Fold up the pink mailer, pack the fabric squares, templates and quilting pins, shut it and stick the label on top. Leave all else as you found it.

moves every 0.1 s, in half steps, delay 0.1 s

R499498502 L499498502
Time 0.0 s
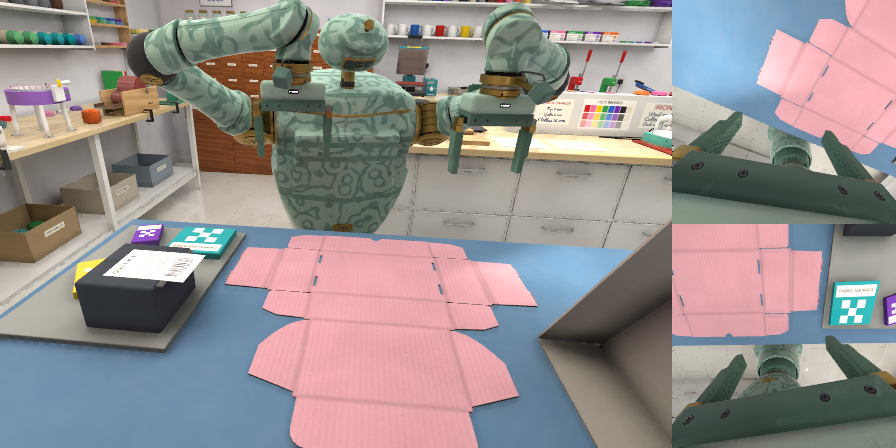C524 R483548432500600500401500487110e415508451 L568548417500600500401500488110e614512471

R500494503 L500494503
R499480504e499482507 L499480504e496470512
R499464504e502464514 L499464504e489448520
R499452507497500500500e504454518 L499448507497500500500e487440520
R499448504e505452519 L499446504e484442518
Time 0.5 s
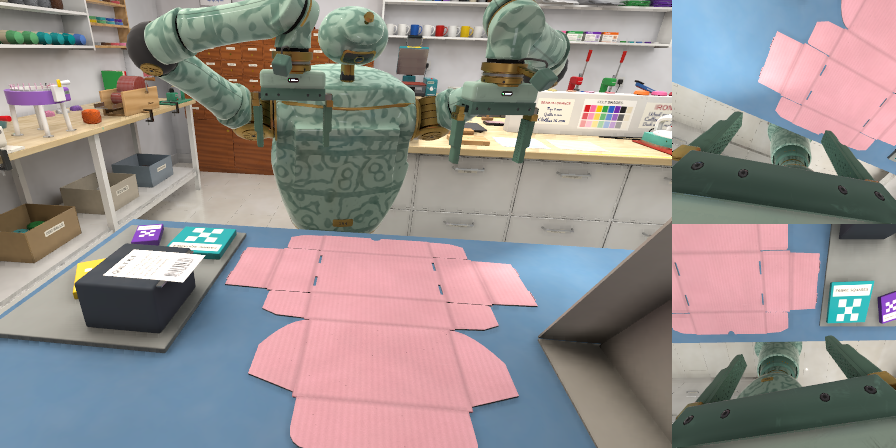C524 R483541433500600499401500487110e415501454 L568541418500600499401500488110e612503474

R500454500e503456515 L500454500e484450513
R500460500e504458514 L500458500e487456510
R500464500e503460512 L502464501e490460510
R499460502e503458512 L500462503e488460509
R500462500e503458512 L500462500e489460507
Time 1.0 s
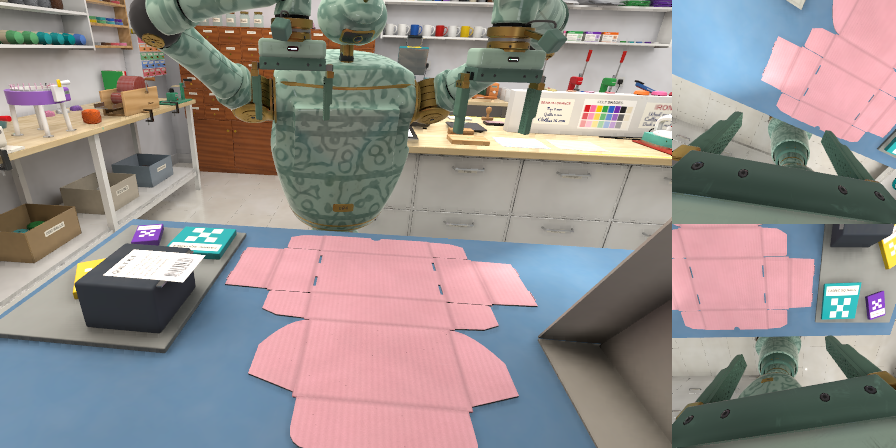C524 R483529433500600499401500487110e417489458 L568529418500600499401500488110e608490477

R500460500e504456514 L500460500e487458507
R500462500e503460512 L500464500e488464506
R500466500e503464510 L500468500e489468504
R500476497e502468507 L500476497500500500500e492472501
R500488497e500478503 Le496482499
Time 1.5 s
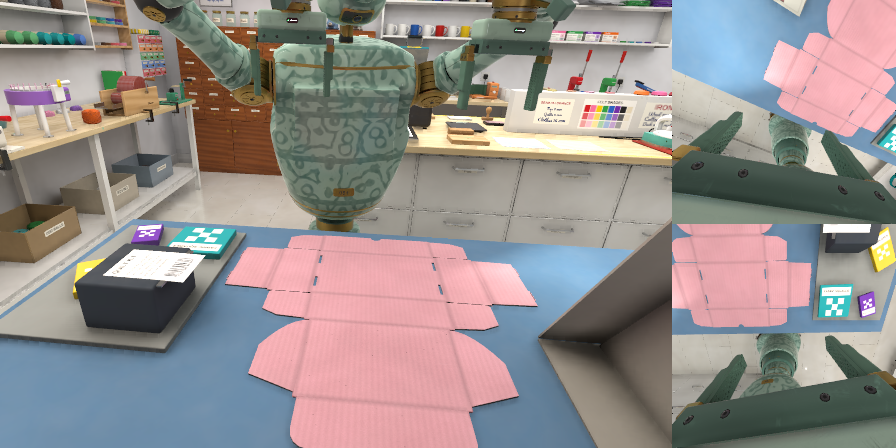C524 R483520432500600499401500487110e418478461 L568520417500600500401500488110e605480479

R500498500501500498500
L500500500
R500498500500500500500
hold
L500496503
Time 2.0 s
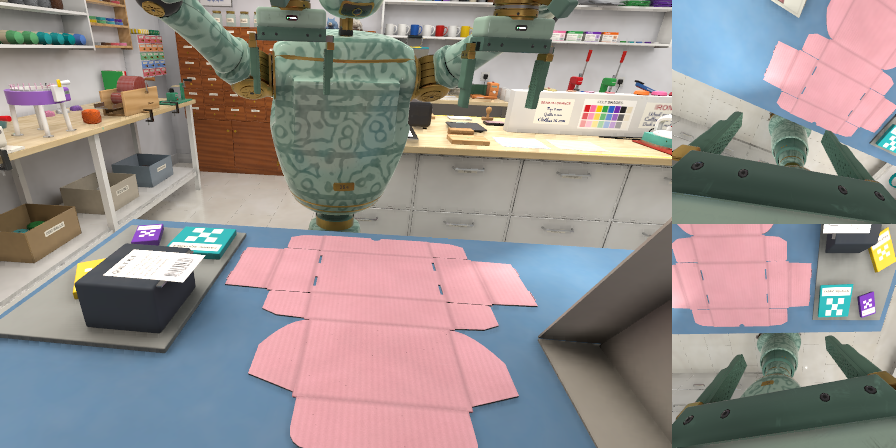C524 R483520432500600500401500487110e418477461 L568520417500600500401500488110e605480478

B500506494
B499517481
B498529468
B498538458
B499542452
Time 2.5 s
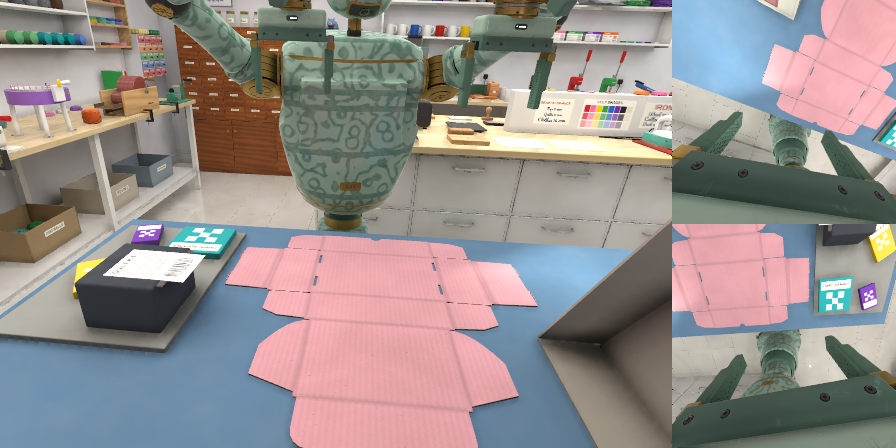C524 R484520436500600500400500496110e422477471 L568520414500600499400500497110e610480472

B499542453
B498537459
B498527470
B499514485
hold
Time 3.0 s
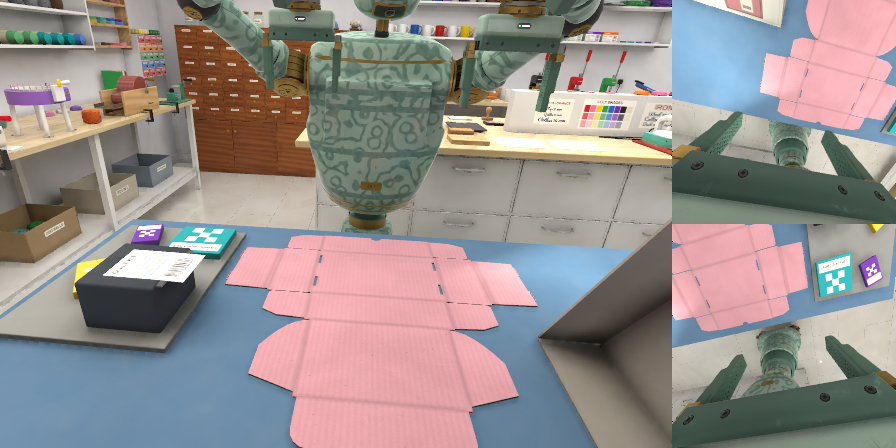C524 R487520442500600500400500509110e429477485 L567520409499600500400499509110e616479461

hold
hold
hold
hold
hold
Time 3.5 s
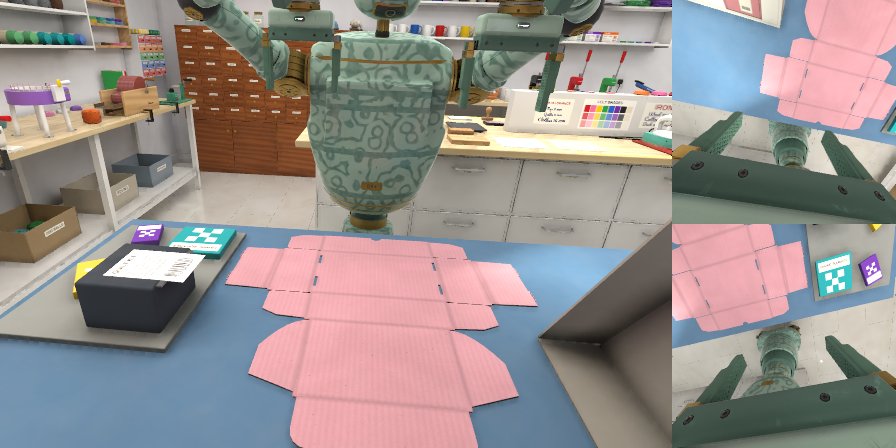C524 R487520442500600500400500509110e429477485 L566520409499600500400500509110e616479461

hold
R502500501
R506502502500500497500
R513504503501502493500
R520508503501502488500e500504497
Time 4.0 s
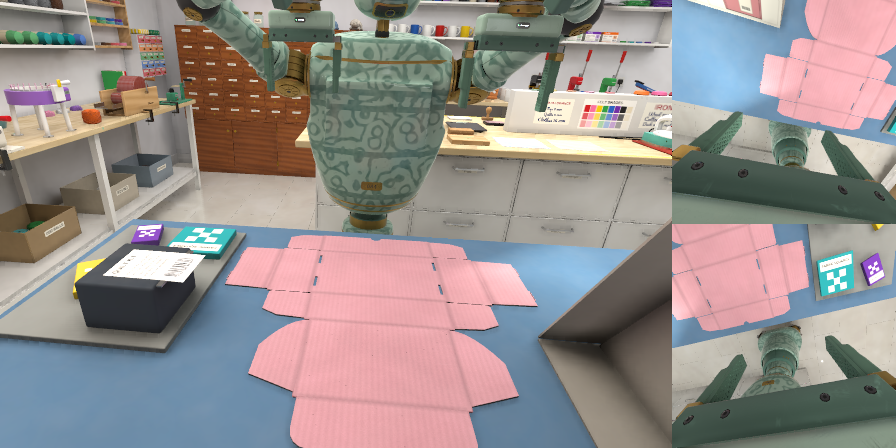C524 R488521442503600500400503509110e429478484 L566520409500600500400500509110e616479461

R529512505504502485500e500504497
R539514508505506481500e499508494
R551516510506508477500e495514493
R558514513508510471500e493518492
R566512516513514464500e493520492
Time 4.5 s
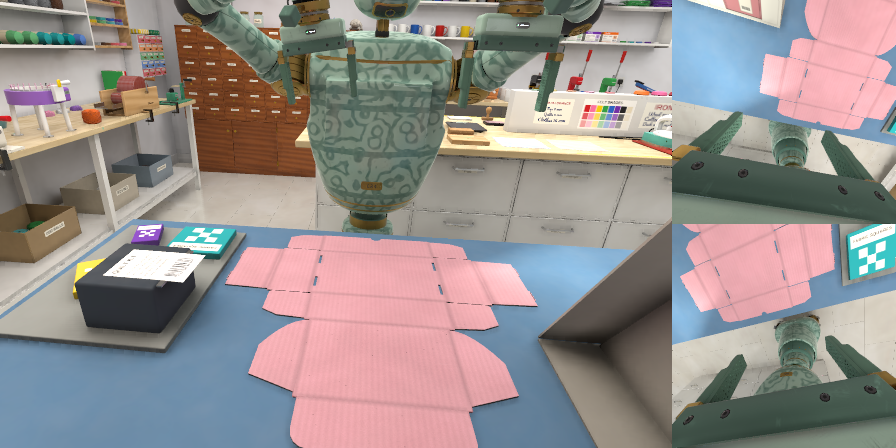C524 R500525445522597505404521516110e428481483 L566520409500600500400500509110e616479461

R575506518517518460500e492520494
R582500522520522455500e491524493
R587490525526528451500e488528493
R588478524534534450500e490532490
R586466520542538447500e490534490
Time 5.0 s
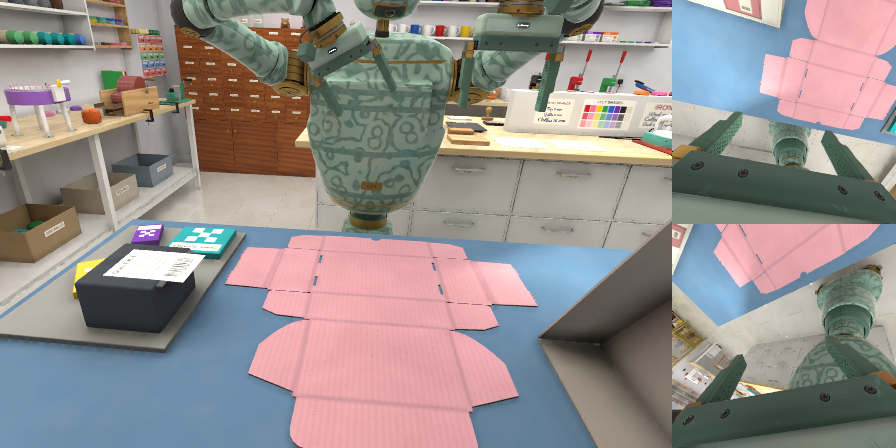C524 R523524451562577515426550546110e427487480 L566520409500600500400500509110e616480461

R584456513551542446500e489534491
R574446503559548445500e492534491
R564442490566552445500e491538493
R551440474575554447500e488540493
R535446459584554449500e489538494
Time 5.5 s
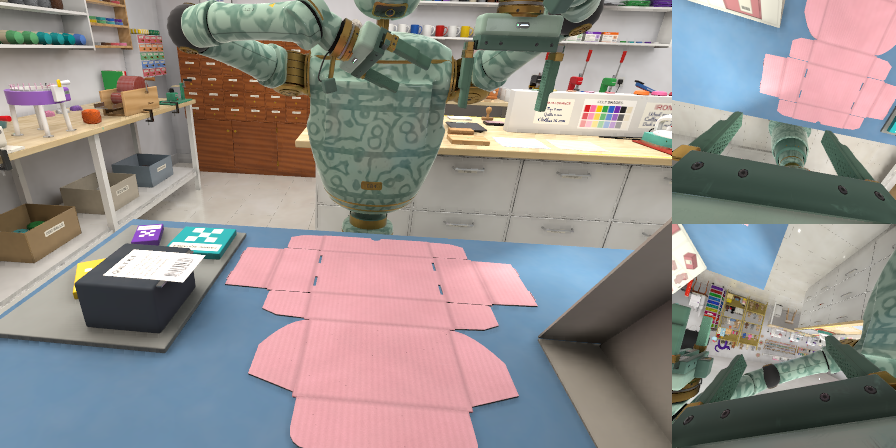C524 R542510450595529510482529594110e425496478 L566520409500600500400500509110e616480461

R521456445588556453500e491536495
R505476435596556456500
R493498428599556459500
R483524428604556462500
R478548434606554466500
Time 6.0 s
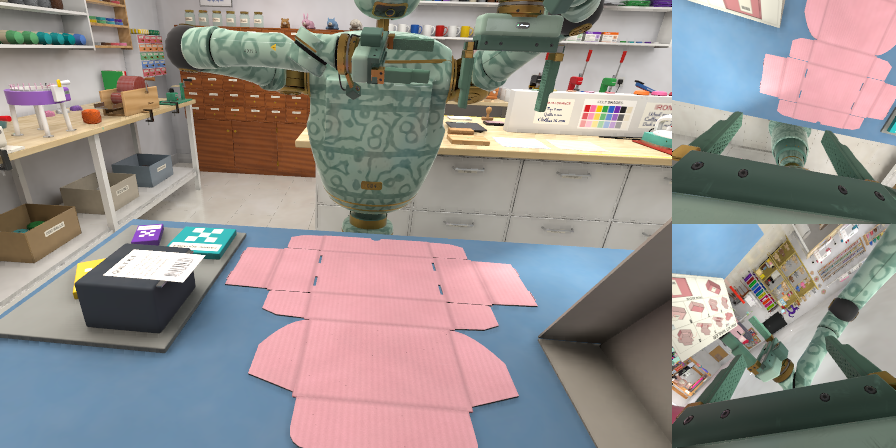C524 R543506432595501468526440575110e423505476 L566520409500600500400500510110e616479461

R471572446603554469500
R466594463601554475500e499536494
R462608480599552481500e502532494
R463614499592550486500e505526494
R461616517585548493500e507522495
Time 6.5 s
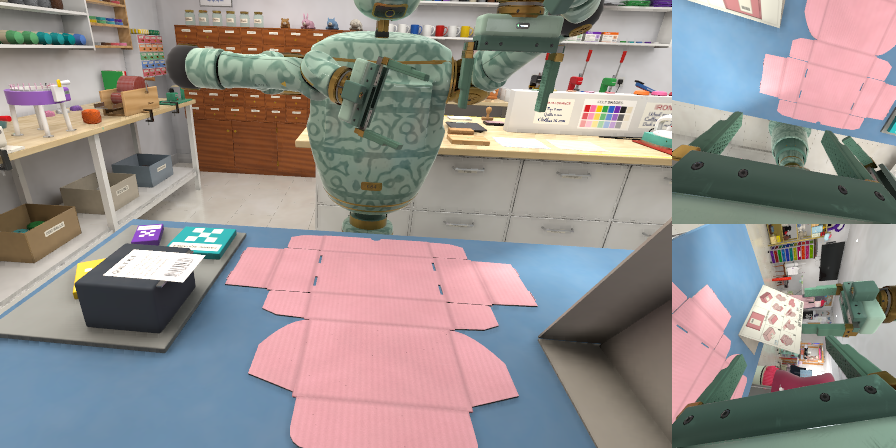C524 R534532423573530439523405480110e424514475 L566520409500600500400500509110e616480461

R458612533578546498500e505520497
R457606545572544503500e507518495
R458596553563540507500e507518495
R458582556555536511500e507516495
R460570557547530512500e504514498
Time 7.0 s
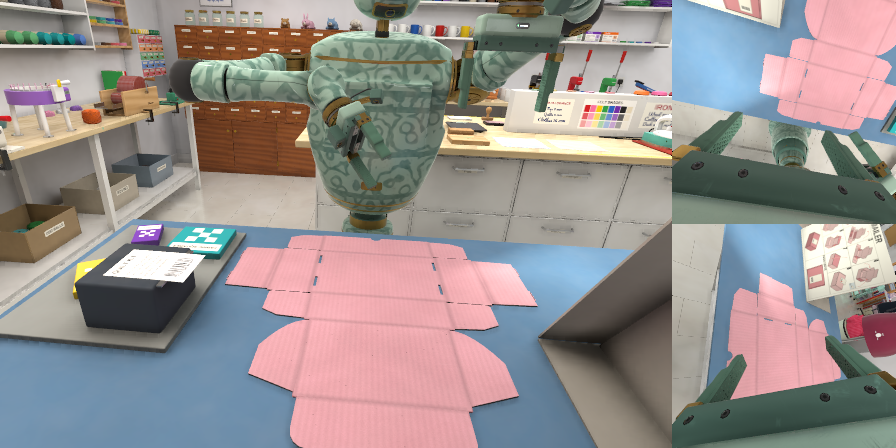C524 R522559435548570447505438422110e424520474 L566520409500600500400500509110e616480461

R464558555541526512500e504512498
R467546551533522513500e505510497
R474536543526518513500e507508495
R478526534520514511500e505506497
R483518525515510507500e503504500
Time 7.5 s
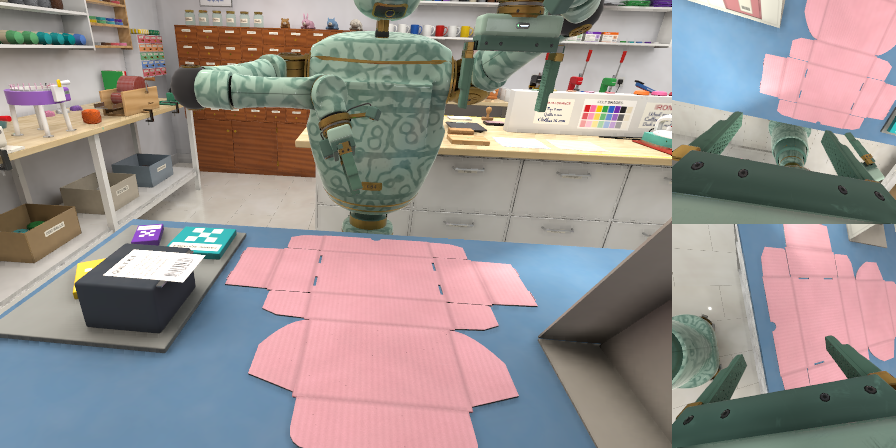C524 R514571447531587462493462408110e425523474 L566520409500600500400500509110e616480461

R489510517509506505500e500502500
R495504509
hold
hold
hold
hold
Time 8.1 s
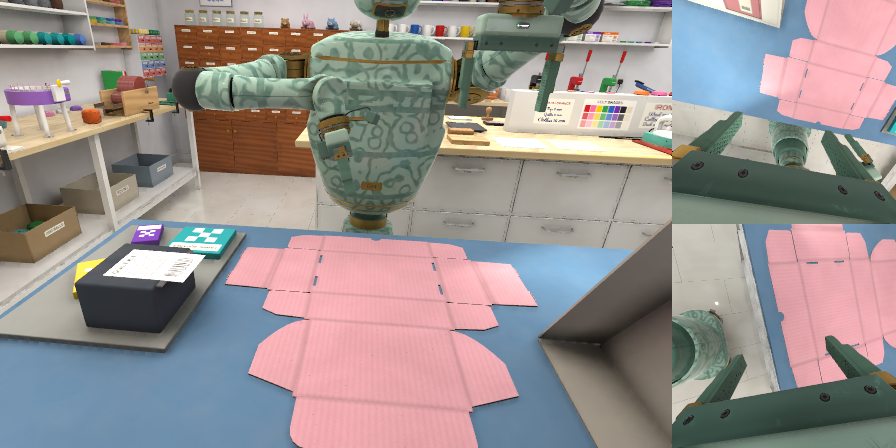C524 R513572449528589465492466406110e425523474 L566520409500600500400500509110e616479461

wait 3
L491512498499500502460
L482526494498500506460
L467548487497500510460
L454566481496500515460
L441578478496502518460
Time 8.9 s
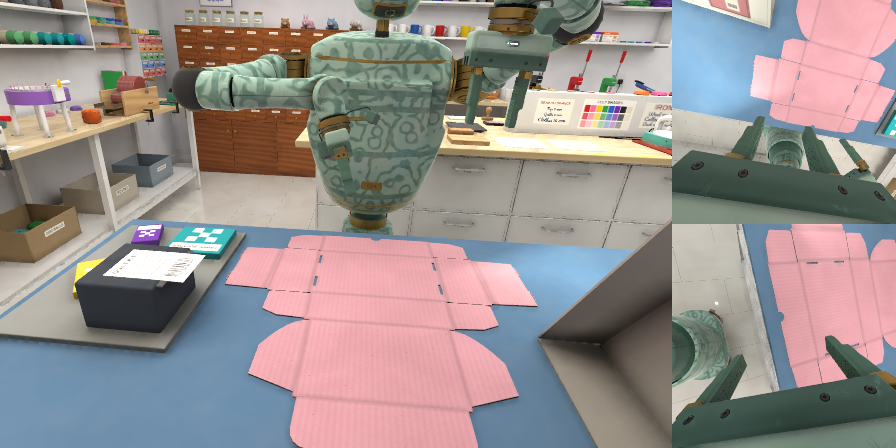C524 R513572449528589465492466407110e425523474 L559530406492600498401493510030e615486458

L435586476495502519470
L435588476494502518500
L435588476492502519500
L433588475492500519500
L436588475494500521500
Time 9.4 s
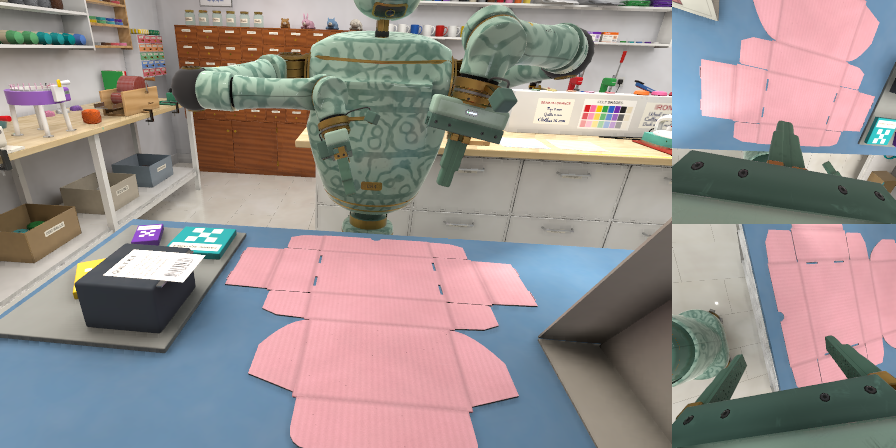C524 R513572449528589465492466407110e425523474 L541555399476597494403477512000e610503451

L439582477495500519500
L446572481495500516500
L460552486494502511500
R500498503 L475532490495500509500
L487516494
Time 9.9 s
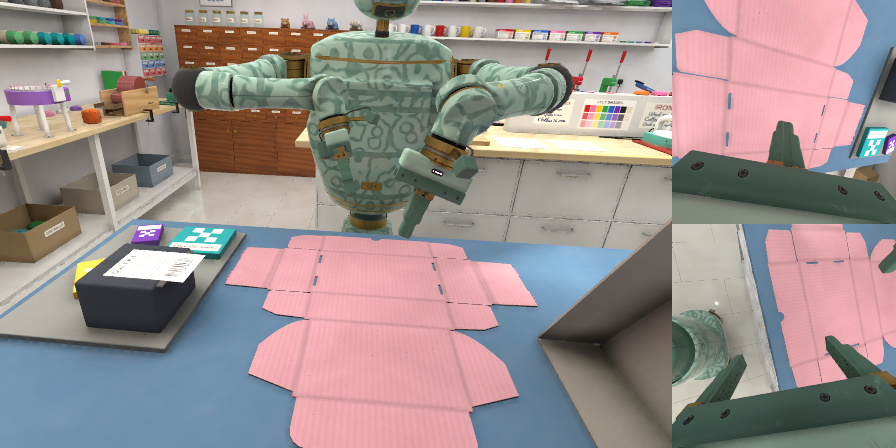C524 R513572449528589465492466406110e425523474 L529571394464593491407465513000e603516448

L498506499499500502500
L500498500
hold
hold
hold
L502498501
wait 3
R502508501499500502460 L492528504502500501500e491510498
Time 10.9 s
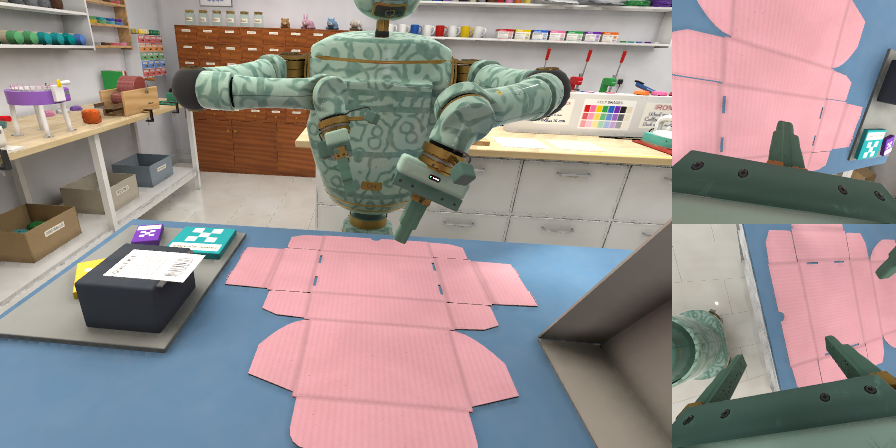C524 R513572449528589465492466406110e425523474 L528572394463592490408464513000e603517448

R503518502496500502460 L485560506503500502500
R503522502494500501460 L482572504504500501500
R503522502496500499480 L483568505504500501500
R502522504494500501500 L489552504
R502522504494500501500 L496536502
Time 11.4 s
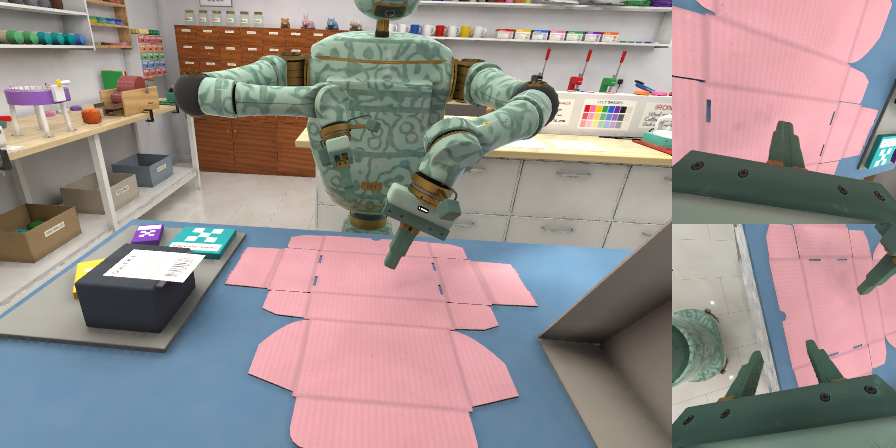C524 R513577450528588461491462408060e426528474 L524588395462592494408463512000e598526448

R505520504494500501500 L499528502
R503522502494500501500 L500522503
R503522502494500501500 L501512508
R502522504494500501500 L502508517
R503522502 L503508528
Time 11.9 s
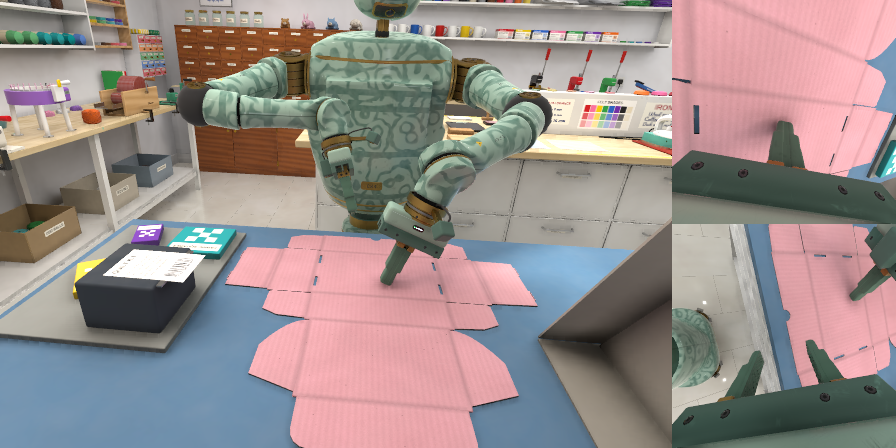C524 R514584450527586457492457410060e427533474 L524593396462592493408463512000e599529448

R503522502496500502500 L503506538
R503522502494500501500 L502506542
R502520504494500501500 L504506544e524490501
R502520504494500501500 L504506544e524490501
R503522502494498501500 L505508539e520494503
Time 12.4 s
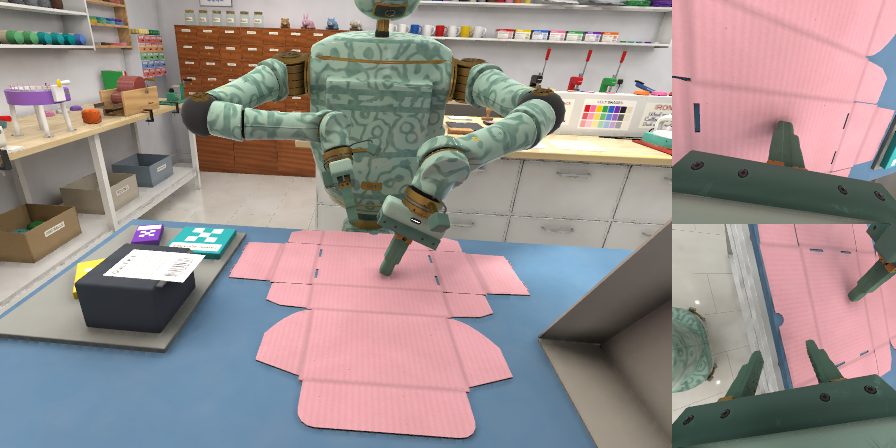C524 R515590451526584453492454412060e428539475 L525593405462592493408463512000e606526449

R503522502494500501500 L504508534
R502518504494500501500 L502508527
R500512503 L500506516
hold
L501506506
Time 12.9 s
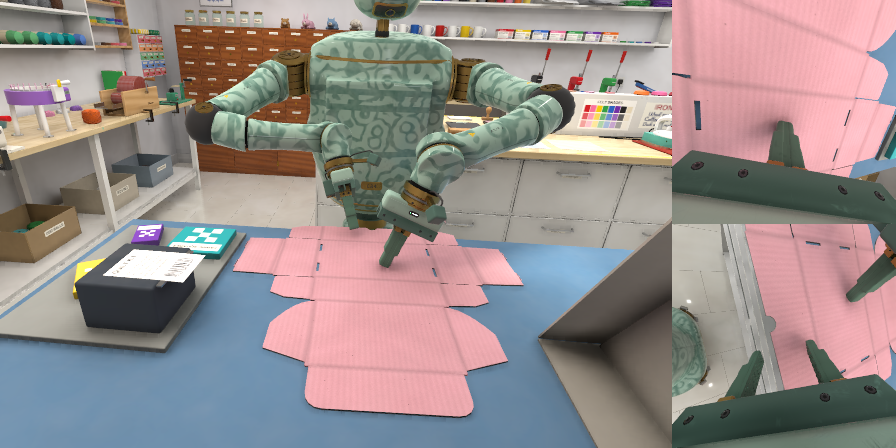C524 R516594451526582450492450414060e429542476 L525593410462592493408463512000e608525449

hold
hold
R496502489500498500500
R492506478500496500500
R490508474500496500500
R490502477500496500500
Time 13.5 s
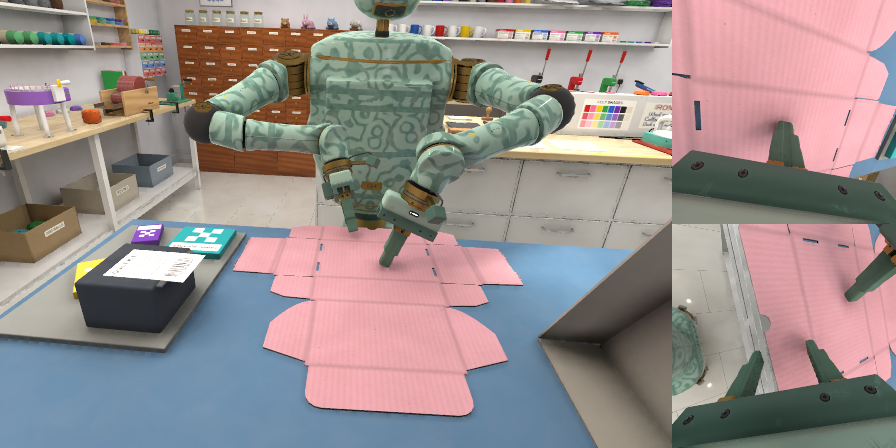C524 R515595448527583451494450413060e427542477 L525593411462592493408463512000e608525449

R494484485501498498500
R499466492503500500500
R500458487508500499500
R501460483517500498500
R500466474524500499500
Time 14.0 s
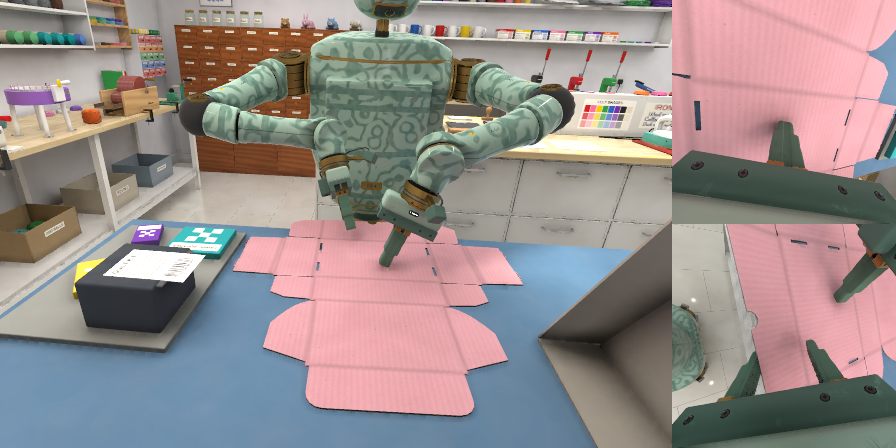C524 R513589445528585456495456411061e426534475 L525593410462592492408463512000e608525449

R501470470532502498500
R502476466541502497500
R502482466544502496500
R502488478528502497500
hold
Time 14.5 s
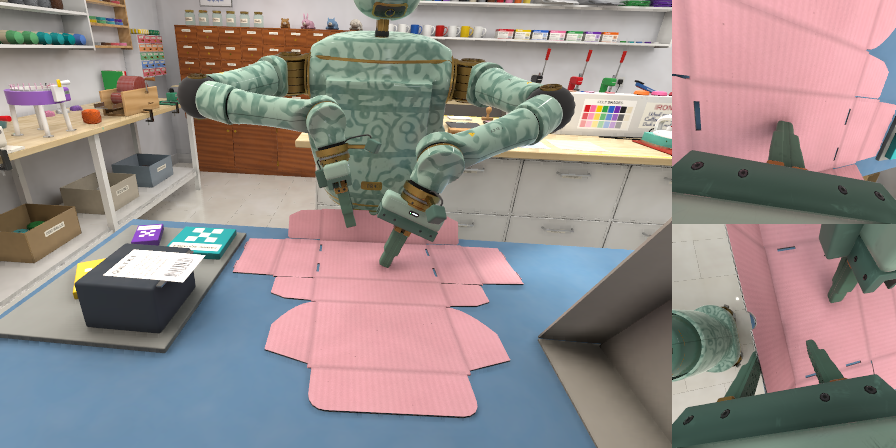C524 R513584438530595488495489401060e430526471 L526593410462592492408463512000e608525449

hold
hold
R501496498506500499460
R501496498511500499460
R502496497511502499460
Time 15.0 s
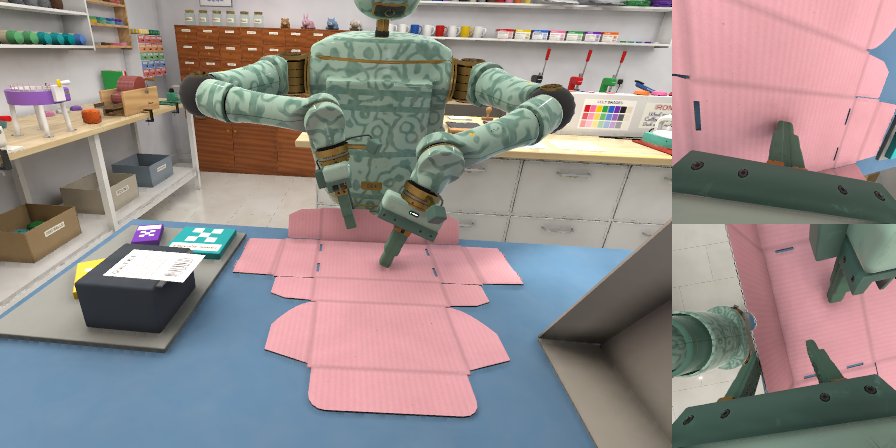C524 R513583438530595492495493400043e430525471 L526593410462592493408463512000e608525449

R500498497511502499473 L502502501
R500498497507500501500 L510478487500498503500
L526454470498494506500
L558454462497496510500
R500502503502502501500 L587470461498500516500
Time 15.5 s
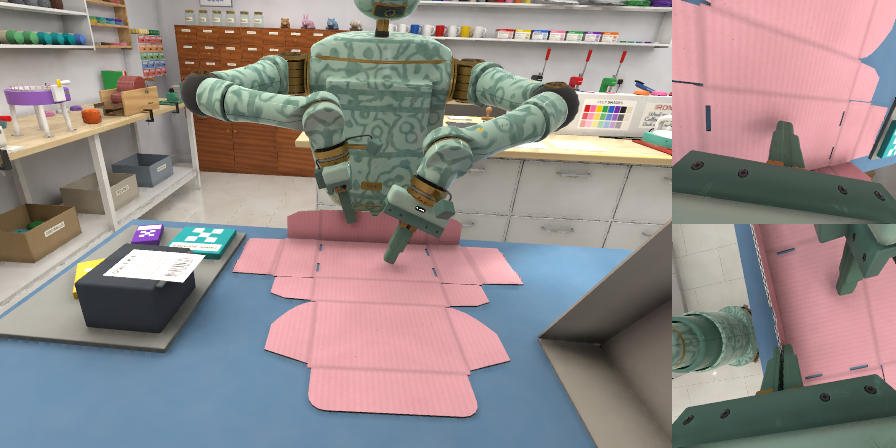C524 R513583437531595498495499400003e431525470 L530587406459591491409460511000e615523451

L597478462497502520500
L598480460497502520500
L598484463496504518500
L598488463496504518500
L597498462498502519500
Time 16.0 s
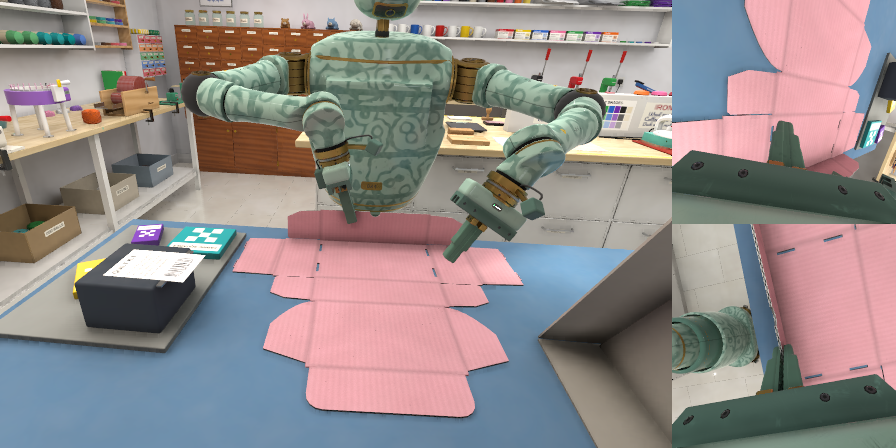C524 R513583437531595498495500400003e431525470 L556581395444582489418445514000e633529459

L590508464501502518500
L556508478501502511500
hold
hold
hold
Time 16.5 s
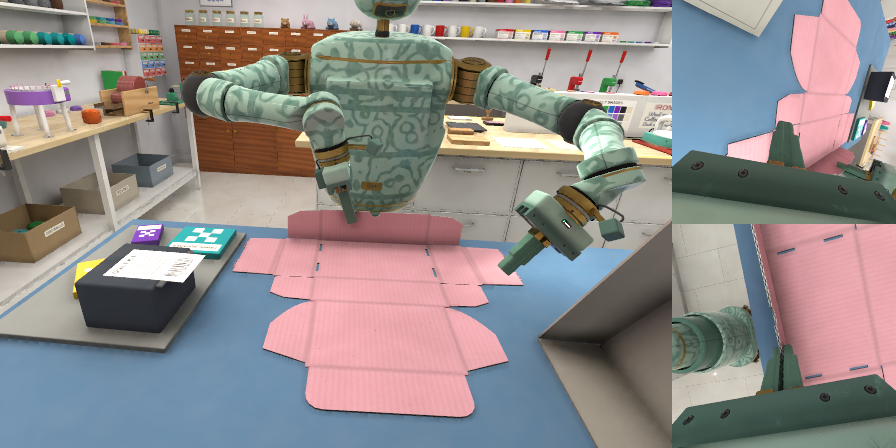C524 R513583437531595498495500400003e431525470 L572583389435575491424436515000e635533461

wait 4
L500500500
hold
hold
hold
R497496500499500494500 L498534499e492510497
R493490499500500487500 L496566499
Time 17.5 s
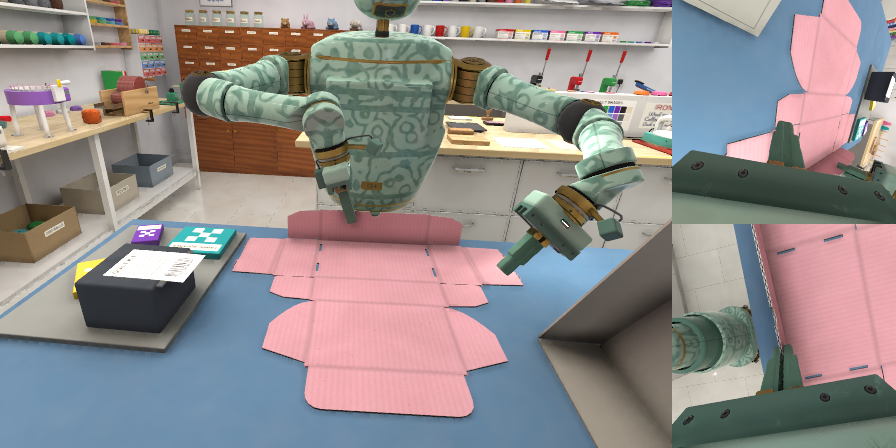C524 R513583437531595498495500400002e430526471 L572583389435575490424436515000e634533461

R492488501501500486500 L496548499
R495490503501500486500 L494514501
R498494503501500488500 L476500504
R500500503 L453500504
R504506501502502501500 L449494503
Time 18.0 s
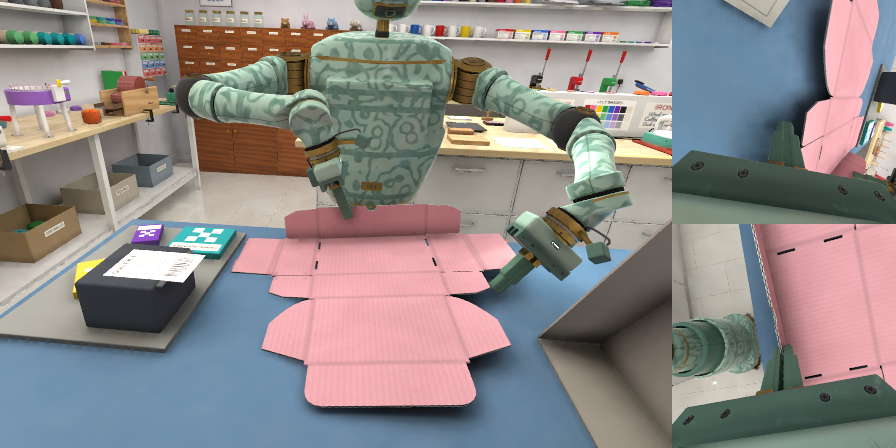C524 R511580437540592498495500400003e426527474 L567592389435575490424436515000e630537460

R507512501501502508500 L451484504
R512510501503498510500 L457470506498500499500
R510508503503496510500 L463462504498500496500
R508504503501496506500 L462466503501498493500
L458474502500498487500e476466481
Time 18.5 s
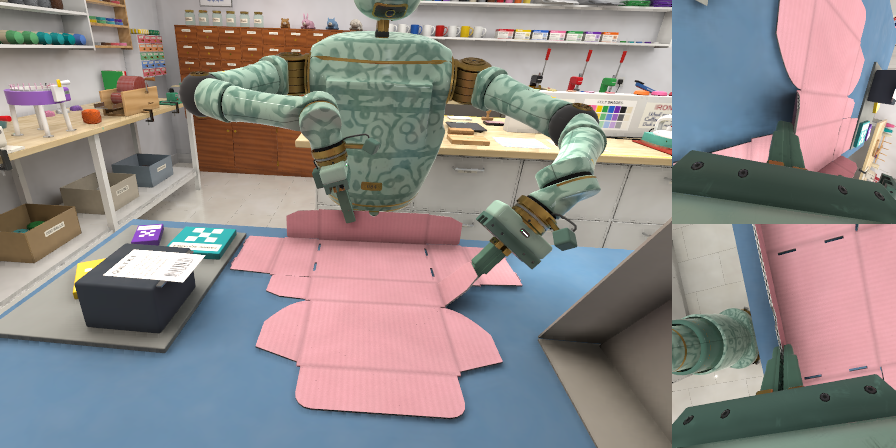C524 R513583437531595498493500400003e431525470 L556586390437577490422439515000e627532457

L453486501498498483500e468466480
L452496503499496479500
L453508504500496474500
L458516502498496470500
L465524503497494472500
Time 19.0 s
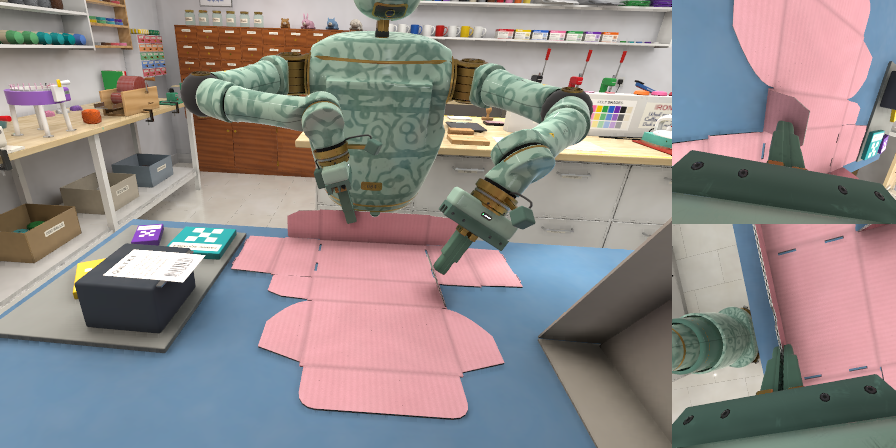C524 R513583437531595498494500400003e431525470 L543585390454588488411456513000e614524451

L473528502499494476500
L479530501498496480500
L484528500498498483500
L492516501
L496506502
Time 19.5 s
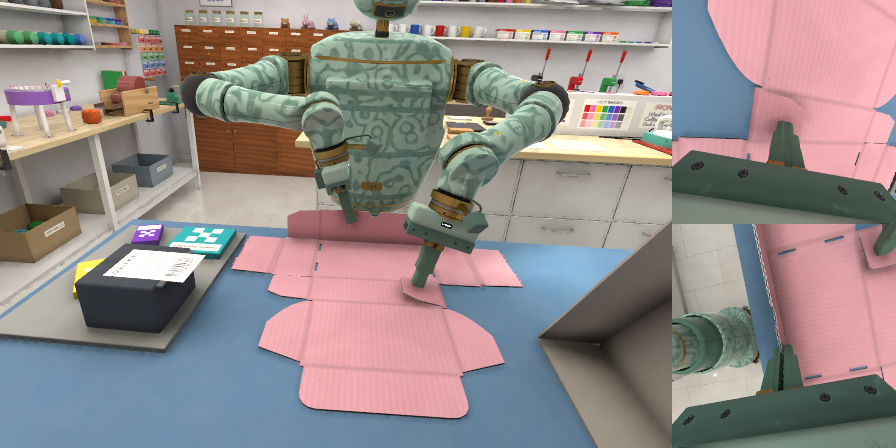C524 R513583437531595498494500400003e431525470 L537592390473595484404474510000e603523448

hold
hold
L505476507503502505500
L515450517509504512500
L525442543510508513500
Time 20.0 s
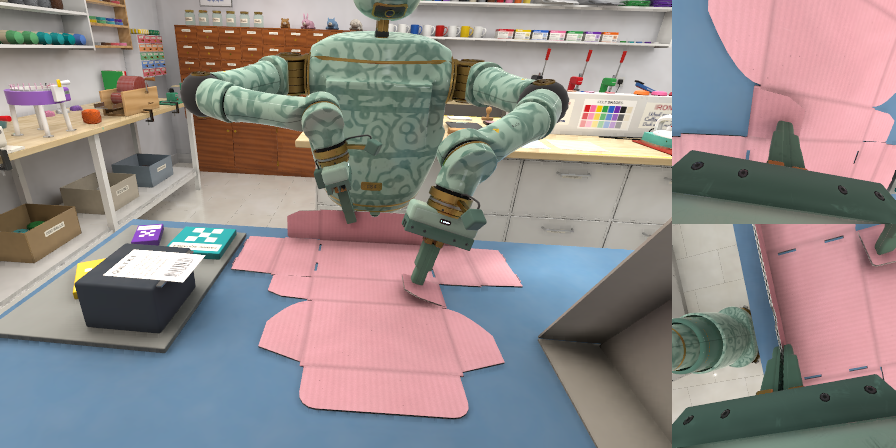C524 R513583437531595498494500400003e431525470 L538587392470594487405471510000e607521448

L532452569510516513500e579478519
L549470574507520513500e589488529
L565490572507522511500e593500538
L576500568504524508500
L579508565502524507500
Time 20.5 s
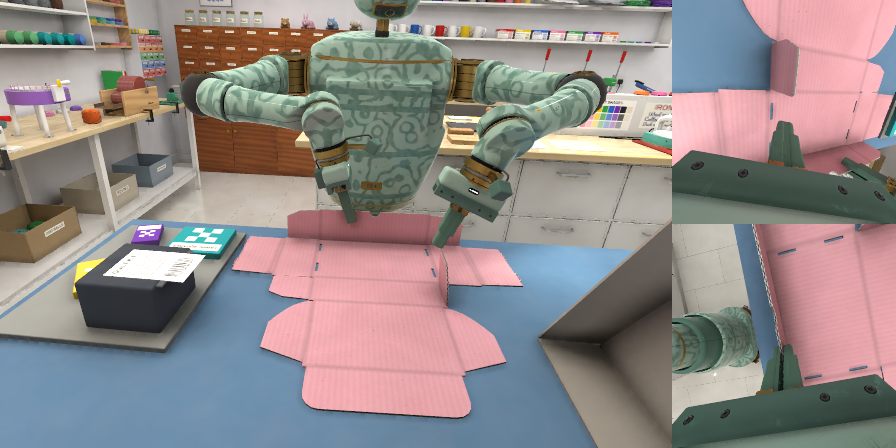C524 R513583437531595498494500400002e431526470 L553581410460591499411461525000e630519457

L576510568499522504500
L573512573496522502500
L571514574493522502500
L564514574492522501500
L524512580492522501500
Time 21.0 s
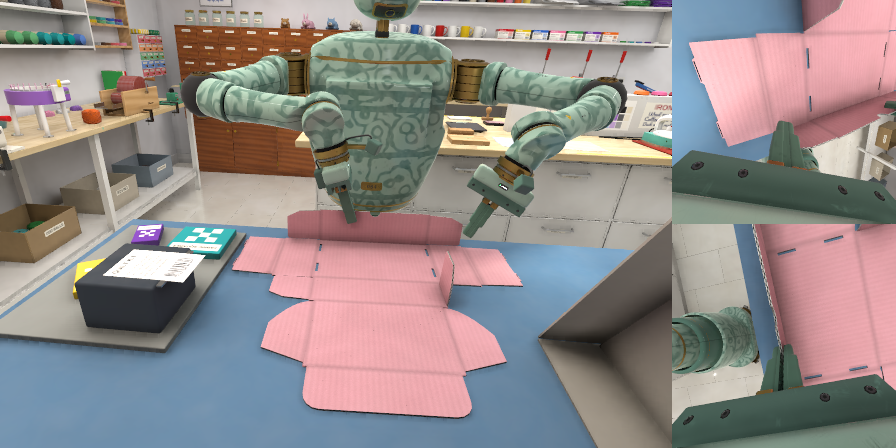C524 R513583437531595498494500400002e431526470 L572584429458591502419461544000e651522474

L479508578492522501500
L454504545496514499500
L447504506497508500500
L464502471492520501500
L484500452484536500500
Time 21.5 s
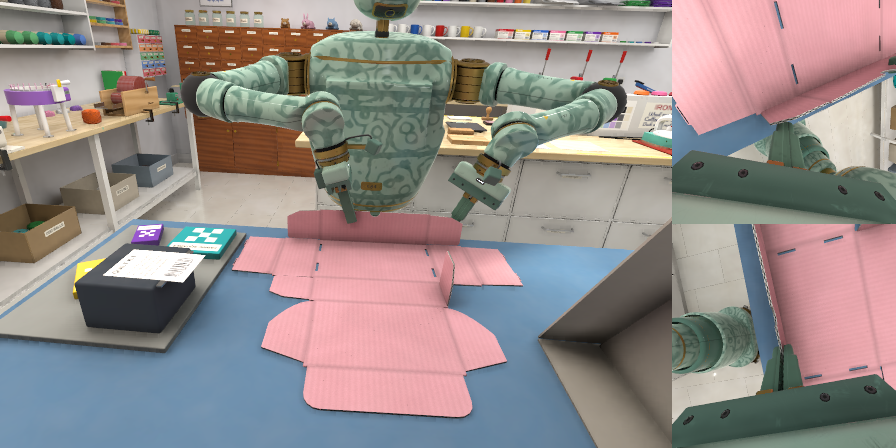C524 R513583437531595498495500400002e431526470 L563586436458591502428465560000e648524471

L484500446479546501500
L473500448478546503500e462506467
L459498458478546503500
L450498470476546501500
L443500488477546500500
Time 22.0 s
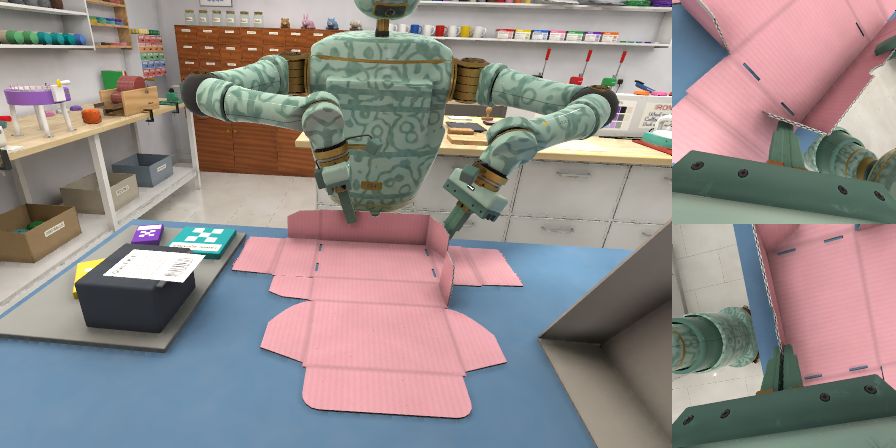C524 R513583437531595498494500400002e431525470 L554586424458590503462480590000e638526462

L442500503477546500500
L445498518476550501500
L452498531476550504500
L463500534483532502500
L472502532492514501500
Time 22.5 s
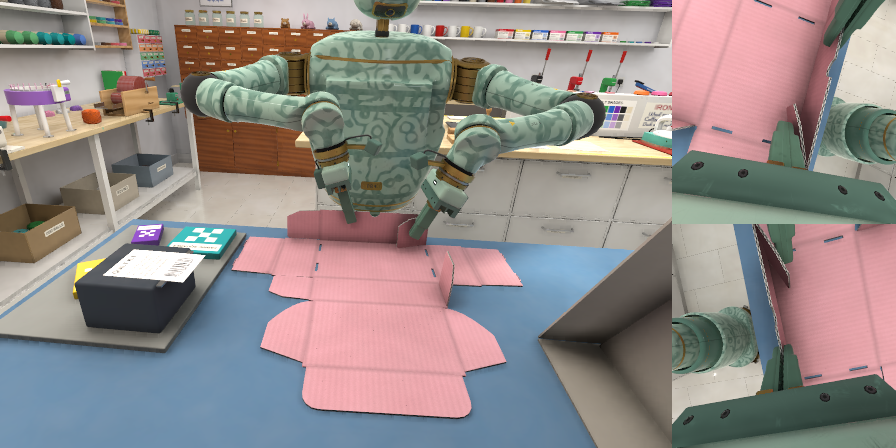C524 R513583437531595498495500400002e431525470 L541586429458591502503499600000e630529458

L485502519
hold
L498500506
hold
L500500500
L508496473
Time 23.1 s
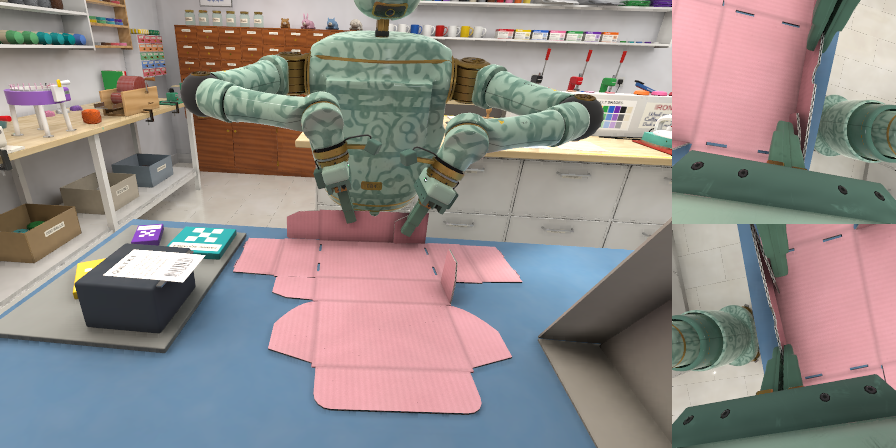C524 R513583438531595499497500400003e431525470 L539586431458591502506501600000e629530458

L522490443
L534484422502500504500
L543480419501500508500
L562482447500498513500
L583484479500498513500
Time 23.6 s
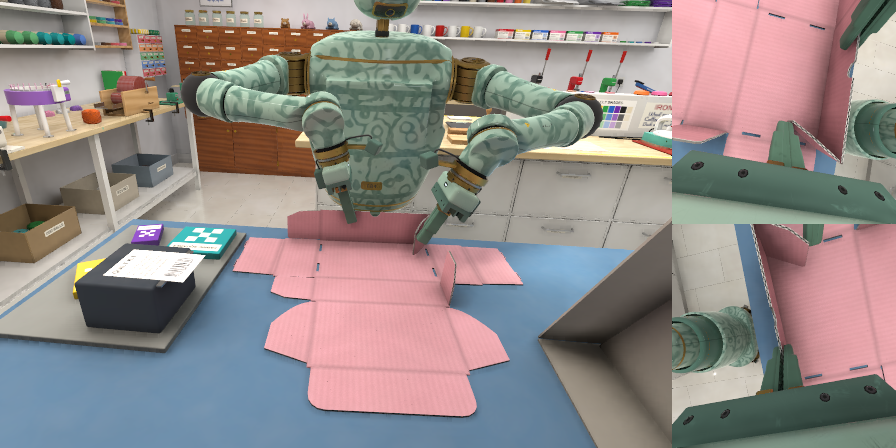C524 R513583437531595498495500400003e431525470 L547583414453588503506499600000e631530459

R499498502501502498500 L596486502499500514500
R497496500501502496500 L600488513499500514500e573498555
R496494502501500493500 L599496517500500513500e567496558
R496494502501500493500 L599506520503500512500
R499496502501500493500 L598514521503500512500
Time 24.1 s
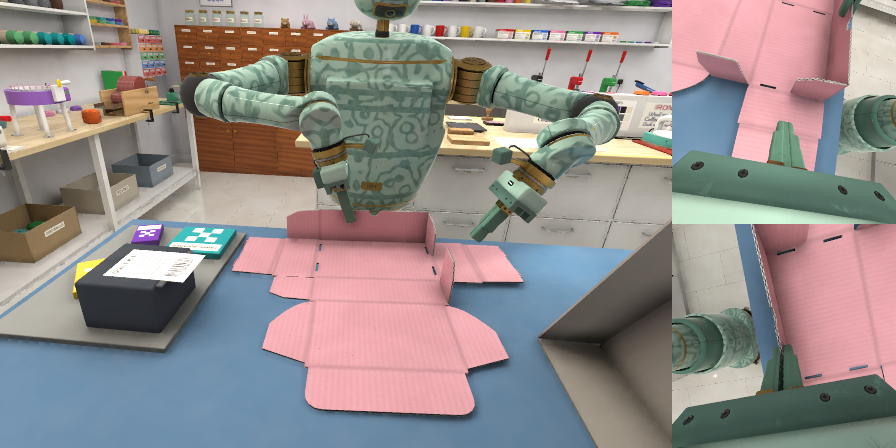C524 R512582437534594498495500400002e429526472 L574581415442582503505501600000e650530474

R499496502501500493500 L594524523501500511500
R498494503500500490500 L572542519501500508500
R496496502500500490500 L543554513
R497498500 L498540509
L462512506500500500500
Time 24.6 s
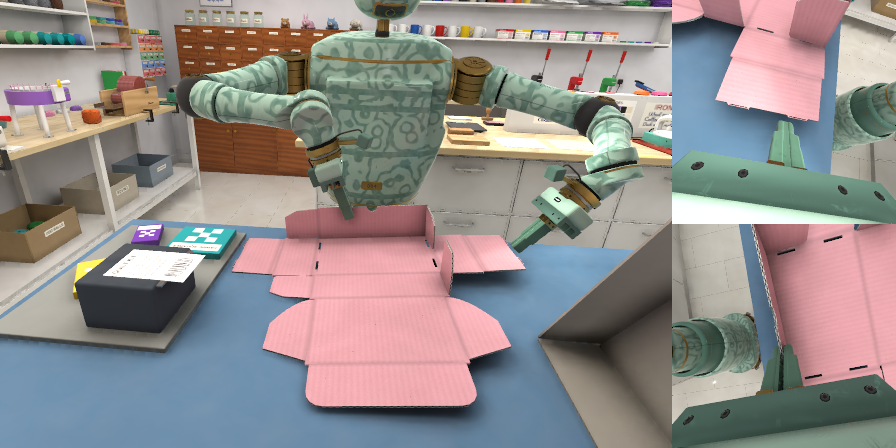C524 R512581437539592498495499400002e427527473 L592591420436577503505500600000e656534483

R502504501503502500500 L454478507
R504506501502502504500 L463452511
R507506501501500506500 L465442516500500497500
R507506501501500506500 L464444517499500494500e499472489
R507506501501500506500 L456448516499500492500
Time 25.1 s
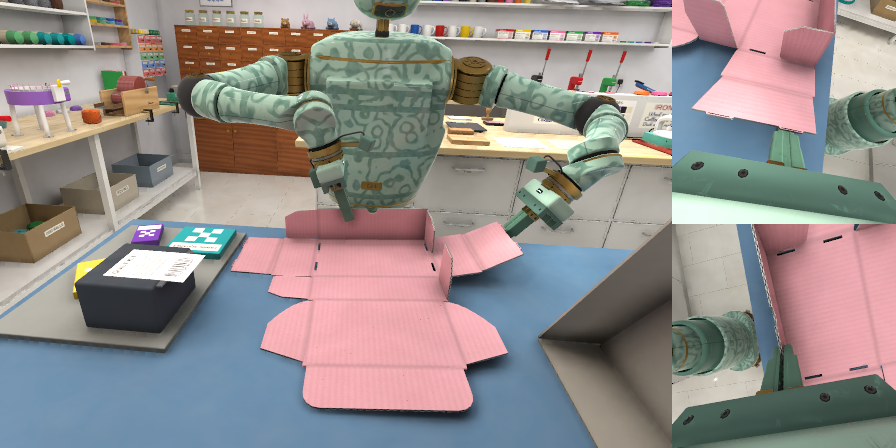C524 R512582437534594498495500400002e429526471 L582582422437578503505500600000e656530481

R506504499501502506500 L451454520500502490500
R503502500499502504500 L448460520500502490500
R503502500 L443466521500500490500
L441470517500500487500
L446476523500502487500
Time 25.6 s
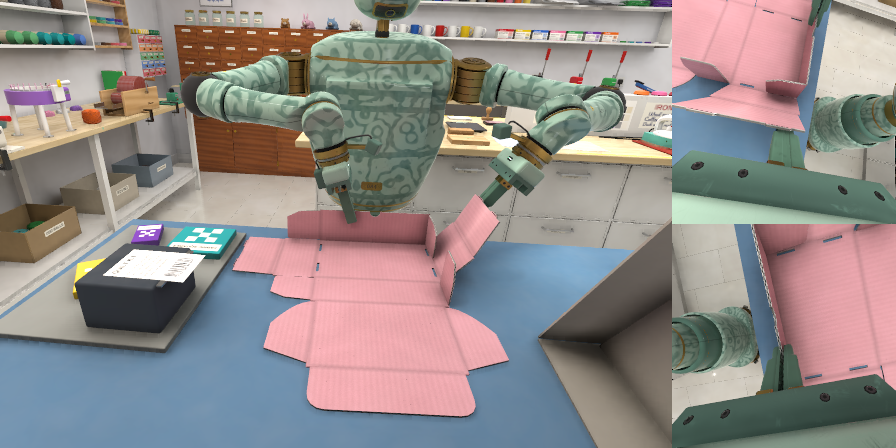C524 R513583437531595498495499400002e431526470 L568570427446584503505500600000e651525474

L469486555499500489500
L495494583499500492500
L504498562501500496500
L503500522
hold
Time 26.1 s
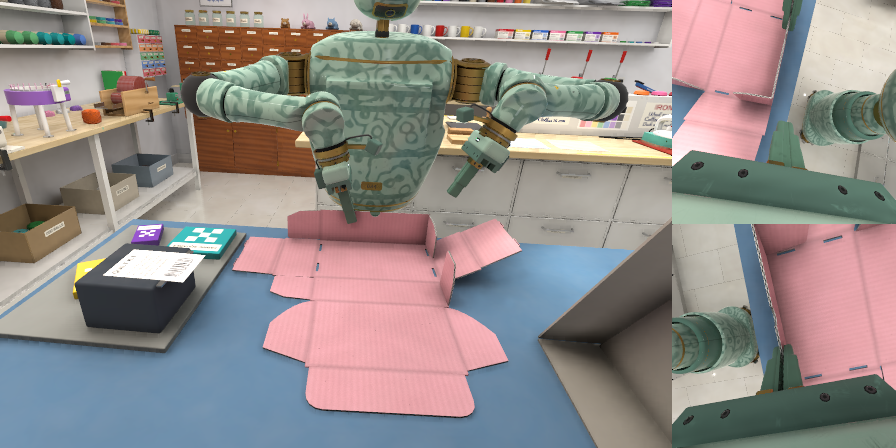C524 R513583438531595497495499400002e431526470 L563568441453588502505500600000e652522476

hold
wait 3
R500502500
hold
hold
L459500506499500494536
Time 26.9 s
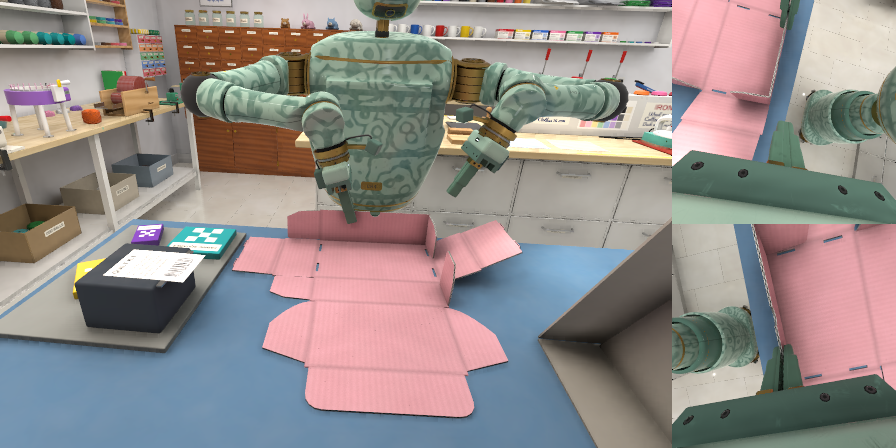C524 R513583437531595498495499400002e431526470 L563568441453588503505500600000e652523476

L419500510499500489500e438486433
R497502500502500501500 L405502501498500486500
L409502489500500487500
L412506479499500489500
L416512471499500489500
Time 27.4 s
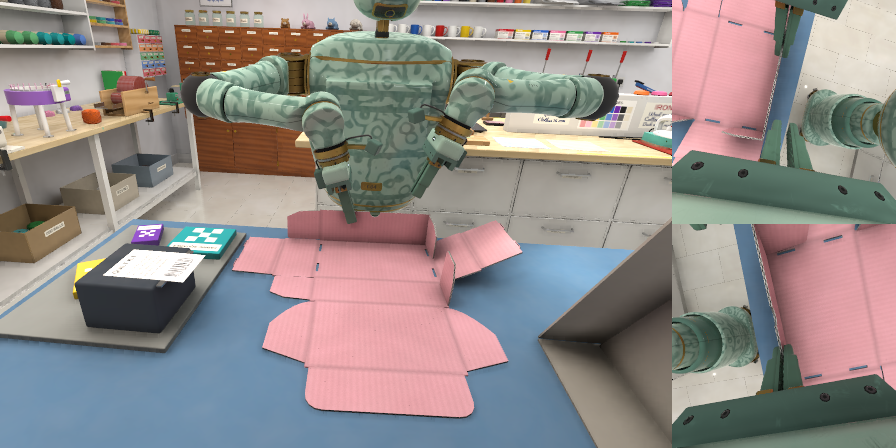C524 R513583437531595498495499400002e431526470 L539569439464593502505500600036e630519457

L429526474499500492500
L445540482498500493500
L465552493498500496500
L477558500
L482560501
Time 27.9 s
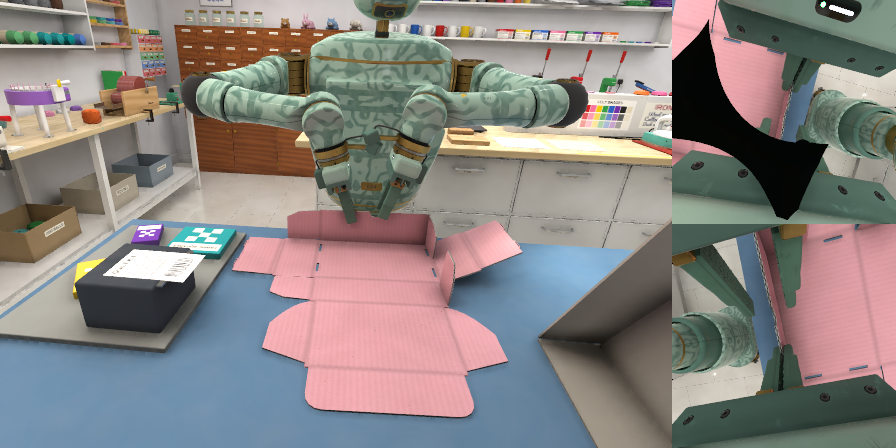C524 R513583437531595498495499400002e431526470 L525581436469595502505500600036e614524450

L483554502
L489532501
hold
hold
hold
hold
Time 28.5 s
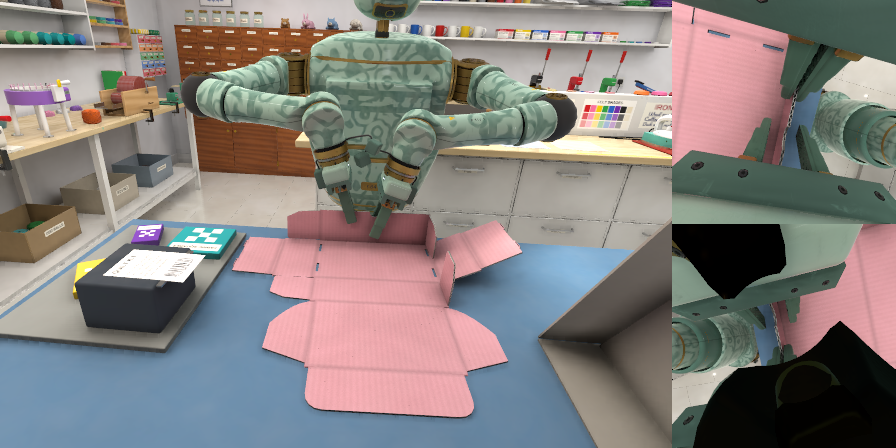C524 R513583437531595498495499400002e431526470 L523588436469595502505500600036e611529450

R499502502502500501528 L502500501500500500464
hold
hold
hold
R502496501
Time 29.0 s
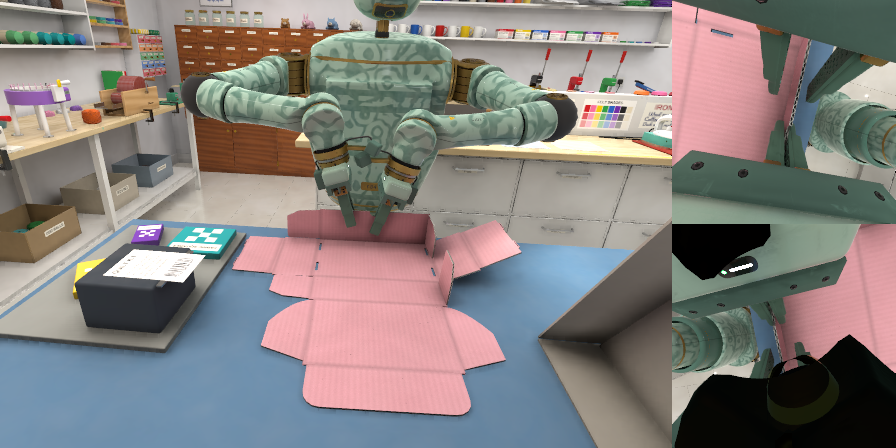C524 R513583437531595498495500400030e431526470 L523589436469595501506500600002e611529450

R493480502501500498500
R485462503501500496500
R481454505499500494500
R483458505
R490474503500500497500
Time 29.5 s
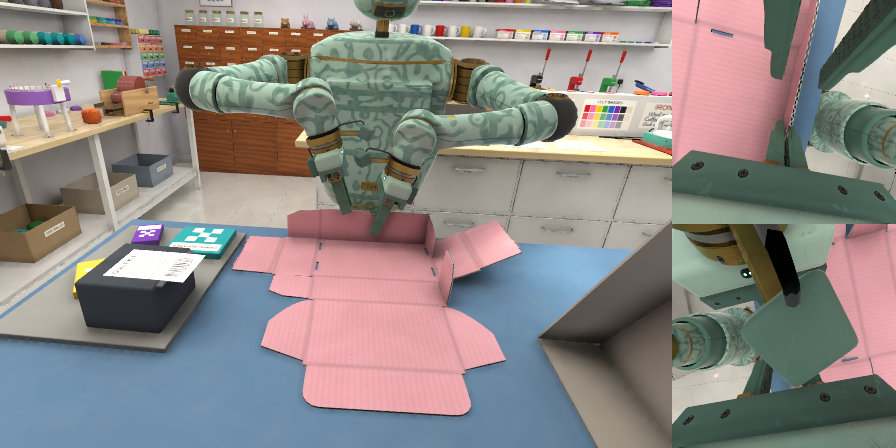C524 R509574438533594498495500400030e427521472 L523589436469595501505500600002e611529450

hold
hold
hold
R473500525501500496470
R442502544499500492500
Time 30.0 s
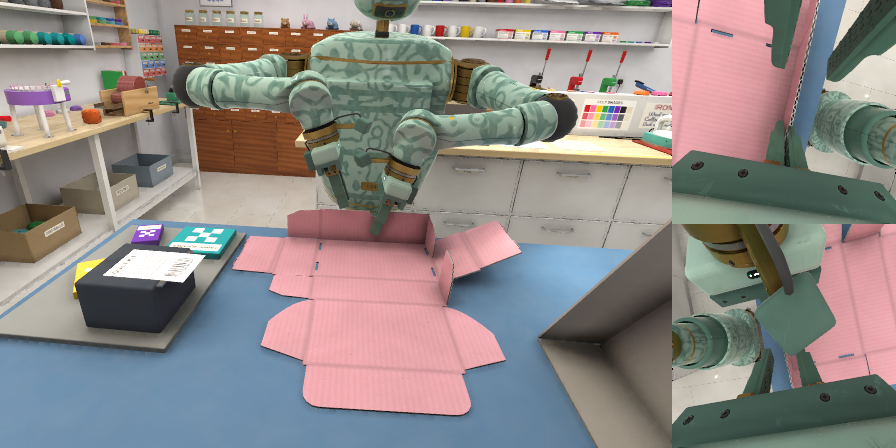C524 R507573440535594498495500400010e423522475 L523589436469595501506500600002e611529450

R428510540499502492500
R426522529501500493500
R427530519502500494500 L500500500
R424536512501500496500
R428544504500500497500
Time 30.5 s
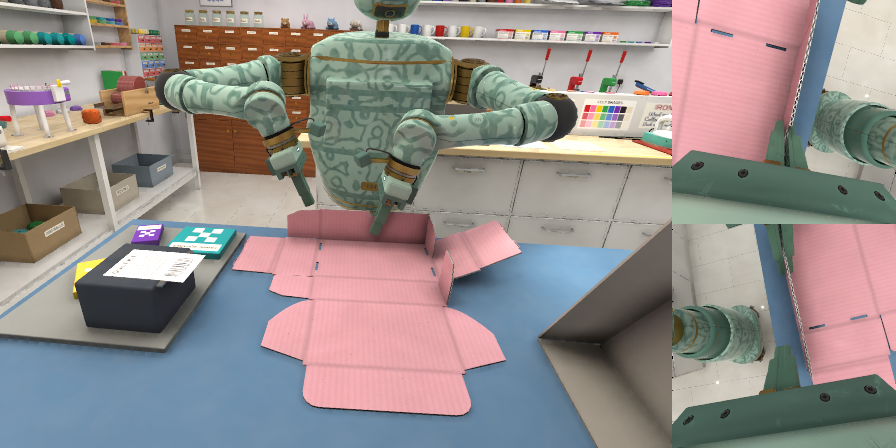C524 R486580447541591498494500400000e407527493 L523589436469595501505500600002e611529450

R441548497
R489534489
R532514482e519502469
R533502465
R513498452
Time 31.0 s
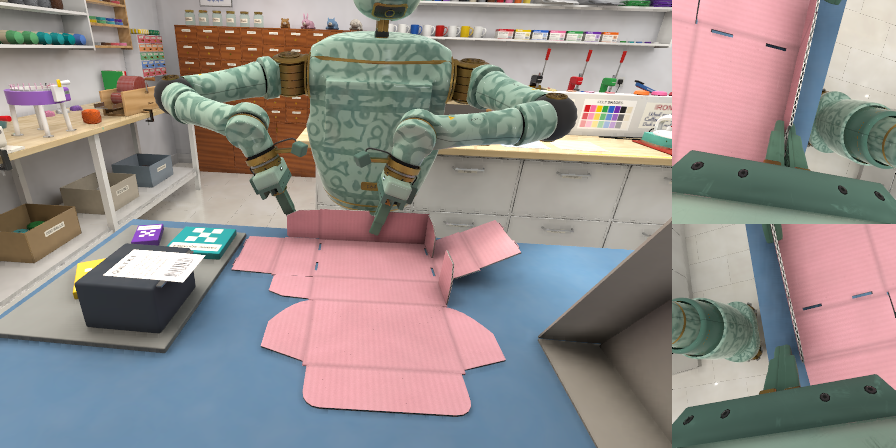C524 R484587442542591498494501400000e408529492 L523588436469595501506500600002e611529450

R509498446
R519498446
R536498452
R547498463
R555498479
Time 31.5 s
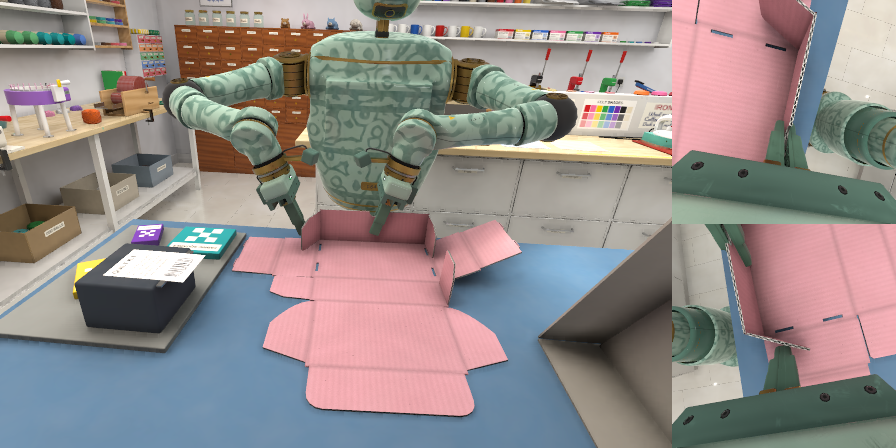C524 R492587429542591499494501400000e418531481 L523588435469595501505501600002e611529450

R558498495
R558500513
R553500527
R543500529
R532500528
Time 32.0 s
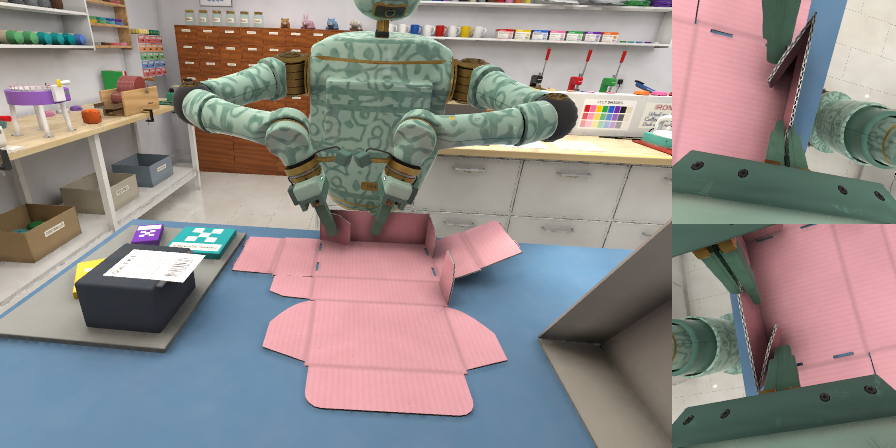C524 R506587432542591498494500400000e424531476 L523589436469595501505501600002e611529450

R516502518
hold
R505500507500498500500
hold
R502500501
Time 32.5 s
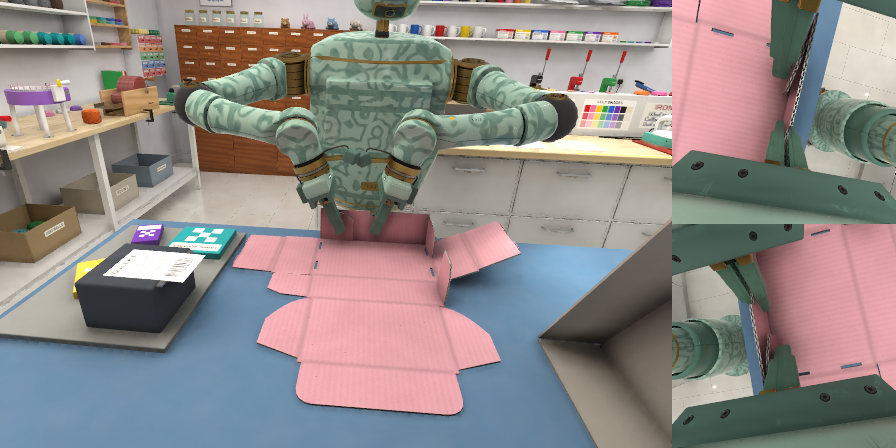C524 R508587434542591497494500400000e425531475 L523589436469595502507500600002e611529450

R488494473
R471488444498500499500
R457484425494500495500
R451480420487500490500
R440482424483500489500 L502496501500500503500
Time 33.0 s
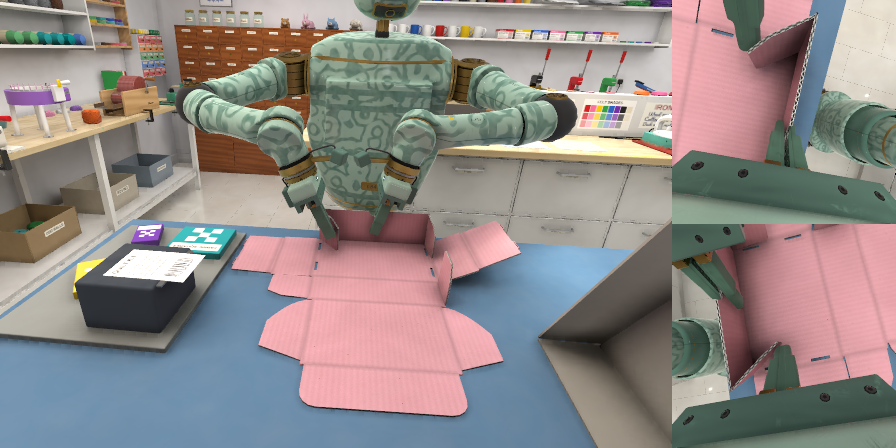C524 R500584419545589494494496400000e425532475 L523588436469595501506500600002e611529450

R429484431483500486500 L502492501502500507500
R426486436484498485500 L502492501501498508500
R425490440483496486500 L503492502501498508500
R424504445476490489500e493518512 L503492502502500507500
R426524455472484490500e496524512 L502492501504500508500
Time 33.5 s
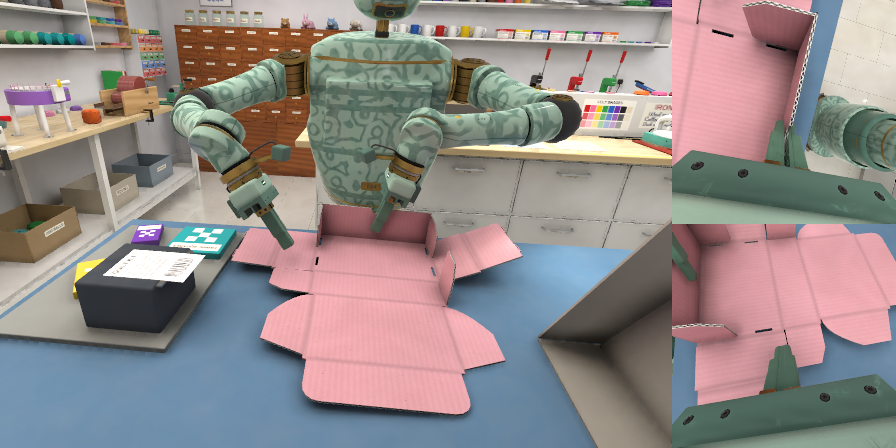C524 R480582401557580482498480402000e422536478 L524587436464593502506501600002e615530451

R444548468474484495500 L502490501503500510500
R468564480480488499500 L502490501501500508500
R509544489495500496500 L502494501
R544516496511510493500
R552494498515514494500 L499506502501500496500
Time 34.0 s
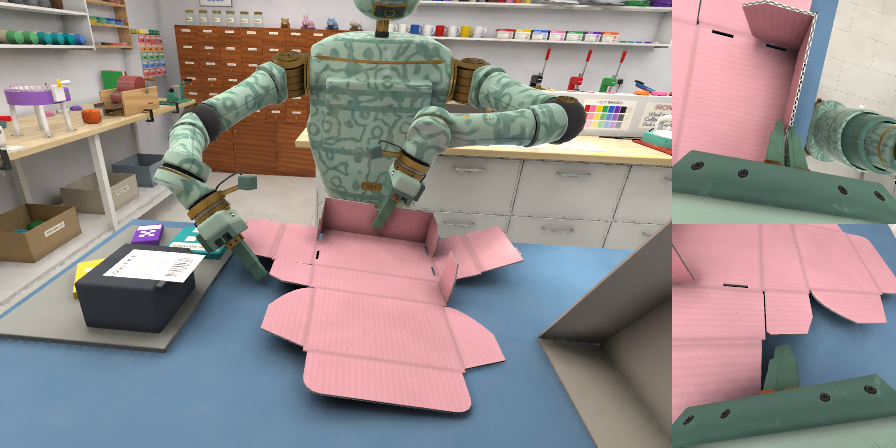C524 R476593396563575478501471404000e426543478 L524585436459591502505500600002e617531452

R550482498514514496500 L497514500500500490500
R543472501508508499500 L494514501500500487500
R542466502503502502500 L493512502499504489500
R541466499502502507500 L496508502499504494500
R542474498501504511500
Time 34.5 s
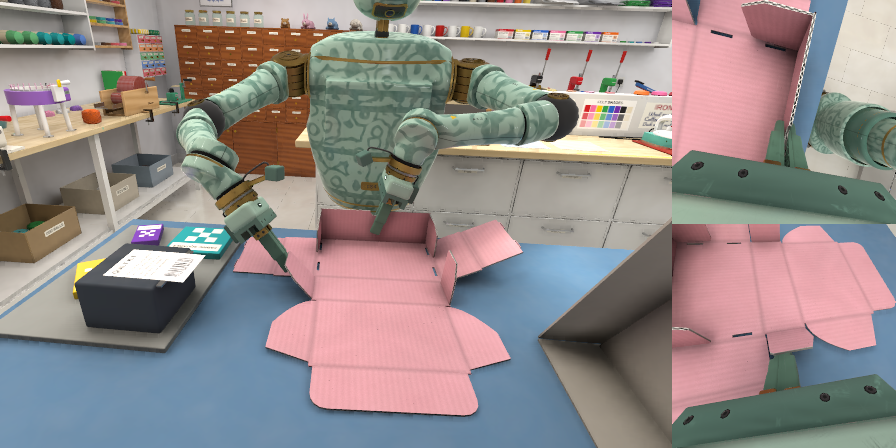C524 R488586395560577479494478403000e429539474 L523588435469595501504501600002e612529450

R545486498501504518500
R548498497500504523500e531470474
R547508499502506527500e538470471
R544516499503506528500e546476470
R535524497502506527500
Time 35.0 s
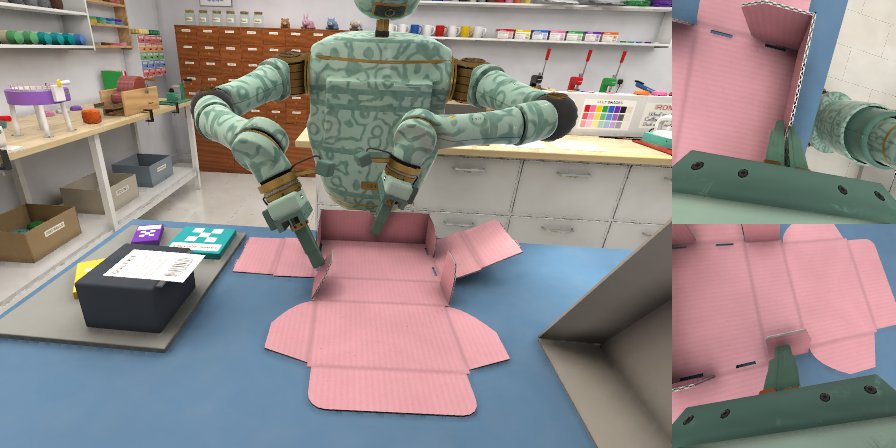C524 R500587395541588478495478403000e438532467 L523588435469595501505501600002e611529450

R528526497500506526500 L499500502
R521528499501506521500
R516528500500504516500
R508516499
R503506500500500503500
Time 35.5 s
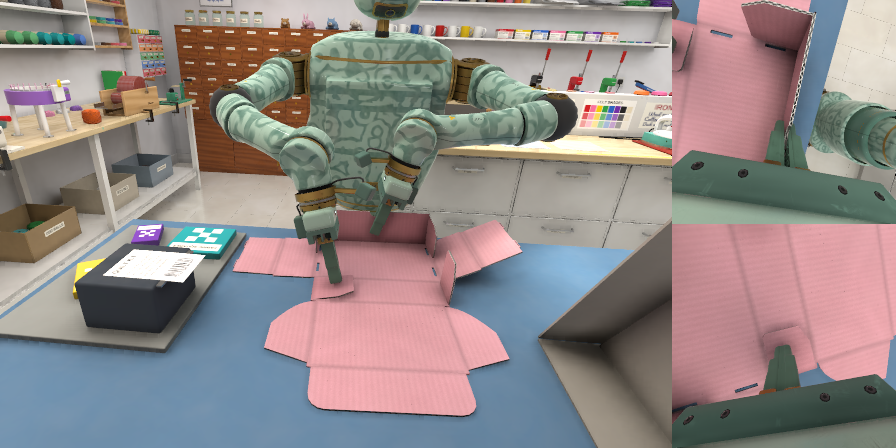C524 R505593394525594477494478403000e448531463 L523588435469595501505501600002e611529450

hold
hold
R496478502501502506540
R489452501504504514540
R482430501505504519540
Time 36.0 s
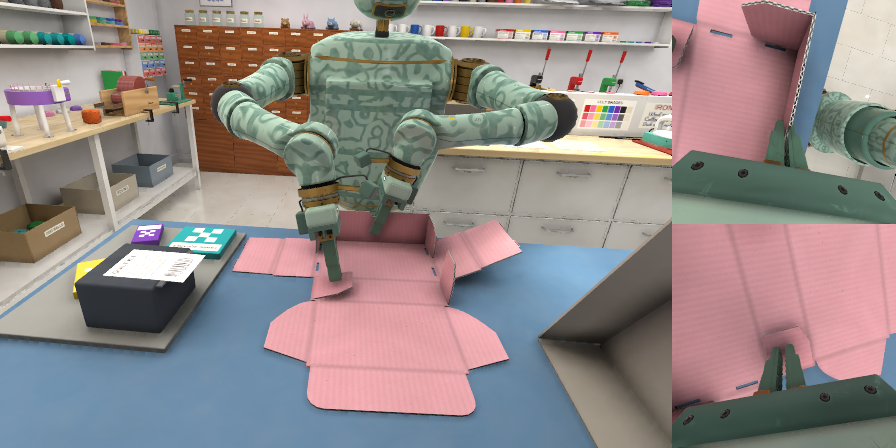C524 R504588394518596478494479402037e449527462 L523589435469595501505501600002e611529450

R473422499505506522540
R456432501507506523540
R442450505508504522512
R458472505504502514500
hold
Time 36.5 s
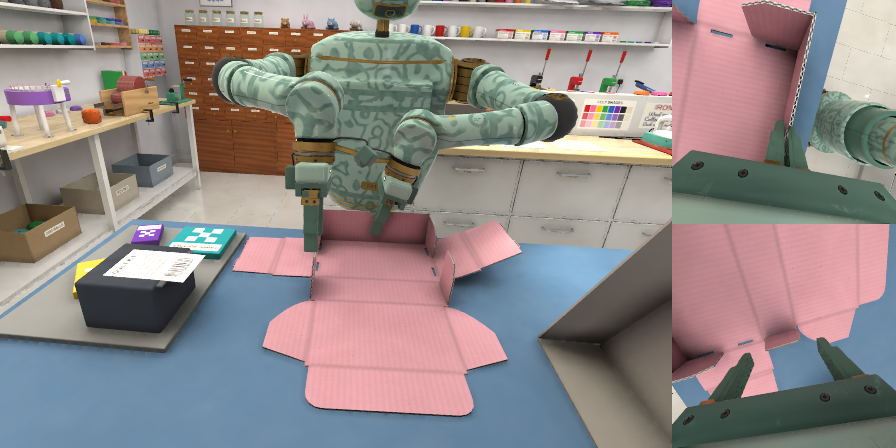C524 R493574394499598482494482402088e450516461 L523588435469595501505501600002e611529450

R499500502502500501500
hold
hold
hold
R500526497 L500504503
R501554496e510524497 L499506504
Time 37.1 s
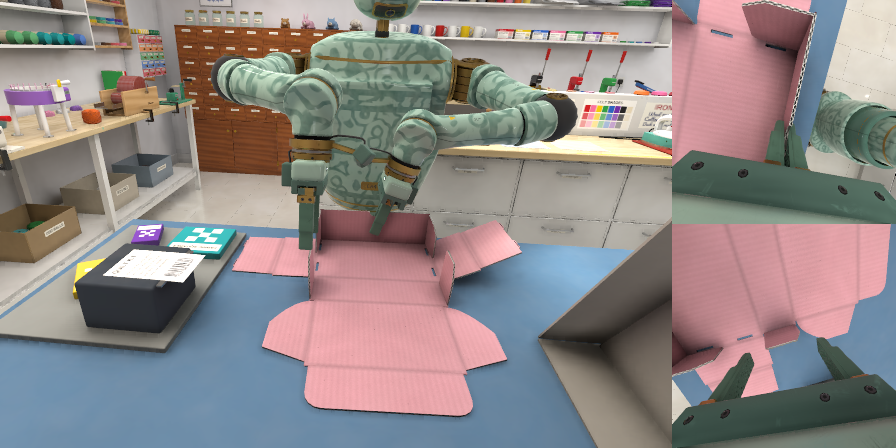C524 R493574394499599483494483402088e451517461 L523589435469595501505501600002e611529450

R499566494 L499506504
R501560496 L499506504503500500500
R501536508
R501510521
R500490528502500501500
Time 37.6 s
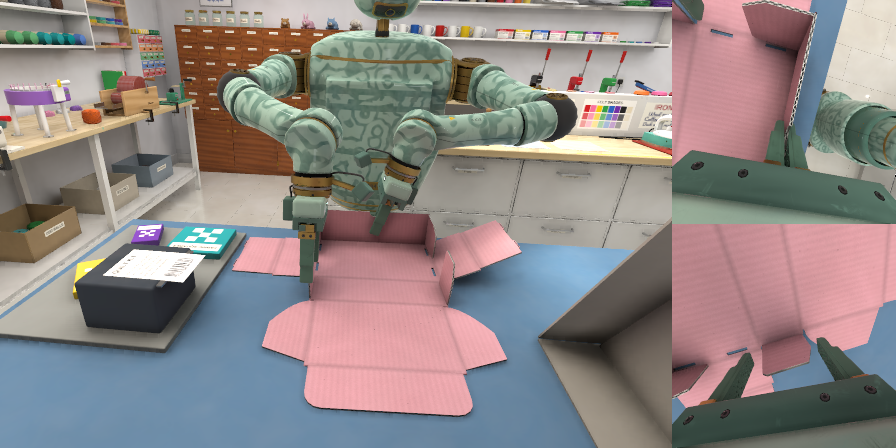C524 R494588394499599483494483402088e451523462 L523589436469595501505501600002e611529450

R501478531506502499500
R502474532508502499500
R501474534511502499500
R503474535513500500500 L500506497
R504476537514500498500
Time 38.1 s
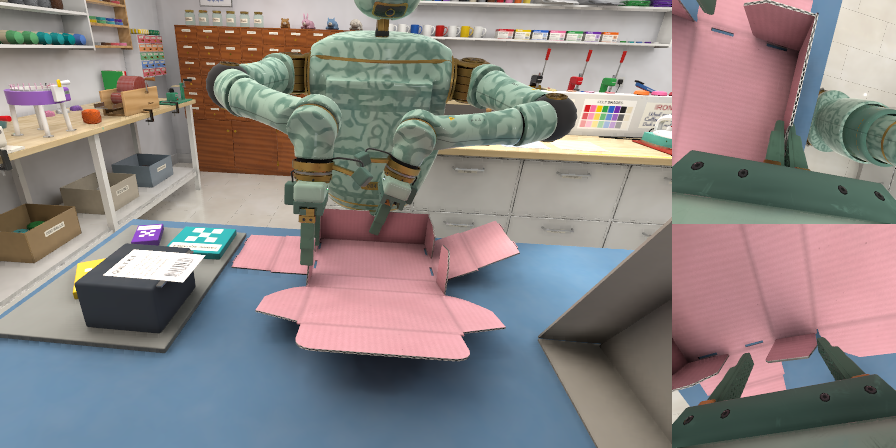C524 R494582402499599489493489401089e446518463 L523589437469595503507499600002e611529450

R505482539514500498500
R505486542514500498500
R505494545514500498500
R504502547511500499500
R504508547511498499500
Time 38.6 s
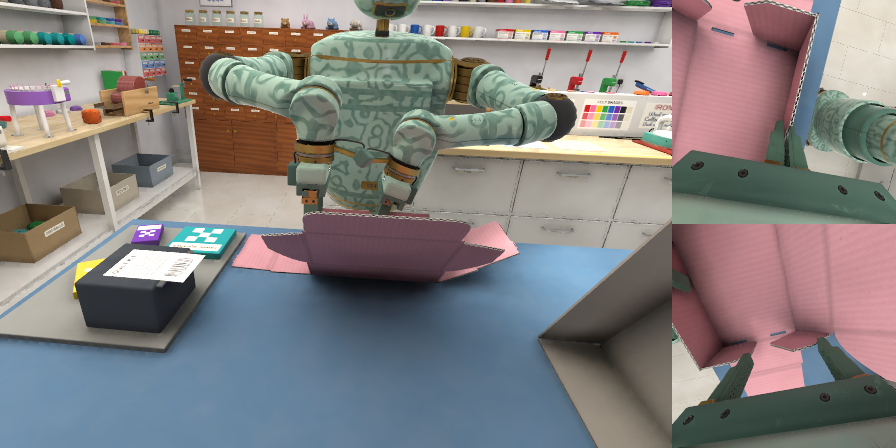C524 R494577413500600497492497400089e442515464 L523589437469595503507499600002e611529450

R504514544514498498500
R502522542e489498504
R501526537e489502504
R500528523
R499526507
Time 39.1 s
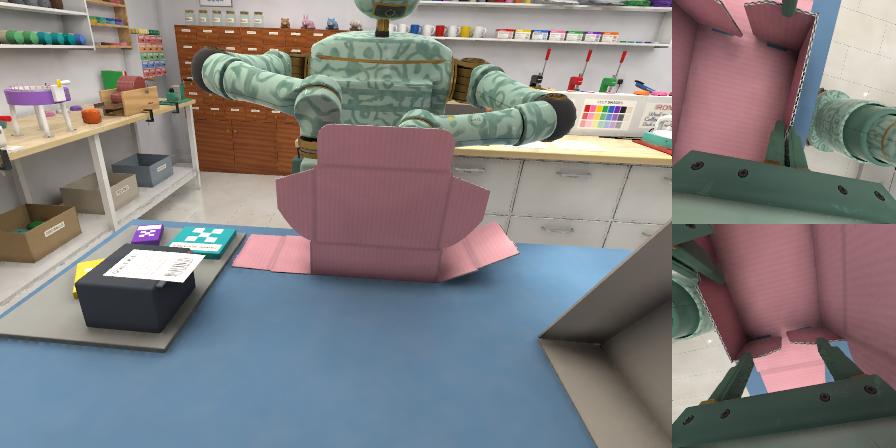C524 R495578423500600501493501400088e438514466 L523589437469595502507500600002e611529450

R499526502
hold
hold
R497526500504500501497 L499506494500496500540
R498526499502500501500 L499504494500496500540
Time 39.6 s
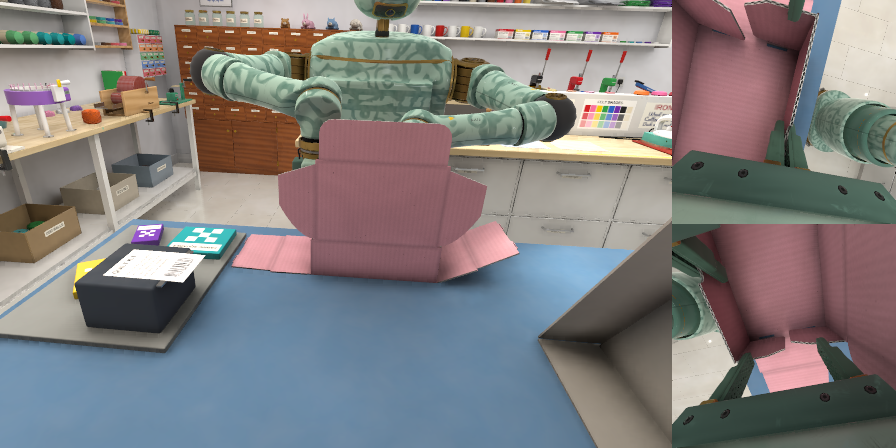C524 R495579423500600501493501400084e438514466 L523589437469595502507501600011e611530450

L498502496503496500540
L501492498502498501519
L511458499500502500500
L524424499
L537414496502494501500
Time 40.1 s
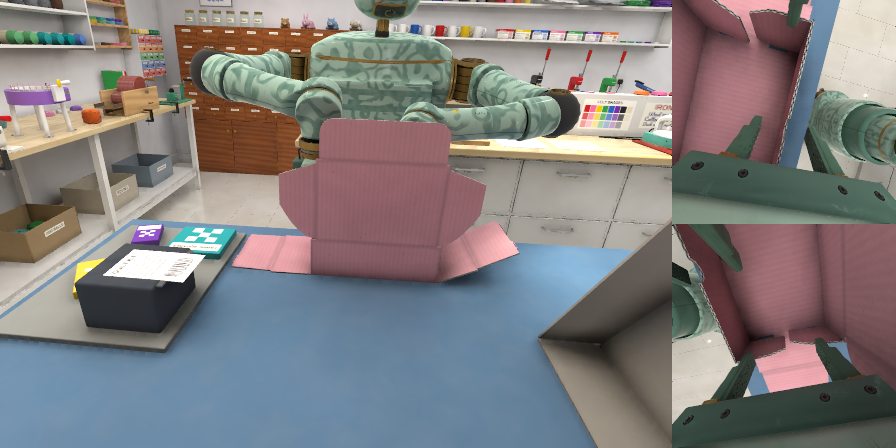C524 R495579423500600501493501400083e438514466 L526580437469595502506500600060e614524451

L549422490505482504500
L567434477509462507500
L583446463513444510500
L593460459514438511500
L595472460516440512500
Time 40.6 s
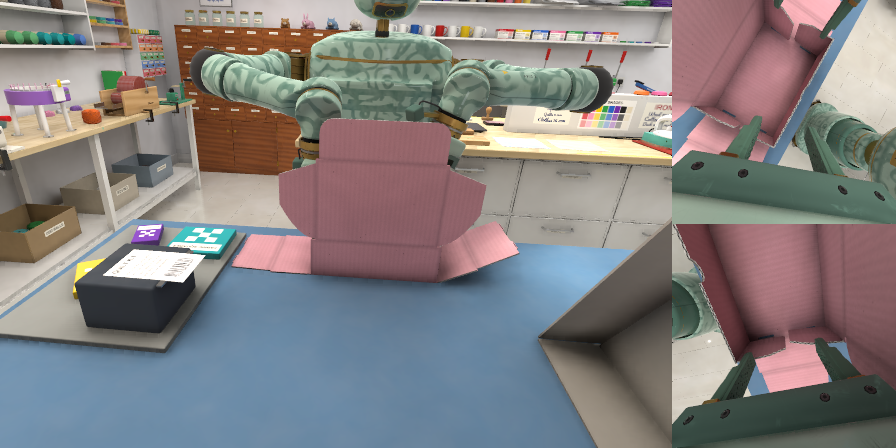C524 R495579423500600501493501400083e438514466 L545563430462592496468491594060e634515459

L598488460518442512500
L601500460518446512500
L602508461518448512500
L602508461520448513500
L603508459520446513500
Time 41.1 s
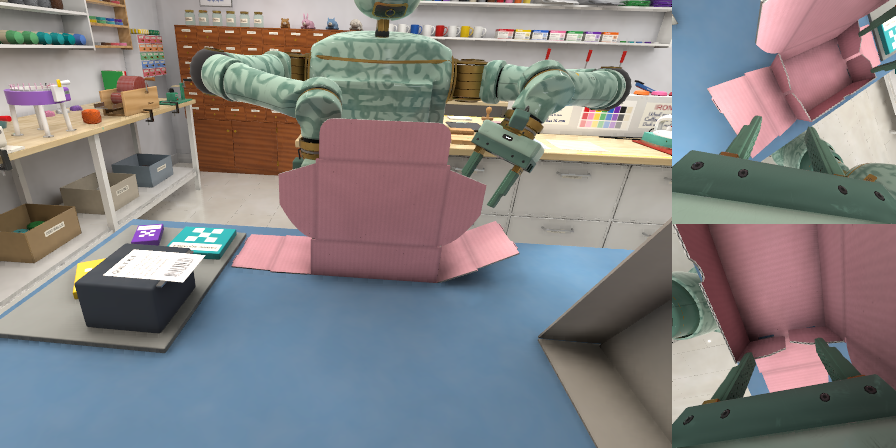C524 R495579423500600501493501400083e438514466 L573563420454588490428470562060e652517475

L599512461517448514500
L582538468516458512500
L562566473513466510500e514516521
L549588477511474509500e509520515
L540590481508480509500
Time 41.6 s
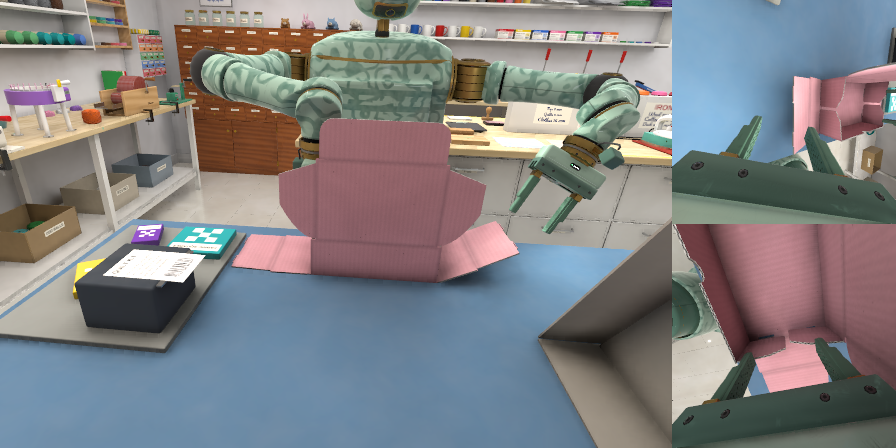C524 R495579423500600501493501400083e438514466 L594576412449584484415454527060e658521484

L521560489503488505500
hold
L500502497
hold
L494504498
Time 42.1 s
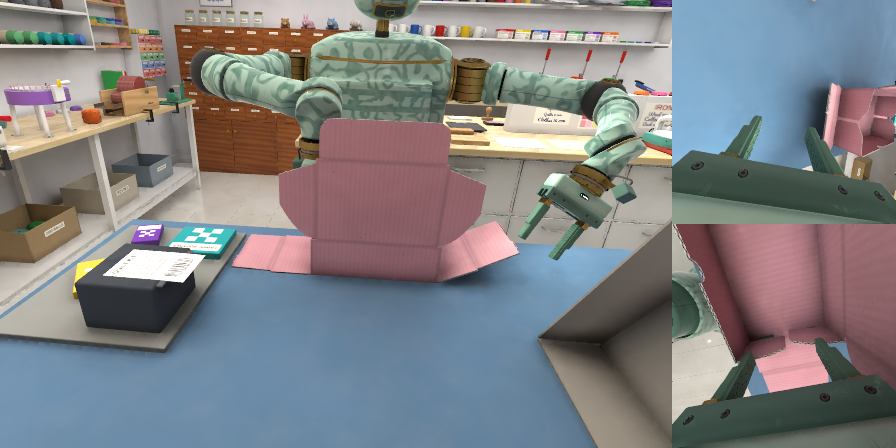C524 R495579423500600501493501400083e438514466 L598583411448583482415452521060e658524484

R498524499 L476522499501500498500
R497524498 L459534501
R498524496503500500500 L452506500
L450468502
L453450501
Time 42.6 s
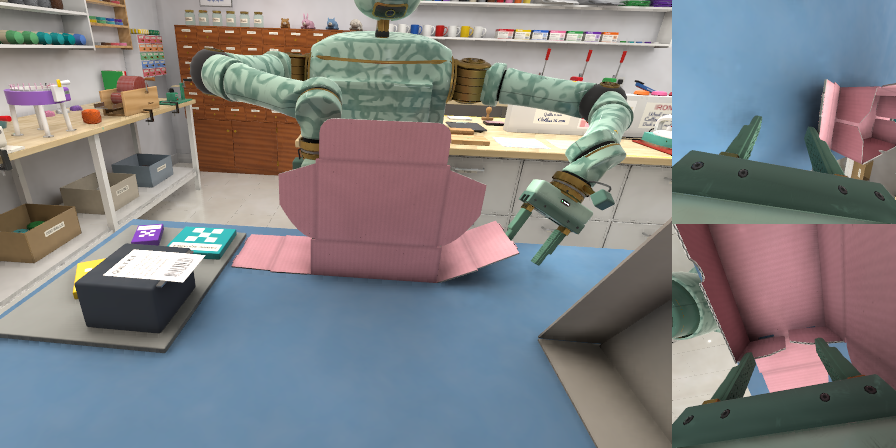C524 R495579423500600501493501400083e438514466 L588584411448584482415452521060e656524480

L452448500
L449452500
L446456501
L442462503
L438466502e475478470
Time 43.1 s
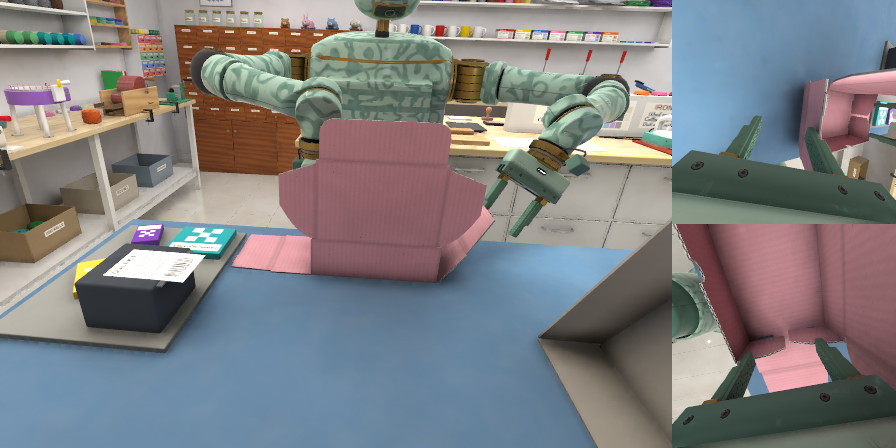C524 R495579423500600500493500400083e438514466 L573570413449584482415452521060e652520475

L435472502
L435478502
L443490501
L454502500
L460512502
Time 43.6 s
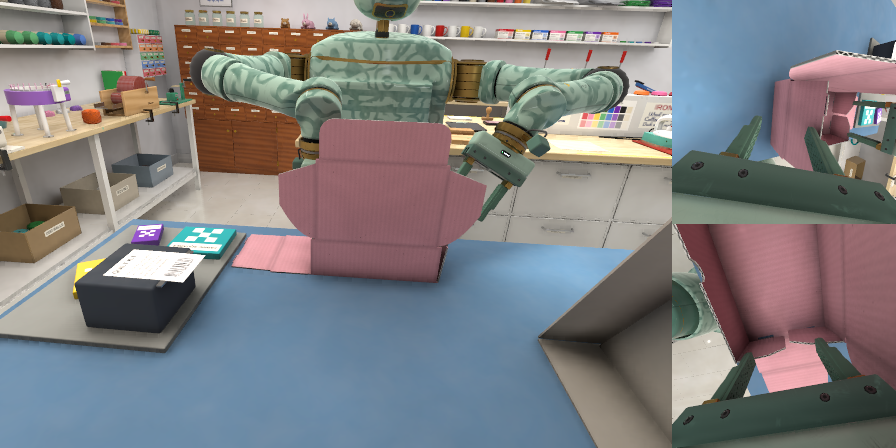C524 R495579423500600500493500400083e438514466 L558566414449584482415452521060e644516467

L463518501
L464524500
L466528498
L470534499
L476538499
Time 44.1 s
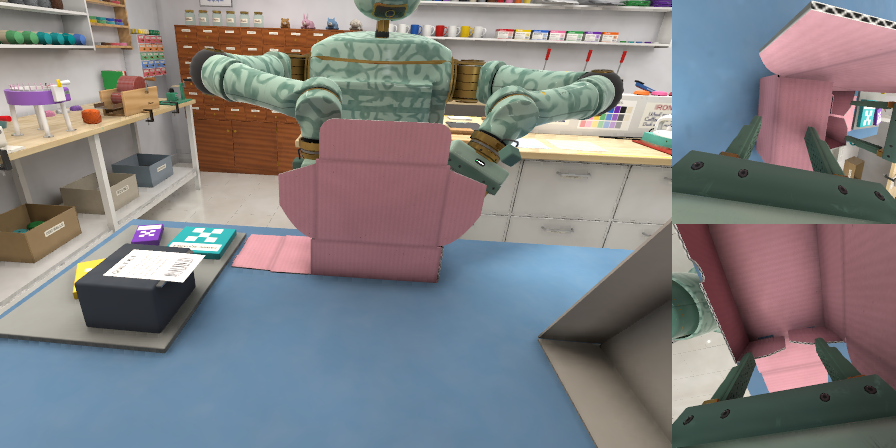C524 R495579423500600500493500400083e438514466 L548572415448584482415452521060e638519462

L483542499
L491544498500498497500
L498542496490496490500
L503536492482494481500
L506532489478492473500
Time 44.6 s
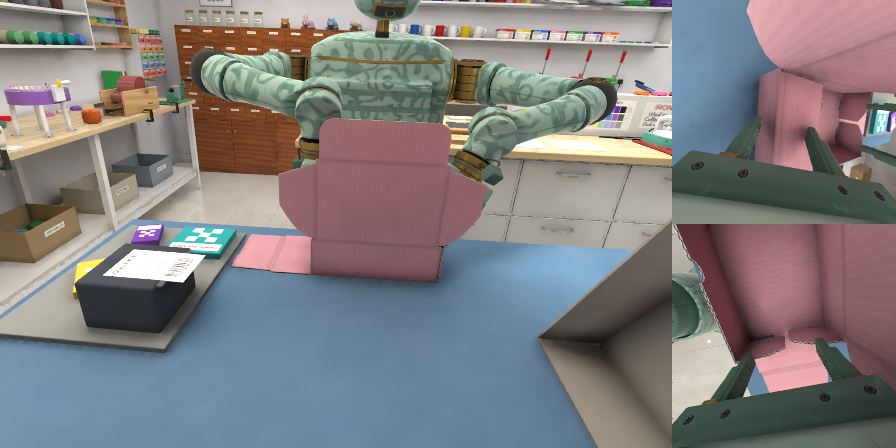C524 R495579423500600501493501400084e438514466 L546581415455585475411459521060e635522460

L508522486475488467500
L510516485473484466500e462480477
L510516485475484467500e453484476
L510522485475482467500
L508528486477482471500
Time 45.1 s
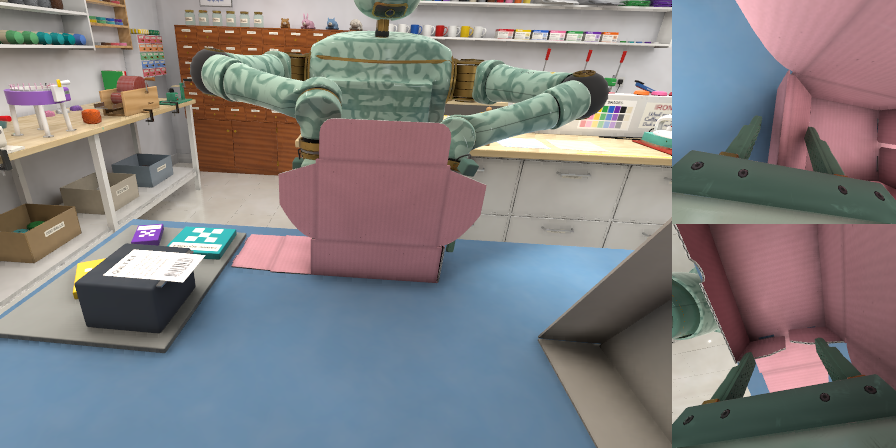C524 R496579423500600501493501400084e438514466 L548586412486585449401492514060e624519454

L506520489485488483500
L502508494
hold
hold
L501502496501500498460
R497524498504500501500 L501502496500500500460
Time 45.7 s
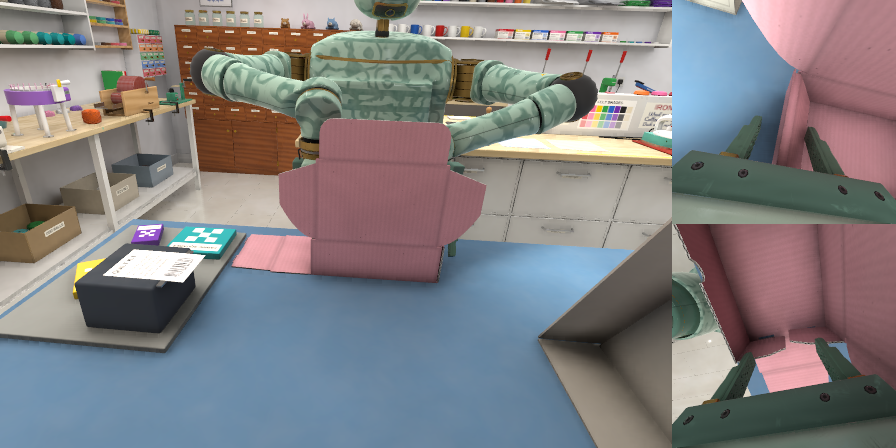C524 R496579423500600501493501400084e438514466 L549588411495582443400500509060e620520452

L500504497500500500460
L505504497500500497471
hold
hold
hold
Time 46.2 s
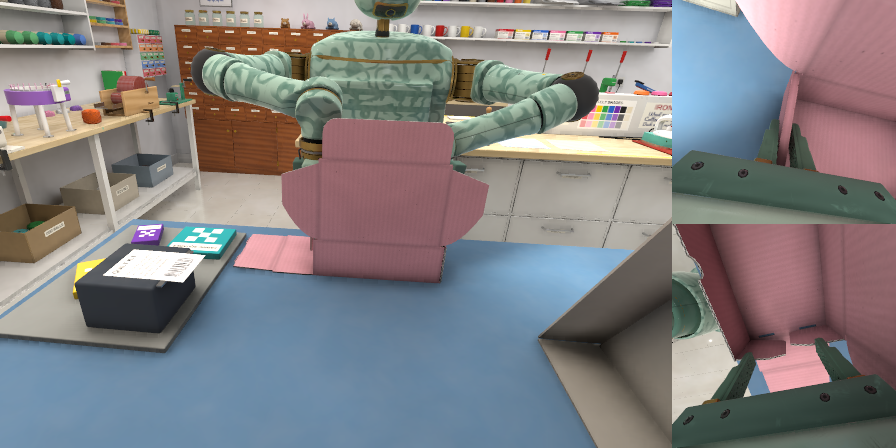C524 R496579423500600502494502400083e439514466 L550588411495582443400500508009e620519452

hold
hold
R497524495502502501497 L496516499502500501508
R496524492503502500500 L498526499
L498534499502502501508
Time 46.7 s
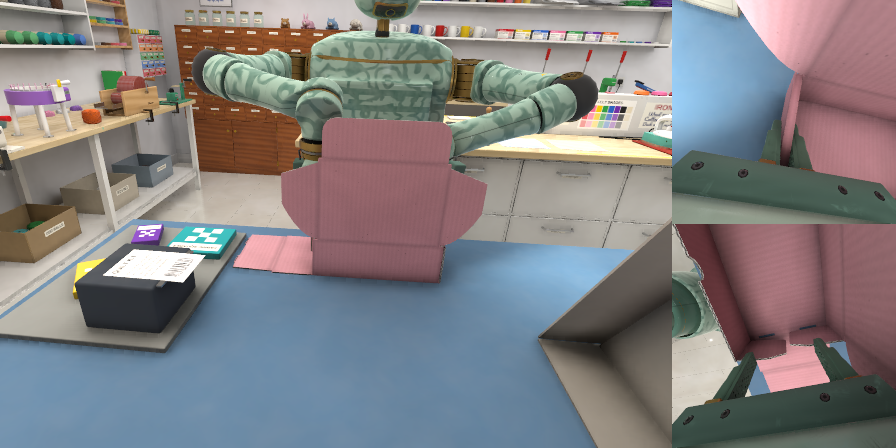C524 R496579423500600502493502400080e439514466 L550588411496582442400500508009e620520452

L498538499
L500530497503500500508
hold
hold
hold
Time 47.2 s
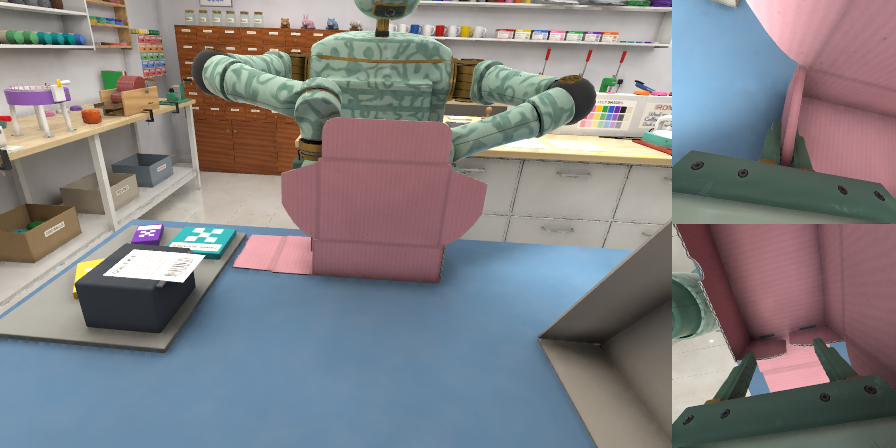C524 R496579423501600502493502400080e439514466 L550591411496583444400500508010e620521452

R493496492499502502500 L499512494497500500490
R491472493496504502500 L499504494
R495472493 L499502494
R500486500
hold
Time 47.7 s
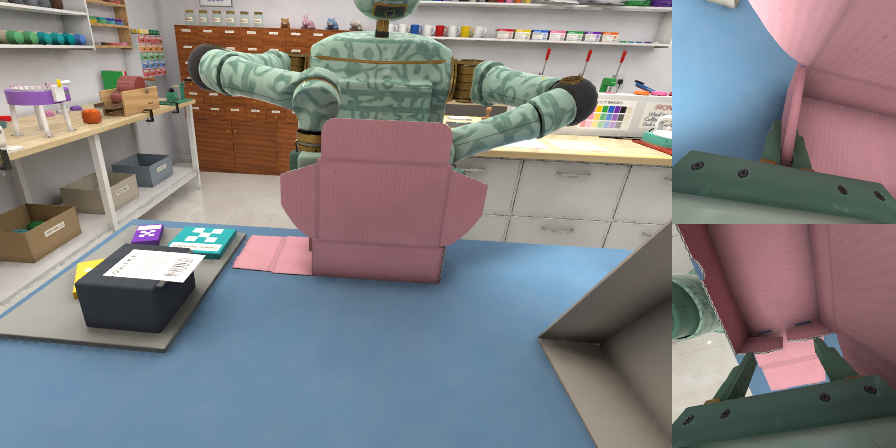C524 R494575422500600500491500400080e438512466 L549591411495583444400500508009e620521452

hold
hold
R478500503504526488460
R455498505509552476460
R442496505510562472460
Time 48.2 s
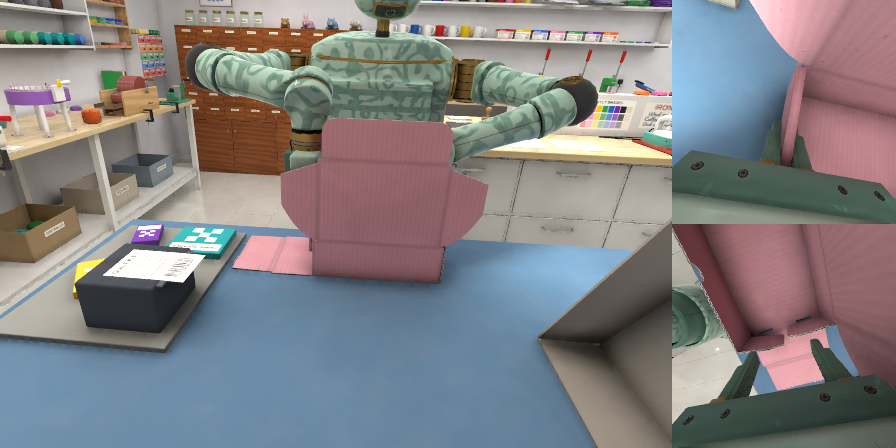C524 R490574422508600503472505404041e432512470 L550591411496583444400500508009e620521452

R445496505510564472460
R446496503510562472500
R446496503510562472500
R443502504514562473500 L501502498499500504500
R441508504517558472500 L501502498498500509500
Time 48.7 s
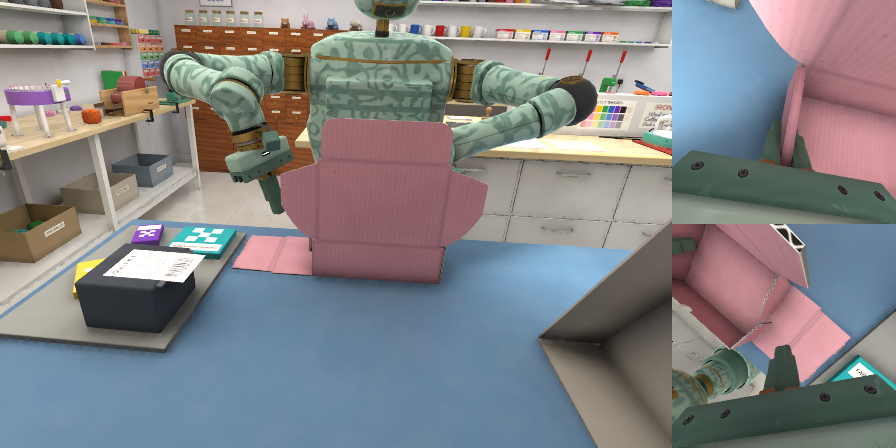C524 R474574423535594500427527438000e415516483 L550591411495583444400499508009e621521453

R437518506522556472500 L503502500499500512500
R433526508528554471500 L503502500499500512500
R431528507529554470500 L502502501499500512500
R435532505528552471500 L502502501499500512500
R449546503521542476500e486522524 L502502501500500513500
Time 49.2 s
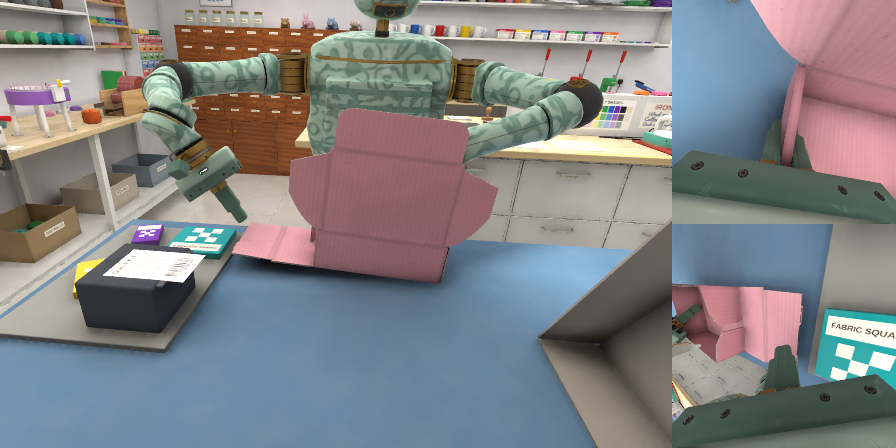C524 R456580425559581497419558491000e406523495 L550591410487582444401489508009e626523455

R470558502515528484500 L502502501499500512500
R500540500509514492500 L500502500499500507500
R524516499
R535502497 L500502500
R537496499499500502500 L500502500497500500500
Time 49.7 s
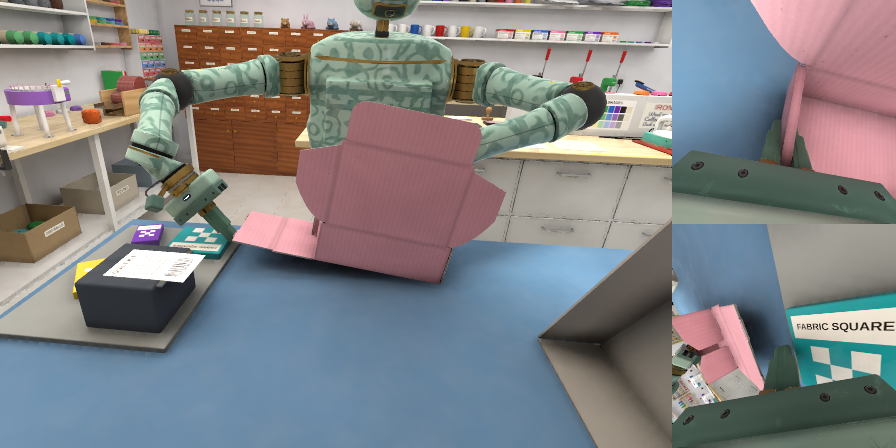C524 R457588424565576495424565507000e406526495 L550591410482582445402484507009e628524456

R541474497499500504500 L499502502497500495500
R547450496501500506500 L499502502496500489500e480490489
R555440495501500508500 L497502500497502488500
R557446496500500510500 L497504500497502488500
R538466497 L497502500497500488500
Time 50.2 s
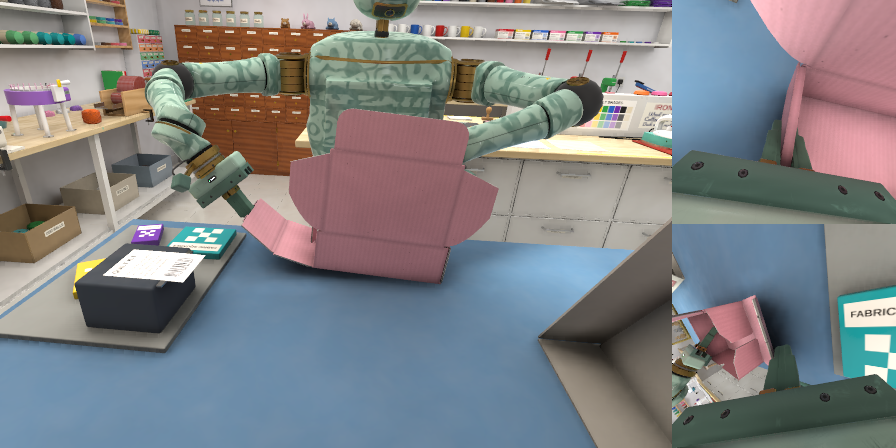C524 R470577423559580495420559507000e408520491 L550591410491583444400494508009e623521454

L496502499496500486500
hold
L497502500
hold
hold
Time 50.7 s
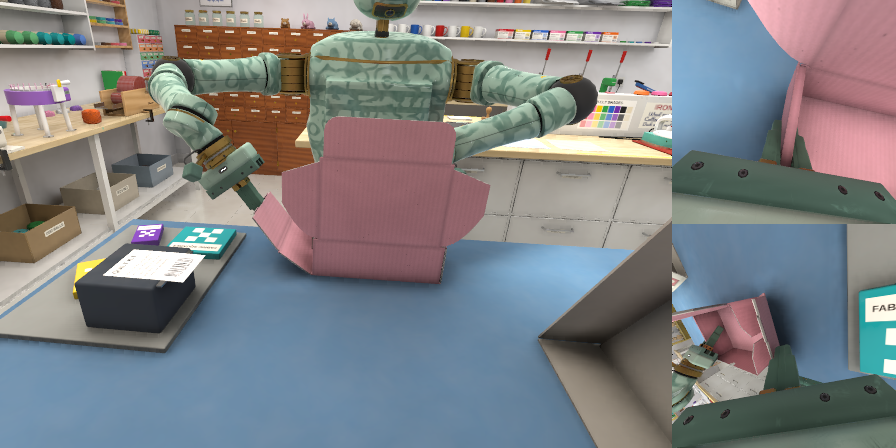C524 R472576423559581495420559507000e408519490 L550591410495582444400500507009e620521452

L500502500498502499500
hold
R500498500
R500496500
hold
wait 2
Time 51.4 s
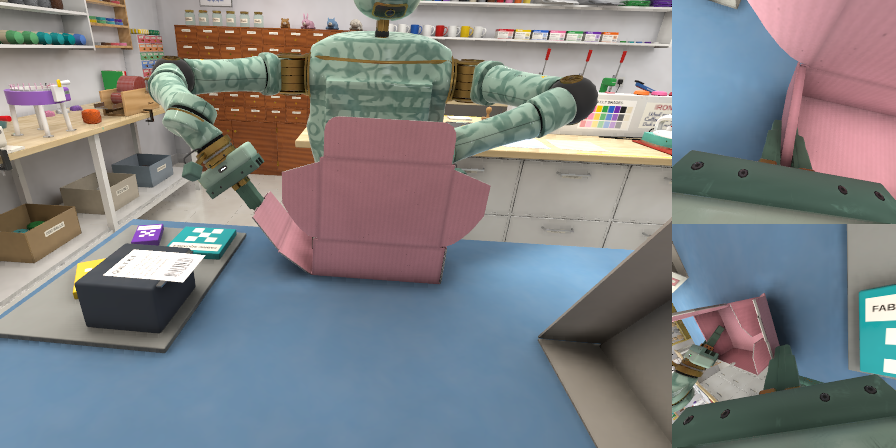C524 R471575423559581495420559507000e408519491 L550591410495583444400499508009e620521452

R499486494477500513540
R504470488459502523540
R522464492465502518540e492472514
R539470493481500508520e505476494
R549476493492500504500
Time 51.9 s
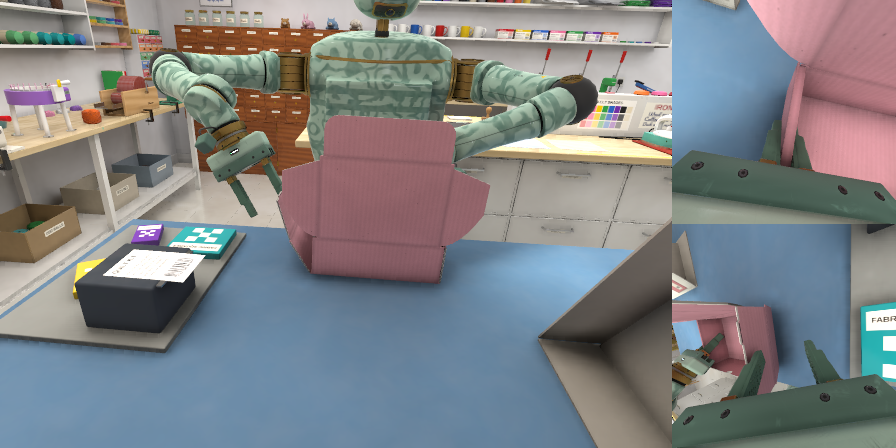C524 R476569421549584475413549495060e407514493 L549591410495582443400499508009e620521452

R555482495
R551490497
R544500496
R541508497
R538514497
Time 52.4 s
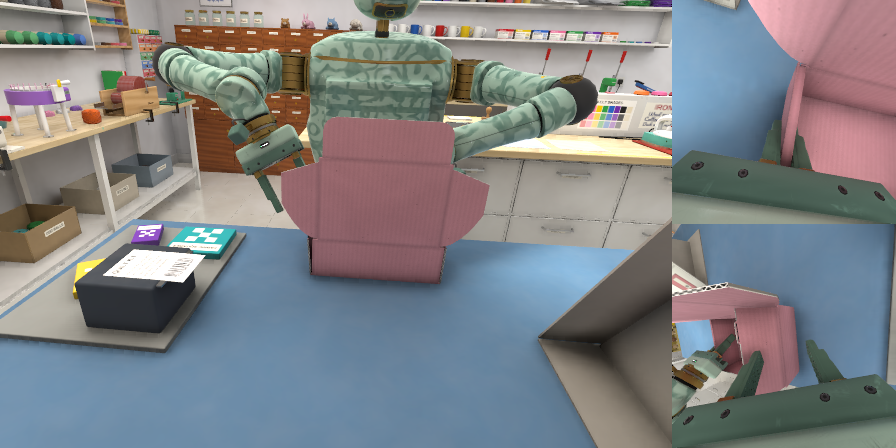C524 R489568420548584474413548494060e412512486 L550591410495583444400500508009e620521452

R534520499
R534526499
R530532498
R524536499
R517542501
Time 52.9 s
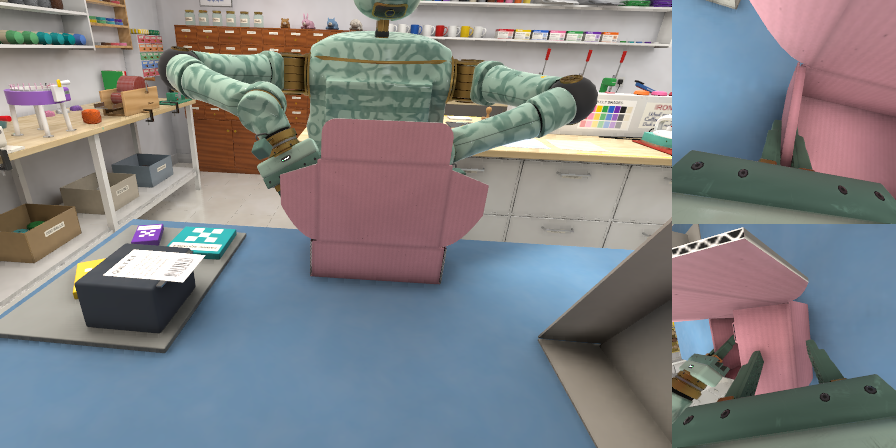C524 R497575419548583474413549495060e417515480 L550591410495583444400500508009e620521452

R510544500498500503500
R501540498492502514500
R494532498486506524500e517486485
R491526495481508531500e522478482
R489518494480512535500
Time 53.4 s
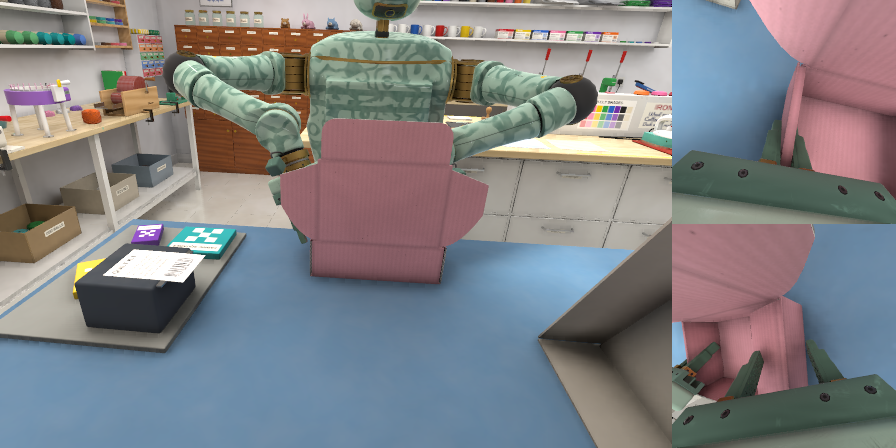C524 R498584418535586463407535494060e421515477 L550591410495583444400500508009e620521452

R488514493481516536500 L500502500
R486514492481518536500
R486520489480518538500
R487524490481518534500
R494518495488512521500
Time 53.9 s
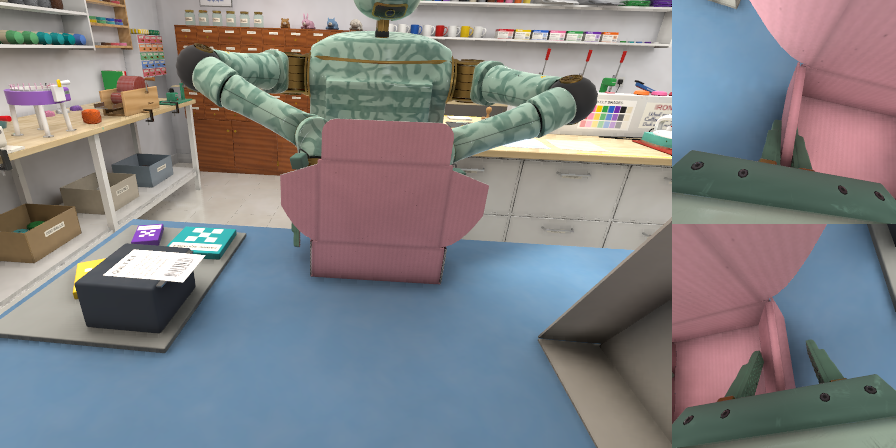C524 R495589416500583444400504506060e433513469 L550591410496583444400500508009e620521452

hold
hold
hold
R497500500500500500460
R499500502500500500460
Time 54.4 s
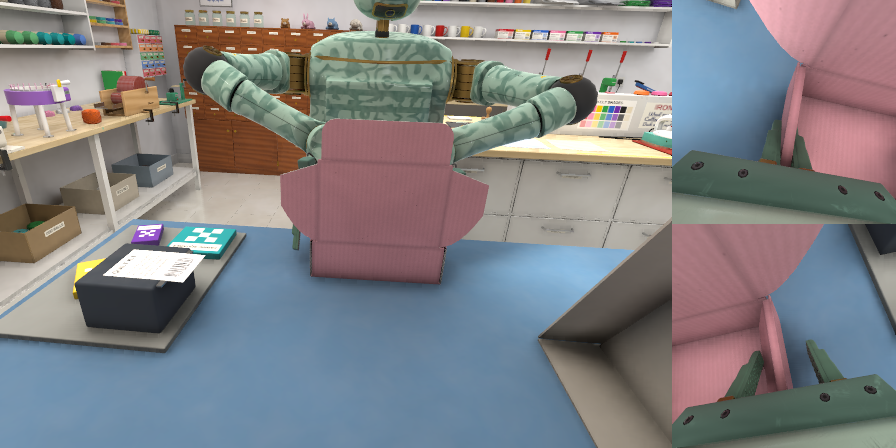C524 R495590416496582443400501508046e435513468 L549591410495583444400500508009e620521452

R496500499499500502460
R488502499500502503490
R496504499500502503495
R498502499500500503486
R496500499500500503500
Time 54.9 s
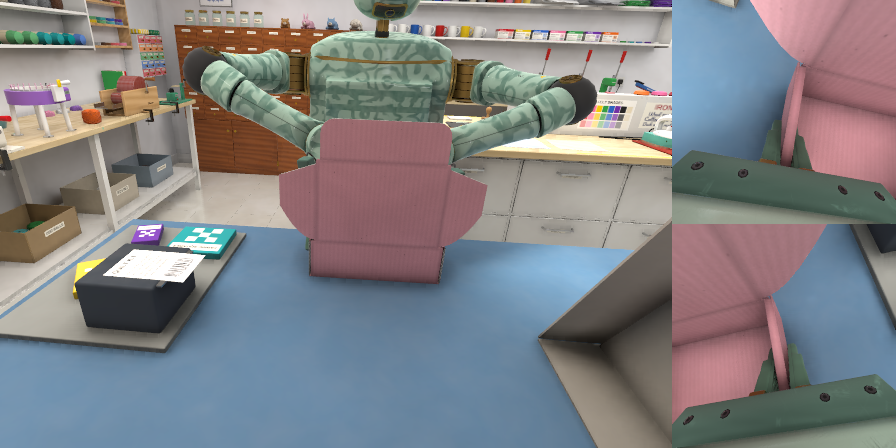C524 R495590416497582443400501508009e434514468 L549591411495583444400500508009e620521452

hold
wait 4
R497510500500500503508
R497520500
R497530500
R497534500502502501508
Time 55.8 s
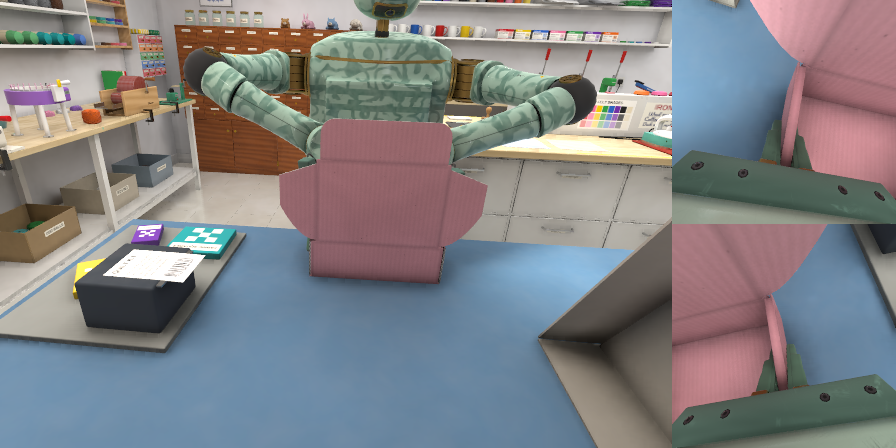C524 R495591416497581442400501507009e435515468 L549591411495583444400500508009e619521452

R497530500
R496526499499502502508
hold
R497522498
R497520498496502502490
R497504498499500502500 L498494496498500499500
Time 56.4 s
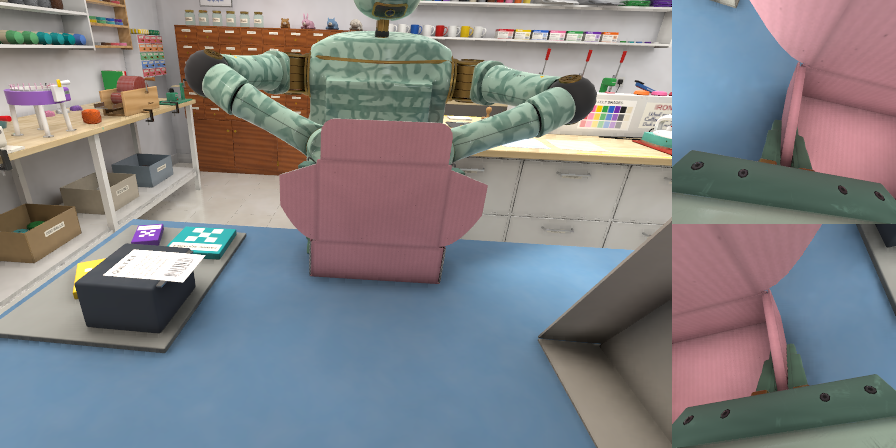C524 R495592416496583444400501508010e435515467 L549591411496583444400500508009e620521452

R492486497500500500500 L491488493500500500500
R476474491 L476478486
R462472487500500500500 L460476483
R445486479e463488524 L443486475
R436498475500500500500e462494526 L435500469
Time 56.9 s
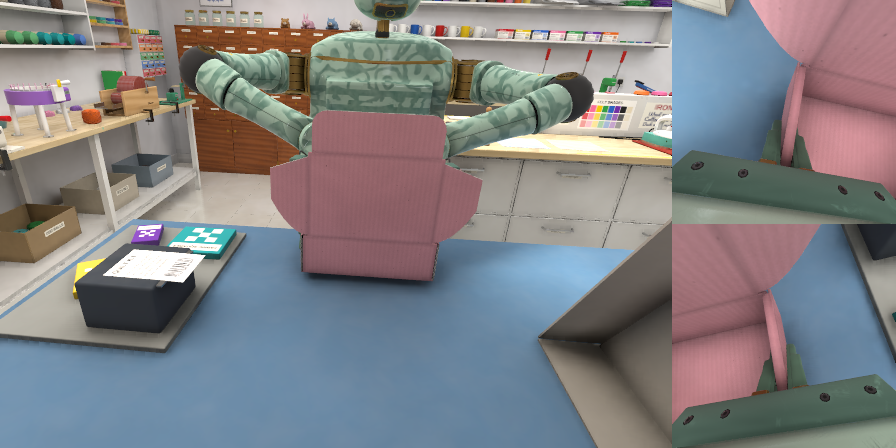C524 R489588413496583444400501508009e429512471 L543587407495583444400500509009e612519450

R445510479 L444512474500500500500
R462516487 L462518483
R481516495 L482518491
R493512499 L494514495
R499506502 L500508500
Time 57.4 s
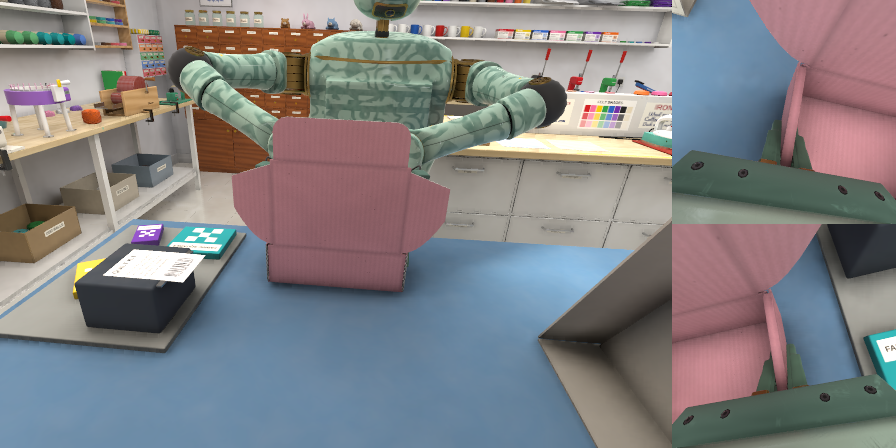C524 R478591408496583444400501509009e424515474 L531591402494583445400500510009e602523448

R502502501 L502504501
hold
hold
R502498501500500500527 L502502501500498500527
hold
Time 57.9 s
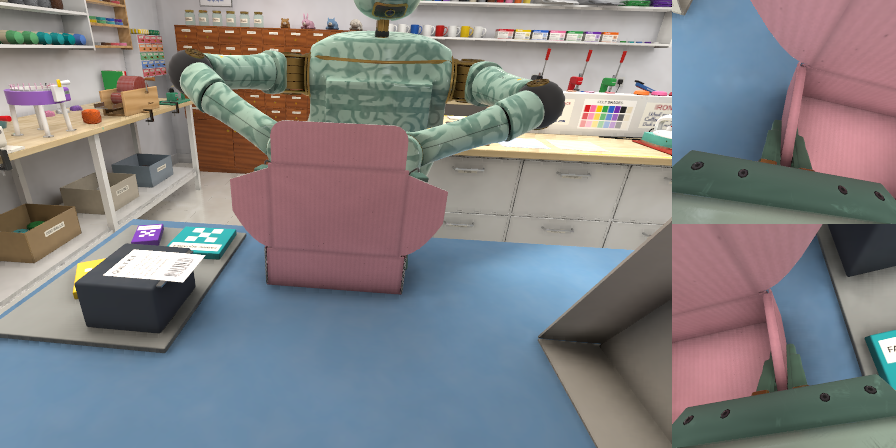C524 R478592408496583444400501509009e424515474 L531591402495583444400500510010e602523448

R502496501 L502500501
R499492504 L500496503
R499466520 L502468520
R500438538499500502500 L504436537497500500500e514452501
R500426548 L504420547
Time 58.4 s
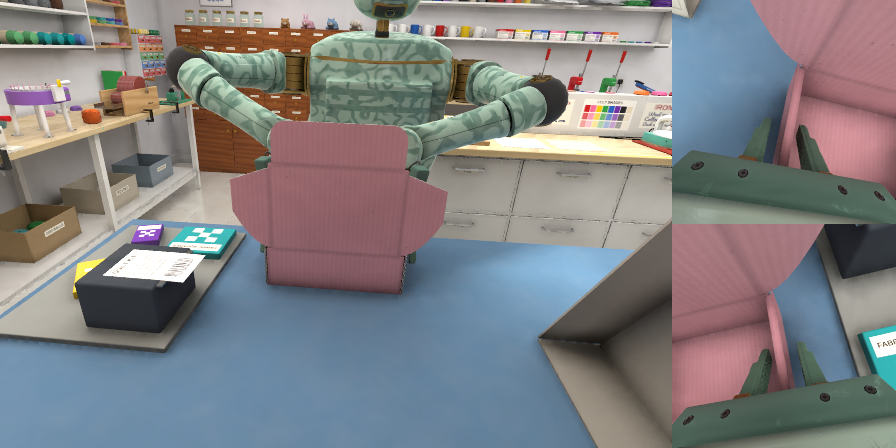C524 R478584412496583444400501509036e422511477 L532584406495583444400500509036e604518448

R497428549501500498500 L501422547502500501500
R490444545520496488500 L484440546519504508500
R478460544541490474500 L462458544539508515500
R458478531549488464500 L433478533545508520500
R440494514551488461500 L405494520542506521500
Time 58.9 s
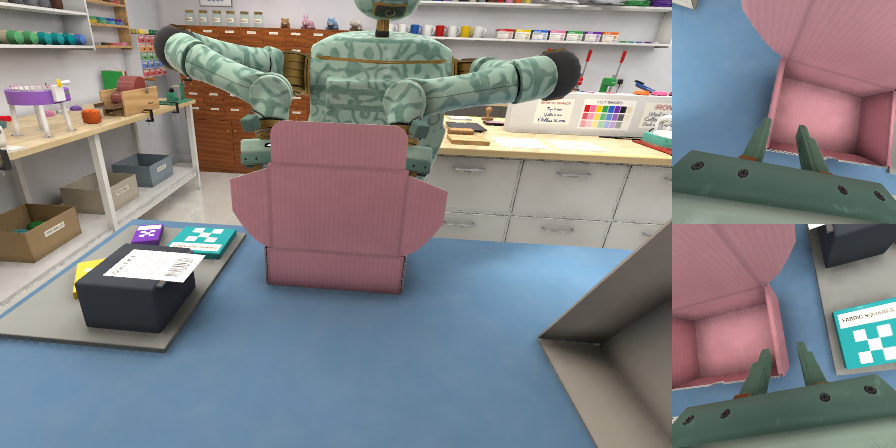C524 R474571424509592461401512505036e414503486 L526570417486590460401490512036e606509449

R430502508552490460500 L392502514539504521500
R434500506545490462500 L392502514538504523500
R462498506527492475500 L394500515538504523500
R490498503 L402500514535504520500
R499498502 L439500510522502515500
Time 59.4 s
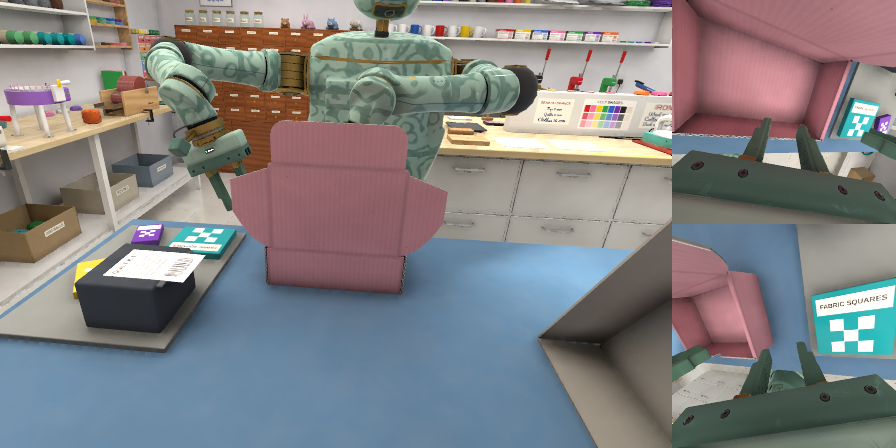C524 R460571425538593498408538505036e408509492 L495570421465594500406465506036e582518448

hold
R502498501 L499498502
hold
hold
B501494500
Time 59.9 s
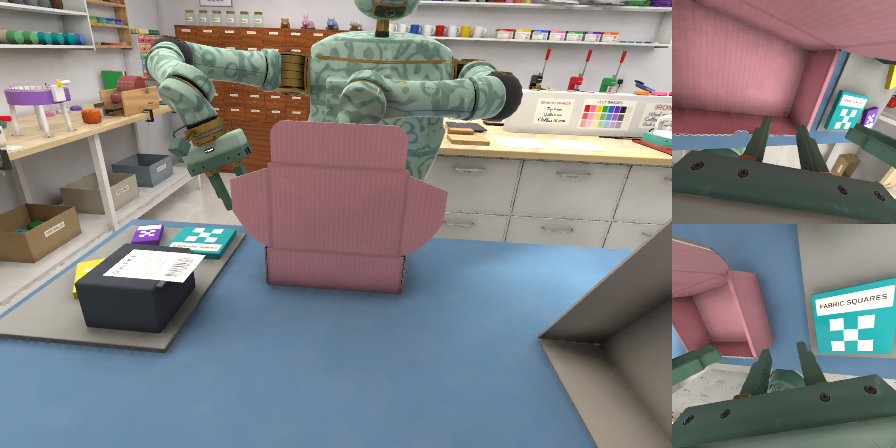C524 R459571425537593498407538506036e408509492 L492570422463593502407462505036e581520448

B502482500
B502470500
B503461501
B504455501
B505451501
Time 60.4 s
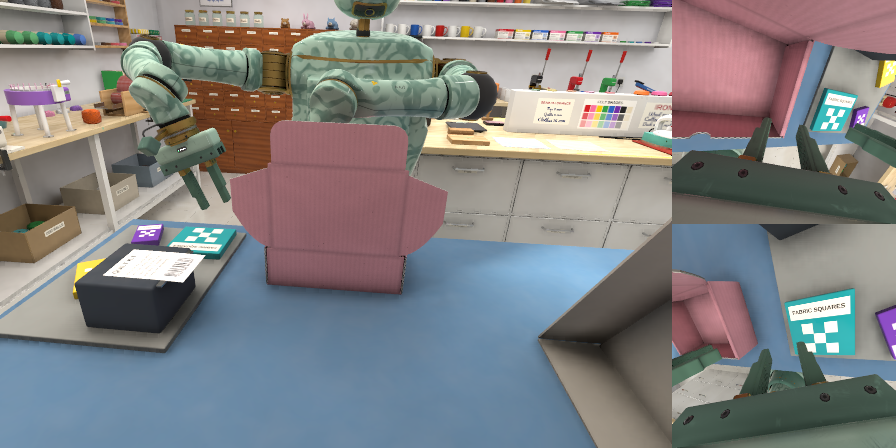C524 R442571425537593498407537505036e391509492 L475570422462593502408462505036e563520448

B505451501
B504455500
B503462500
B502472501
B501483501
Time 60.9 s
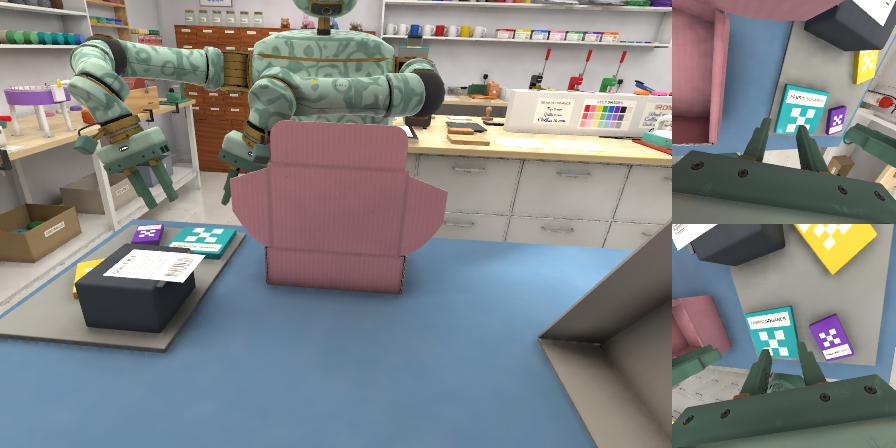C524 R420571425538593498408538505036e369509491 L453570422463593502407463505036e541520448

hold
hold
hold
hold
hold
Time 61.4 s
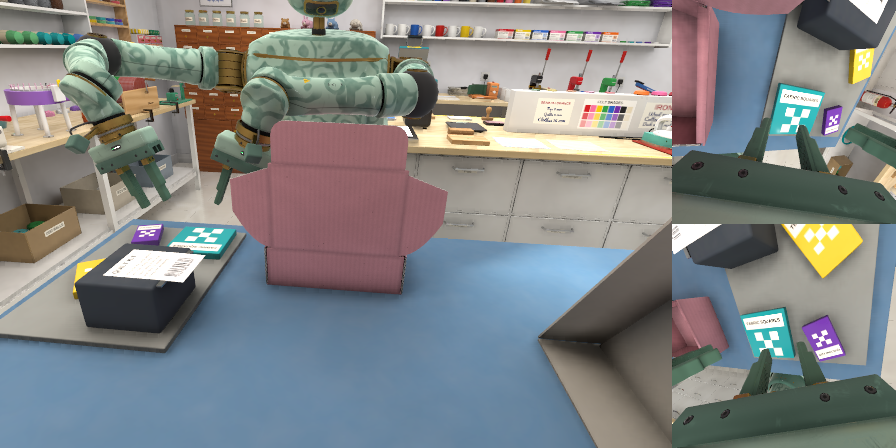C524 R419571425537593498407537505036e367509491 L452570422462593502407462505036e540520448

R518528504 L489528507
R535558507 L480558512500502500500
R538570507500502500500 L477570513
R533568506 L479566511
R523556506 L485552509
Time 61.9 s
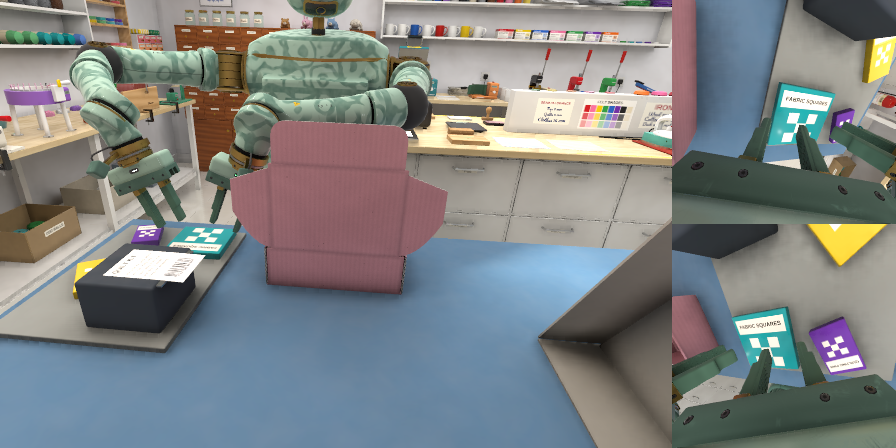C524 R426585427537593498408538506036e370515488 L447584424463593503407463506036e535528450

R513540503 L492538504
R510522500 L492520501
R510506500 L490506503
R516502500 L489498501
R518502499 L486498502
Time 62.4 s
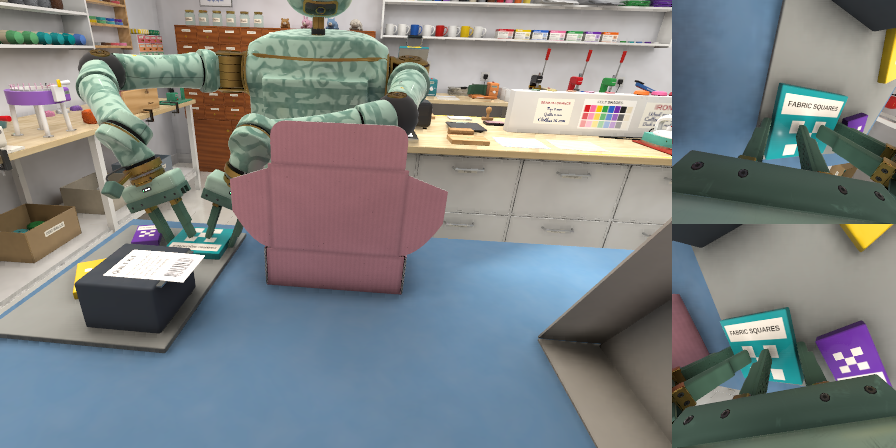C524 R429591427536593497407536506038e371517486 L445590425463593503407463506037e532531451

R518502499 L486498502499502502500
hold
hold
R517494501 L489490501
R517484501 L490480503
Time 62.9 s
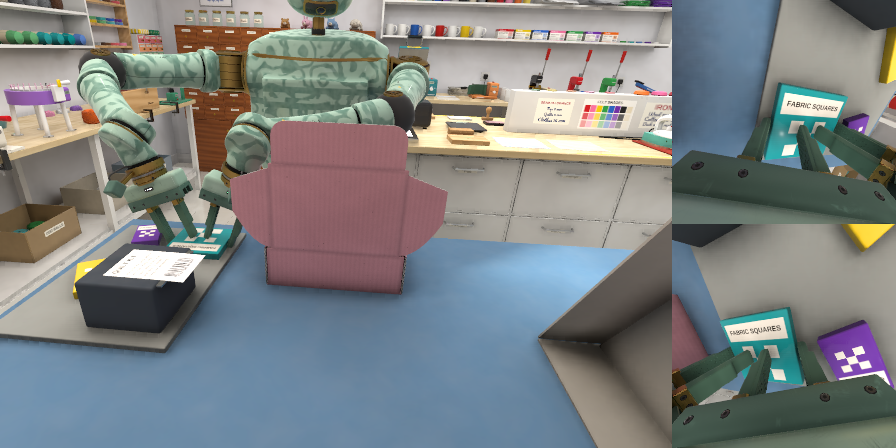C524 R429591427535594497407535506038e371517485 L445589424465594502407465507038e531530451

R517464501 L489462504
R519448502 L491448505
R524436501e503468500 L498438503
R537432499 L509432502
R555436495 L526436500
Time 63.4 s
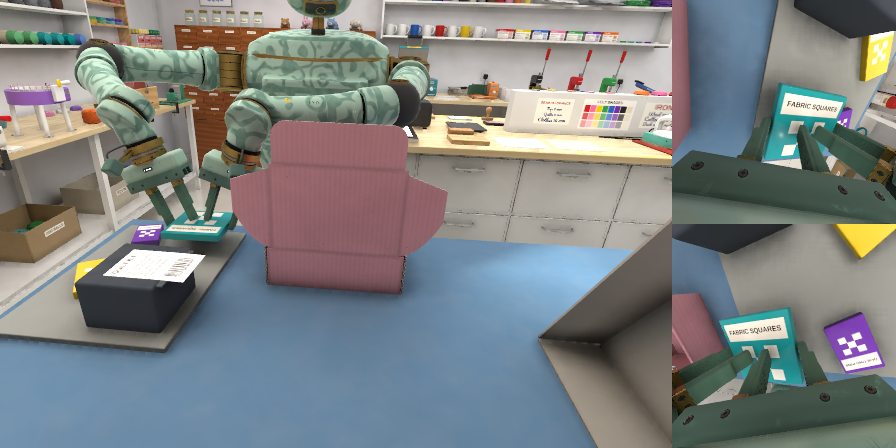C524 R431579426535594497407535507038e371512486 L446578424465594502407465507038e533525450

R570446492501500493500 L541448497
R586460489 L556462493
R597474487499502494500 L567474492502502507500
R604484485 L574486490
R606490485 L579494491503502505500
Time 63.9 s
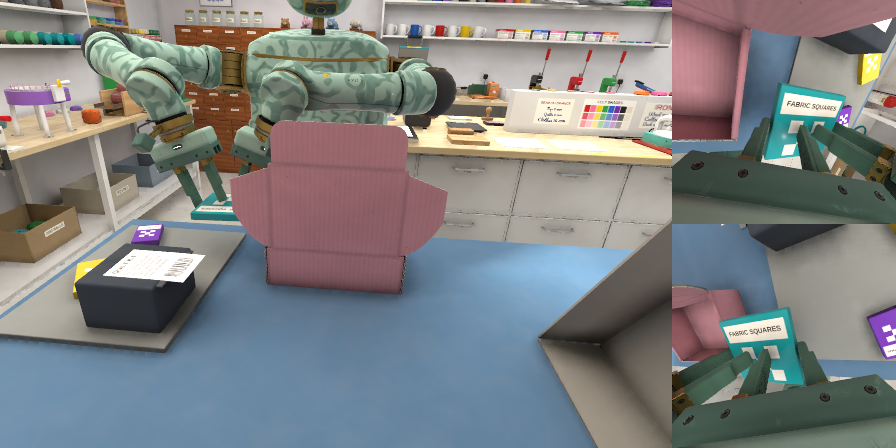C524 R451570423534594497406535508038e383504476 L466568420465594502407465508038e553519448

R608494486501502493500e565492457 L579496491503504505500
R608494486e571492459 L579496491e574502510
R608494486498502493500e574494461 L579498491
R606494485e573504466 L579498491501502506500
R606496485e576510468 L576500491
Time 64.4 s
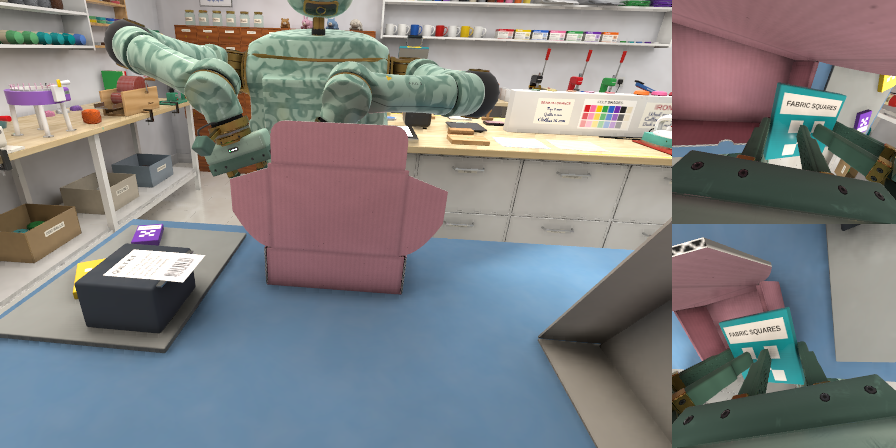C524 R476569418534594497407535509038e402502465 L492568415465594502407465509038e574519451

R604500485e578510472 L573502491502502504500
R594502488498502493500 L563504494
R580502489 L551504497
R562498493 L530504501
R544498496 L513502503
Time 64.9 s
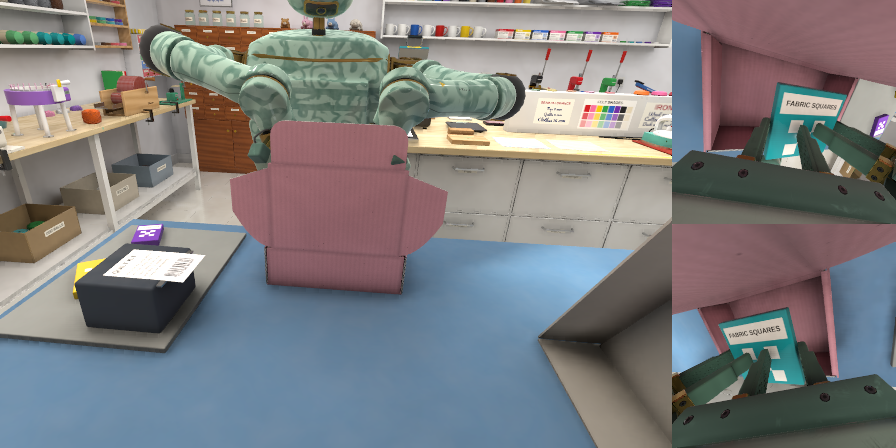C524 R495571415534594497407534510038e419505460 L511569412465594503407465509038e587521456

R528496500 L499498504
L488498506502502507500
hold
hold
R514508498 L485508506
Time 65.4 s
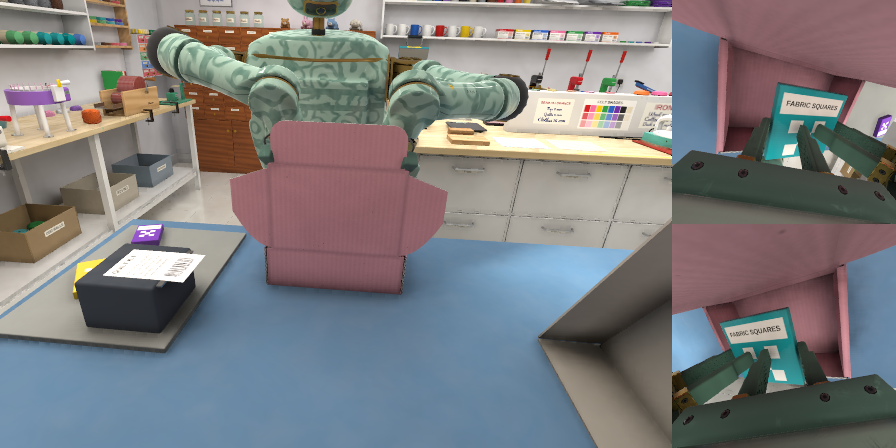C524 R497571415535594497407535510038e421505460 L513570411465594503407465509038e588521457

R515524494 L485524503
R515542491 L484542498
R513552490 L482554496
R513556490 L484560498
R513554490 L484556498
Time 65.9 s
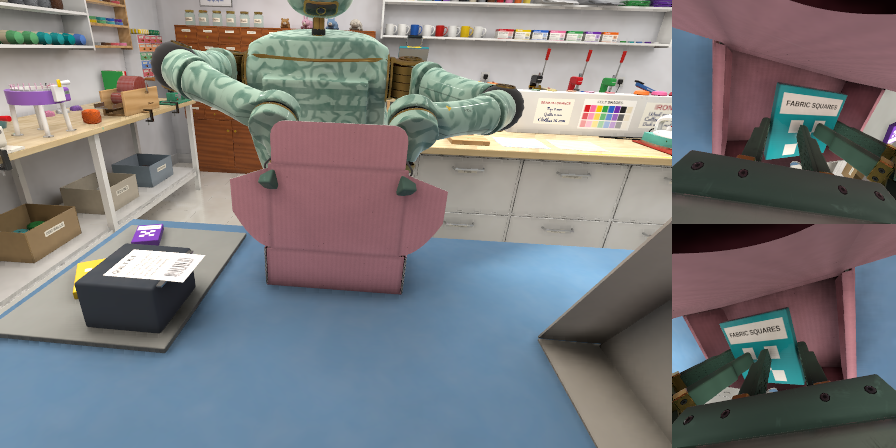C524 R497584412535594497407535510038e423514459 L513582409465594503407465509038e586528456

R513544493 L484544500
R514532498e511518499 L483532505
R513518500e508508499 L484522508
R513510500e503510500 L484512508
Re500510500
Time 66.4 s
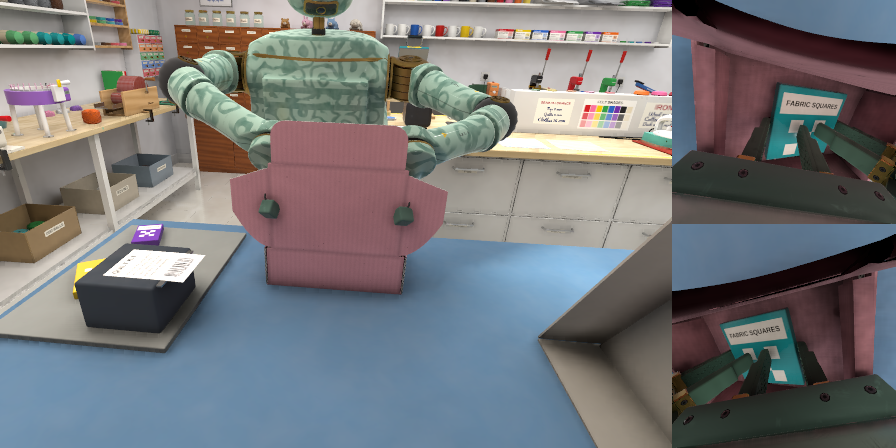C524 R497593412535594497407535510038e425519458 L513591408465594503407465509038e585532457

R514500501 L485500506
hold
hold
R507498501 L491498505
R500494503 L496492505
R495472503 L502470504
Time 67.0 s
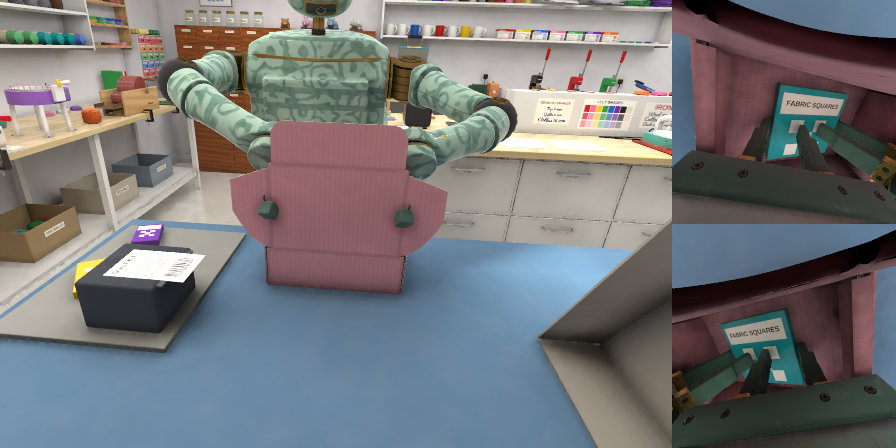C524 R496592412536593497407536510036e424519459 L513591409464593503407464509036e585533457

R490444503 L509444502
R489420504 L512422501
R488410503500498500500 L512408501500504500500
R470424512499492507500 L522412502494518498500
R443448524499484514500e467450512 L538422504488534496500
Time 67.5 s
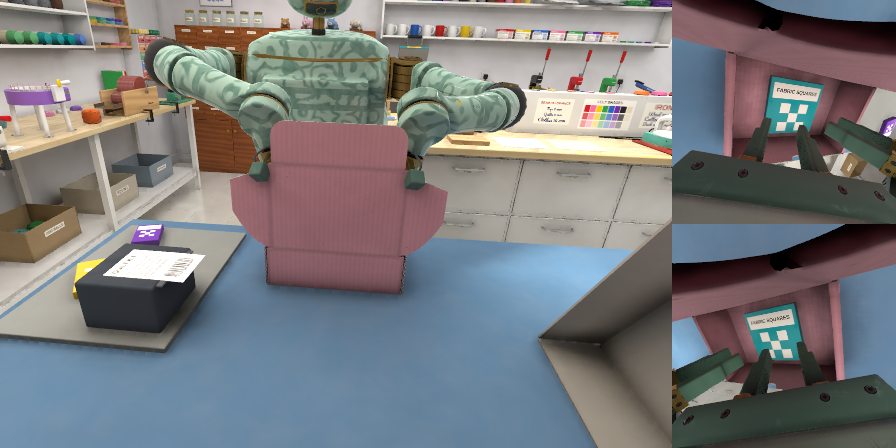C524 R492574413535594496407535507036e417507460 L516571409464593504408464516036e589523458

R416474535497474523500 L552432508484550495500
R396492538496468530500 L564440510481562492500
R389500524496470528500 L568444508477568490500
R388500506498476522500 L567444502477570490500
R390500484500480516500 L561446487479570491500
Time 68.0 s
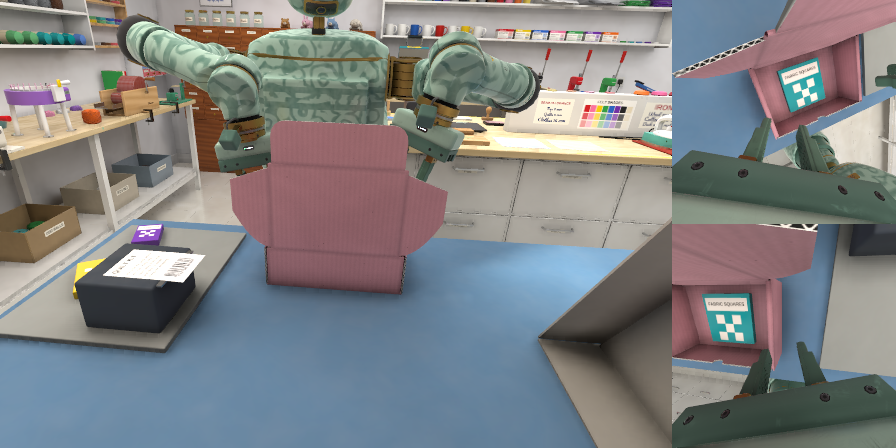C524 R465570419515599498403514482036e402500466 L533554410472596503431478569036e596516462

R392500466501484511500 L555446469481570495500
R392502456501488508500 L549448454482570494500
R392500456501488508500 L542450444482570494500
R392500456499488507500e482512506 L524458435484566495500
R394500457499488507500e489510504 L506468431485558496500
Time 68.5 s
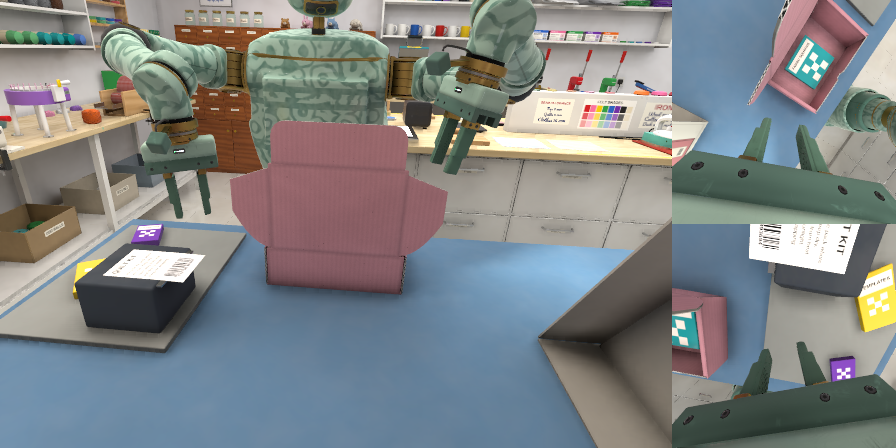C524 R436570407508600500405507469036e394504469 L545540397478597503488494599036e588511457

R392500456499488507500 L487482439488542499500
R392498456499488507500 L476496453491526498500
R395498455499488507500 L481500475
R399498456498488509500 L493500492
R419498467498490509500
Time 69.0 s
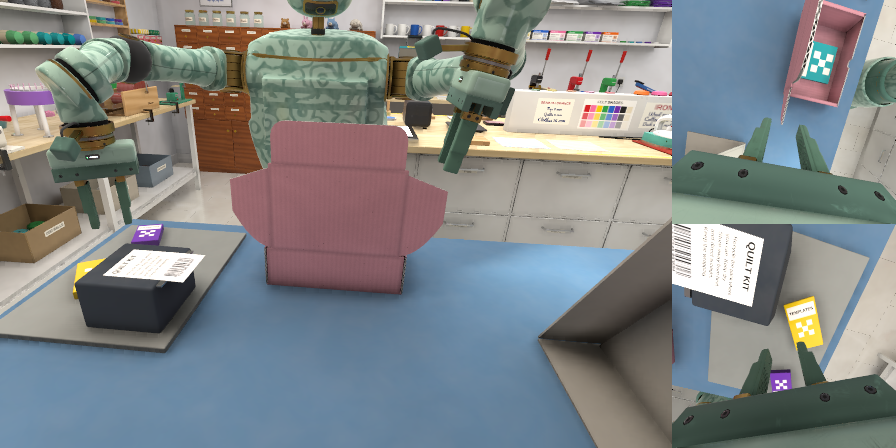C524 R410571396503600501409503459036e395509467 L541539387479598502510500600036e574509452

R442498477498494506500
R469498488499496504500
hold
R498498499499500502500
L499498502500502500500
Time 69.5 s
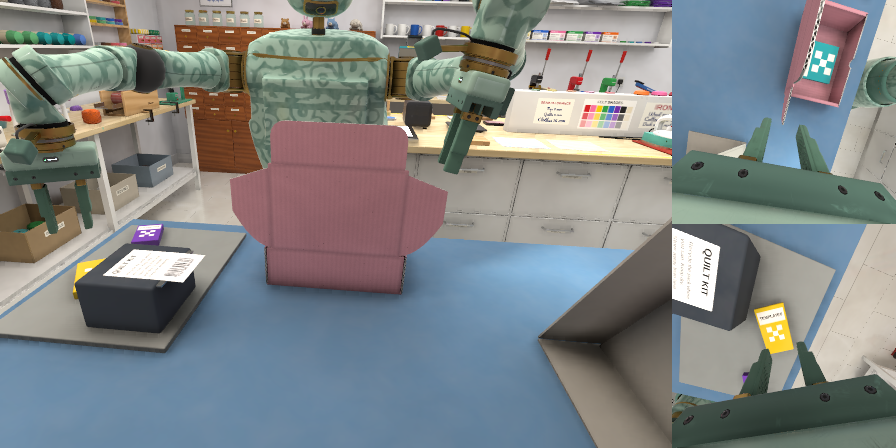C524 R400571391500600500411500455036e403513464 L541539387479598501509500600036e574509452

L499498502
hold
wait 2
R500498503 L502498501
L503498502
hold
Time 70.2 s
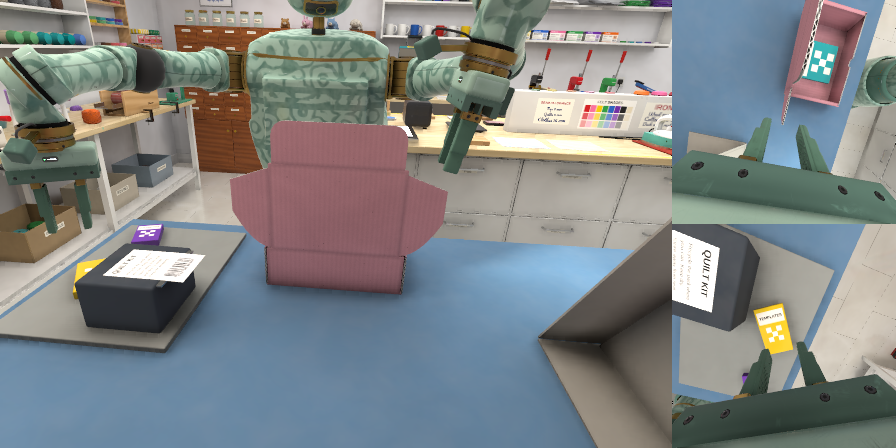C524 R400571391500600500410500455036e402513464 L541539387479598502510500599036e574509452

L500500503
hold
hold
R509524505500500500540
R521552506500500500540
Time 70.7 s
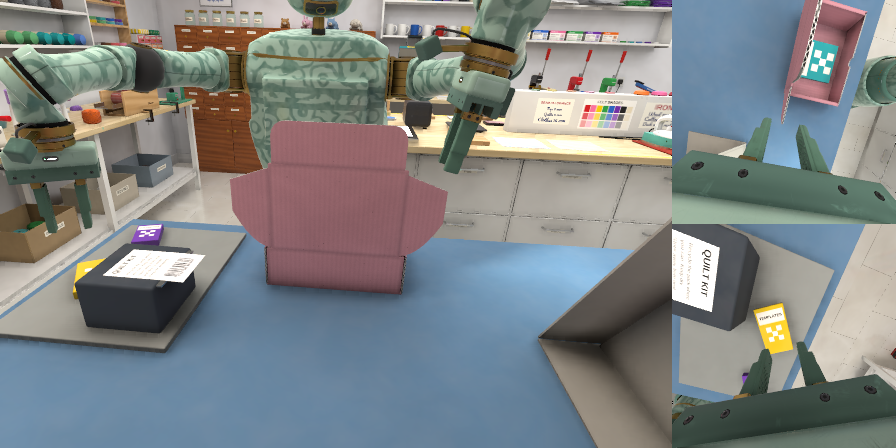C524 R400571391500600500410500455036e402514464 L542539387479598502510500599036e574509452

R521562506500498500540
R513560506500498500513
R508556503
R502550501
R500542500
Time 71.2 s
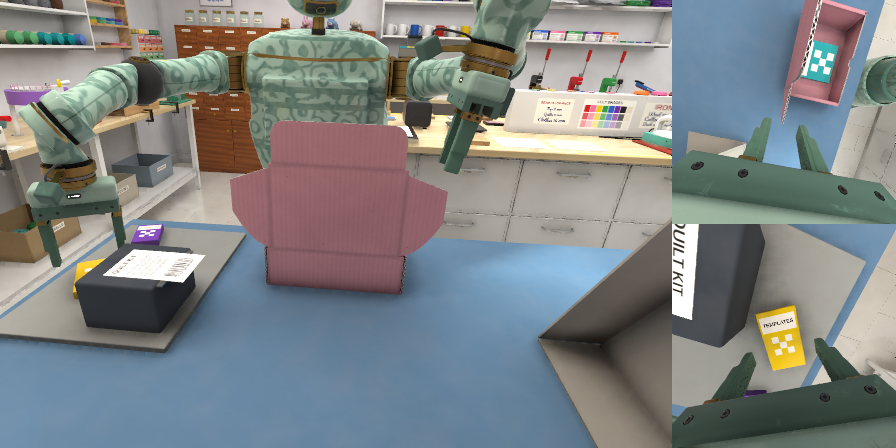C524 R404588393500600500411500455082e402522464 L542539387479598502510500599036e574509452

R502532501
R502516501
R500504500
hold
hold
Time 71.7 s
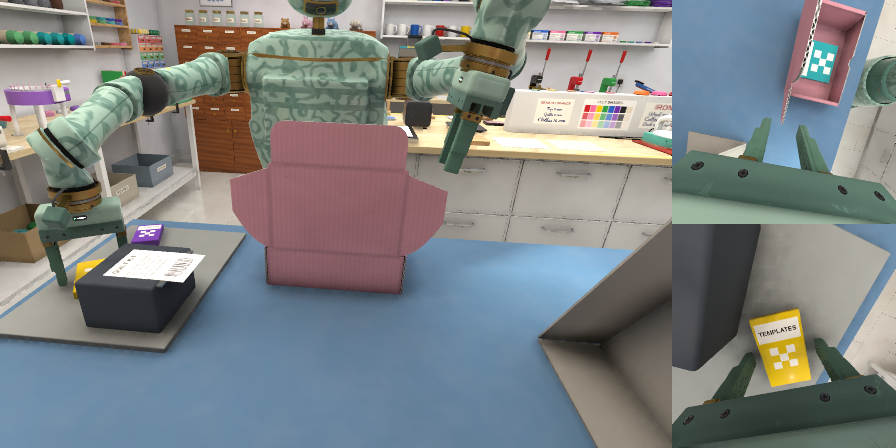C524 R404594392500600500411500455082e403525464 L542539387479598502510500599036e574509452

R499498502500500500468
hold
hold
hold
hold
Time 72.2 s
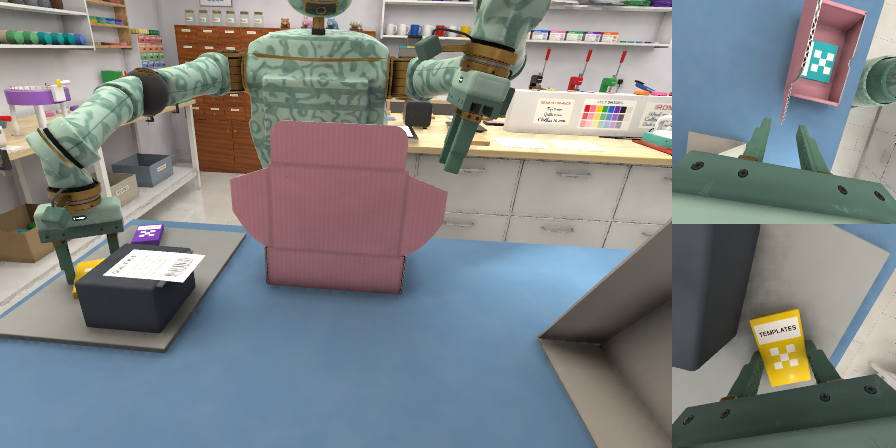C524 R404594392500600500411500455056e403525464 L542539387479598502510500599036e574509452

R502498501500500500492
R502496501
R500480500e493480502
R499460502e488468503
R500436503
R502418504
R502414504500502500500
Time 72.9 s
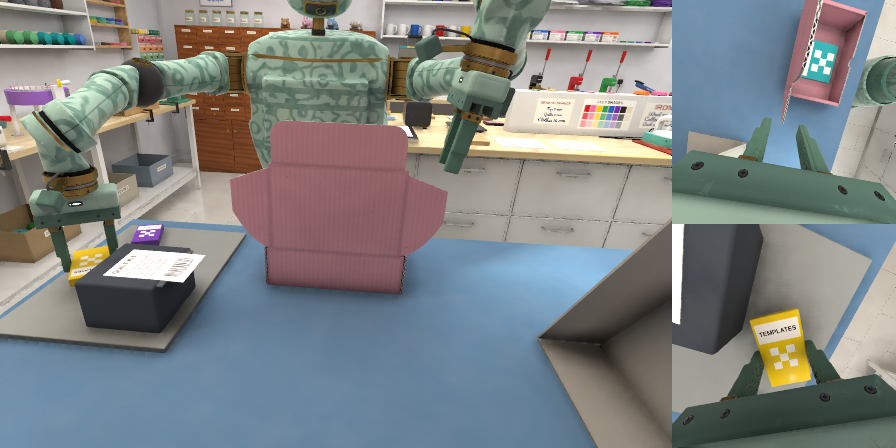C524 R404583392500600500411500455056e400516464 L542539387479598502510500599036e574509452

R509418505
R534440514501506498500
R560466527501512498500
R583488537500514500500e483468512
R596500543501516498500e494470508
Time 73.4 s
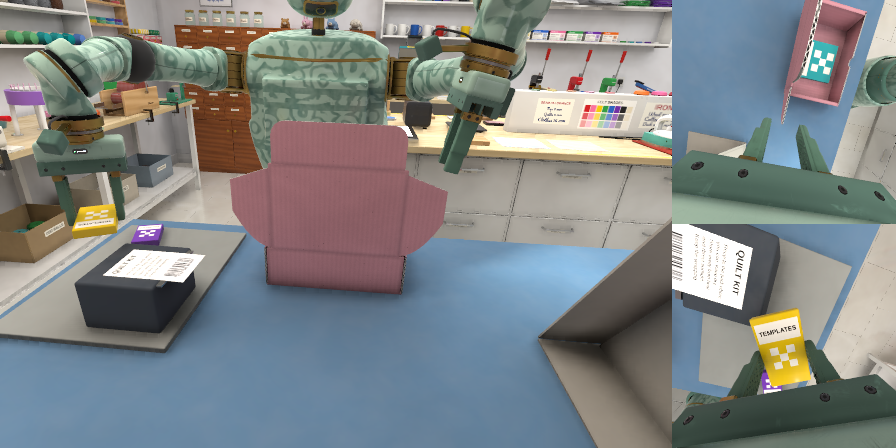C524 R413567396500600499408500461056e396506467 L542539387479598502510500599036e574509452

R602504545501518498500e505474504
R604506546501520498500e514476498
R604504546501520498500
R602504545501518498500
R603504543501518498500
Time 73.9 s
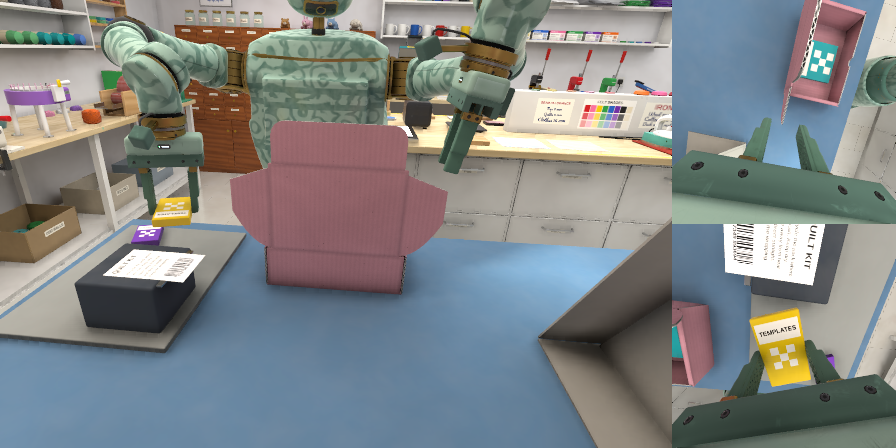C524 R441568409499600500403499477056e400499467 L541539387479598502510500599036e574509452

R605506542501518498500
R605504532500518497500
R606504520498518499500
R606504505498518499500
R609504492498516499500
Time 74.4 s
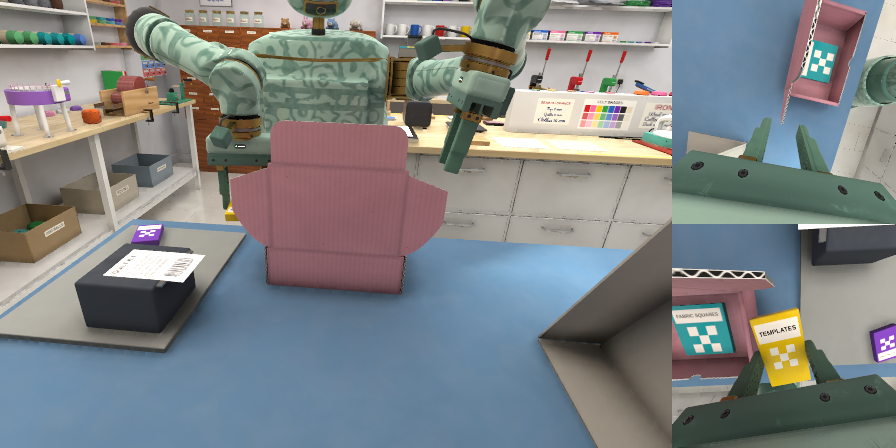C524 R469570417499600500400499495056e418497462 L541539387479598502510500599036e574509452

R609506484498516499500e606514489
R608508483498516499500
R602520484498512499500e601552498
R591536485498508499500e593576502
R562556486
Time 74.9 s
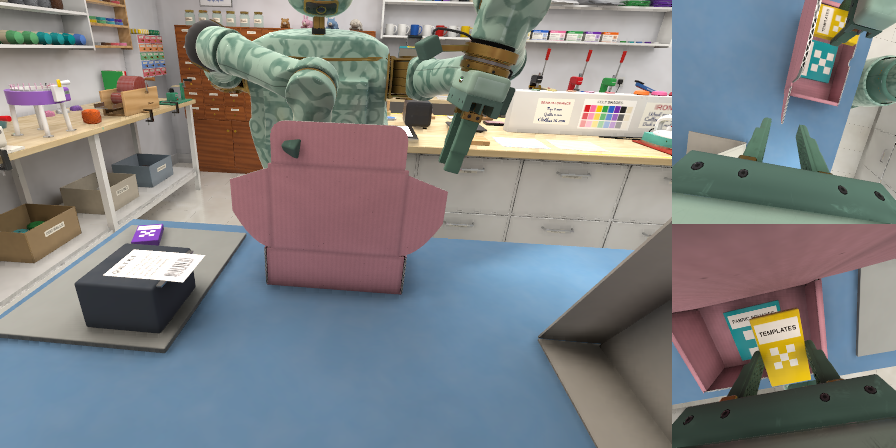C524 R498574413500600501400500508056e447509461 L542539387479598502510500599036e574509452

R534568489
R513564493
R501552496
R497536498
R498520499
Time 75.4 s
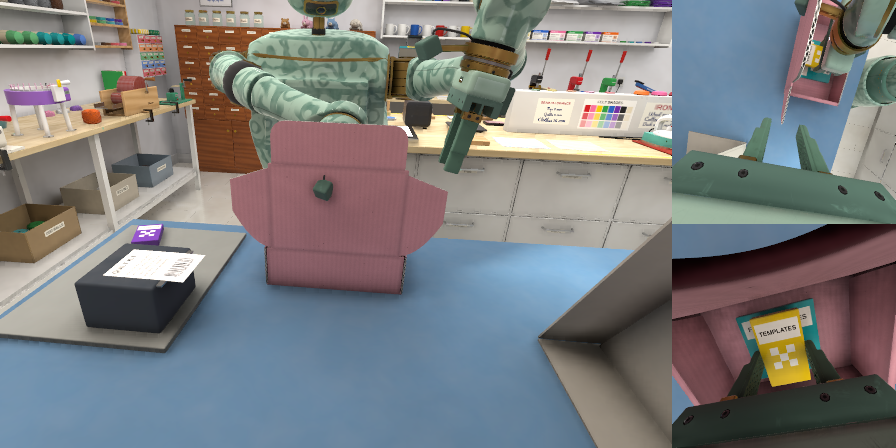C524 R505590411500600501400500510056e456521463 L542539387479598502510500599036e574509452

R499508502
hold
hold
R500500500498500499514
hold
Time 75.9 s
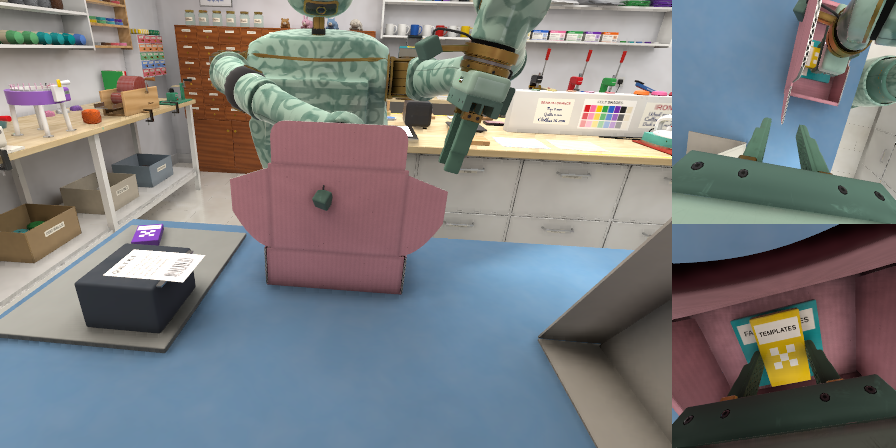C524 R505591411500600500400500510070e456521463 L542539387479598502510500599036e574509452

hold
hold
R499498502
R499488502
R499472502
R496448505
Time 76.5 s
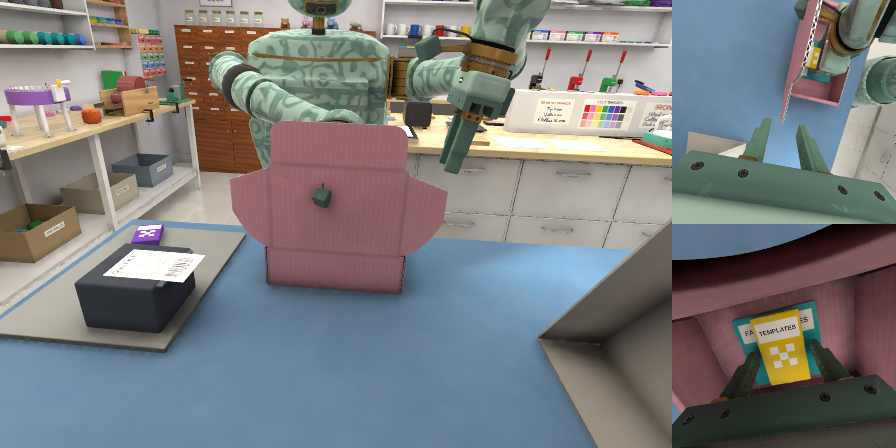C524 R505589411501600500400501510070e454519462 L542539387479598502510500599036e574509452

R490430510
R475426516e452442490
R457436519501496498500e431442491
R430460521501490493500e398452491
R408482526500486490500
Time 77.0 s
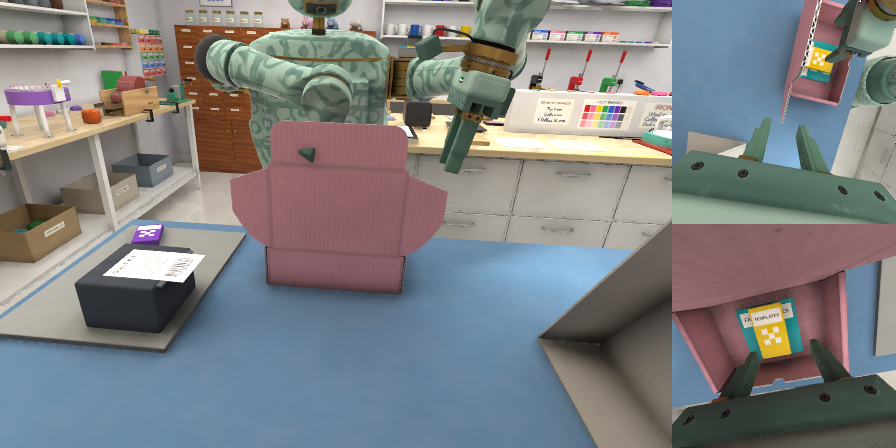C524 R495572415503600499400503506070e437505460 L542539387479598502510500599036e574509452

R395492529501484488500
R394494528500484487500
R394498528500486490500
R391500528501486496500
R389502527502488501500
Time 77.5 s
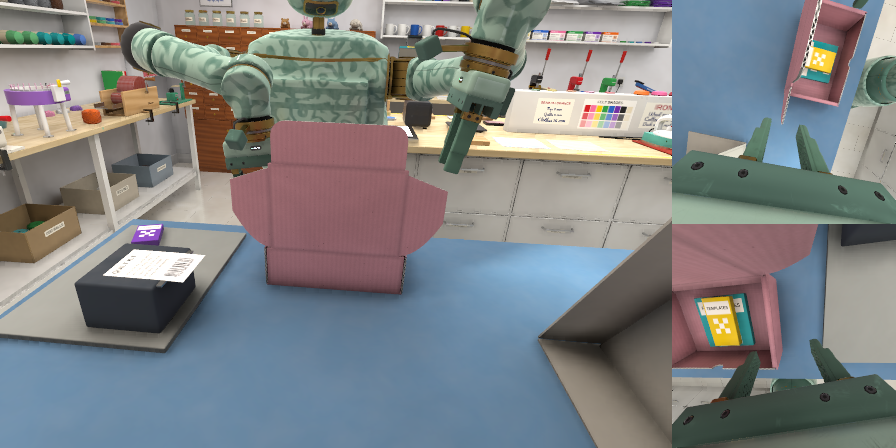C524 R466570422512599498401512492070e402504465 L542539387479598502510500599036e574509452

R389504524503490505500
R387506523504490508500
R386506525501490508500
R385506523501490508500
R385506523503490510500
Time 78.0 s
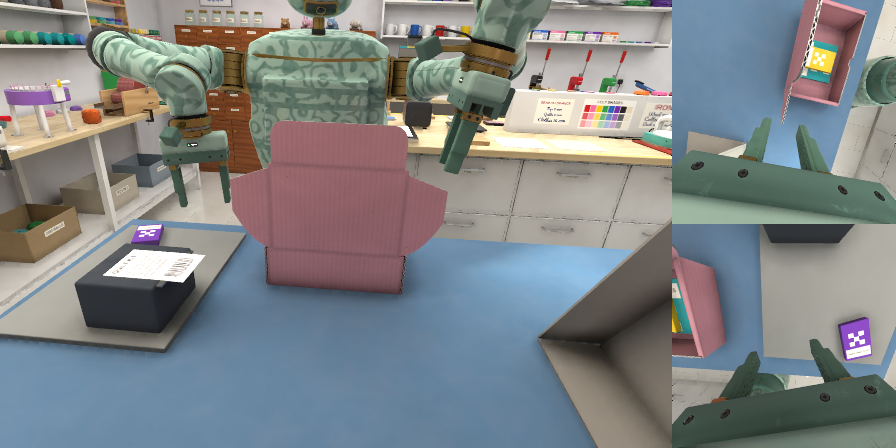C524 R436572428507600499402507482070e380505478 L542539387479598502510500599036e574509452

R387508523503490510500
R393506522501490508500
R411504519502492507500
R435504515502494504500
R465502508
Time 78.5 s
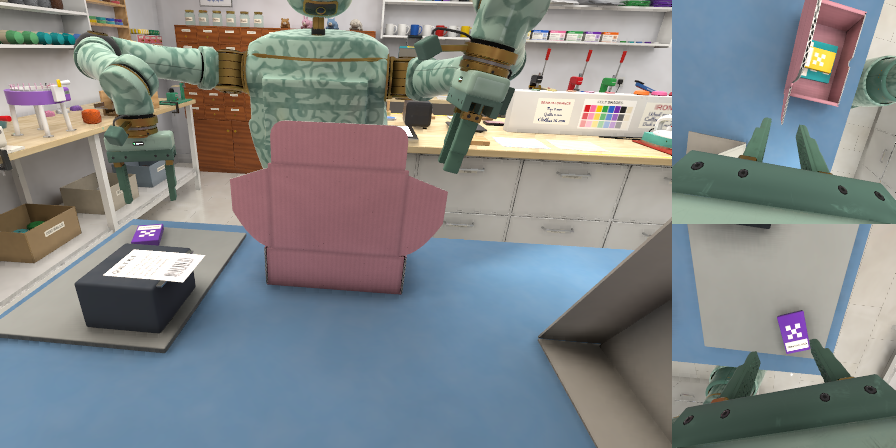C524 R412573432501600500403501475070e369508489 L541539387479598502510500599036e574509452

R490500503500500503500
hold
hold
R496532499500500500504
R494566498
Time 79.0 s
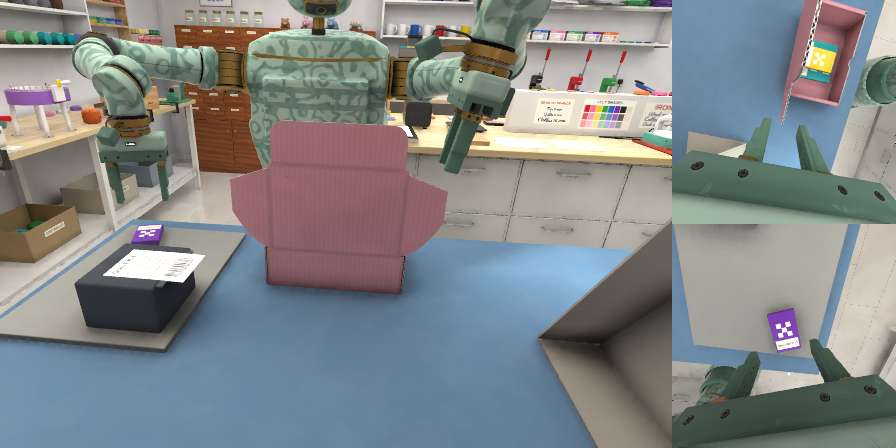C524 R409574432500600500403500474072e367508491 L542539387479598502510500599036e574509452

R497576498e505528491
R498568499
R499554502
R499540502
R500520500
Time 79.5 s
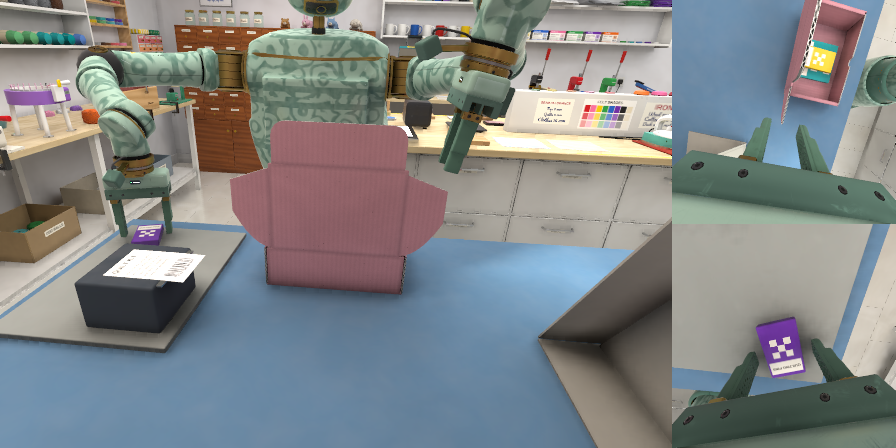C524 R408593432500600500403500474074e369517489 L542539387479598502510500599036e574509452

hold
hold
hold
R502500501499500502468
R502498501
hold
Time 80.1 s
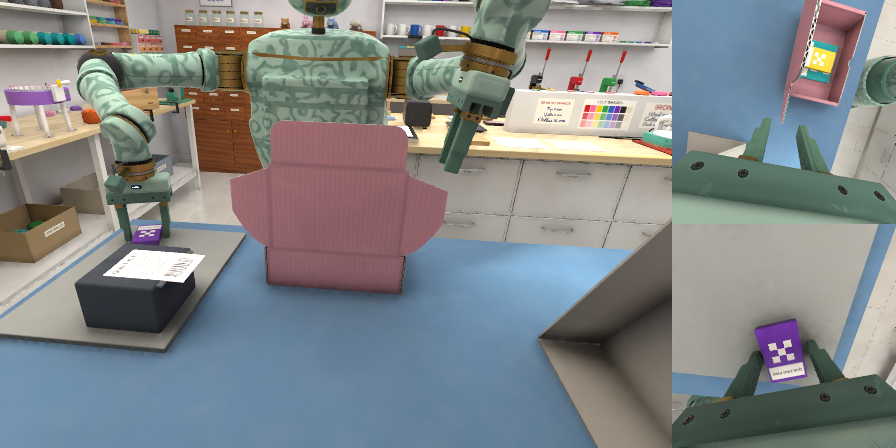C524 R409593432500600500403500474049e369517489 L542539387479598502510500599036e574509452

R497494500500500500500
R499478502
R502458501
R502436501500500500490
R508422499
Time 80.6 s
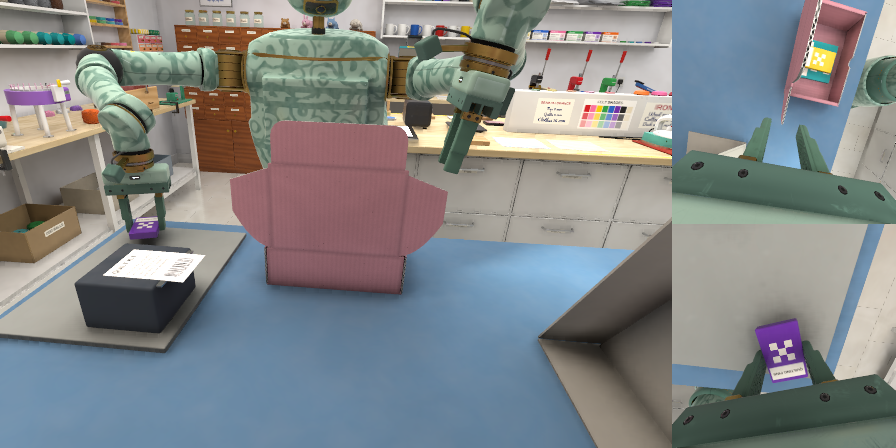C524 R408585432500600499403500474049e368513490 L542539387479598502510500599036e574509452

R531434494500504500500
R557454486502508501500
R583472479502510501500
R602484474500512500500
R608488473498514499500
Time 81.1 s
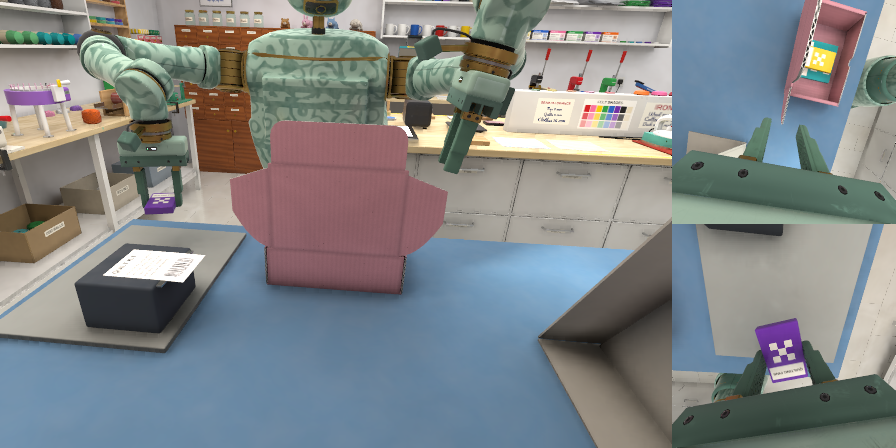C524 R426574427499600500402499481049e378506480 L542539387479598502510500599036e574509452

R607488475498514499500
R607490475498514499500e578482450
R608490473498514499500e586482453
R608490473498514499500
R607490475498512499500
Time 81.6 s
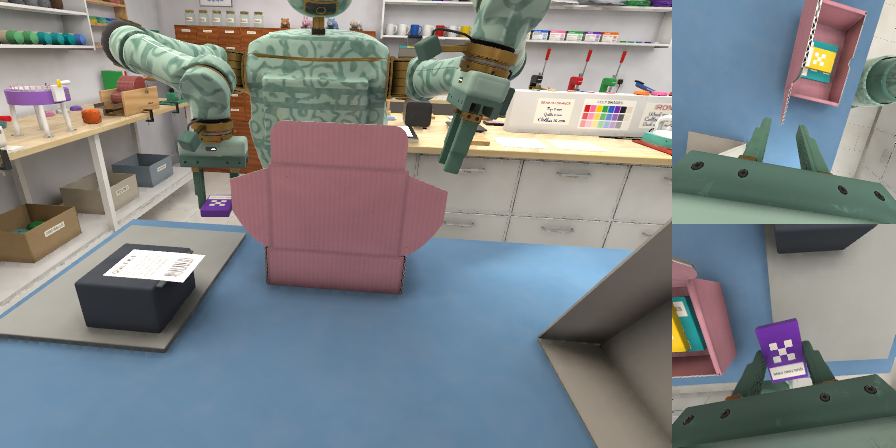C524 R455571420499600501400499495049e401502466 L542539387479598502510500599036e574509452

R607494478498512499500
R609498482498510499500
R610502483498510499500
R609504482497510498500
R606508482496510499500
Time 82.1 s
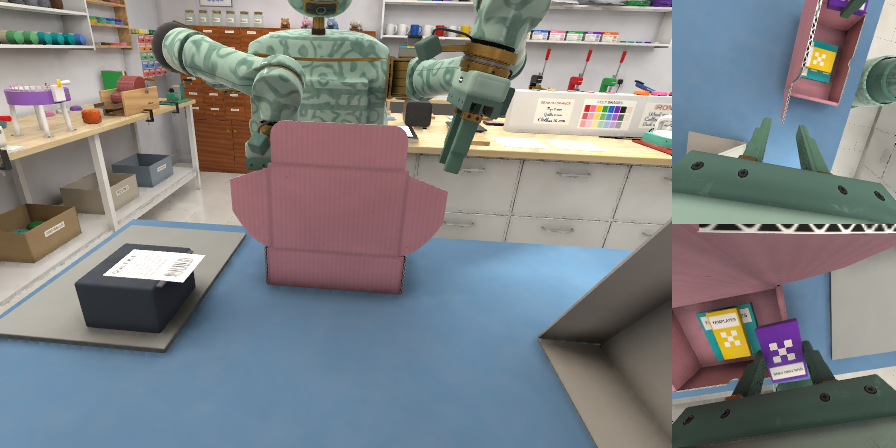C524 R485571415500600501400500506049e430504460 L542539387479598502510500599036e574509452

R599516484497508500500
R582538486498504499500
R560556486
R531560489
R509552495
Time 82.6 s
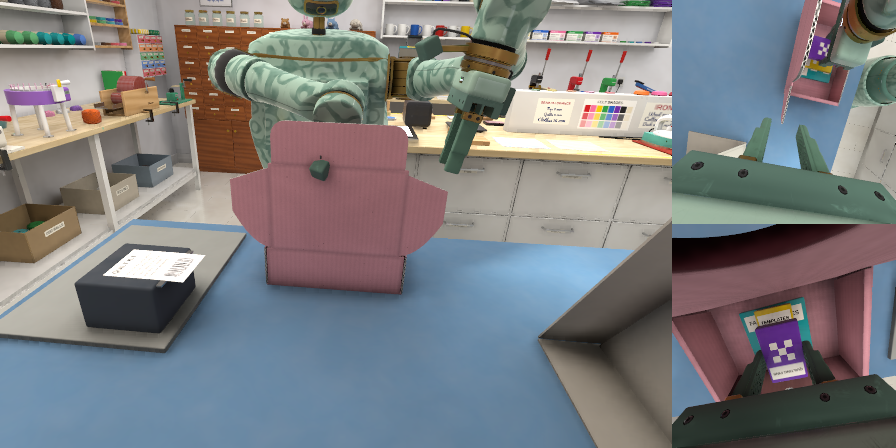C524 R505583412500600501400500510049e454516462 L542539387479598502510500599036e574509452

R498536496497500500500
R498520499
R498508499
hold
R499500502
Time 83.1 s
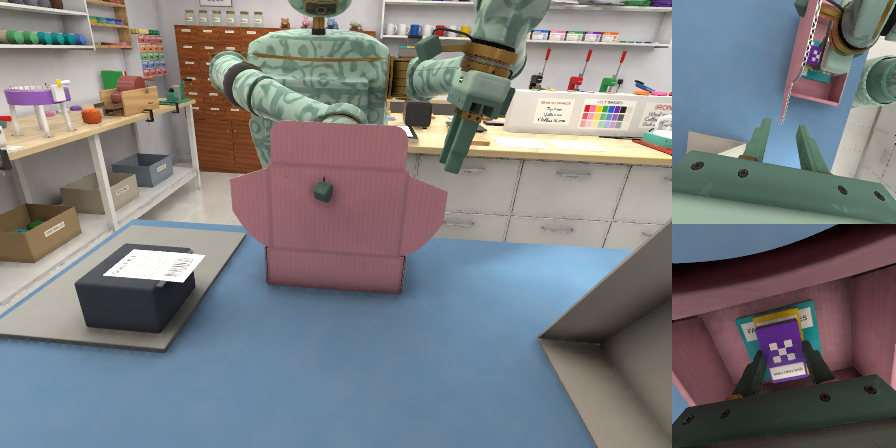C524 R505588411500600500400500510049e456520462 L542539387479598502510500599036e574509452

hold
R499498502500500500513
hold
hold
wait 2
R499488502
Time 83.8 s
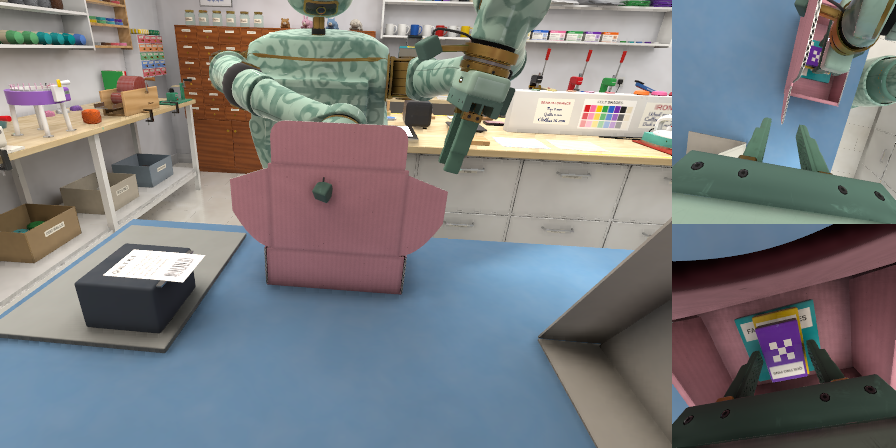C524 R505588411500600500400500510062e455520462 L542539387479598502510500599036e574509452

R499474502
R495452506e484460495
R489434511500498497500
R470430512498486493500
R452434513494472488500
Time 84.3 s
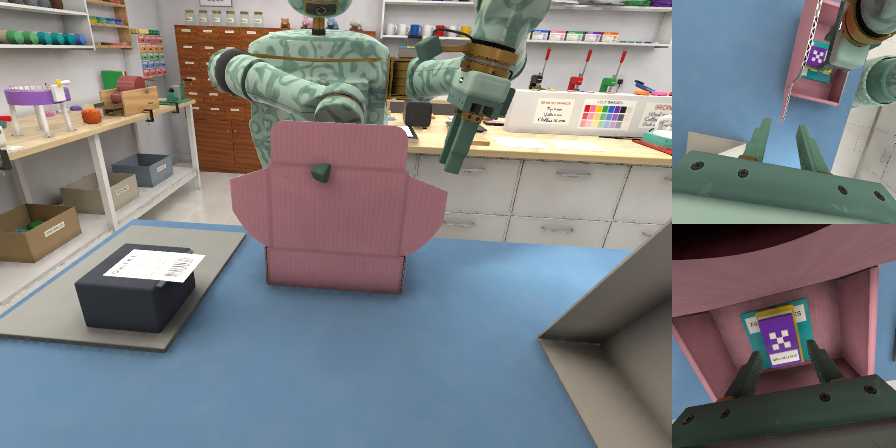C524 R503577412501600499400501508062e446509460 L542539387479598502510500599036e574509452

R434446512492456481500
R422456512489444476500
R416460513488438473500
R416462513485436473500
R420462508484436475500
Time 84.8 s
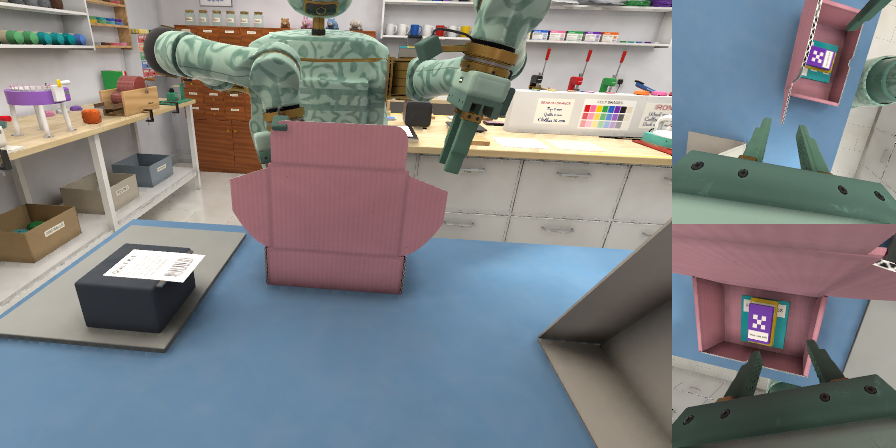C524 R484563415524597494410520460062e408507462 L541539387479598502510500599036e574509452

R426464500481438475500
R436468485476440479500
R443470473469440481500
R448470466465442483500
R450472466465444483500
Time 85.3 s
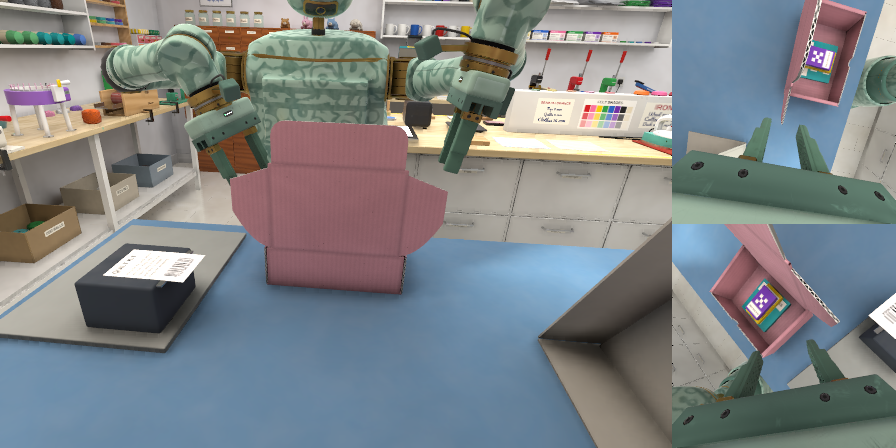C524 R465553411548587493453519414062e391517469 L542539387479598502510500599036e574509452

R455476460468448482500
R463482453472458483500
R482492452482474488500
R498502458491488493500
R503504477
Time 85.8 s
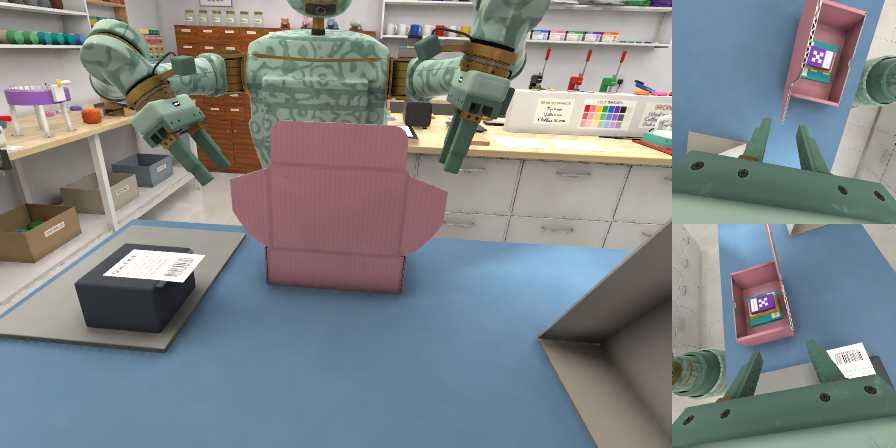C524 R456549399563577494490500401062e395522467 L541539387479598502510500599036e574509452

R502500494
R500498500
hold
R504502501500500500474 L499502502
R517520498 L494524501
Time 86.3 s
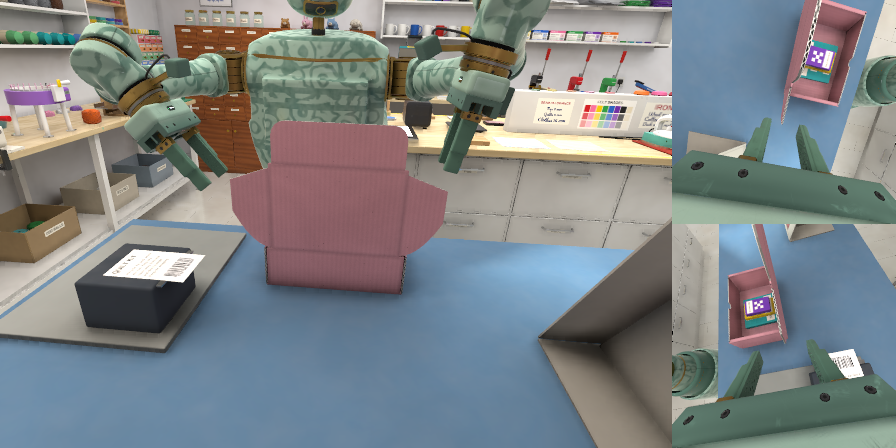C524 R456550397564577494490500400062e396522466 L541539387479598502510500599036e574509452

R531538496 L489548501
R538546497 L486560502
R535544497e517516495 L488556503
R523526500 L493532502
hold
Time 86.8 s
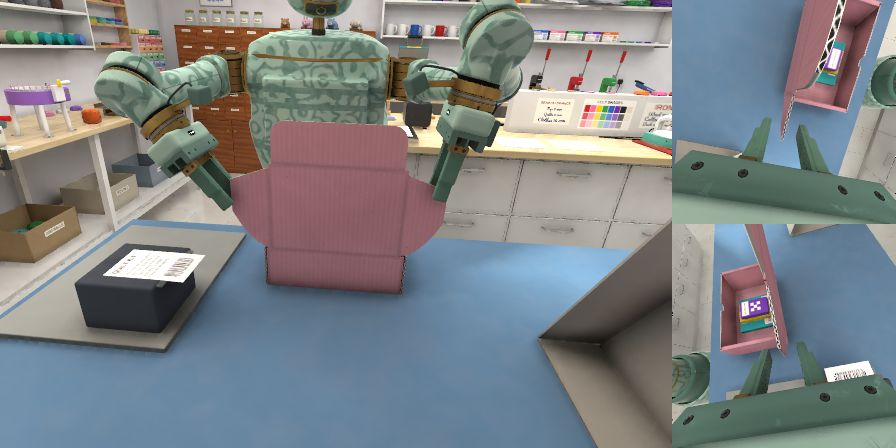C524 R465560396564577494491500400036e401527465 L539552387479598502510500599036e576518452

L499500502
hold
R500498500500500500464 L499498502500500500464
hold
hold
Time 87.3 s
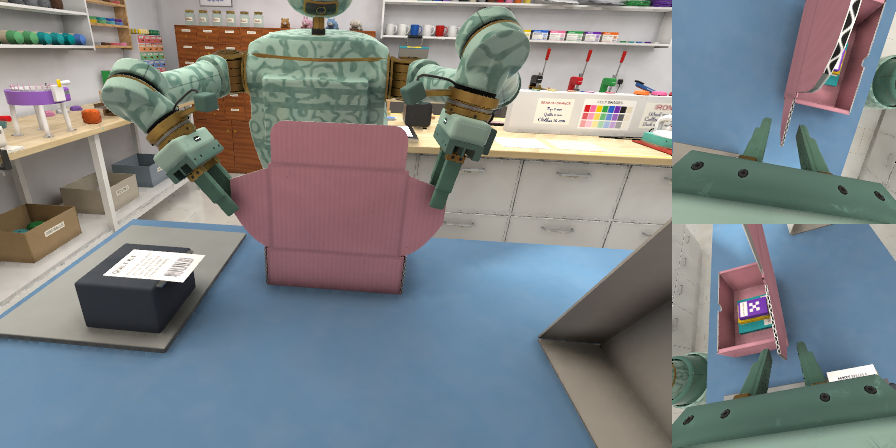C524 R465560396564577494491500400015e401527465 L538552387479598502510500599009e576518452

hold
R500500503500506500500 L500498503500494500500
R503500512499532502500 L500500513500468500500
R507500523499560502500 L497500523500442500500
R512500530500570500500 L494500531500430500500
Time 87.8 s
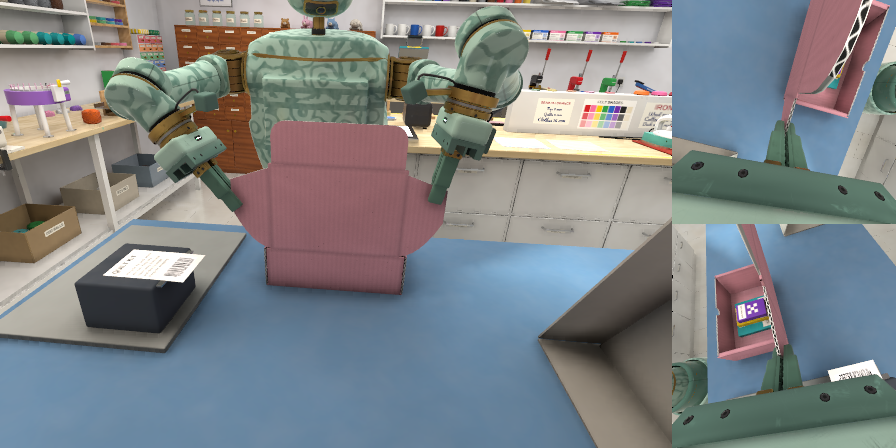C524 R465560397562577483473500404002e392527469 L538552389479598498493501600002e582519454

R515502530502570501500 L490500528503428500500
R519502528502570501500 L489500527503428500500
R520502526502570501500 L486500524503428500500
R524502521503570502500 L484498520503426500500
R527502514503570502500 L482498516503426500500
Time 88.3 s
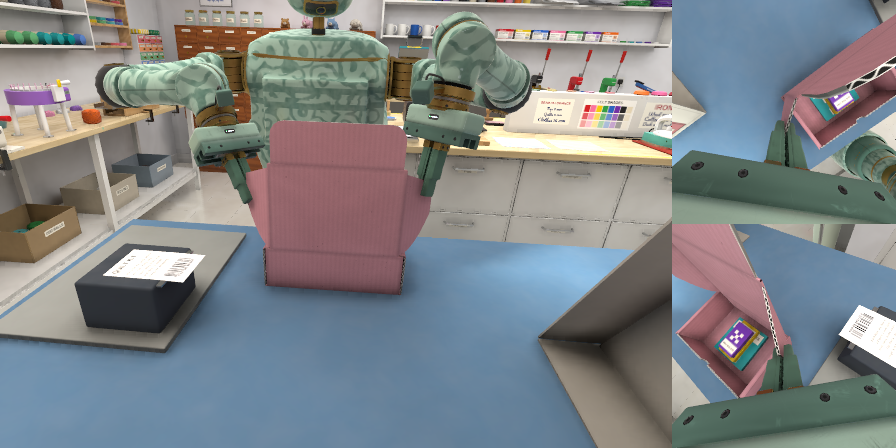C524 R470560405537576447418500443002e389520470 L535552396485598485431500572002e590516458

R528502510500570503500 L480500512502428501500
R529500505500572503500 L479500511500428500500
R527500501500572503500 L477500510501428498500
R524500501498568503500 L478500508499432502500
R515508510482542504500 L489508517483458502500
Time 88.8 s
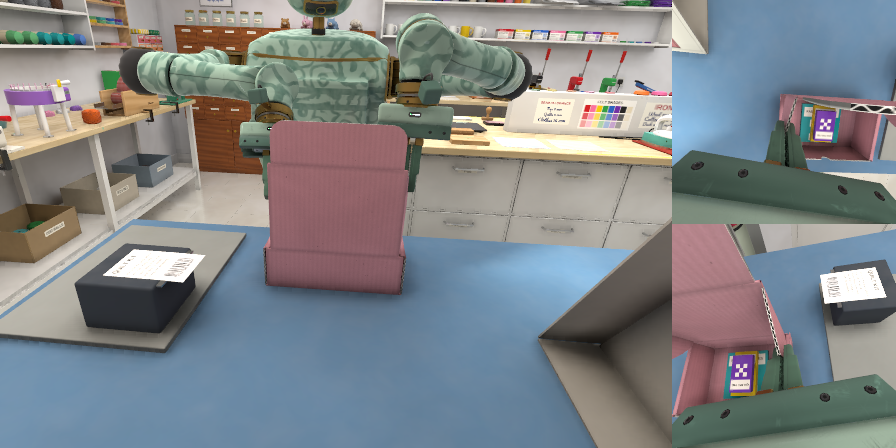C524 R478560407496576436400501508002e413512460 L529552399497598479401500512002e586509456

R504518518467514507500 L500516528468486502500
R499522524461504507500 L506522535461496505500
R498524522460504509500 L506524535461498505500
R498526519460504509500 L506526531462498503500
R498526516460502509500e525552497 L506528531461500505500
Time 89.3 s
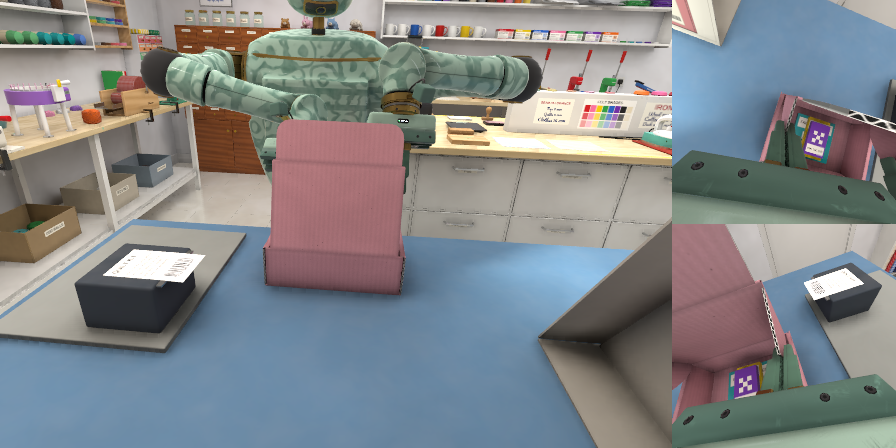C524 R480565412487551415402505519002e418517459 L528557406497585447400497500002e598515464

R499528514460502509500e519584502 L505530529461500505500
R499528514463504509500e513600510 L505528527463498504500
R498518509477504507500e508568509 L502516517478500503500
R498506503491504505500
hold
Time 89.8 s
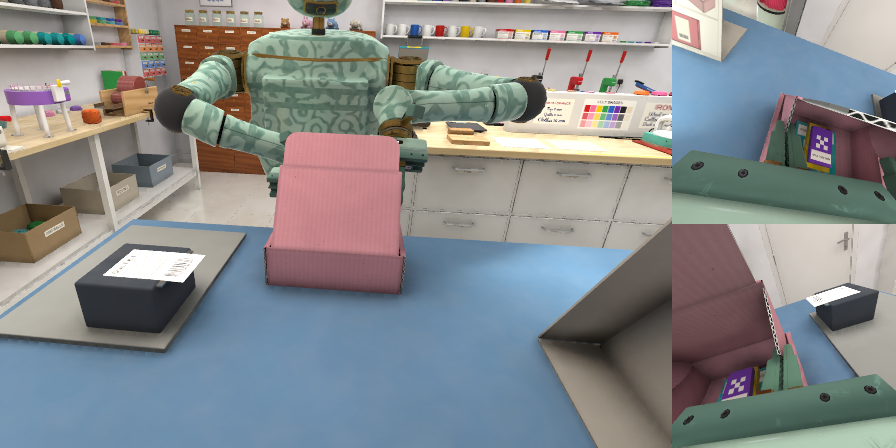C524 R480571415486523404402508516002e420533461 L529563412495565424400494502002e603523468

hold
L500498503502498501520
hold
L501498506
L501492508
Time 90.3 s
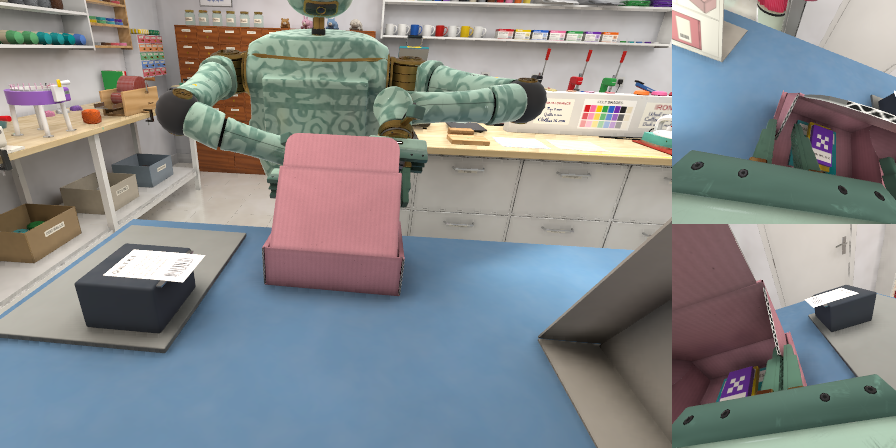C524 R480571415484523404402507518002e421534461 L529563412495565425400493501022e603523468

L502474530
L503458548
L503468535
hold
hold
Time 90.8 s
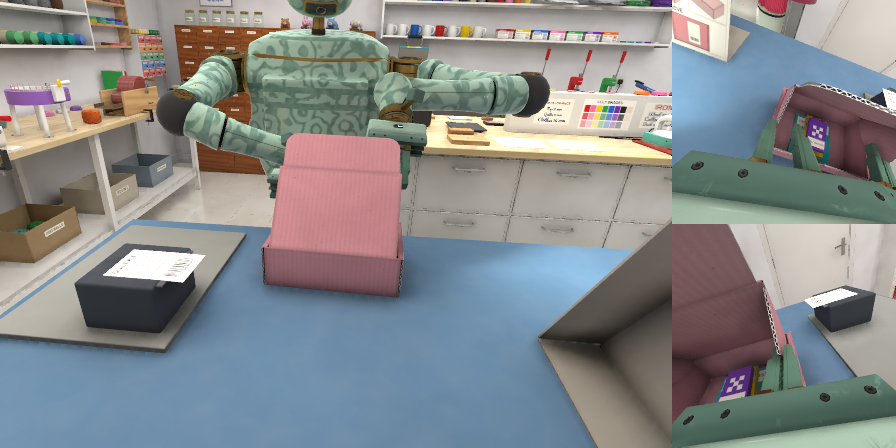C524 R480571415484523404402506518002e421534461 L530557419495566425400493501022e605520469

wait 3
L499498502
hold
hold
L500500500
hold
hold
L519484489506524479526
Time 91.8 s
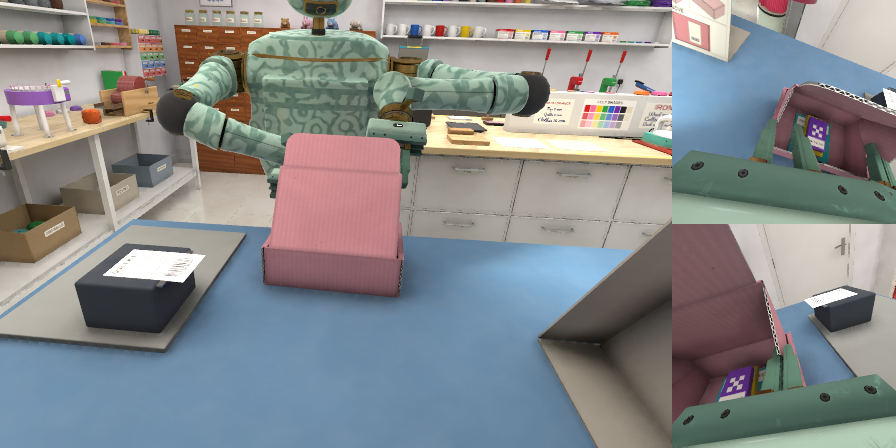C524 R480571415484523404402506518002e421534461 L530557419495566425400493501022e605520469

L539468480514548460500
L549462477517554452500
L544462476517554452500
L527464475518558455500
L514464476518560458500
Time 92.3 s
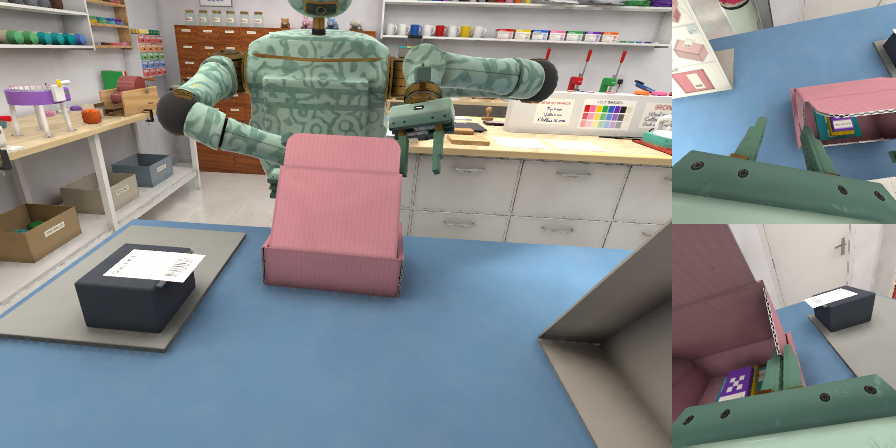C524 R480571415484523404402506518002e421534461 L540547413491579440418529550048e611512476

L504466475518560461500
L496464476520560462500
L494464475520560462500
L491466475519560464500
L472472480516556470500
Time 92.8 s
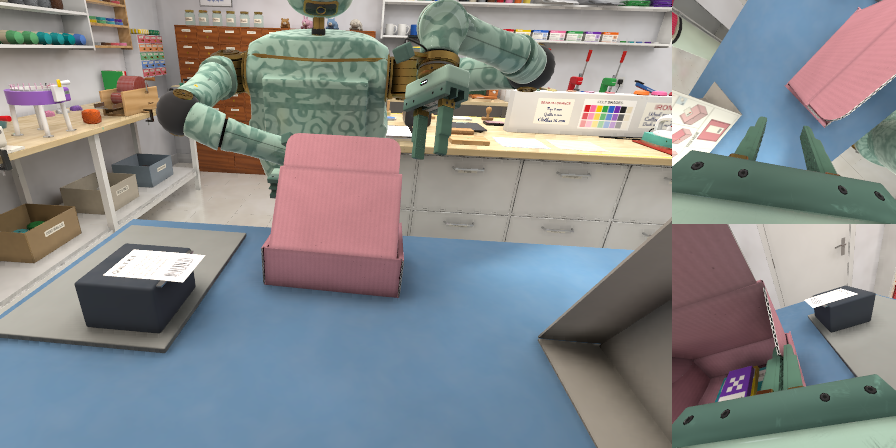C524 R480571415484523404402506518002e421534461 L539538406493592461472535589048e602505467

L447480486515550474500
L422488489513544480500
L407492492511536486500
L401498503506520492500
L399502515
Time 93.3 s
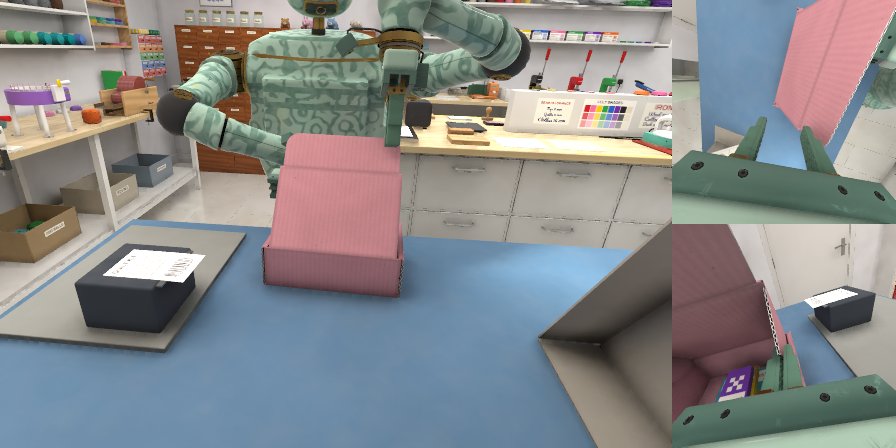C524 R480571415484523404402506518002e421534461 L518535404496597475513525596048e580500455

L400504520
L409506522
L445514528
L486522534
L506528535
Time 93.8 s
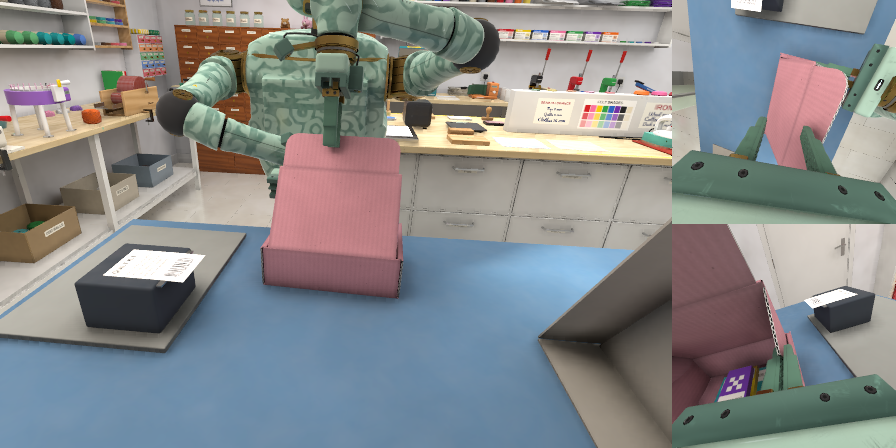C524 R480571415484523404402506518002e421534461 L499538411497597474512526596047e568498452

L506534528
L502544520
L501548511
L501548498497502500500
L500546487
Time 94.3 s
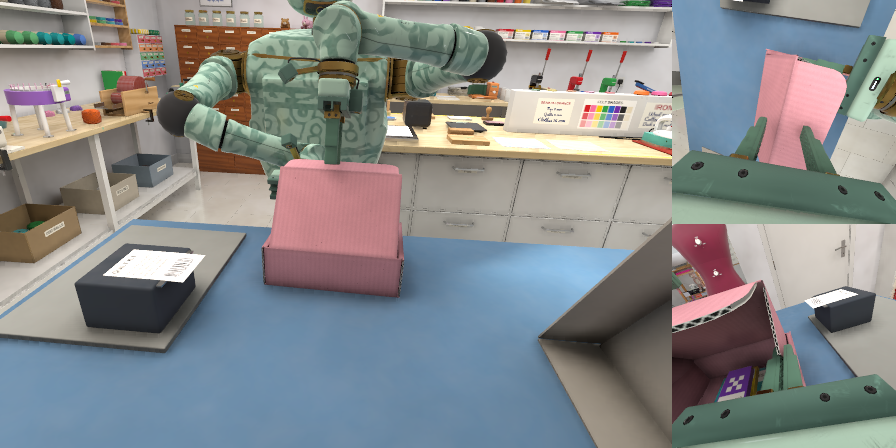C524 R480571415484522404402506518002e421534461 L500549414496596473512527595048e571504452

L499542479515500497500
L500538477532500495500
L501530483538500494500
L500520490535500494500
L501514493532500495500
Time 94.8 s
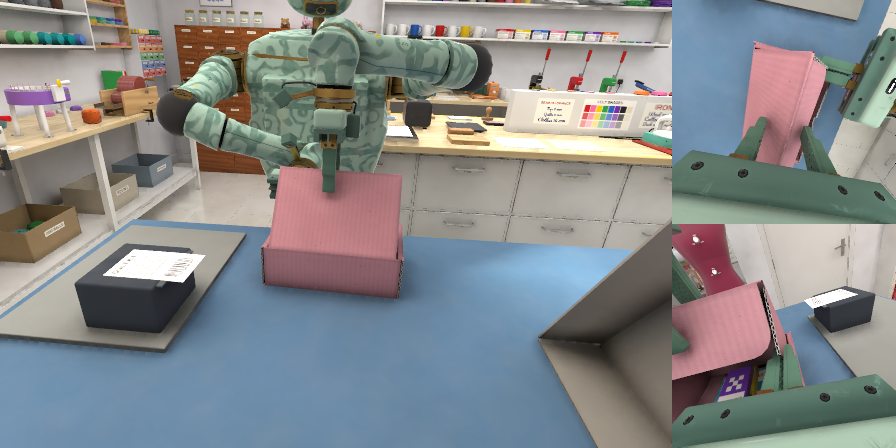C524 R480571415483523404402506518002e421534461 L499556410500600499513501599048e562508449

L501512496529500495500
L501510496529498495500
L501512496529498495500
L501512498520500498500
hold
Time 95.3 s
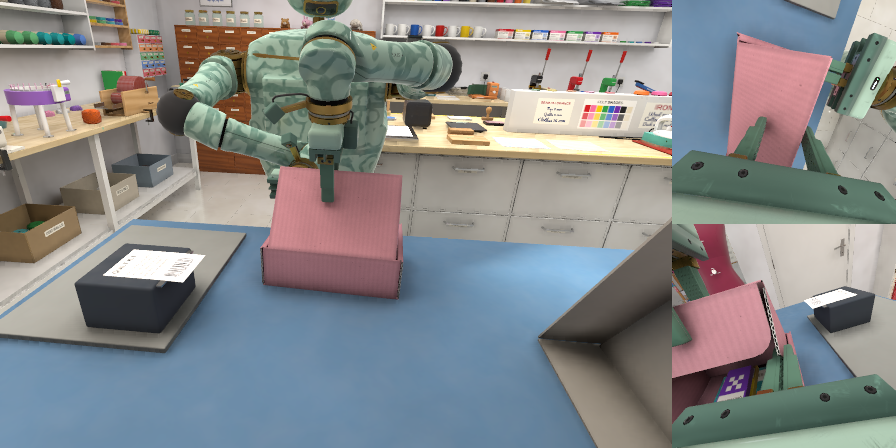C524 R480571415484523404402506518002e421534461 L499557409503597524513476596048e548508448

hold
R502498504501500498520
Re495512503
R502498507
R503500510e494526508
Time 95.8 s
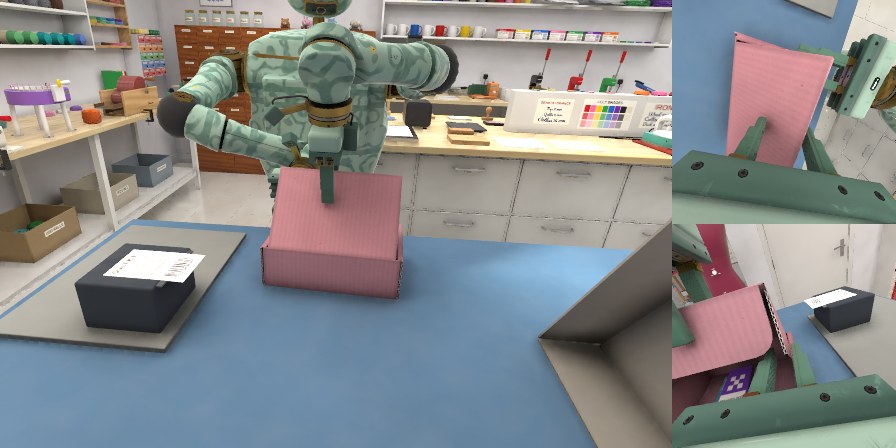C524 R480571416484523404402506518022e420536461 L499557409503597524513476596048e548508448

R510494533500504500500e501570521
R507488556500510500500e505610539
R466482547500508500500e468592546
R425480524500502503500e427548541 L502510501500498500500
R429482513503496515500e429512525 L504522508486498502500
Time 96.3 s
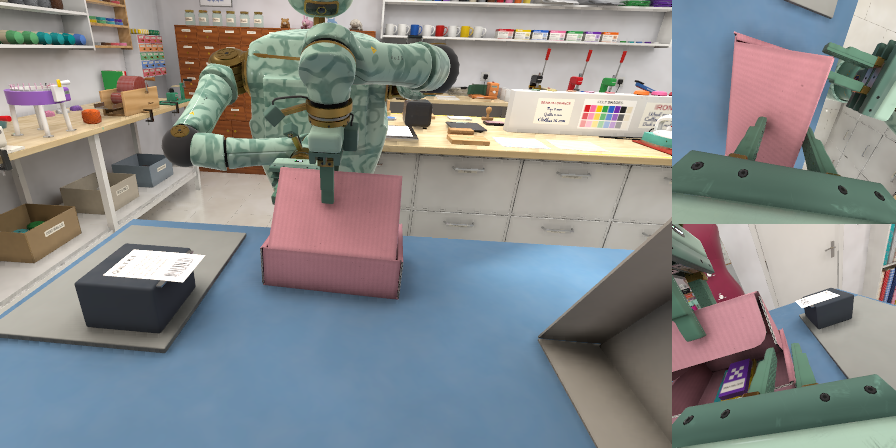C524 R473567425479524405403506523022e412555470 L499557410503597523513477596048e549508448

R452484503506492531500e447492512 L506534518468500505500
R461484495511484547500e450462499 L508540522461500507500
R457486484515480558500e446424485 L507540521461500507500
R461496462518478565500e459394475 L504540518462500506500
R473504440519478566500e477384474 L503540515464500507500
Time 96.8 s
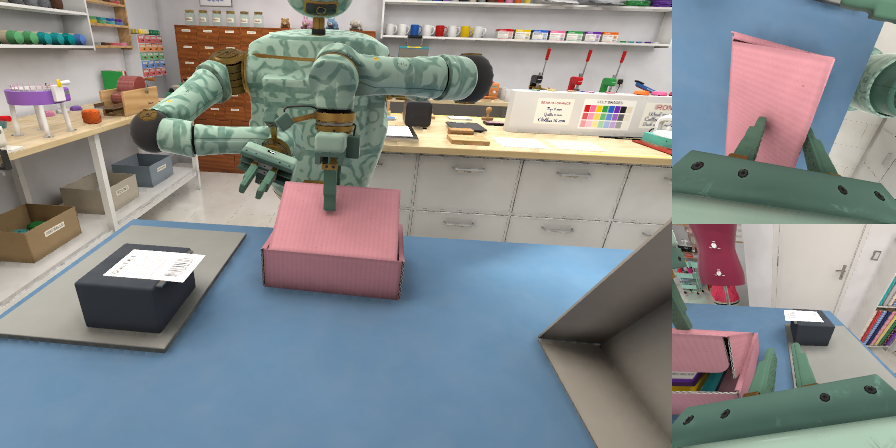C524 R461564422484525405409460505022e399540468 L500567414499599487513513598049e568513450

R478506431519478566500e493390479 L503540512463500509500
R478506431519478563500e500404487 L503538510464500507500
R478506431519478563500e507414491 L501524508479500504500
R479508433520476565500
R481508434519476566500
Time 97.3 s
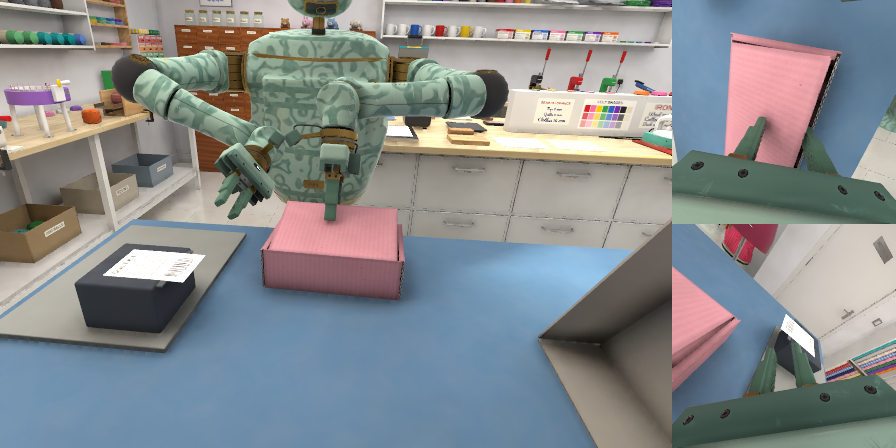C524 R456567403487532406452415478022e400515465 L500574416494593463512538592049e575519451

R481506437519478563500 L502502501
R484504449516482551500
R492504465513486536500e506490499
R497504485508492519500e500502500
R498502496e497504500
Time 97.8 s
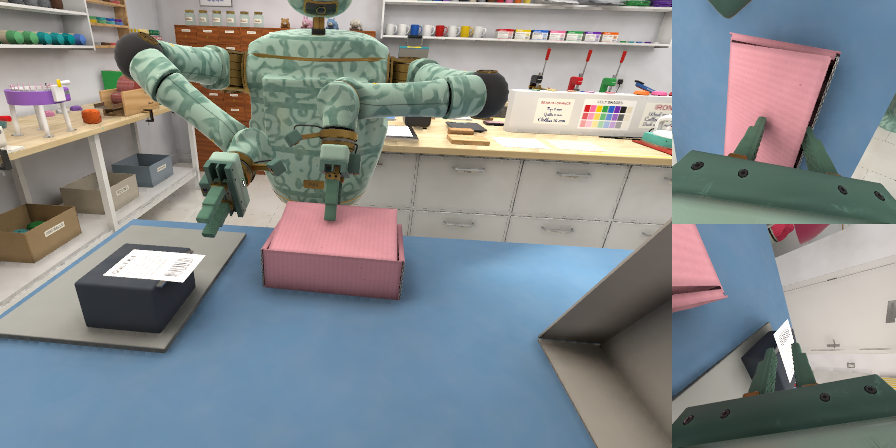C524 R452568390487538408494407463022e403508464 L500574416494593463512538592049e575519452

hold
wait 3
R500500503
R502502501
hold
hold
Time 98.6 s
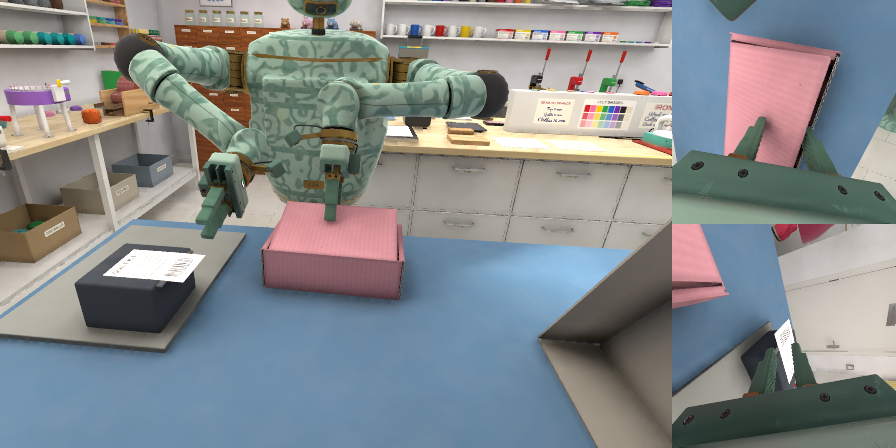C524 R453569390487538408494407463022e403509464 L500574416494593463512538592049e575519451

hold
L503494512515500497517
L503490525528500494500
L501494521533500493500
L501504511535500494500
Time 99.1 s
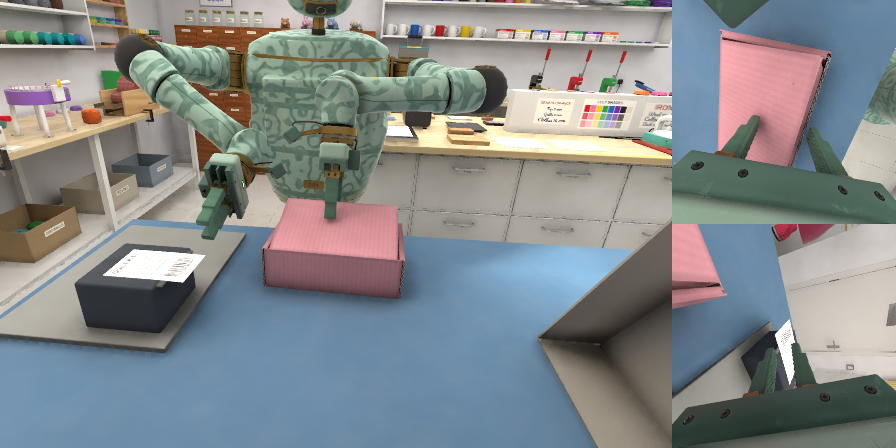C524 R453569390487538408494407463022e403509464 L501572420497598479513522597066e573516451

L502512507537500496500
L502516504535500494500
L500520503529500495500
L500520503520500498500
L500512503511500499500
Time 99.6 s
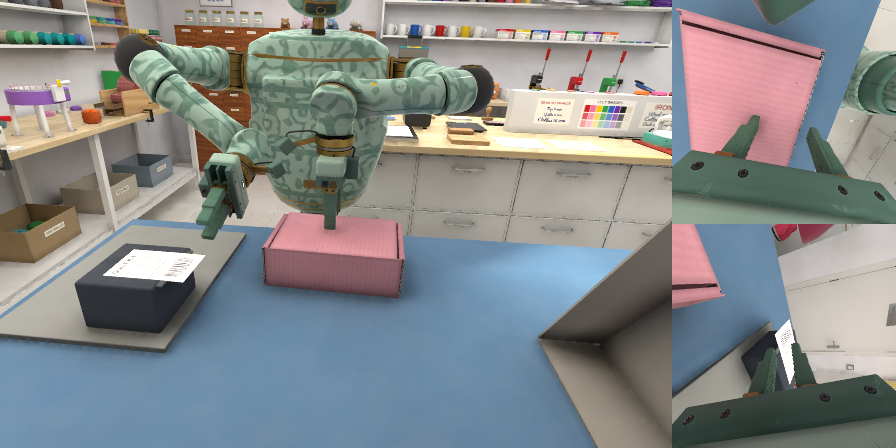C524 R453569390487538408494407463022e403509464 L501576421501600507513493599066e566518449

hold
hold
R500512490482500504508 L502486501500498500469
R501524480467498507500e505578494 L504468498502492501500
R501528476462498506500 L515462491503464502500
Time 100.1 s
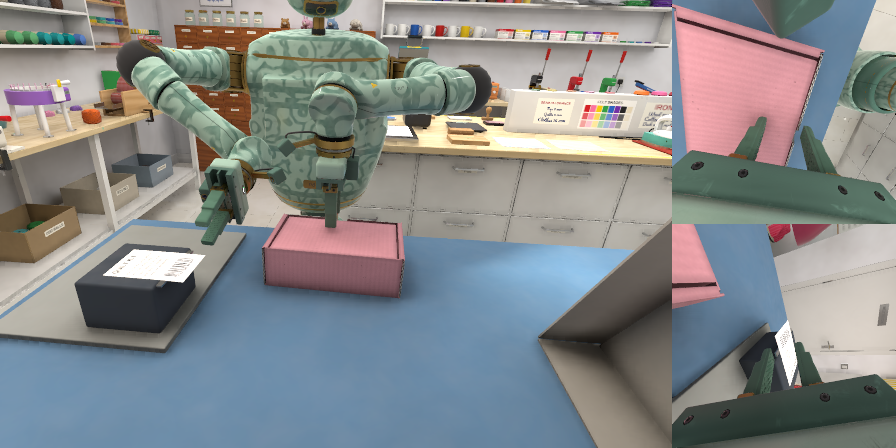C524 R453571388486526404497403474030e404517463 L501573421500600509511491599035e566516449

R498526473463498504500 L525468484503432505500
R499516469471498505500 L532472482505418507500
R498508460479498504500e517546501 L533474480505416507500
R494504459485500503500 L532474479505416507500
R493502467490500503500 L530472478504416508500
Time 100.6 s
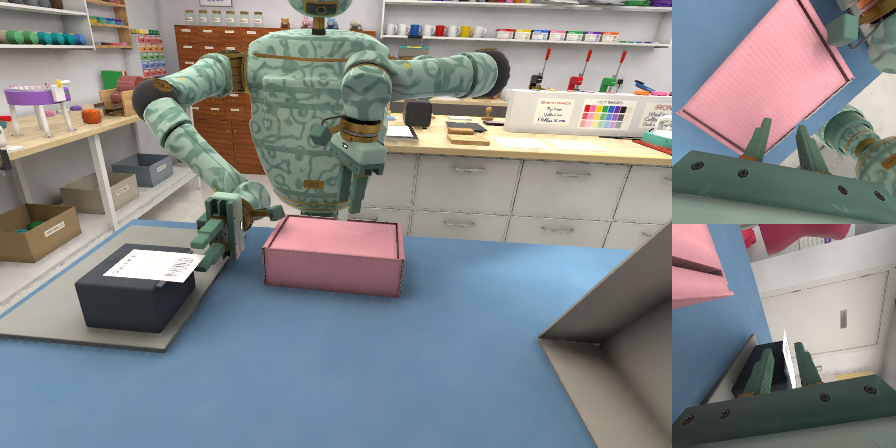C524 R452576378486502401500400498030e409531462 L509565415488599509442486580035e576508452

R498498480 L532472479504416508500
L530474481505422507500
L520484488503452505500
R497500500 L505494497502484501500
L500500500500498500500
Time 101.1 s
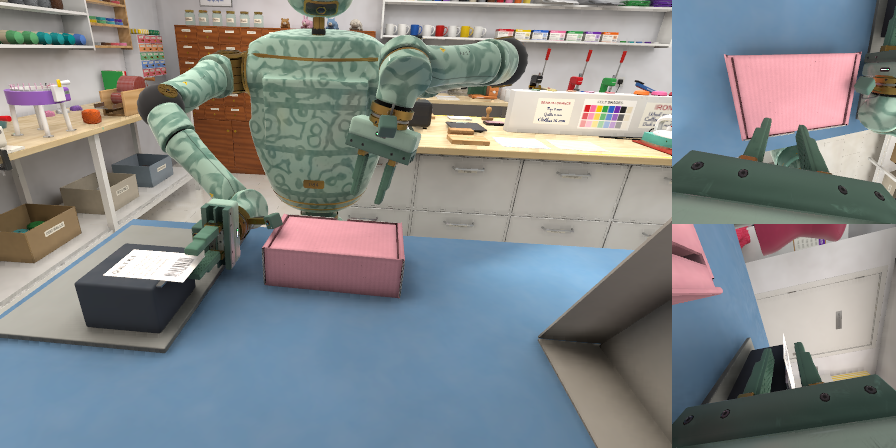C524 R452576375486500401500400500030e411532462 L515560411479598503410480538035e583504456

hold
hold
R502498501500500500470 L499498502
hold
hold
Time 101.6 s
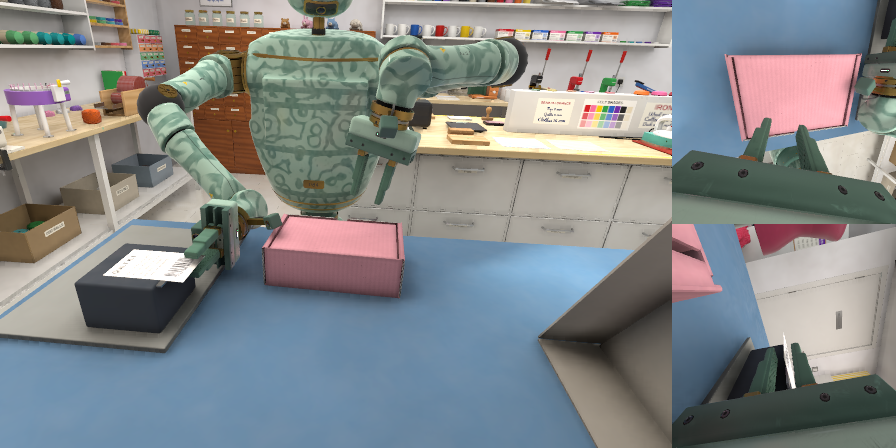C524 R452575375486500401500400500000e411531462 L515560411479598503410480538035e583504456

hold
hold
hold
hold
R506496502
R513488500
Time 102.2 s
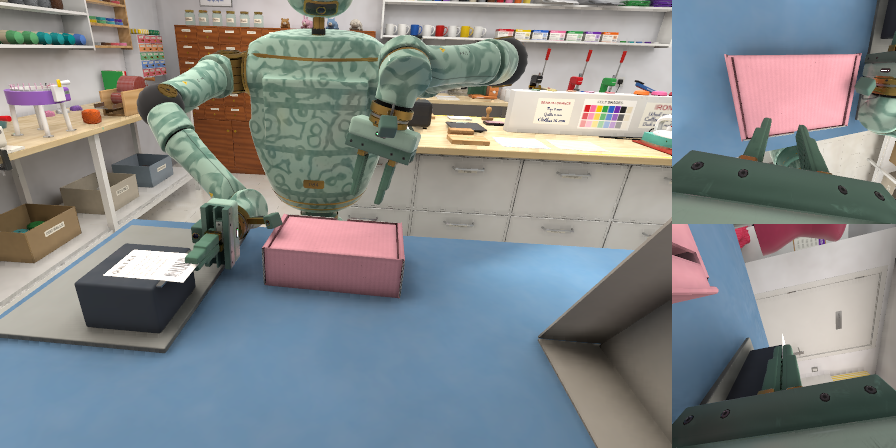C524 R452575375486500401500400500000e411531462 L515560411479598503410480538035e583504456

R526474500
R533462500
R536460506500494500500
R542462515500484500500e495464496
R548468536504468501500e476450501
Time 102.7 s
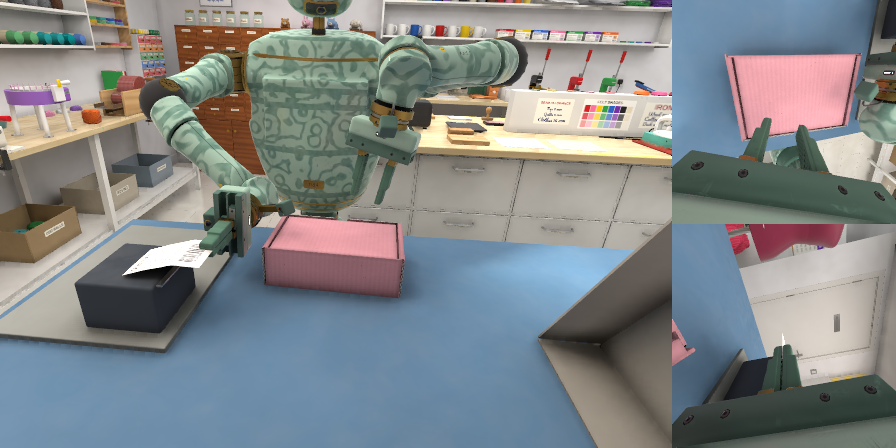C524 R460568376490501401500400499000e412526461 L515560411479598503410480538035e583504456

R555474556507454501500e450452512
R556482567509444502500e440462518
R558490572510440503500e435474525
R558494572510438503500e438484527
R555496572509436505500e446486526
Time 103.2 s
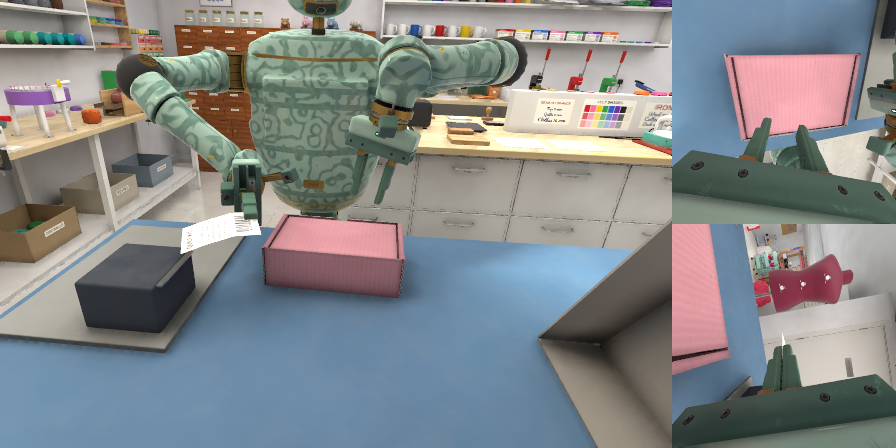C524 R475561392536508407503400493000e397517466 L515560411479598503410480538035e583504456

R552502569509434505500e457482522
R549504567508436506500e468488518
R541508558505446507500e476502514
R534508547505454507500e481516511
R531508542506458505500e485528509
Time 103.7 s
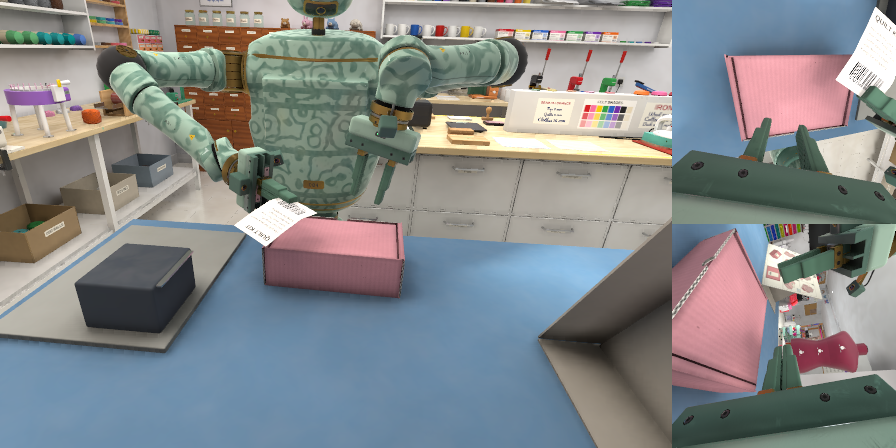C524 R488562409579514440512401492000e389516470 L515560411479598503410480538035e583504456

R524510534503462505500e495524503
R523508529502466504500
R523508529502468504500
R523506529502468504500
R520504526502470504500
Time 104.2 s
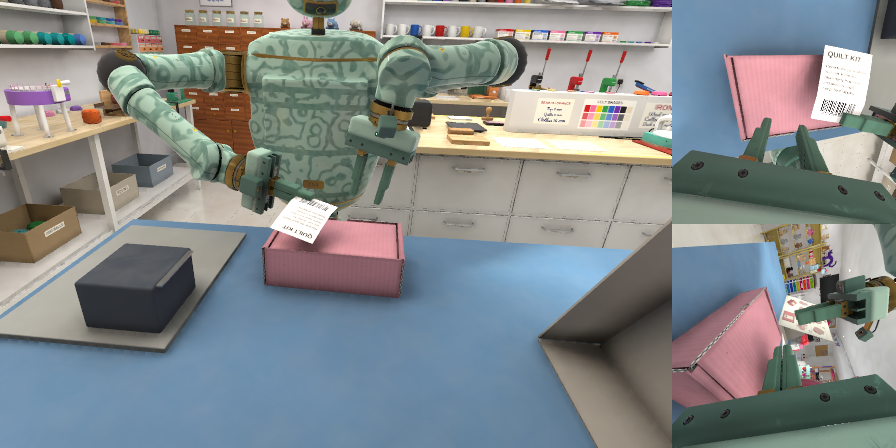C524 R495564418593519470518402495000e394512468 L515560411479598503410480538035e583504456

R514504521502476504500
R507502511
hold
hold
hold
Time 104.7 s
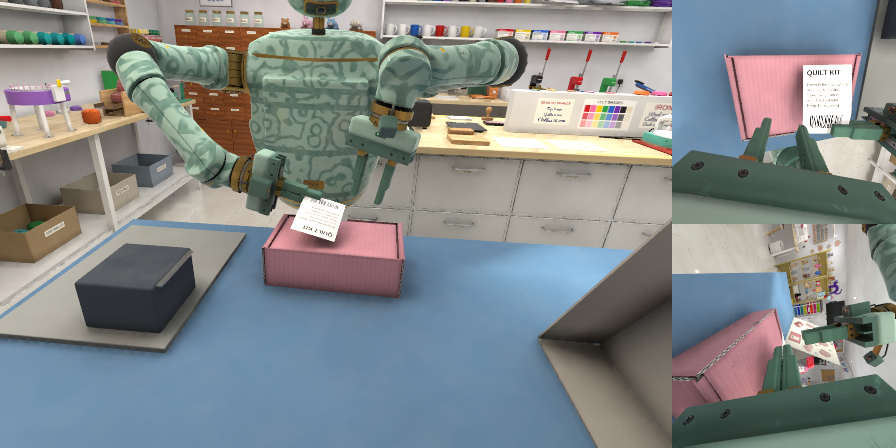C524 R497565422596521483521402496000e398508466 L515560411479598503410480538035e583504456

hold
R502510501 L476512486499490492500
R502520501 L449524467500480484500
R497524500 L437528460501476480500
R498522499500500503500 L439528464499474482500
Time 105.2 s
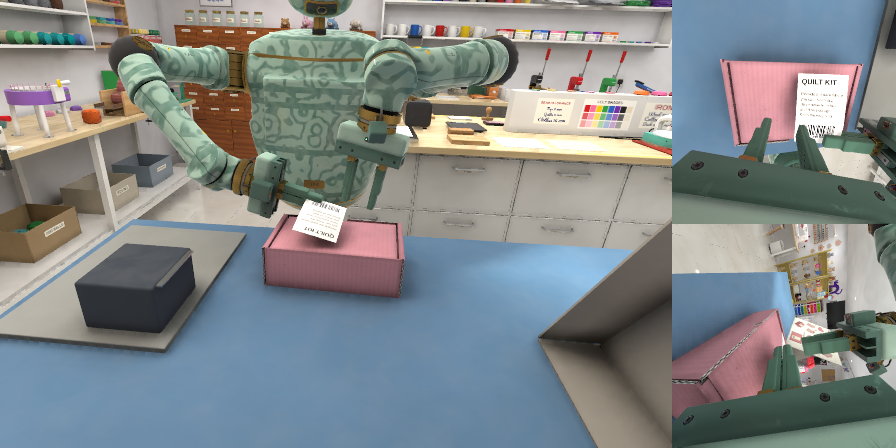C524 R498568422596521483521402496000e399511465 L508564406487599502405487530035e569504451

R502522501 L446528468498478483500
R502522501e501520498 L455532472498482486500
R500514500e497518500 L472538483499488492500
Re497506500 L491540495
L502532501e498512499
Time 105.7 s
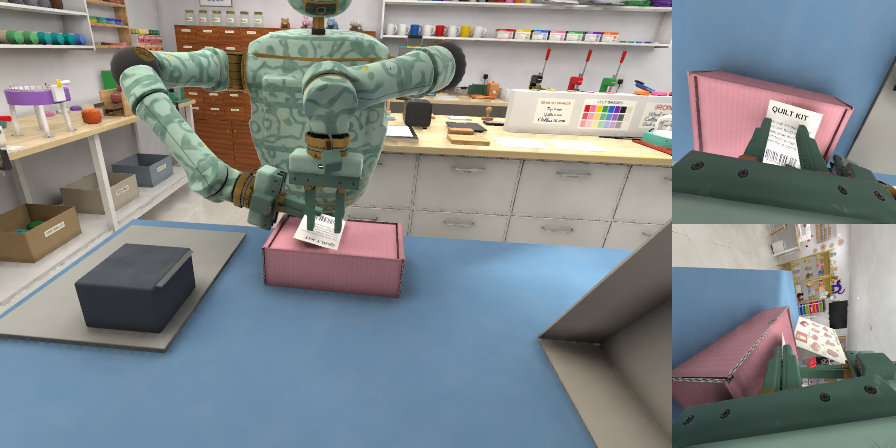C524 R498573422596522483522402496000e399515465 L496573399499600501401499514035e551509448

L502522501e500506500
L500514500
hold
hold
R500500500500500500500
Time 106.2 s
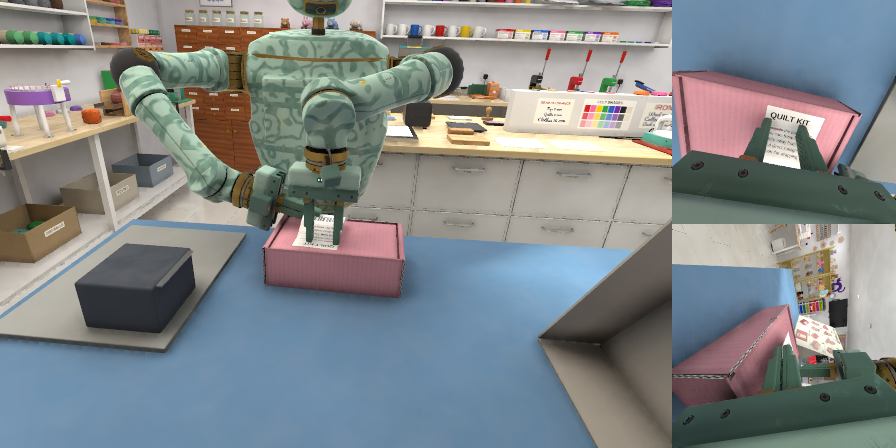C524 R497573421596522482522403496000e399515465 L497576400498600500401498514035e551509448

hold
hold
hold
R500500500500500500515
hold
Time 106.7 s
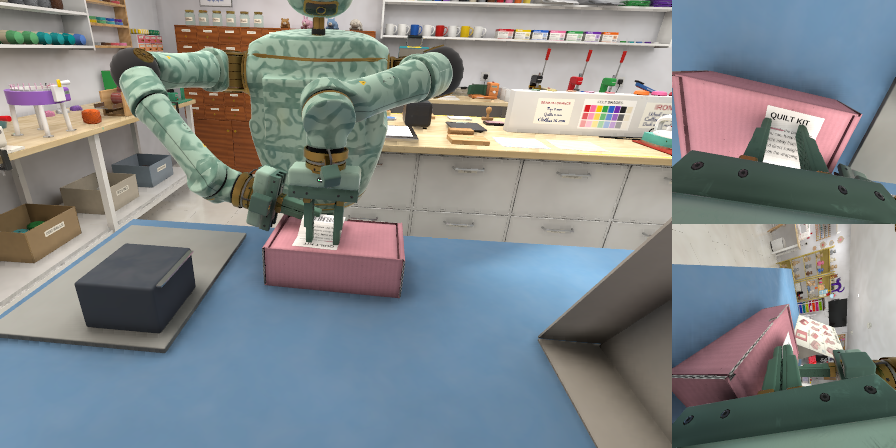C524 R497573421596522482521402496012e399515465 L496576400498600500401498514035e551509448

hold
hold
hold
R485494503500498500500
R466488511
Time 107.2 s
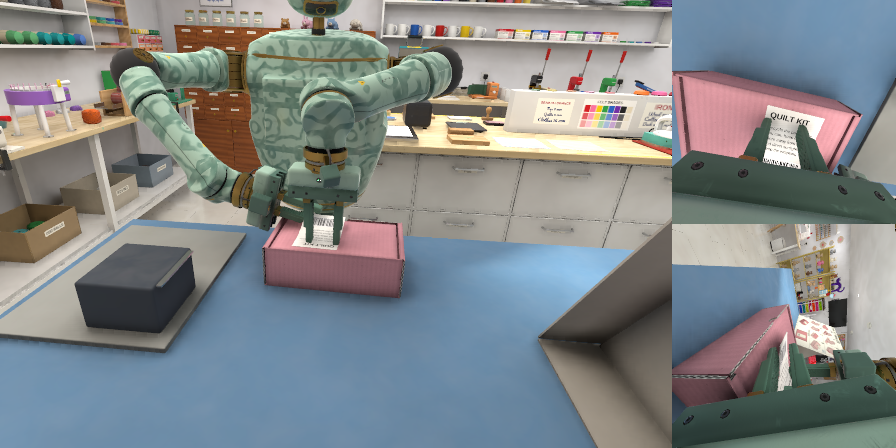C524 R496573422596522482522402496016e398514465 L496576400499600500401499514035e550509448

R454486512e461488520
R453488508e459492523
R454474507502498501500e460484525
R455456508e460472527
R458446508500500500500
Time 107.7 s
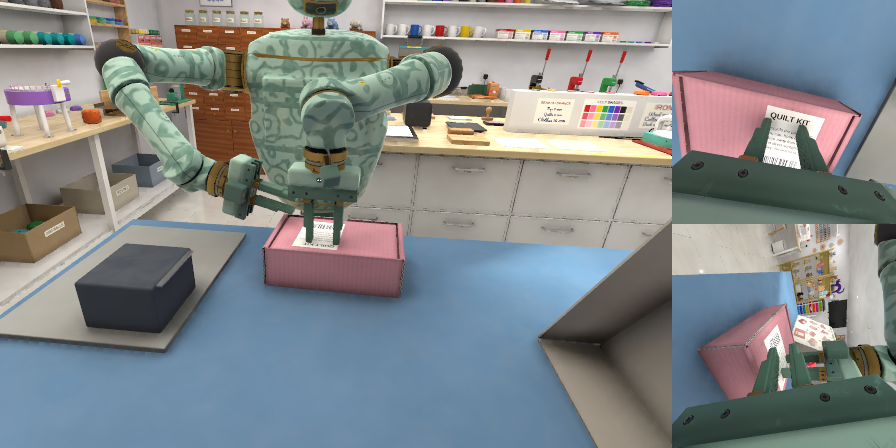C524 R483566424596523483522403496016e387509472 L496576400499600500401499514035e550509448

R458442508
R458442508
R459446506
R473464505
R492486501
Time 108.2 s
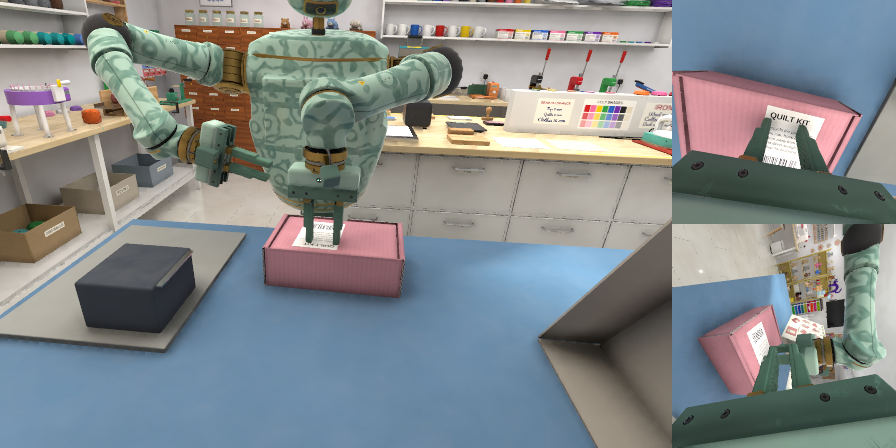C524 R473552426596523483522403496016e380498480 L496576400499600500401499514035e550509448

hold
R501500498
hold
hold
R500500497
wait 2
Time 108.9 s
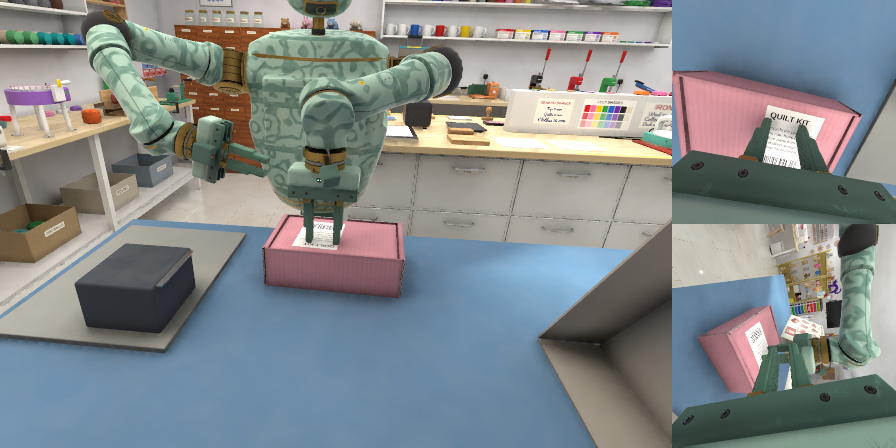C524 R473552426596523483522403496016e380498480 L496576400499600500401499514035e550509448

L501492506
L503480515
R500498500 L506480538
L509492563
L511502573
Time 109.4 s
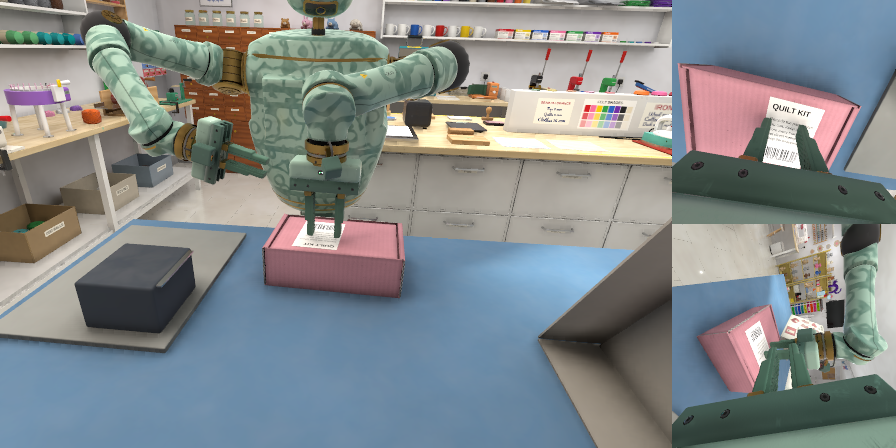C524 R472552426596523483522403496016e380498480 L497574405499600500401499514035e557505449

L509506569
L505514545
L502524520
L501518506
L502506501
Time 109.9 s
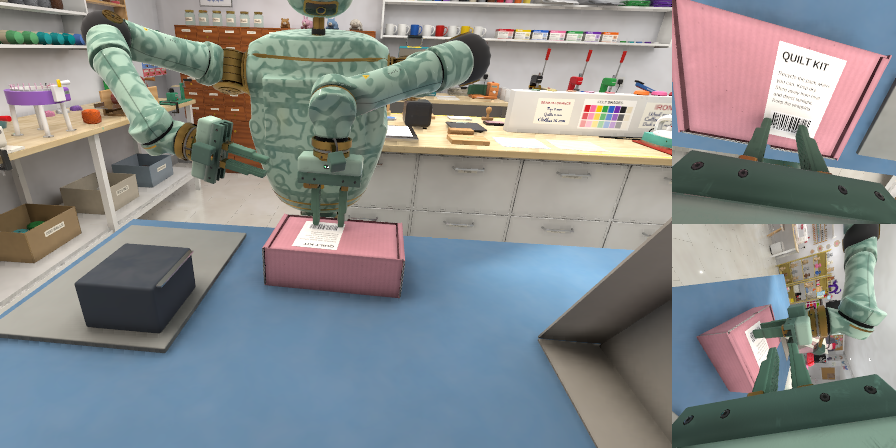C524 R472552426596523483522403496016e380498480 L499577417499600500401499514035e563504450

hold
hold
R502500501500500500535 L502492501502500501525
L503476502
L517454508499500504500
L535442517494500508500
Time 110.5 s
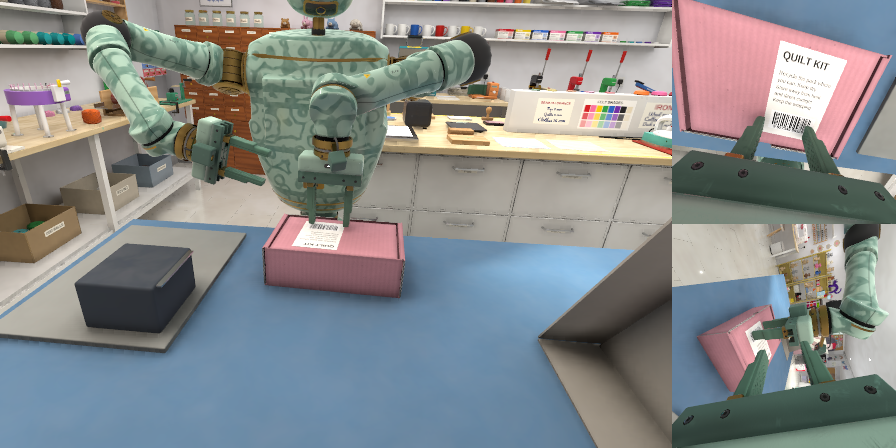C524 R473552426596523483522403496051e380498480 L500574418498600500401498514060e566501451

L554442525491500511500
L569446529492502514500
L572446531493502515500
L570448530492500514500
L559458526494500511500
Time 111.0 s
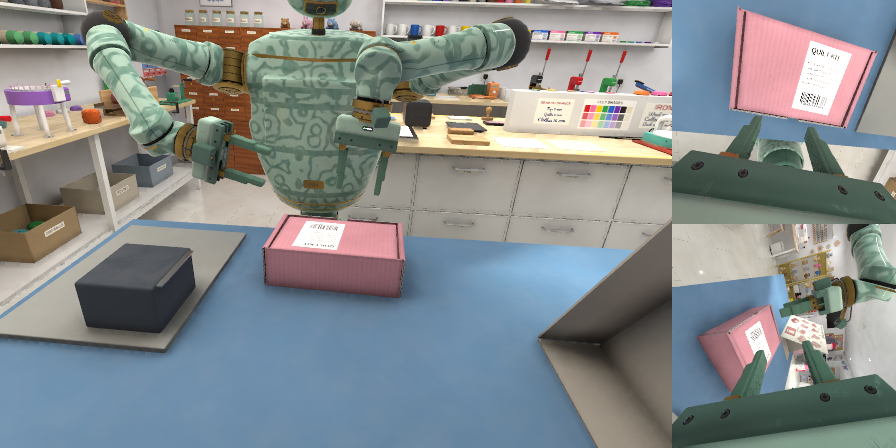C524 R473552426596523483522403496051e380498480 L516558424486599492402487515060e592496463

L541470519497502508500
L521484509498502503500
L508494503
hold
hold
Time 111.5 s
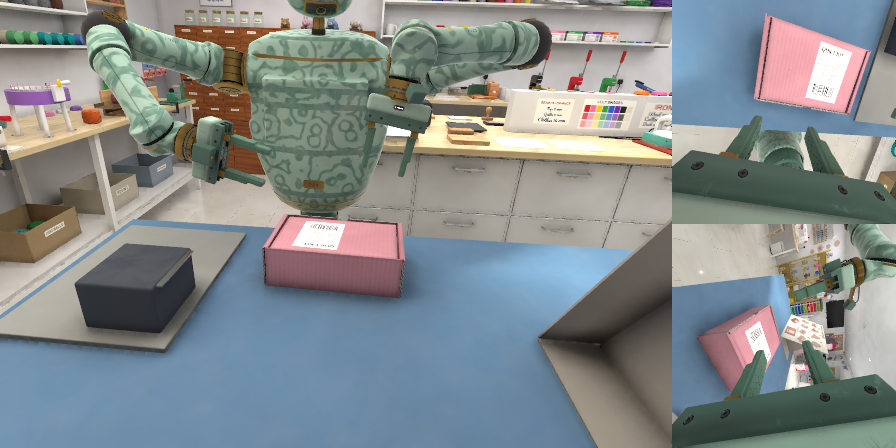C524 R473552426596523483522403496051e380498480 L524553428481597488403483516060e599496468

hold
hold
hold
R500498503 L502500501
hold
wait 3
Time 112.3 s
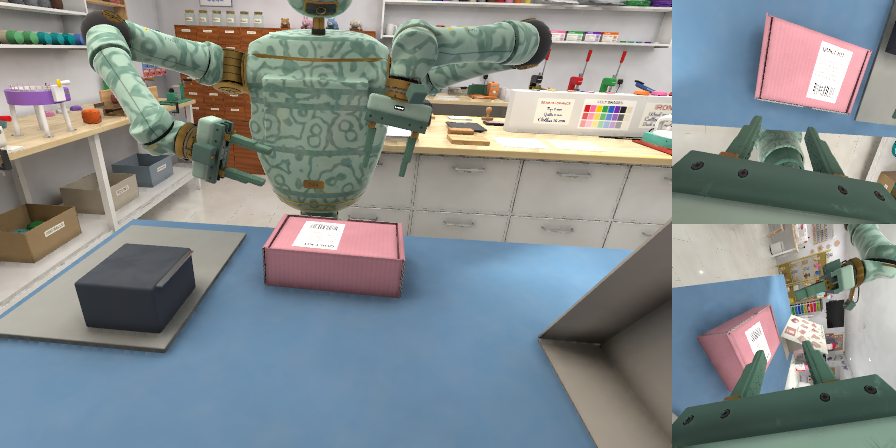C524 R473552426596523483522403496051e380498480 L524553428481598489403483516060e599496468

hold
hold
hold
hold
hold
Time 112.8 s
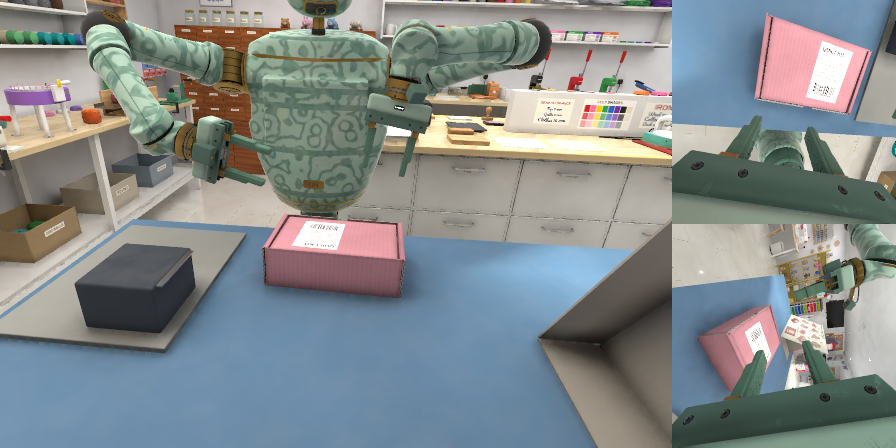C524 R473552426596523483522403496051e380498480 L524553428481598489403483516060e599496468

done
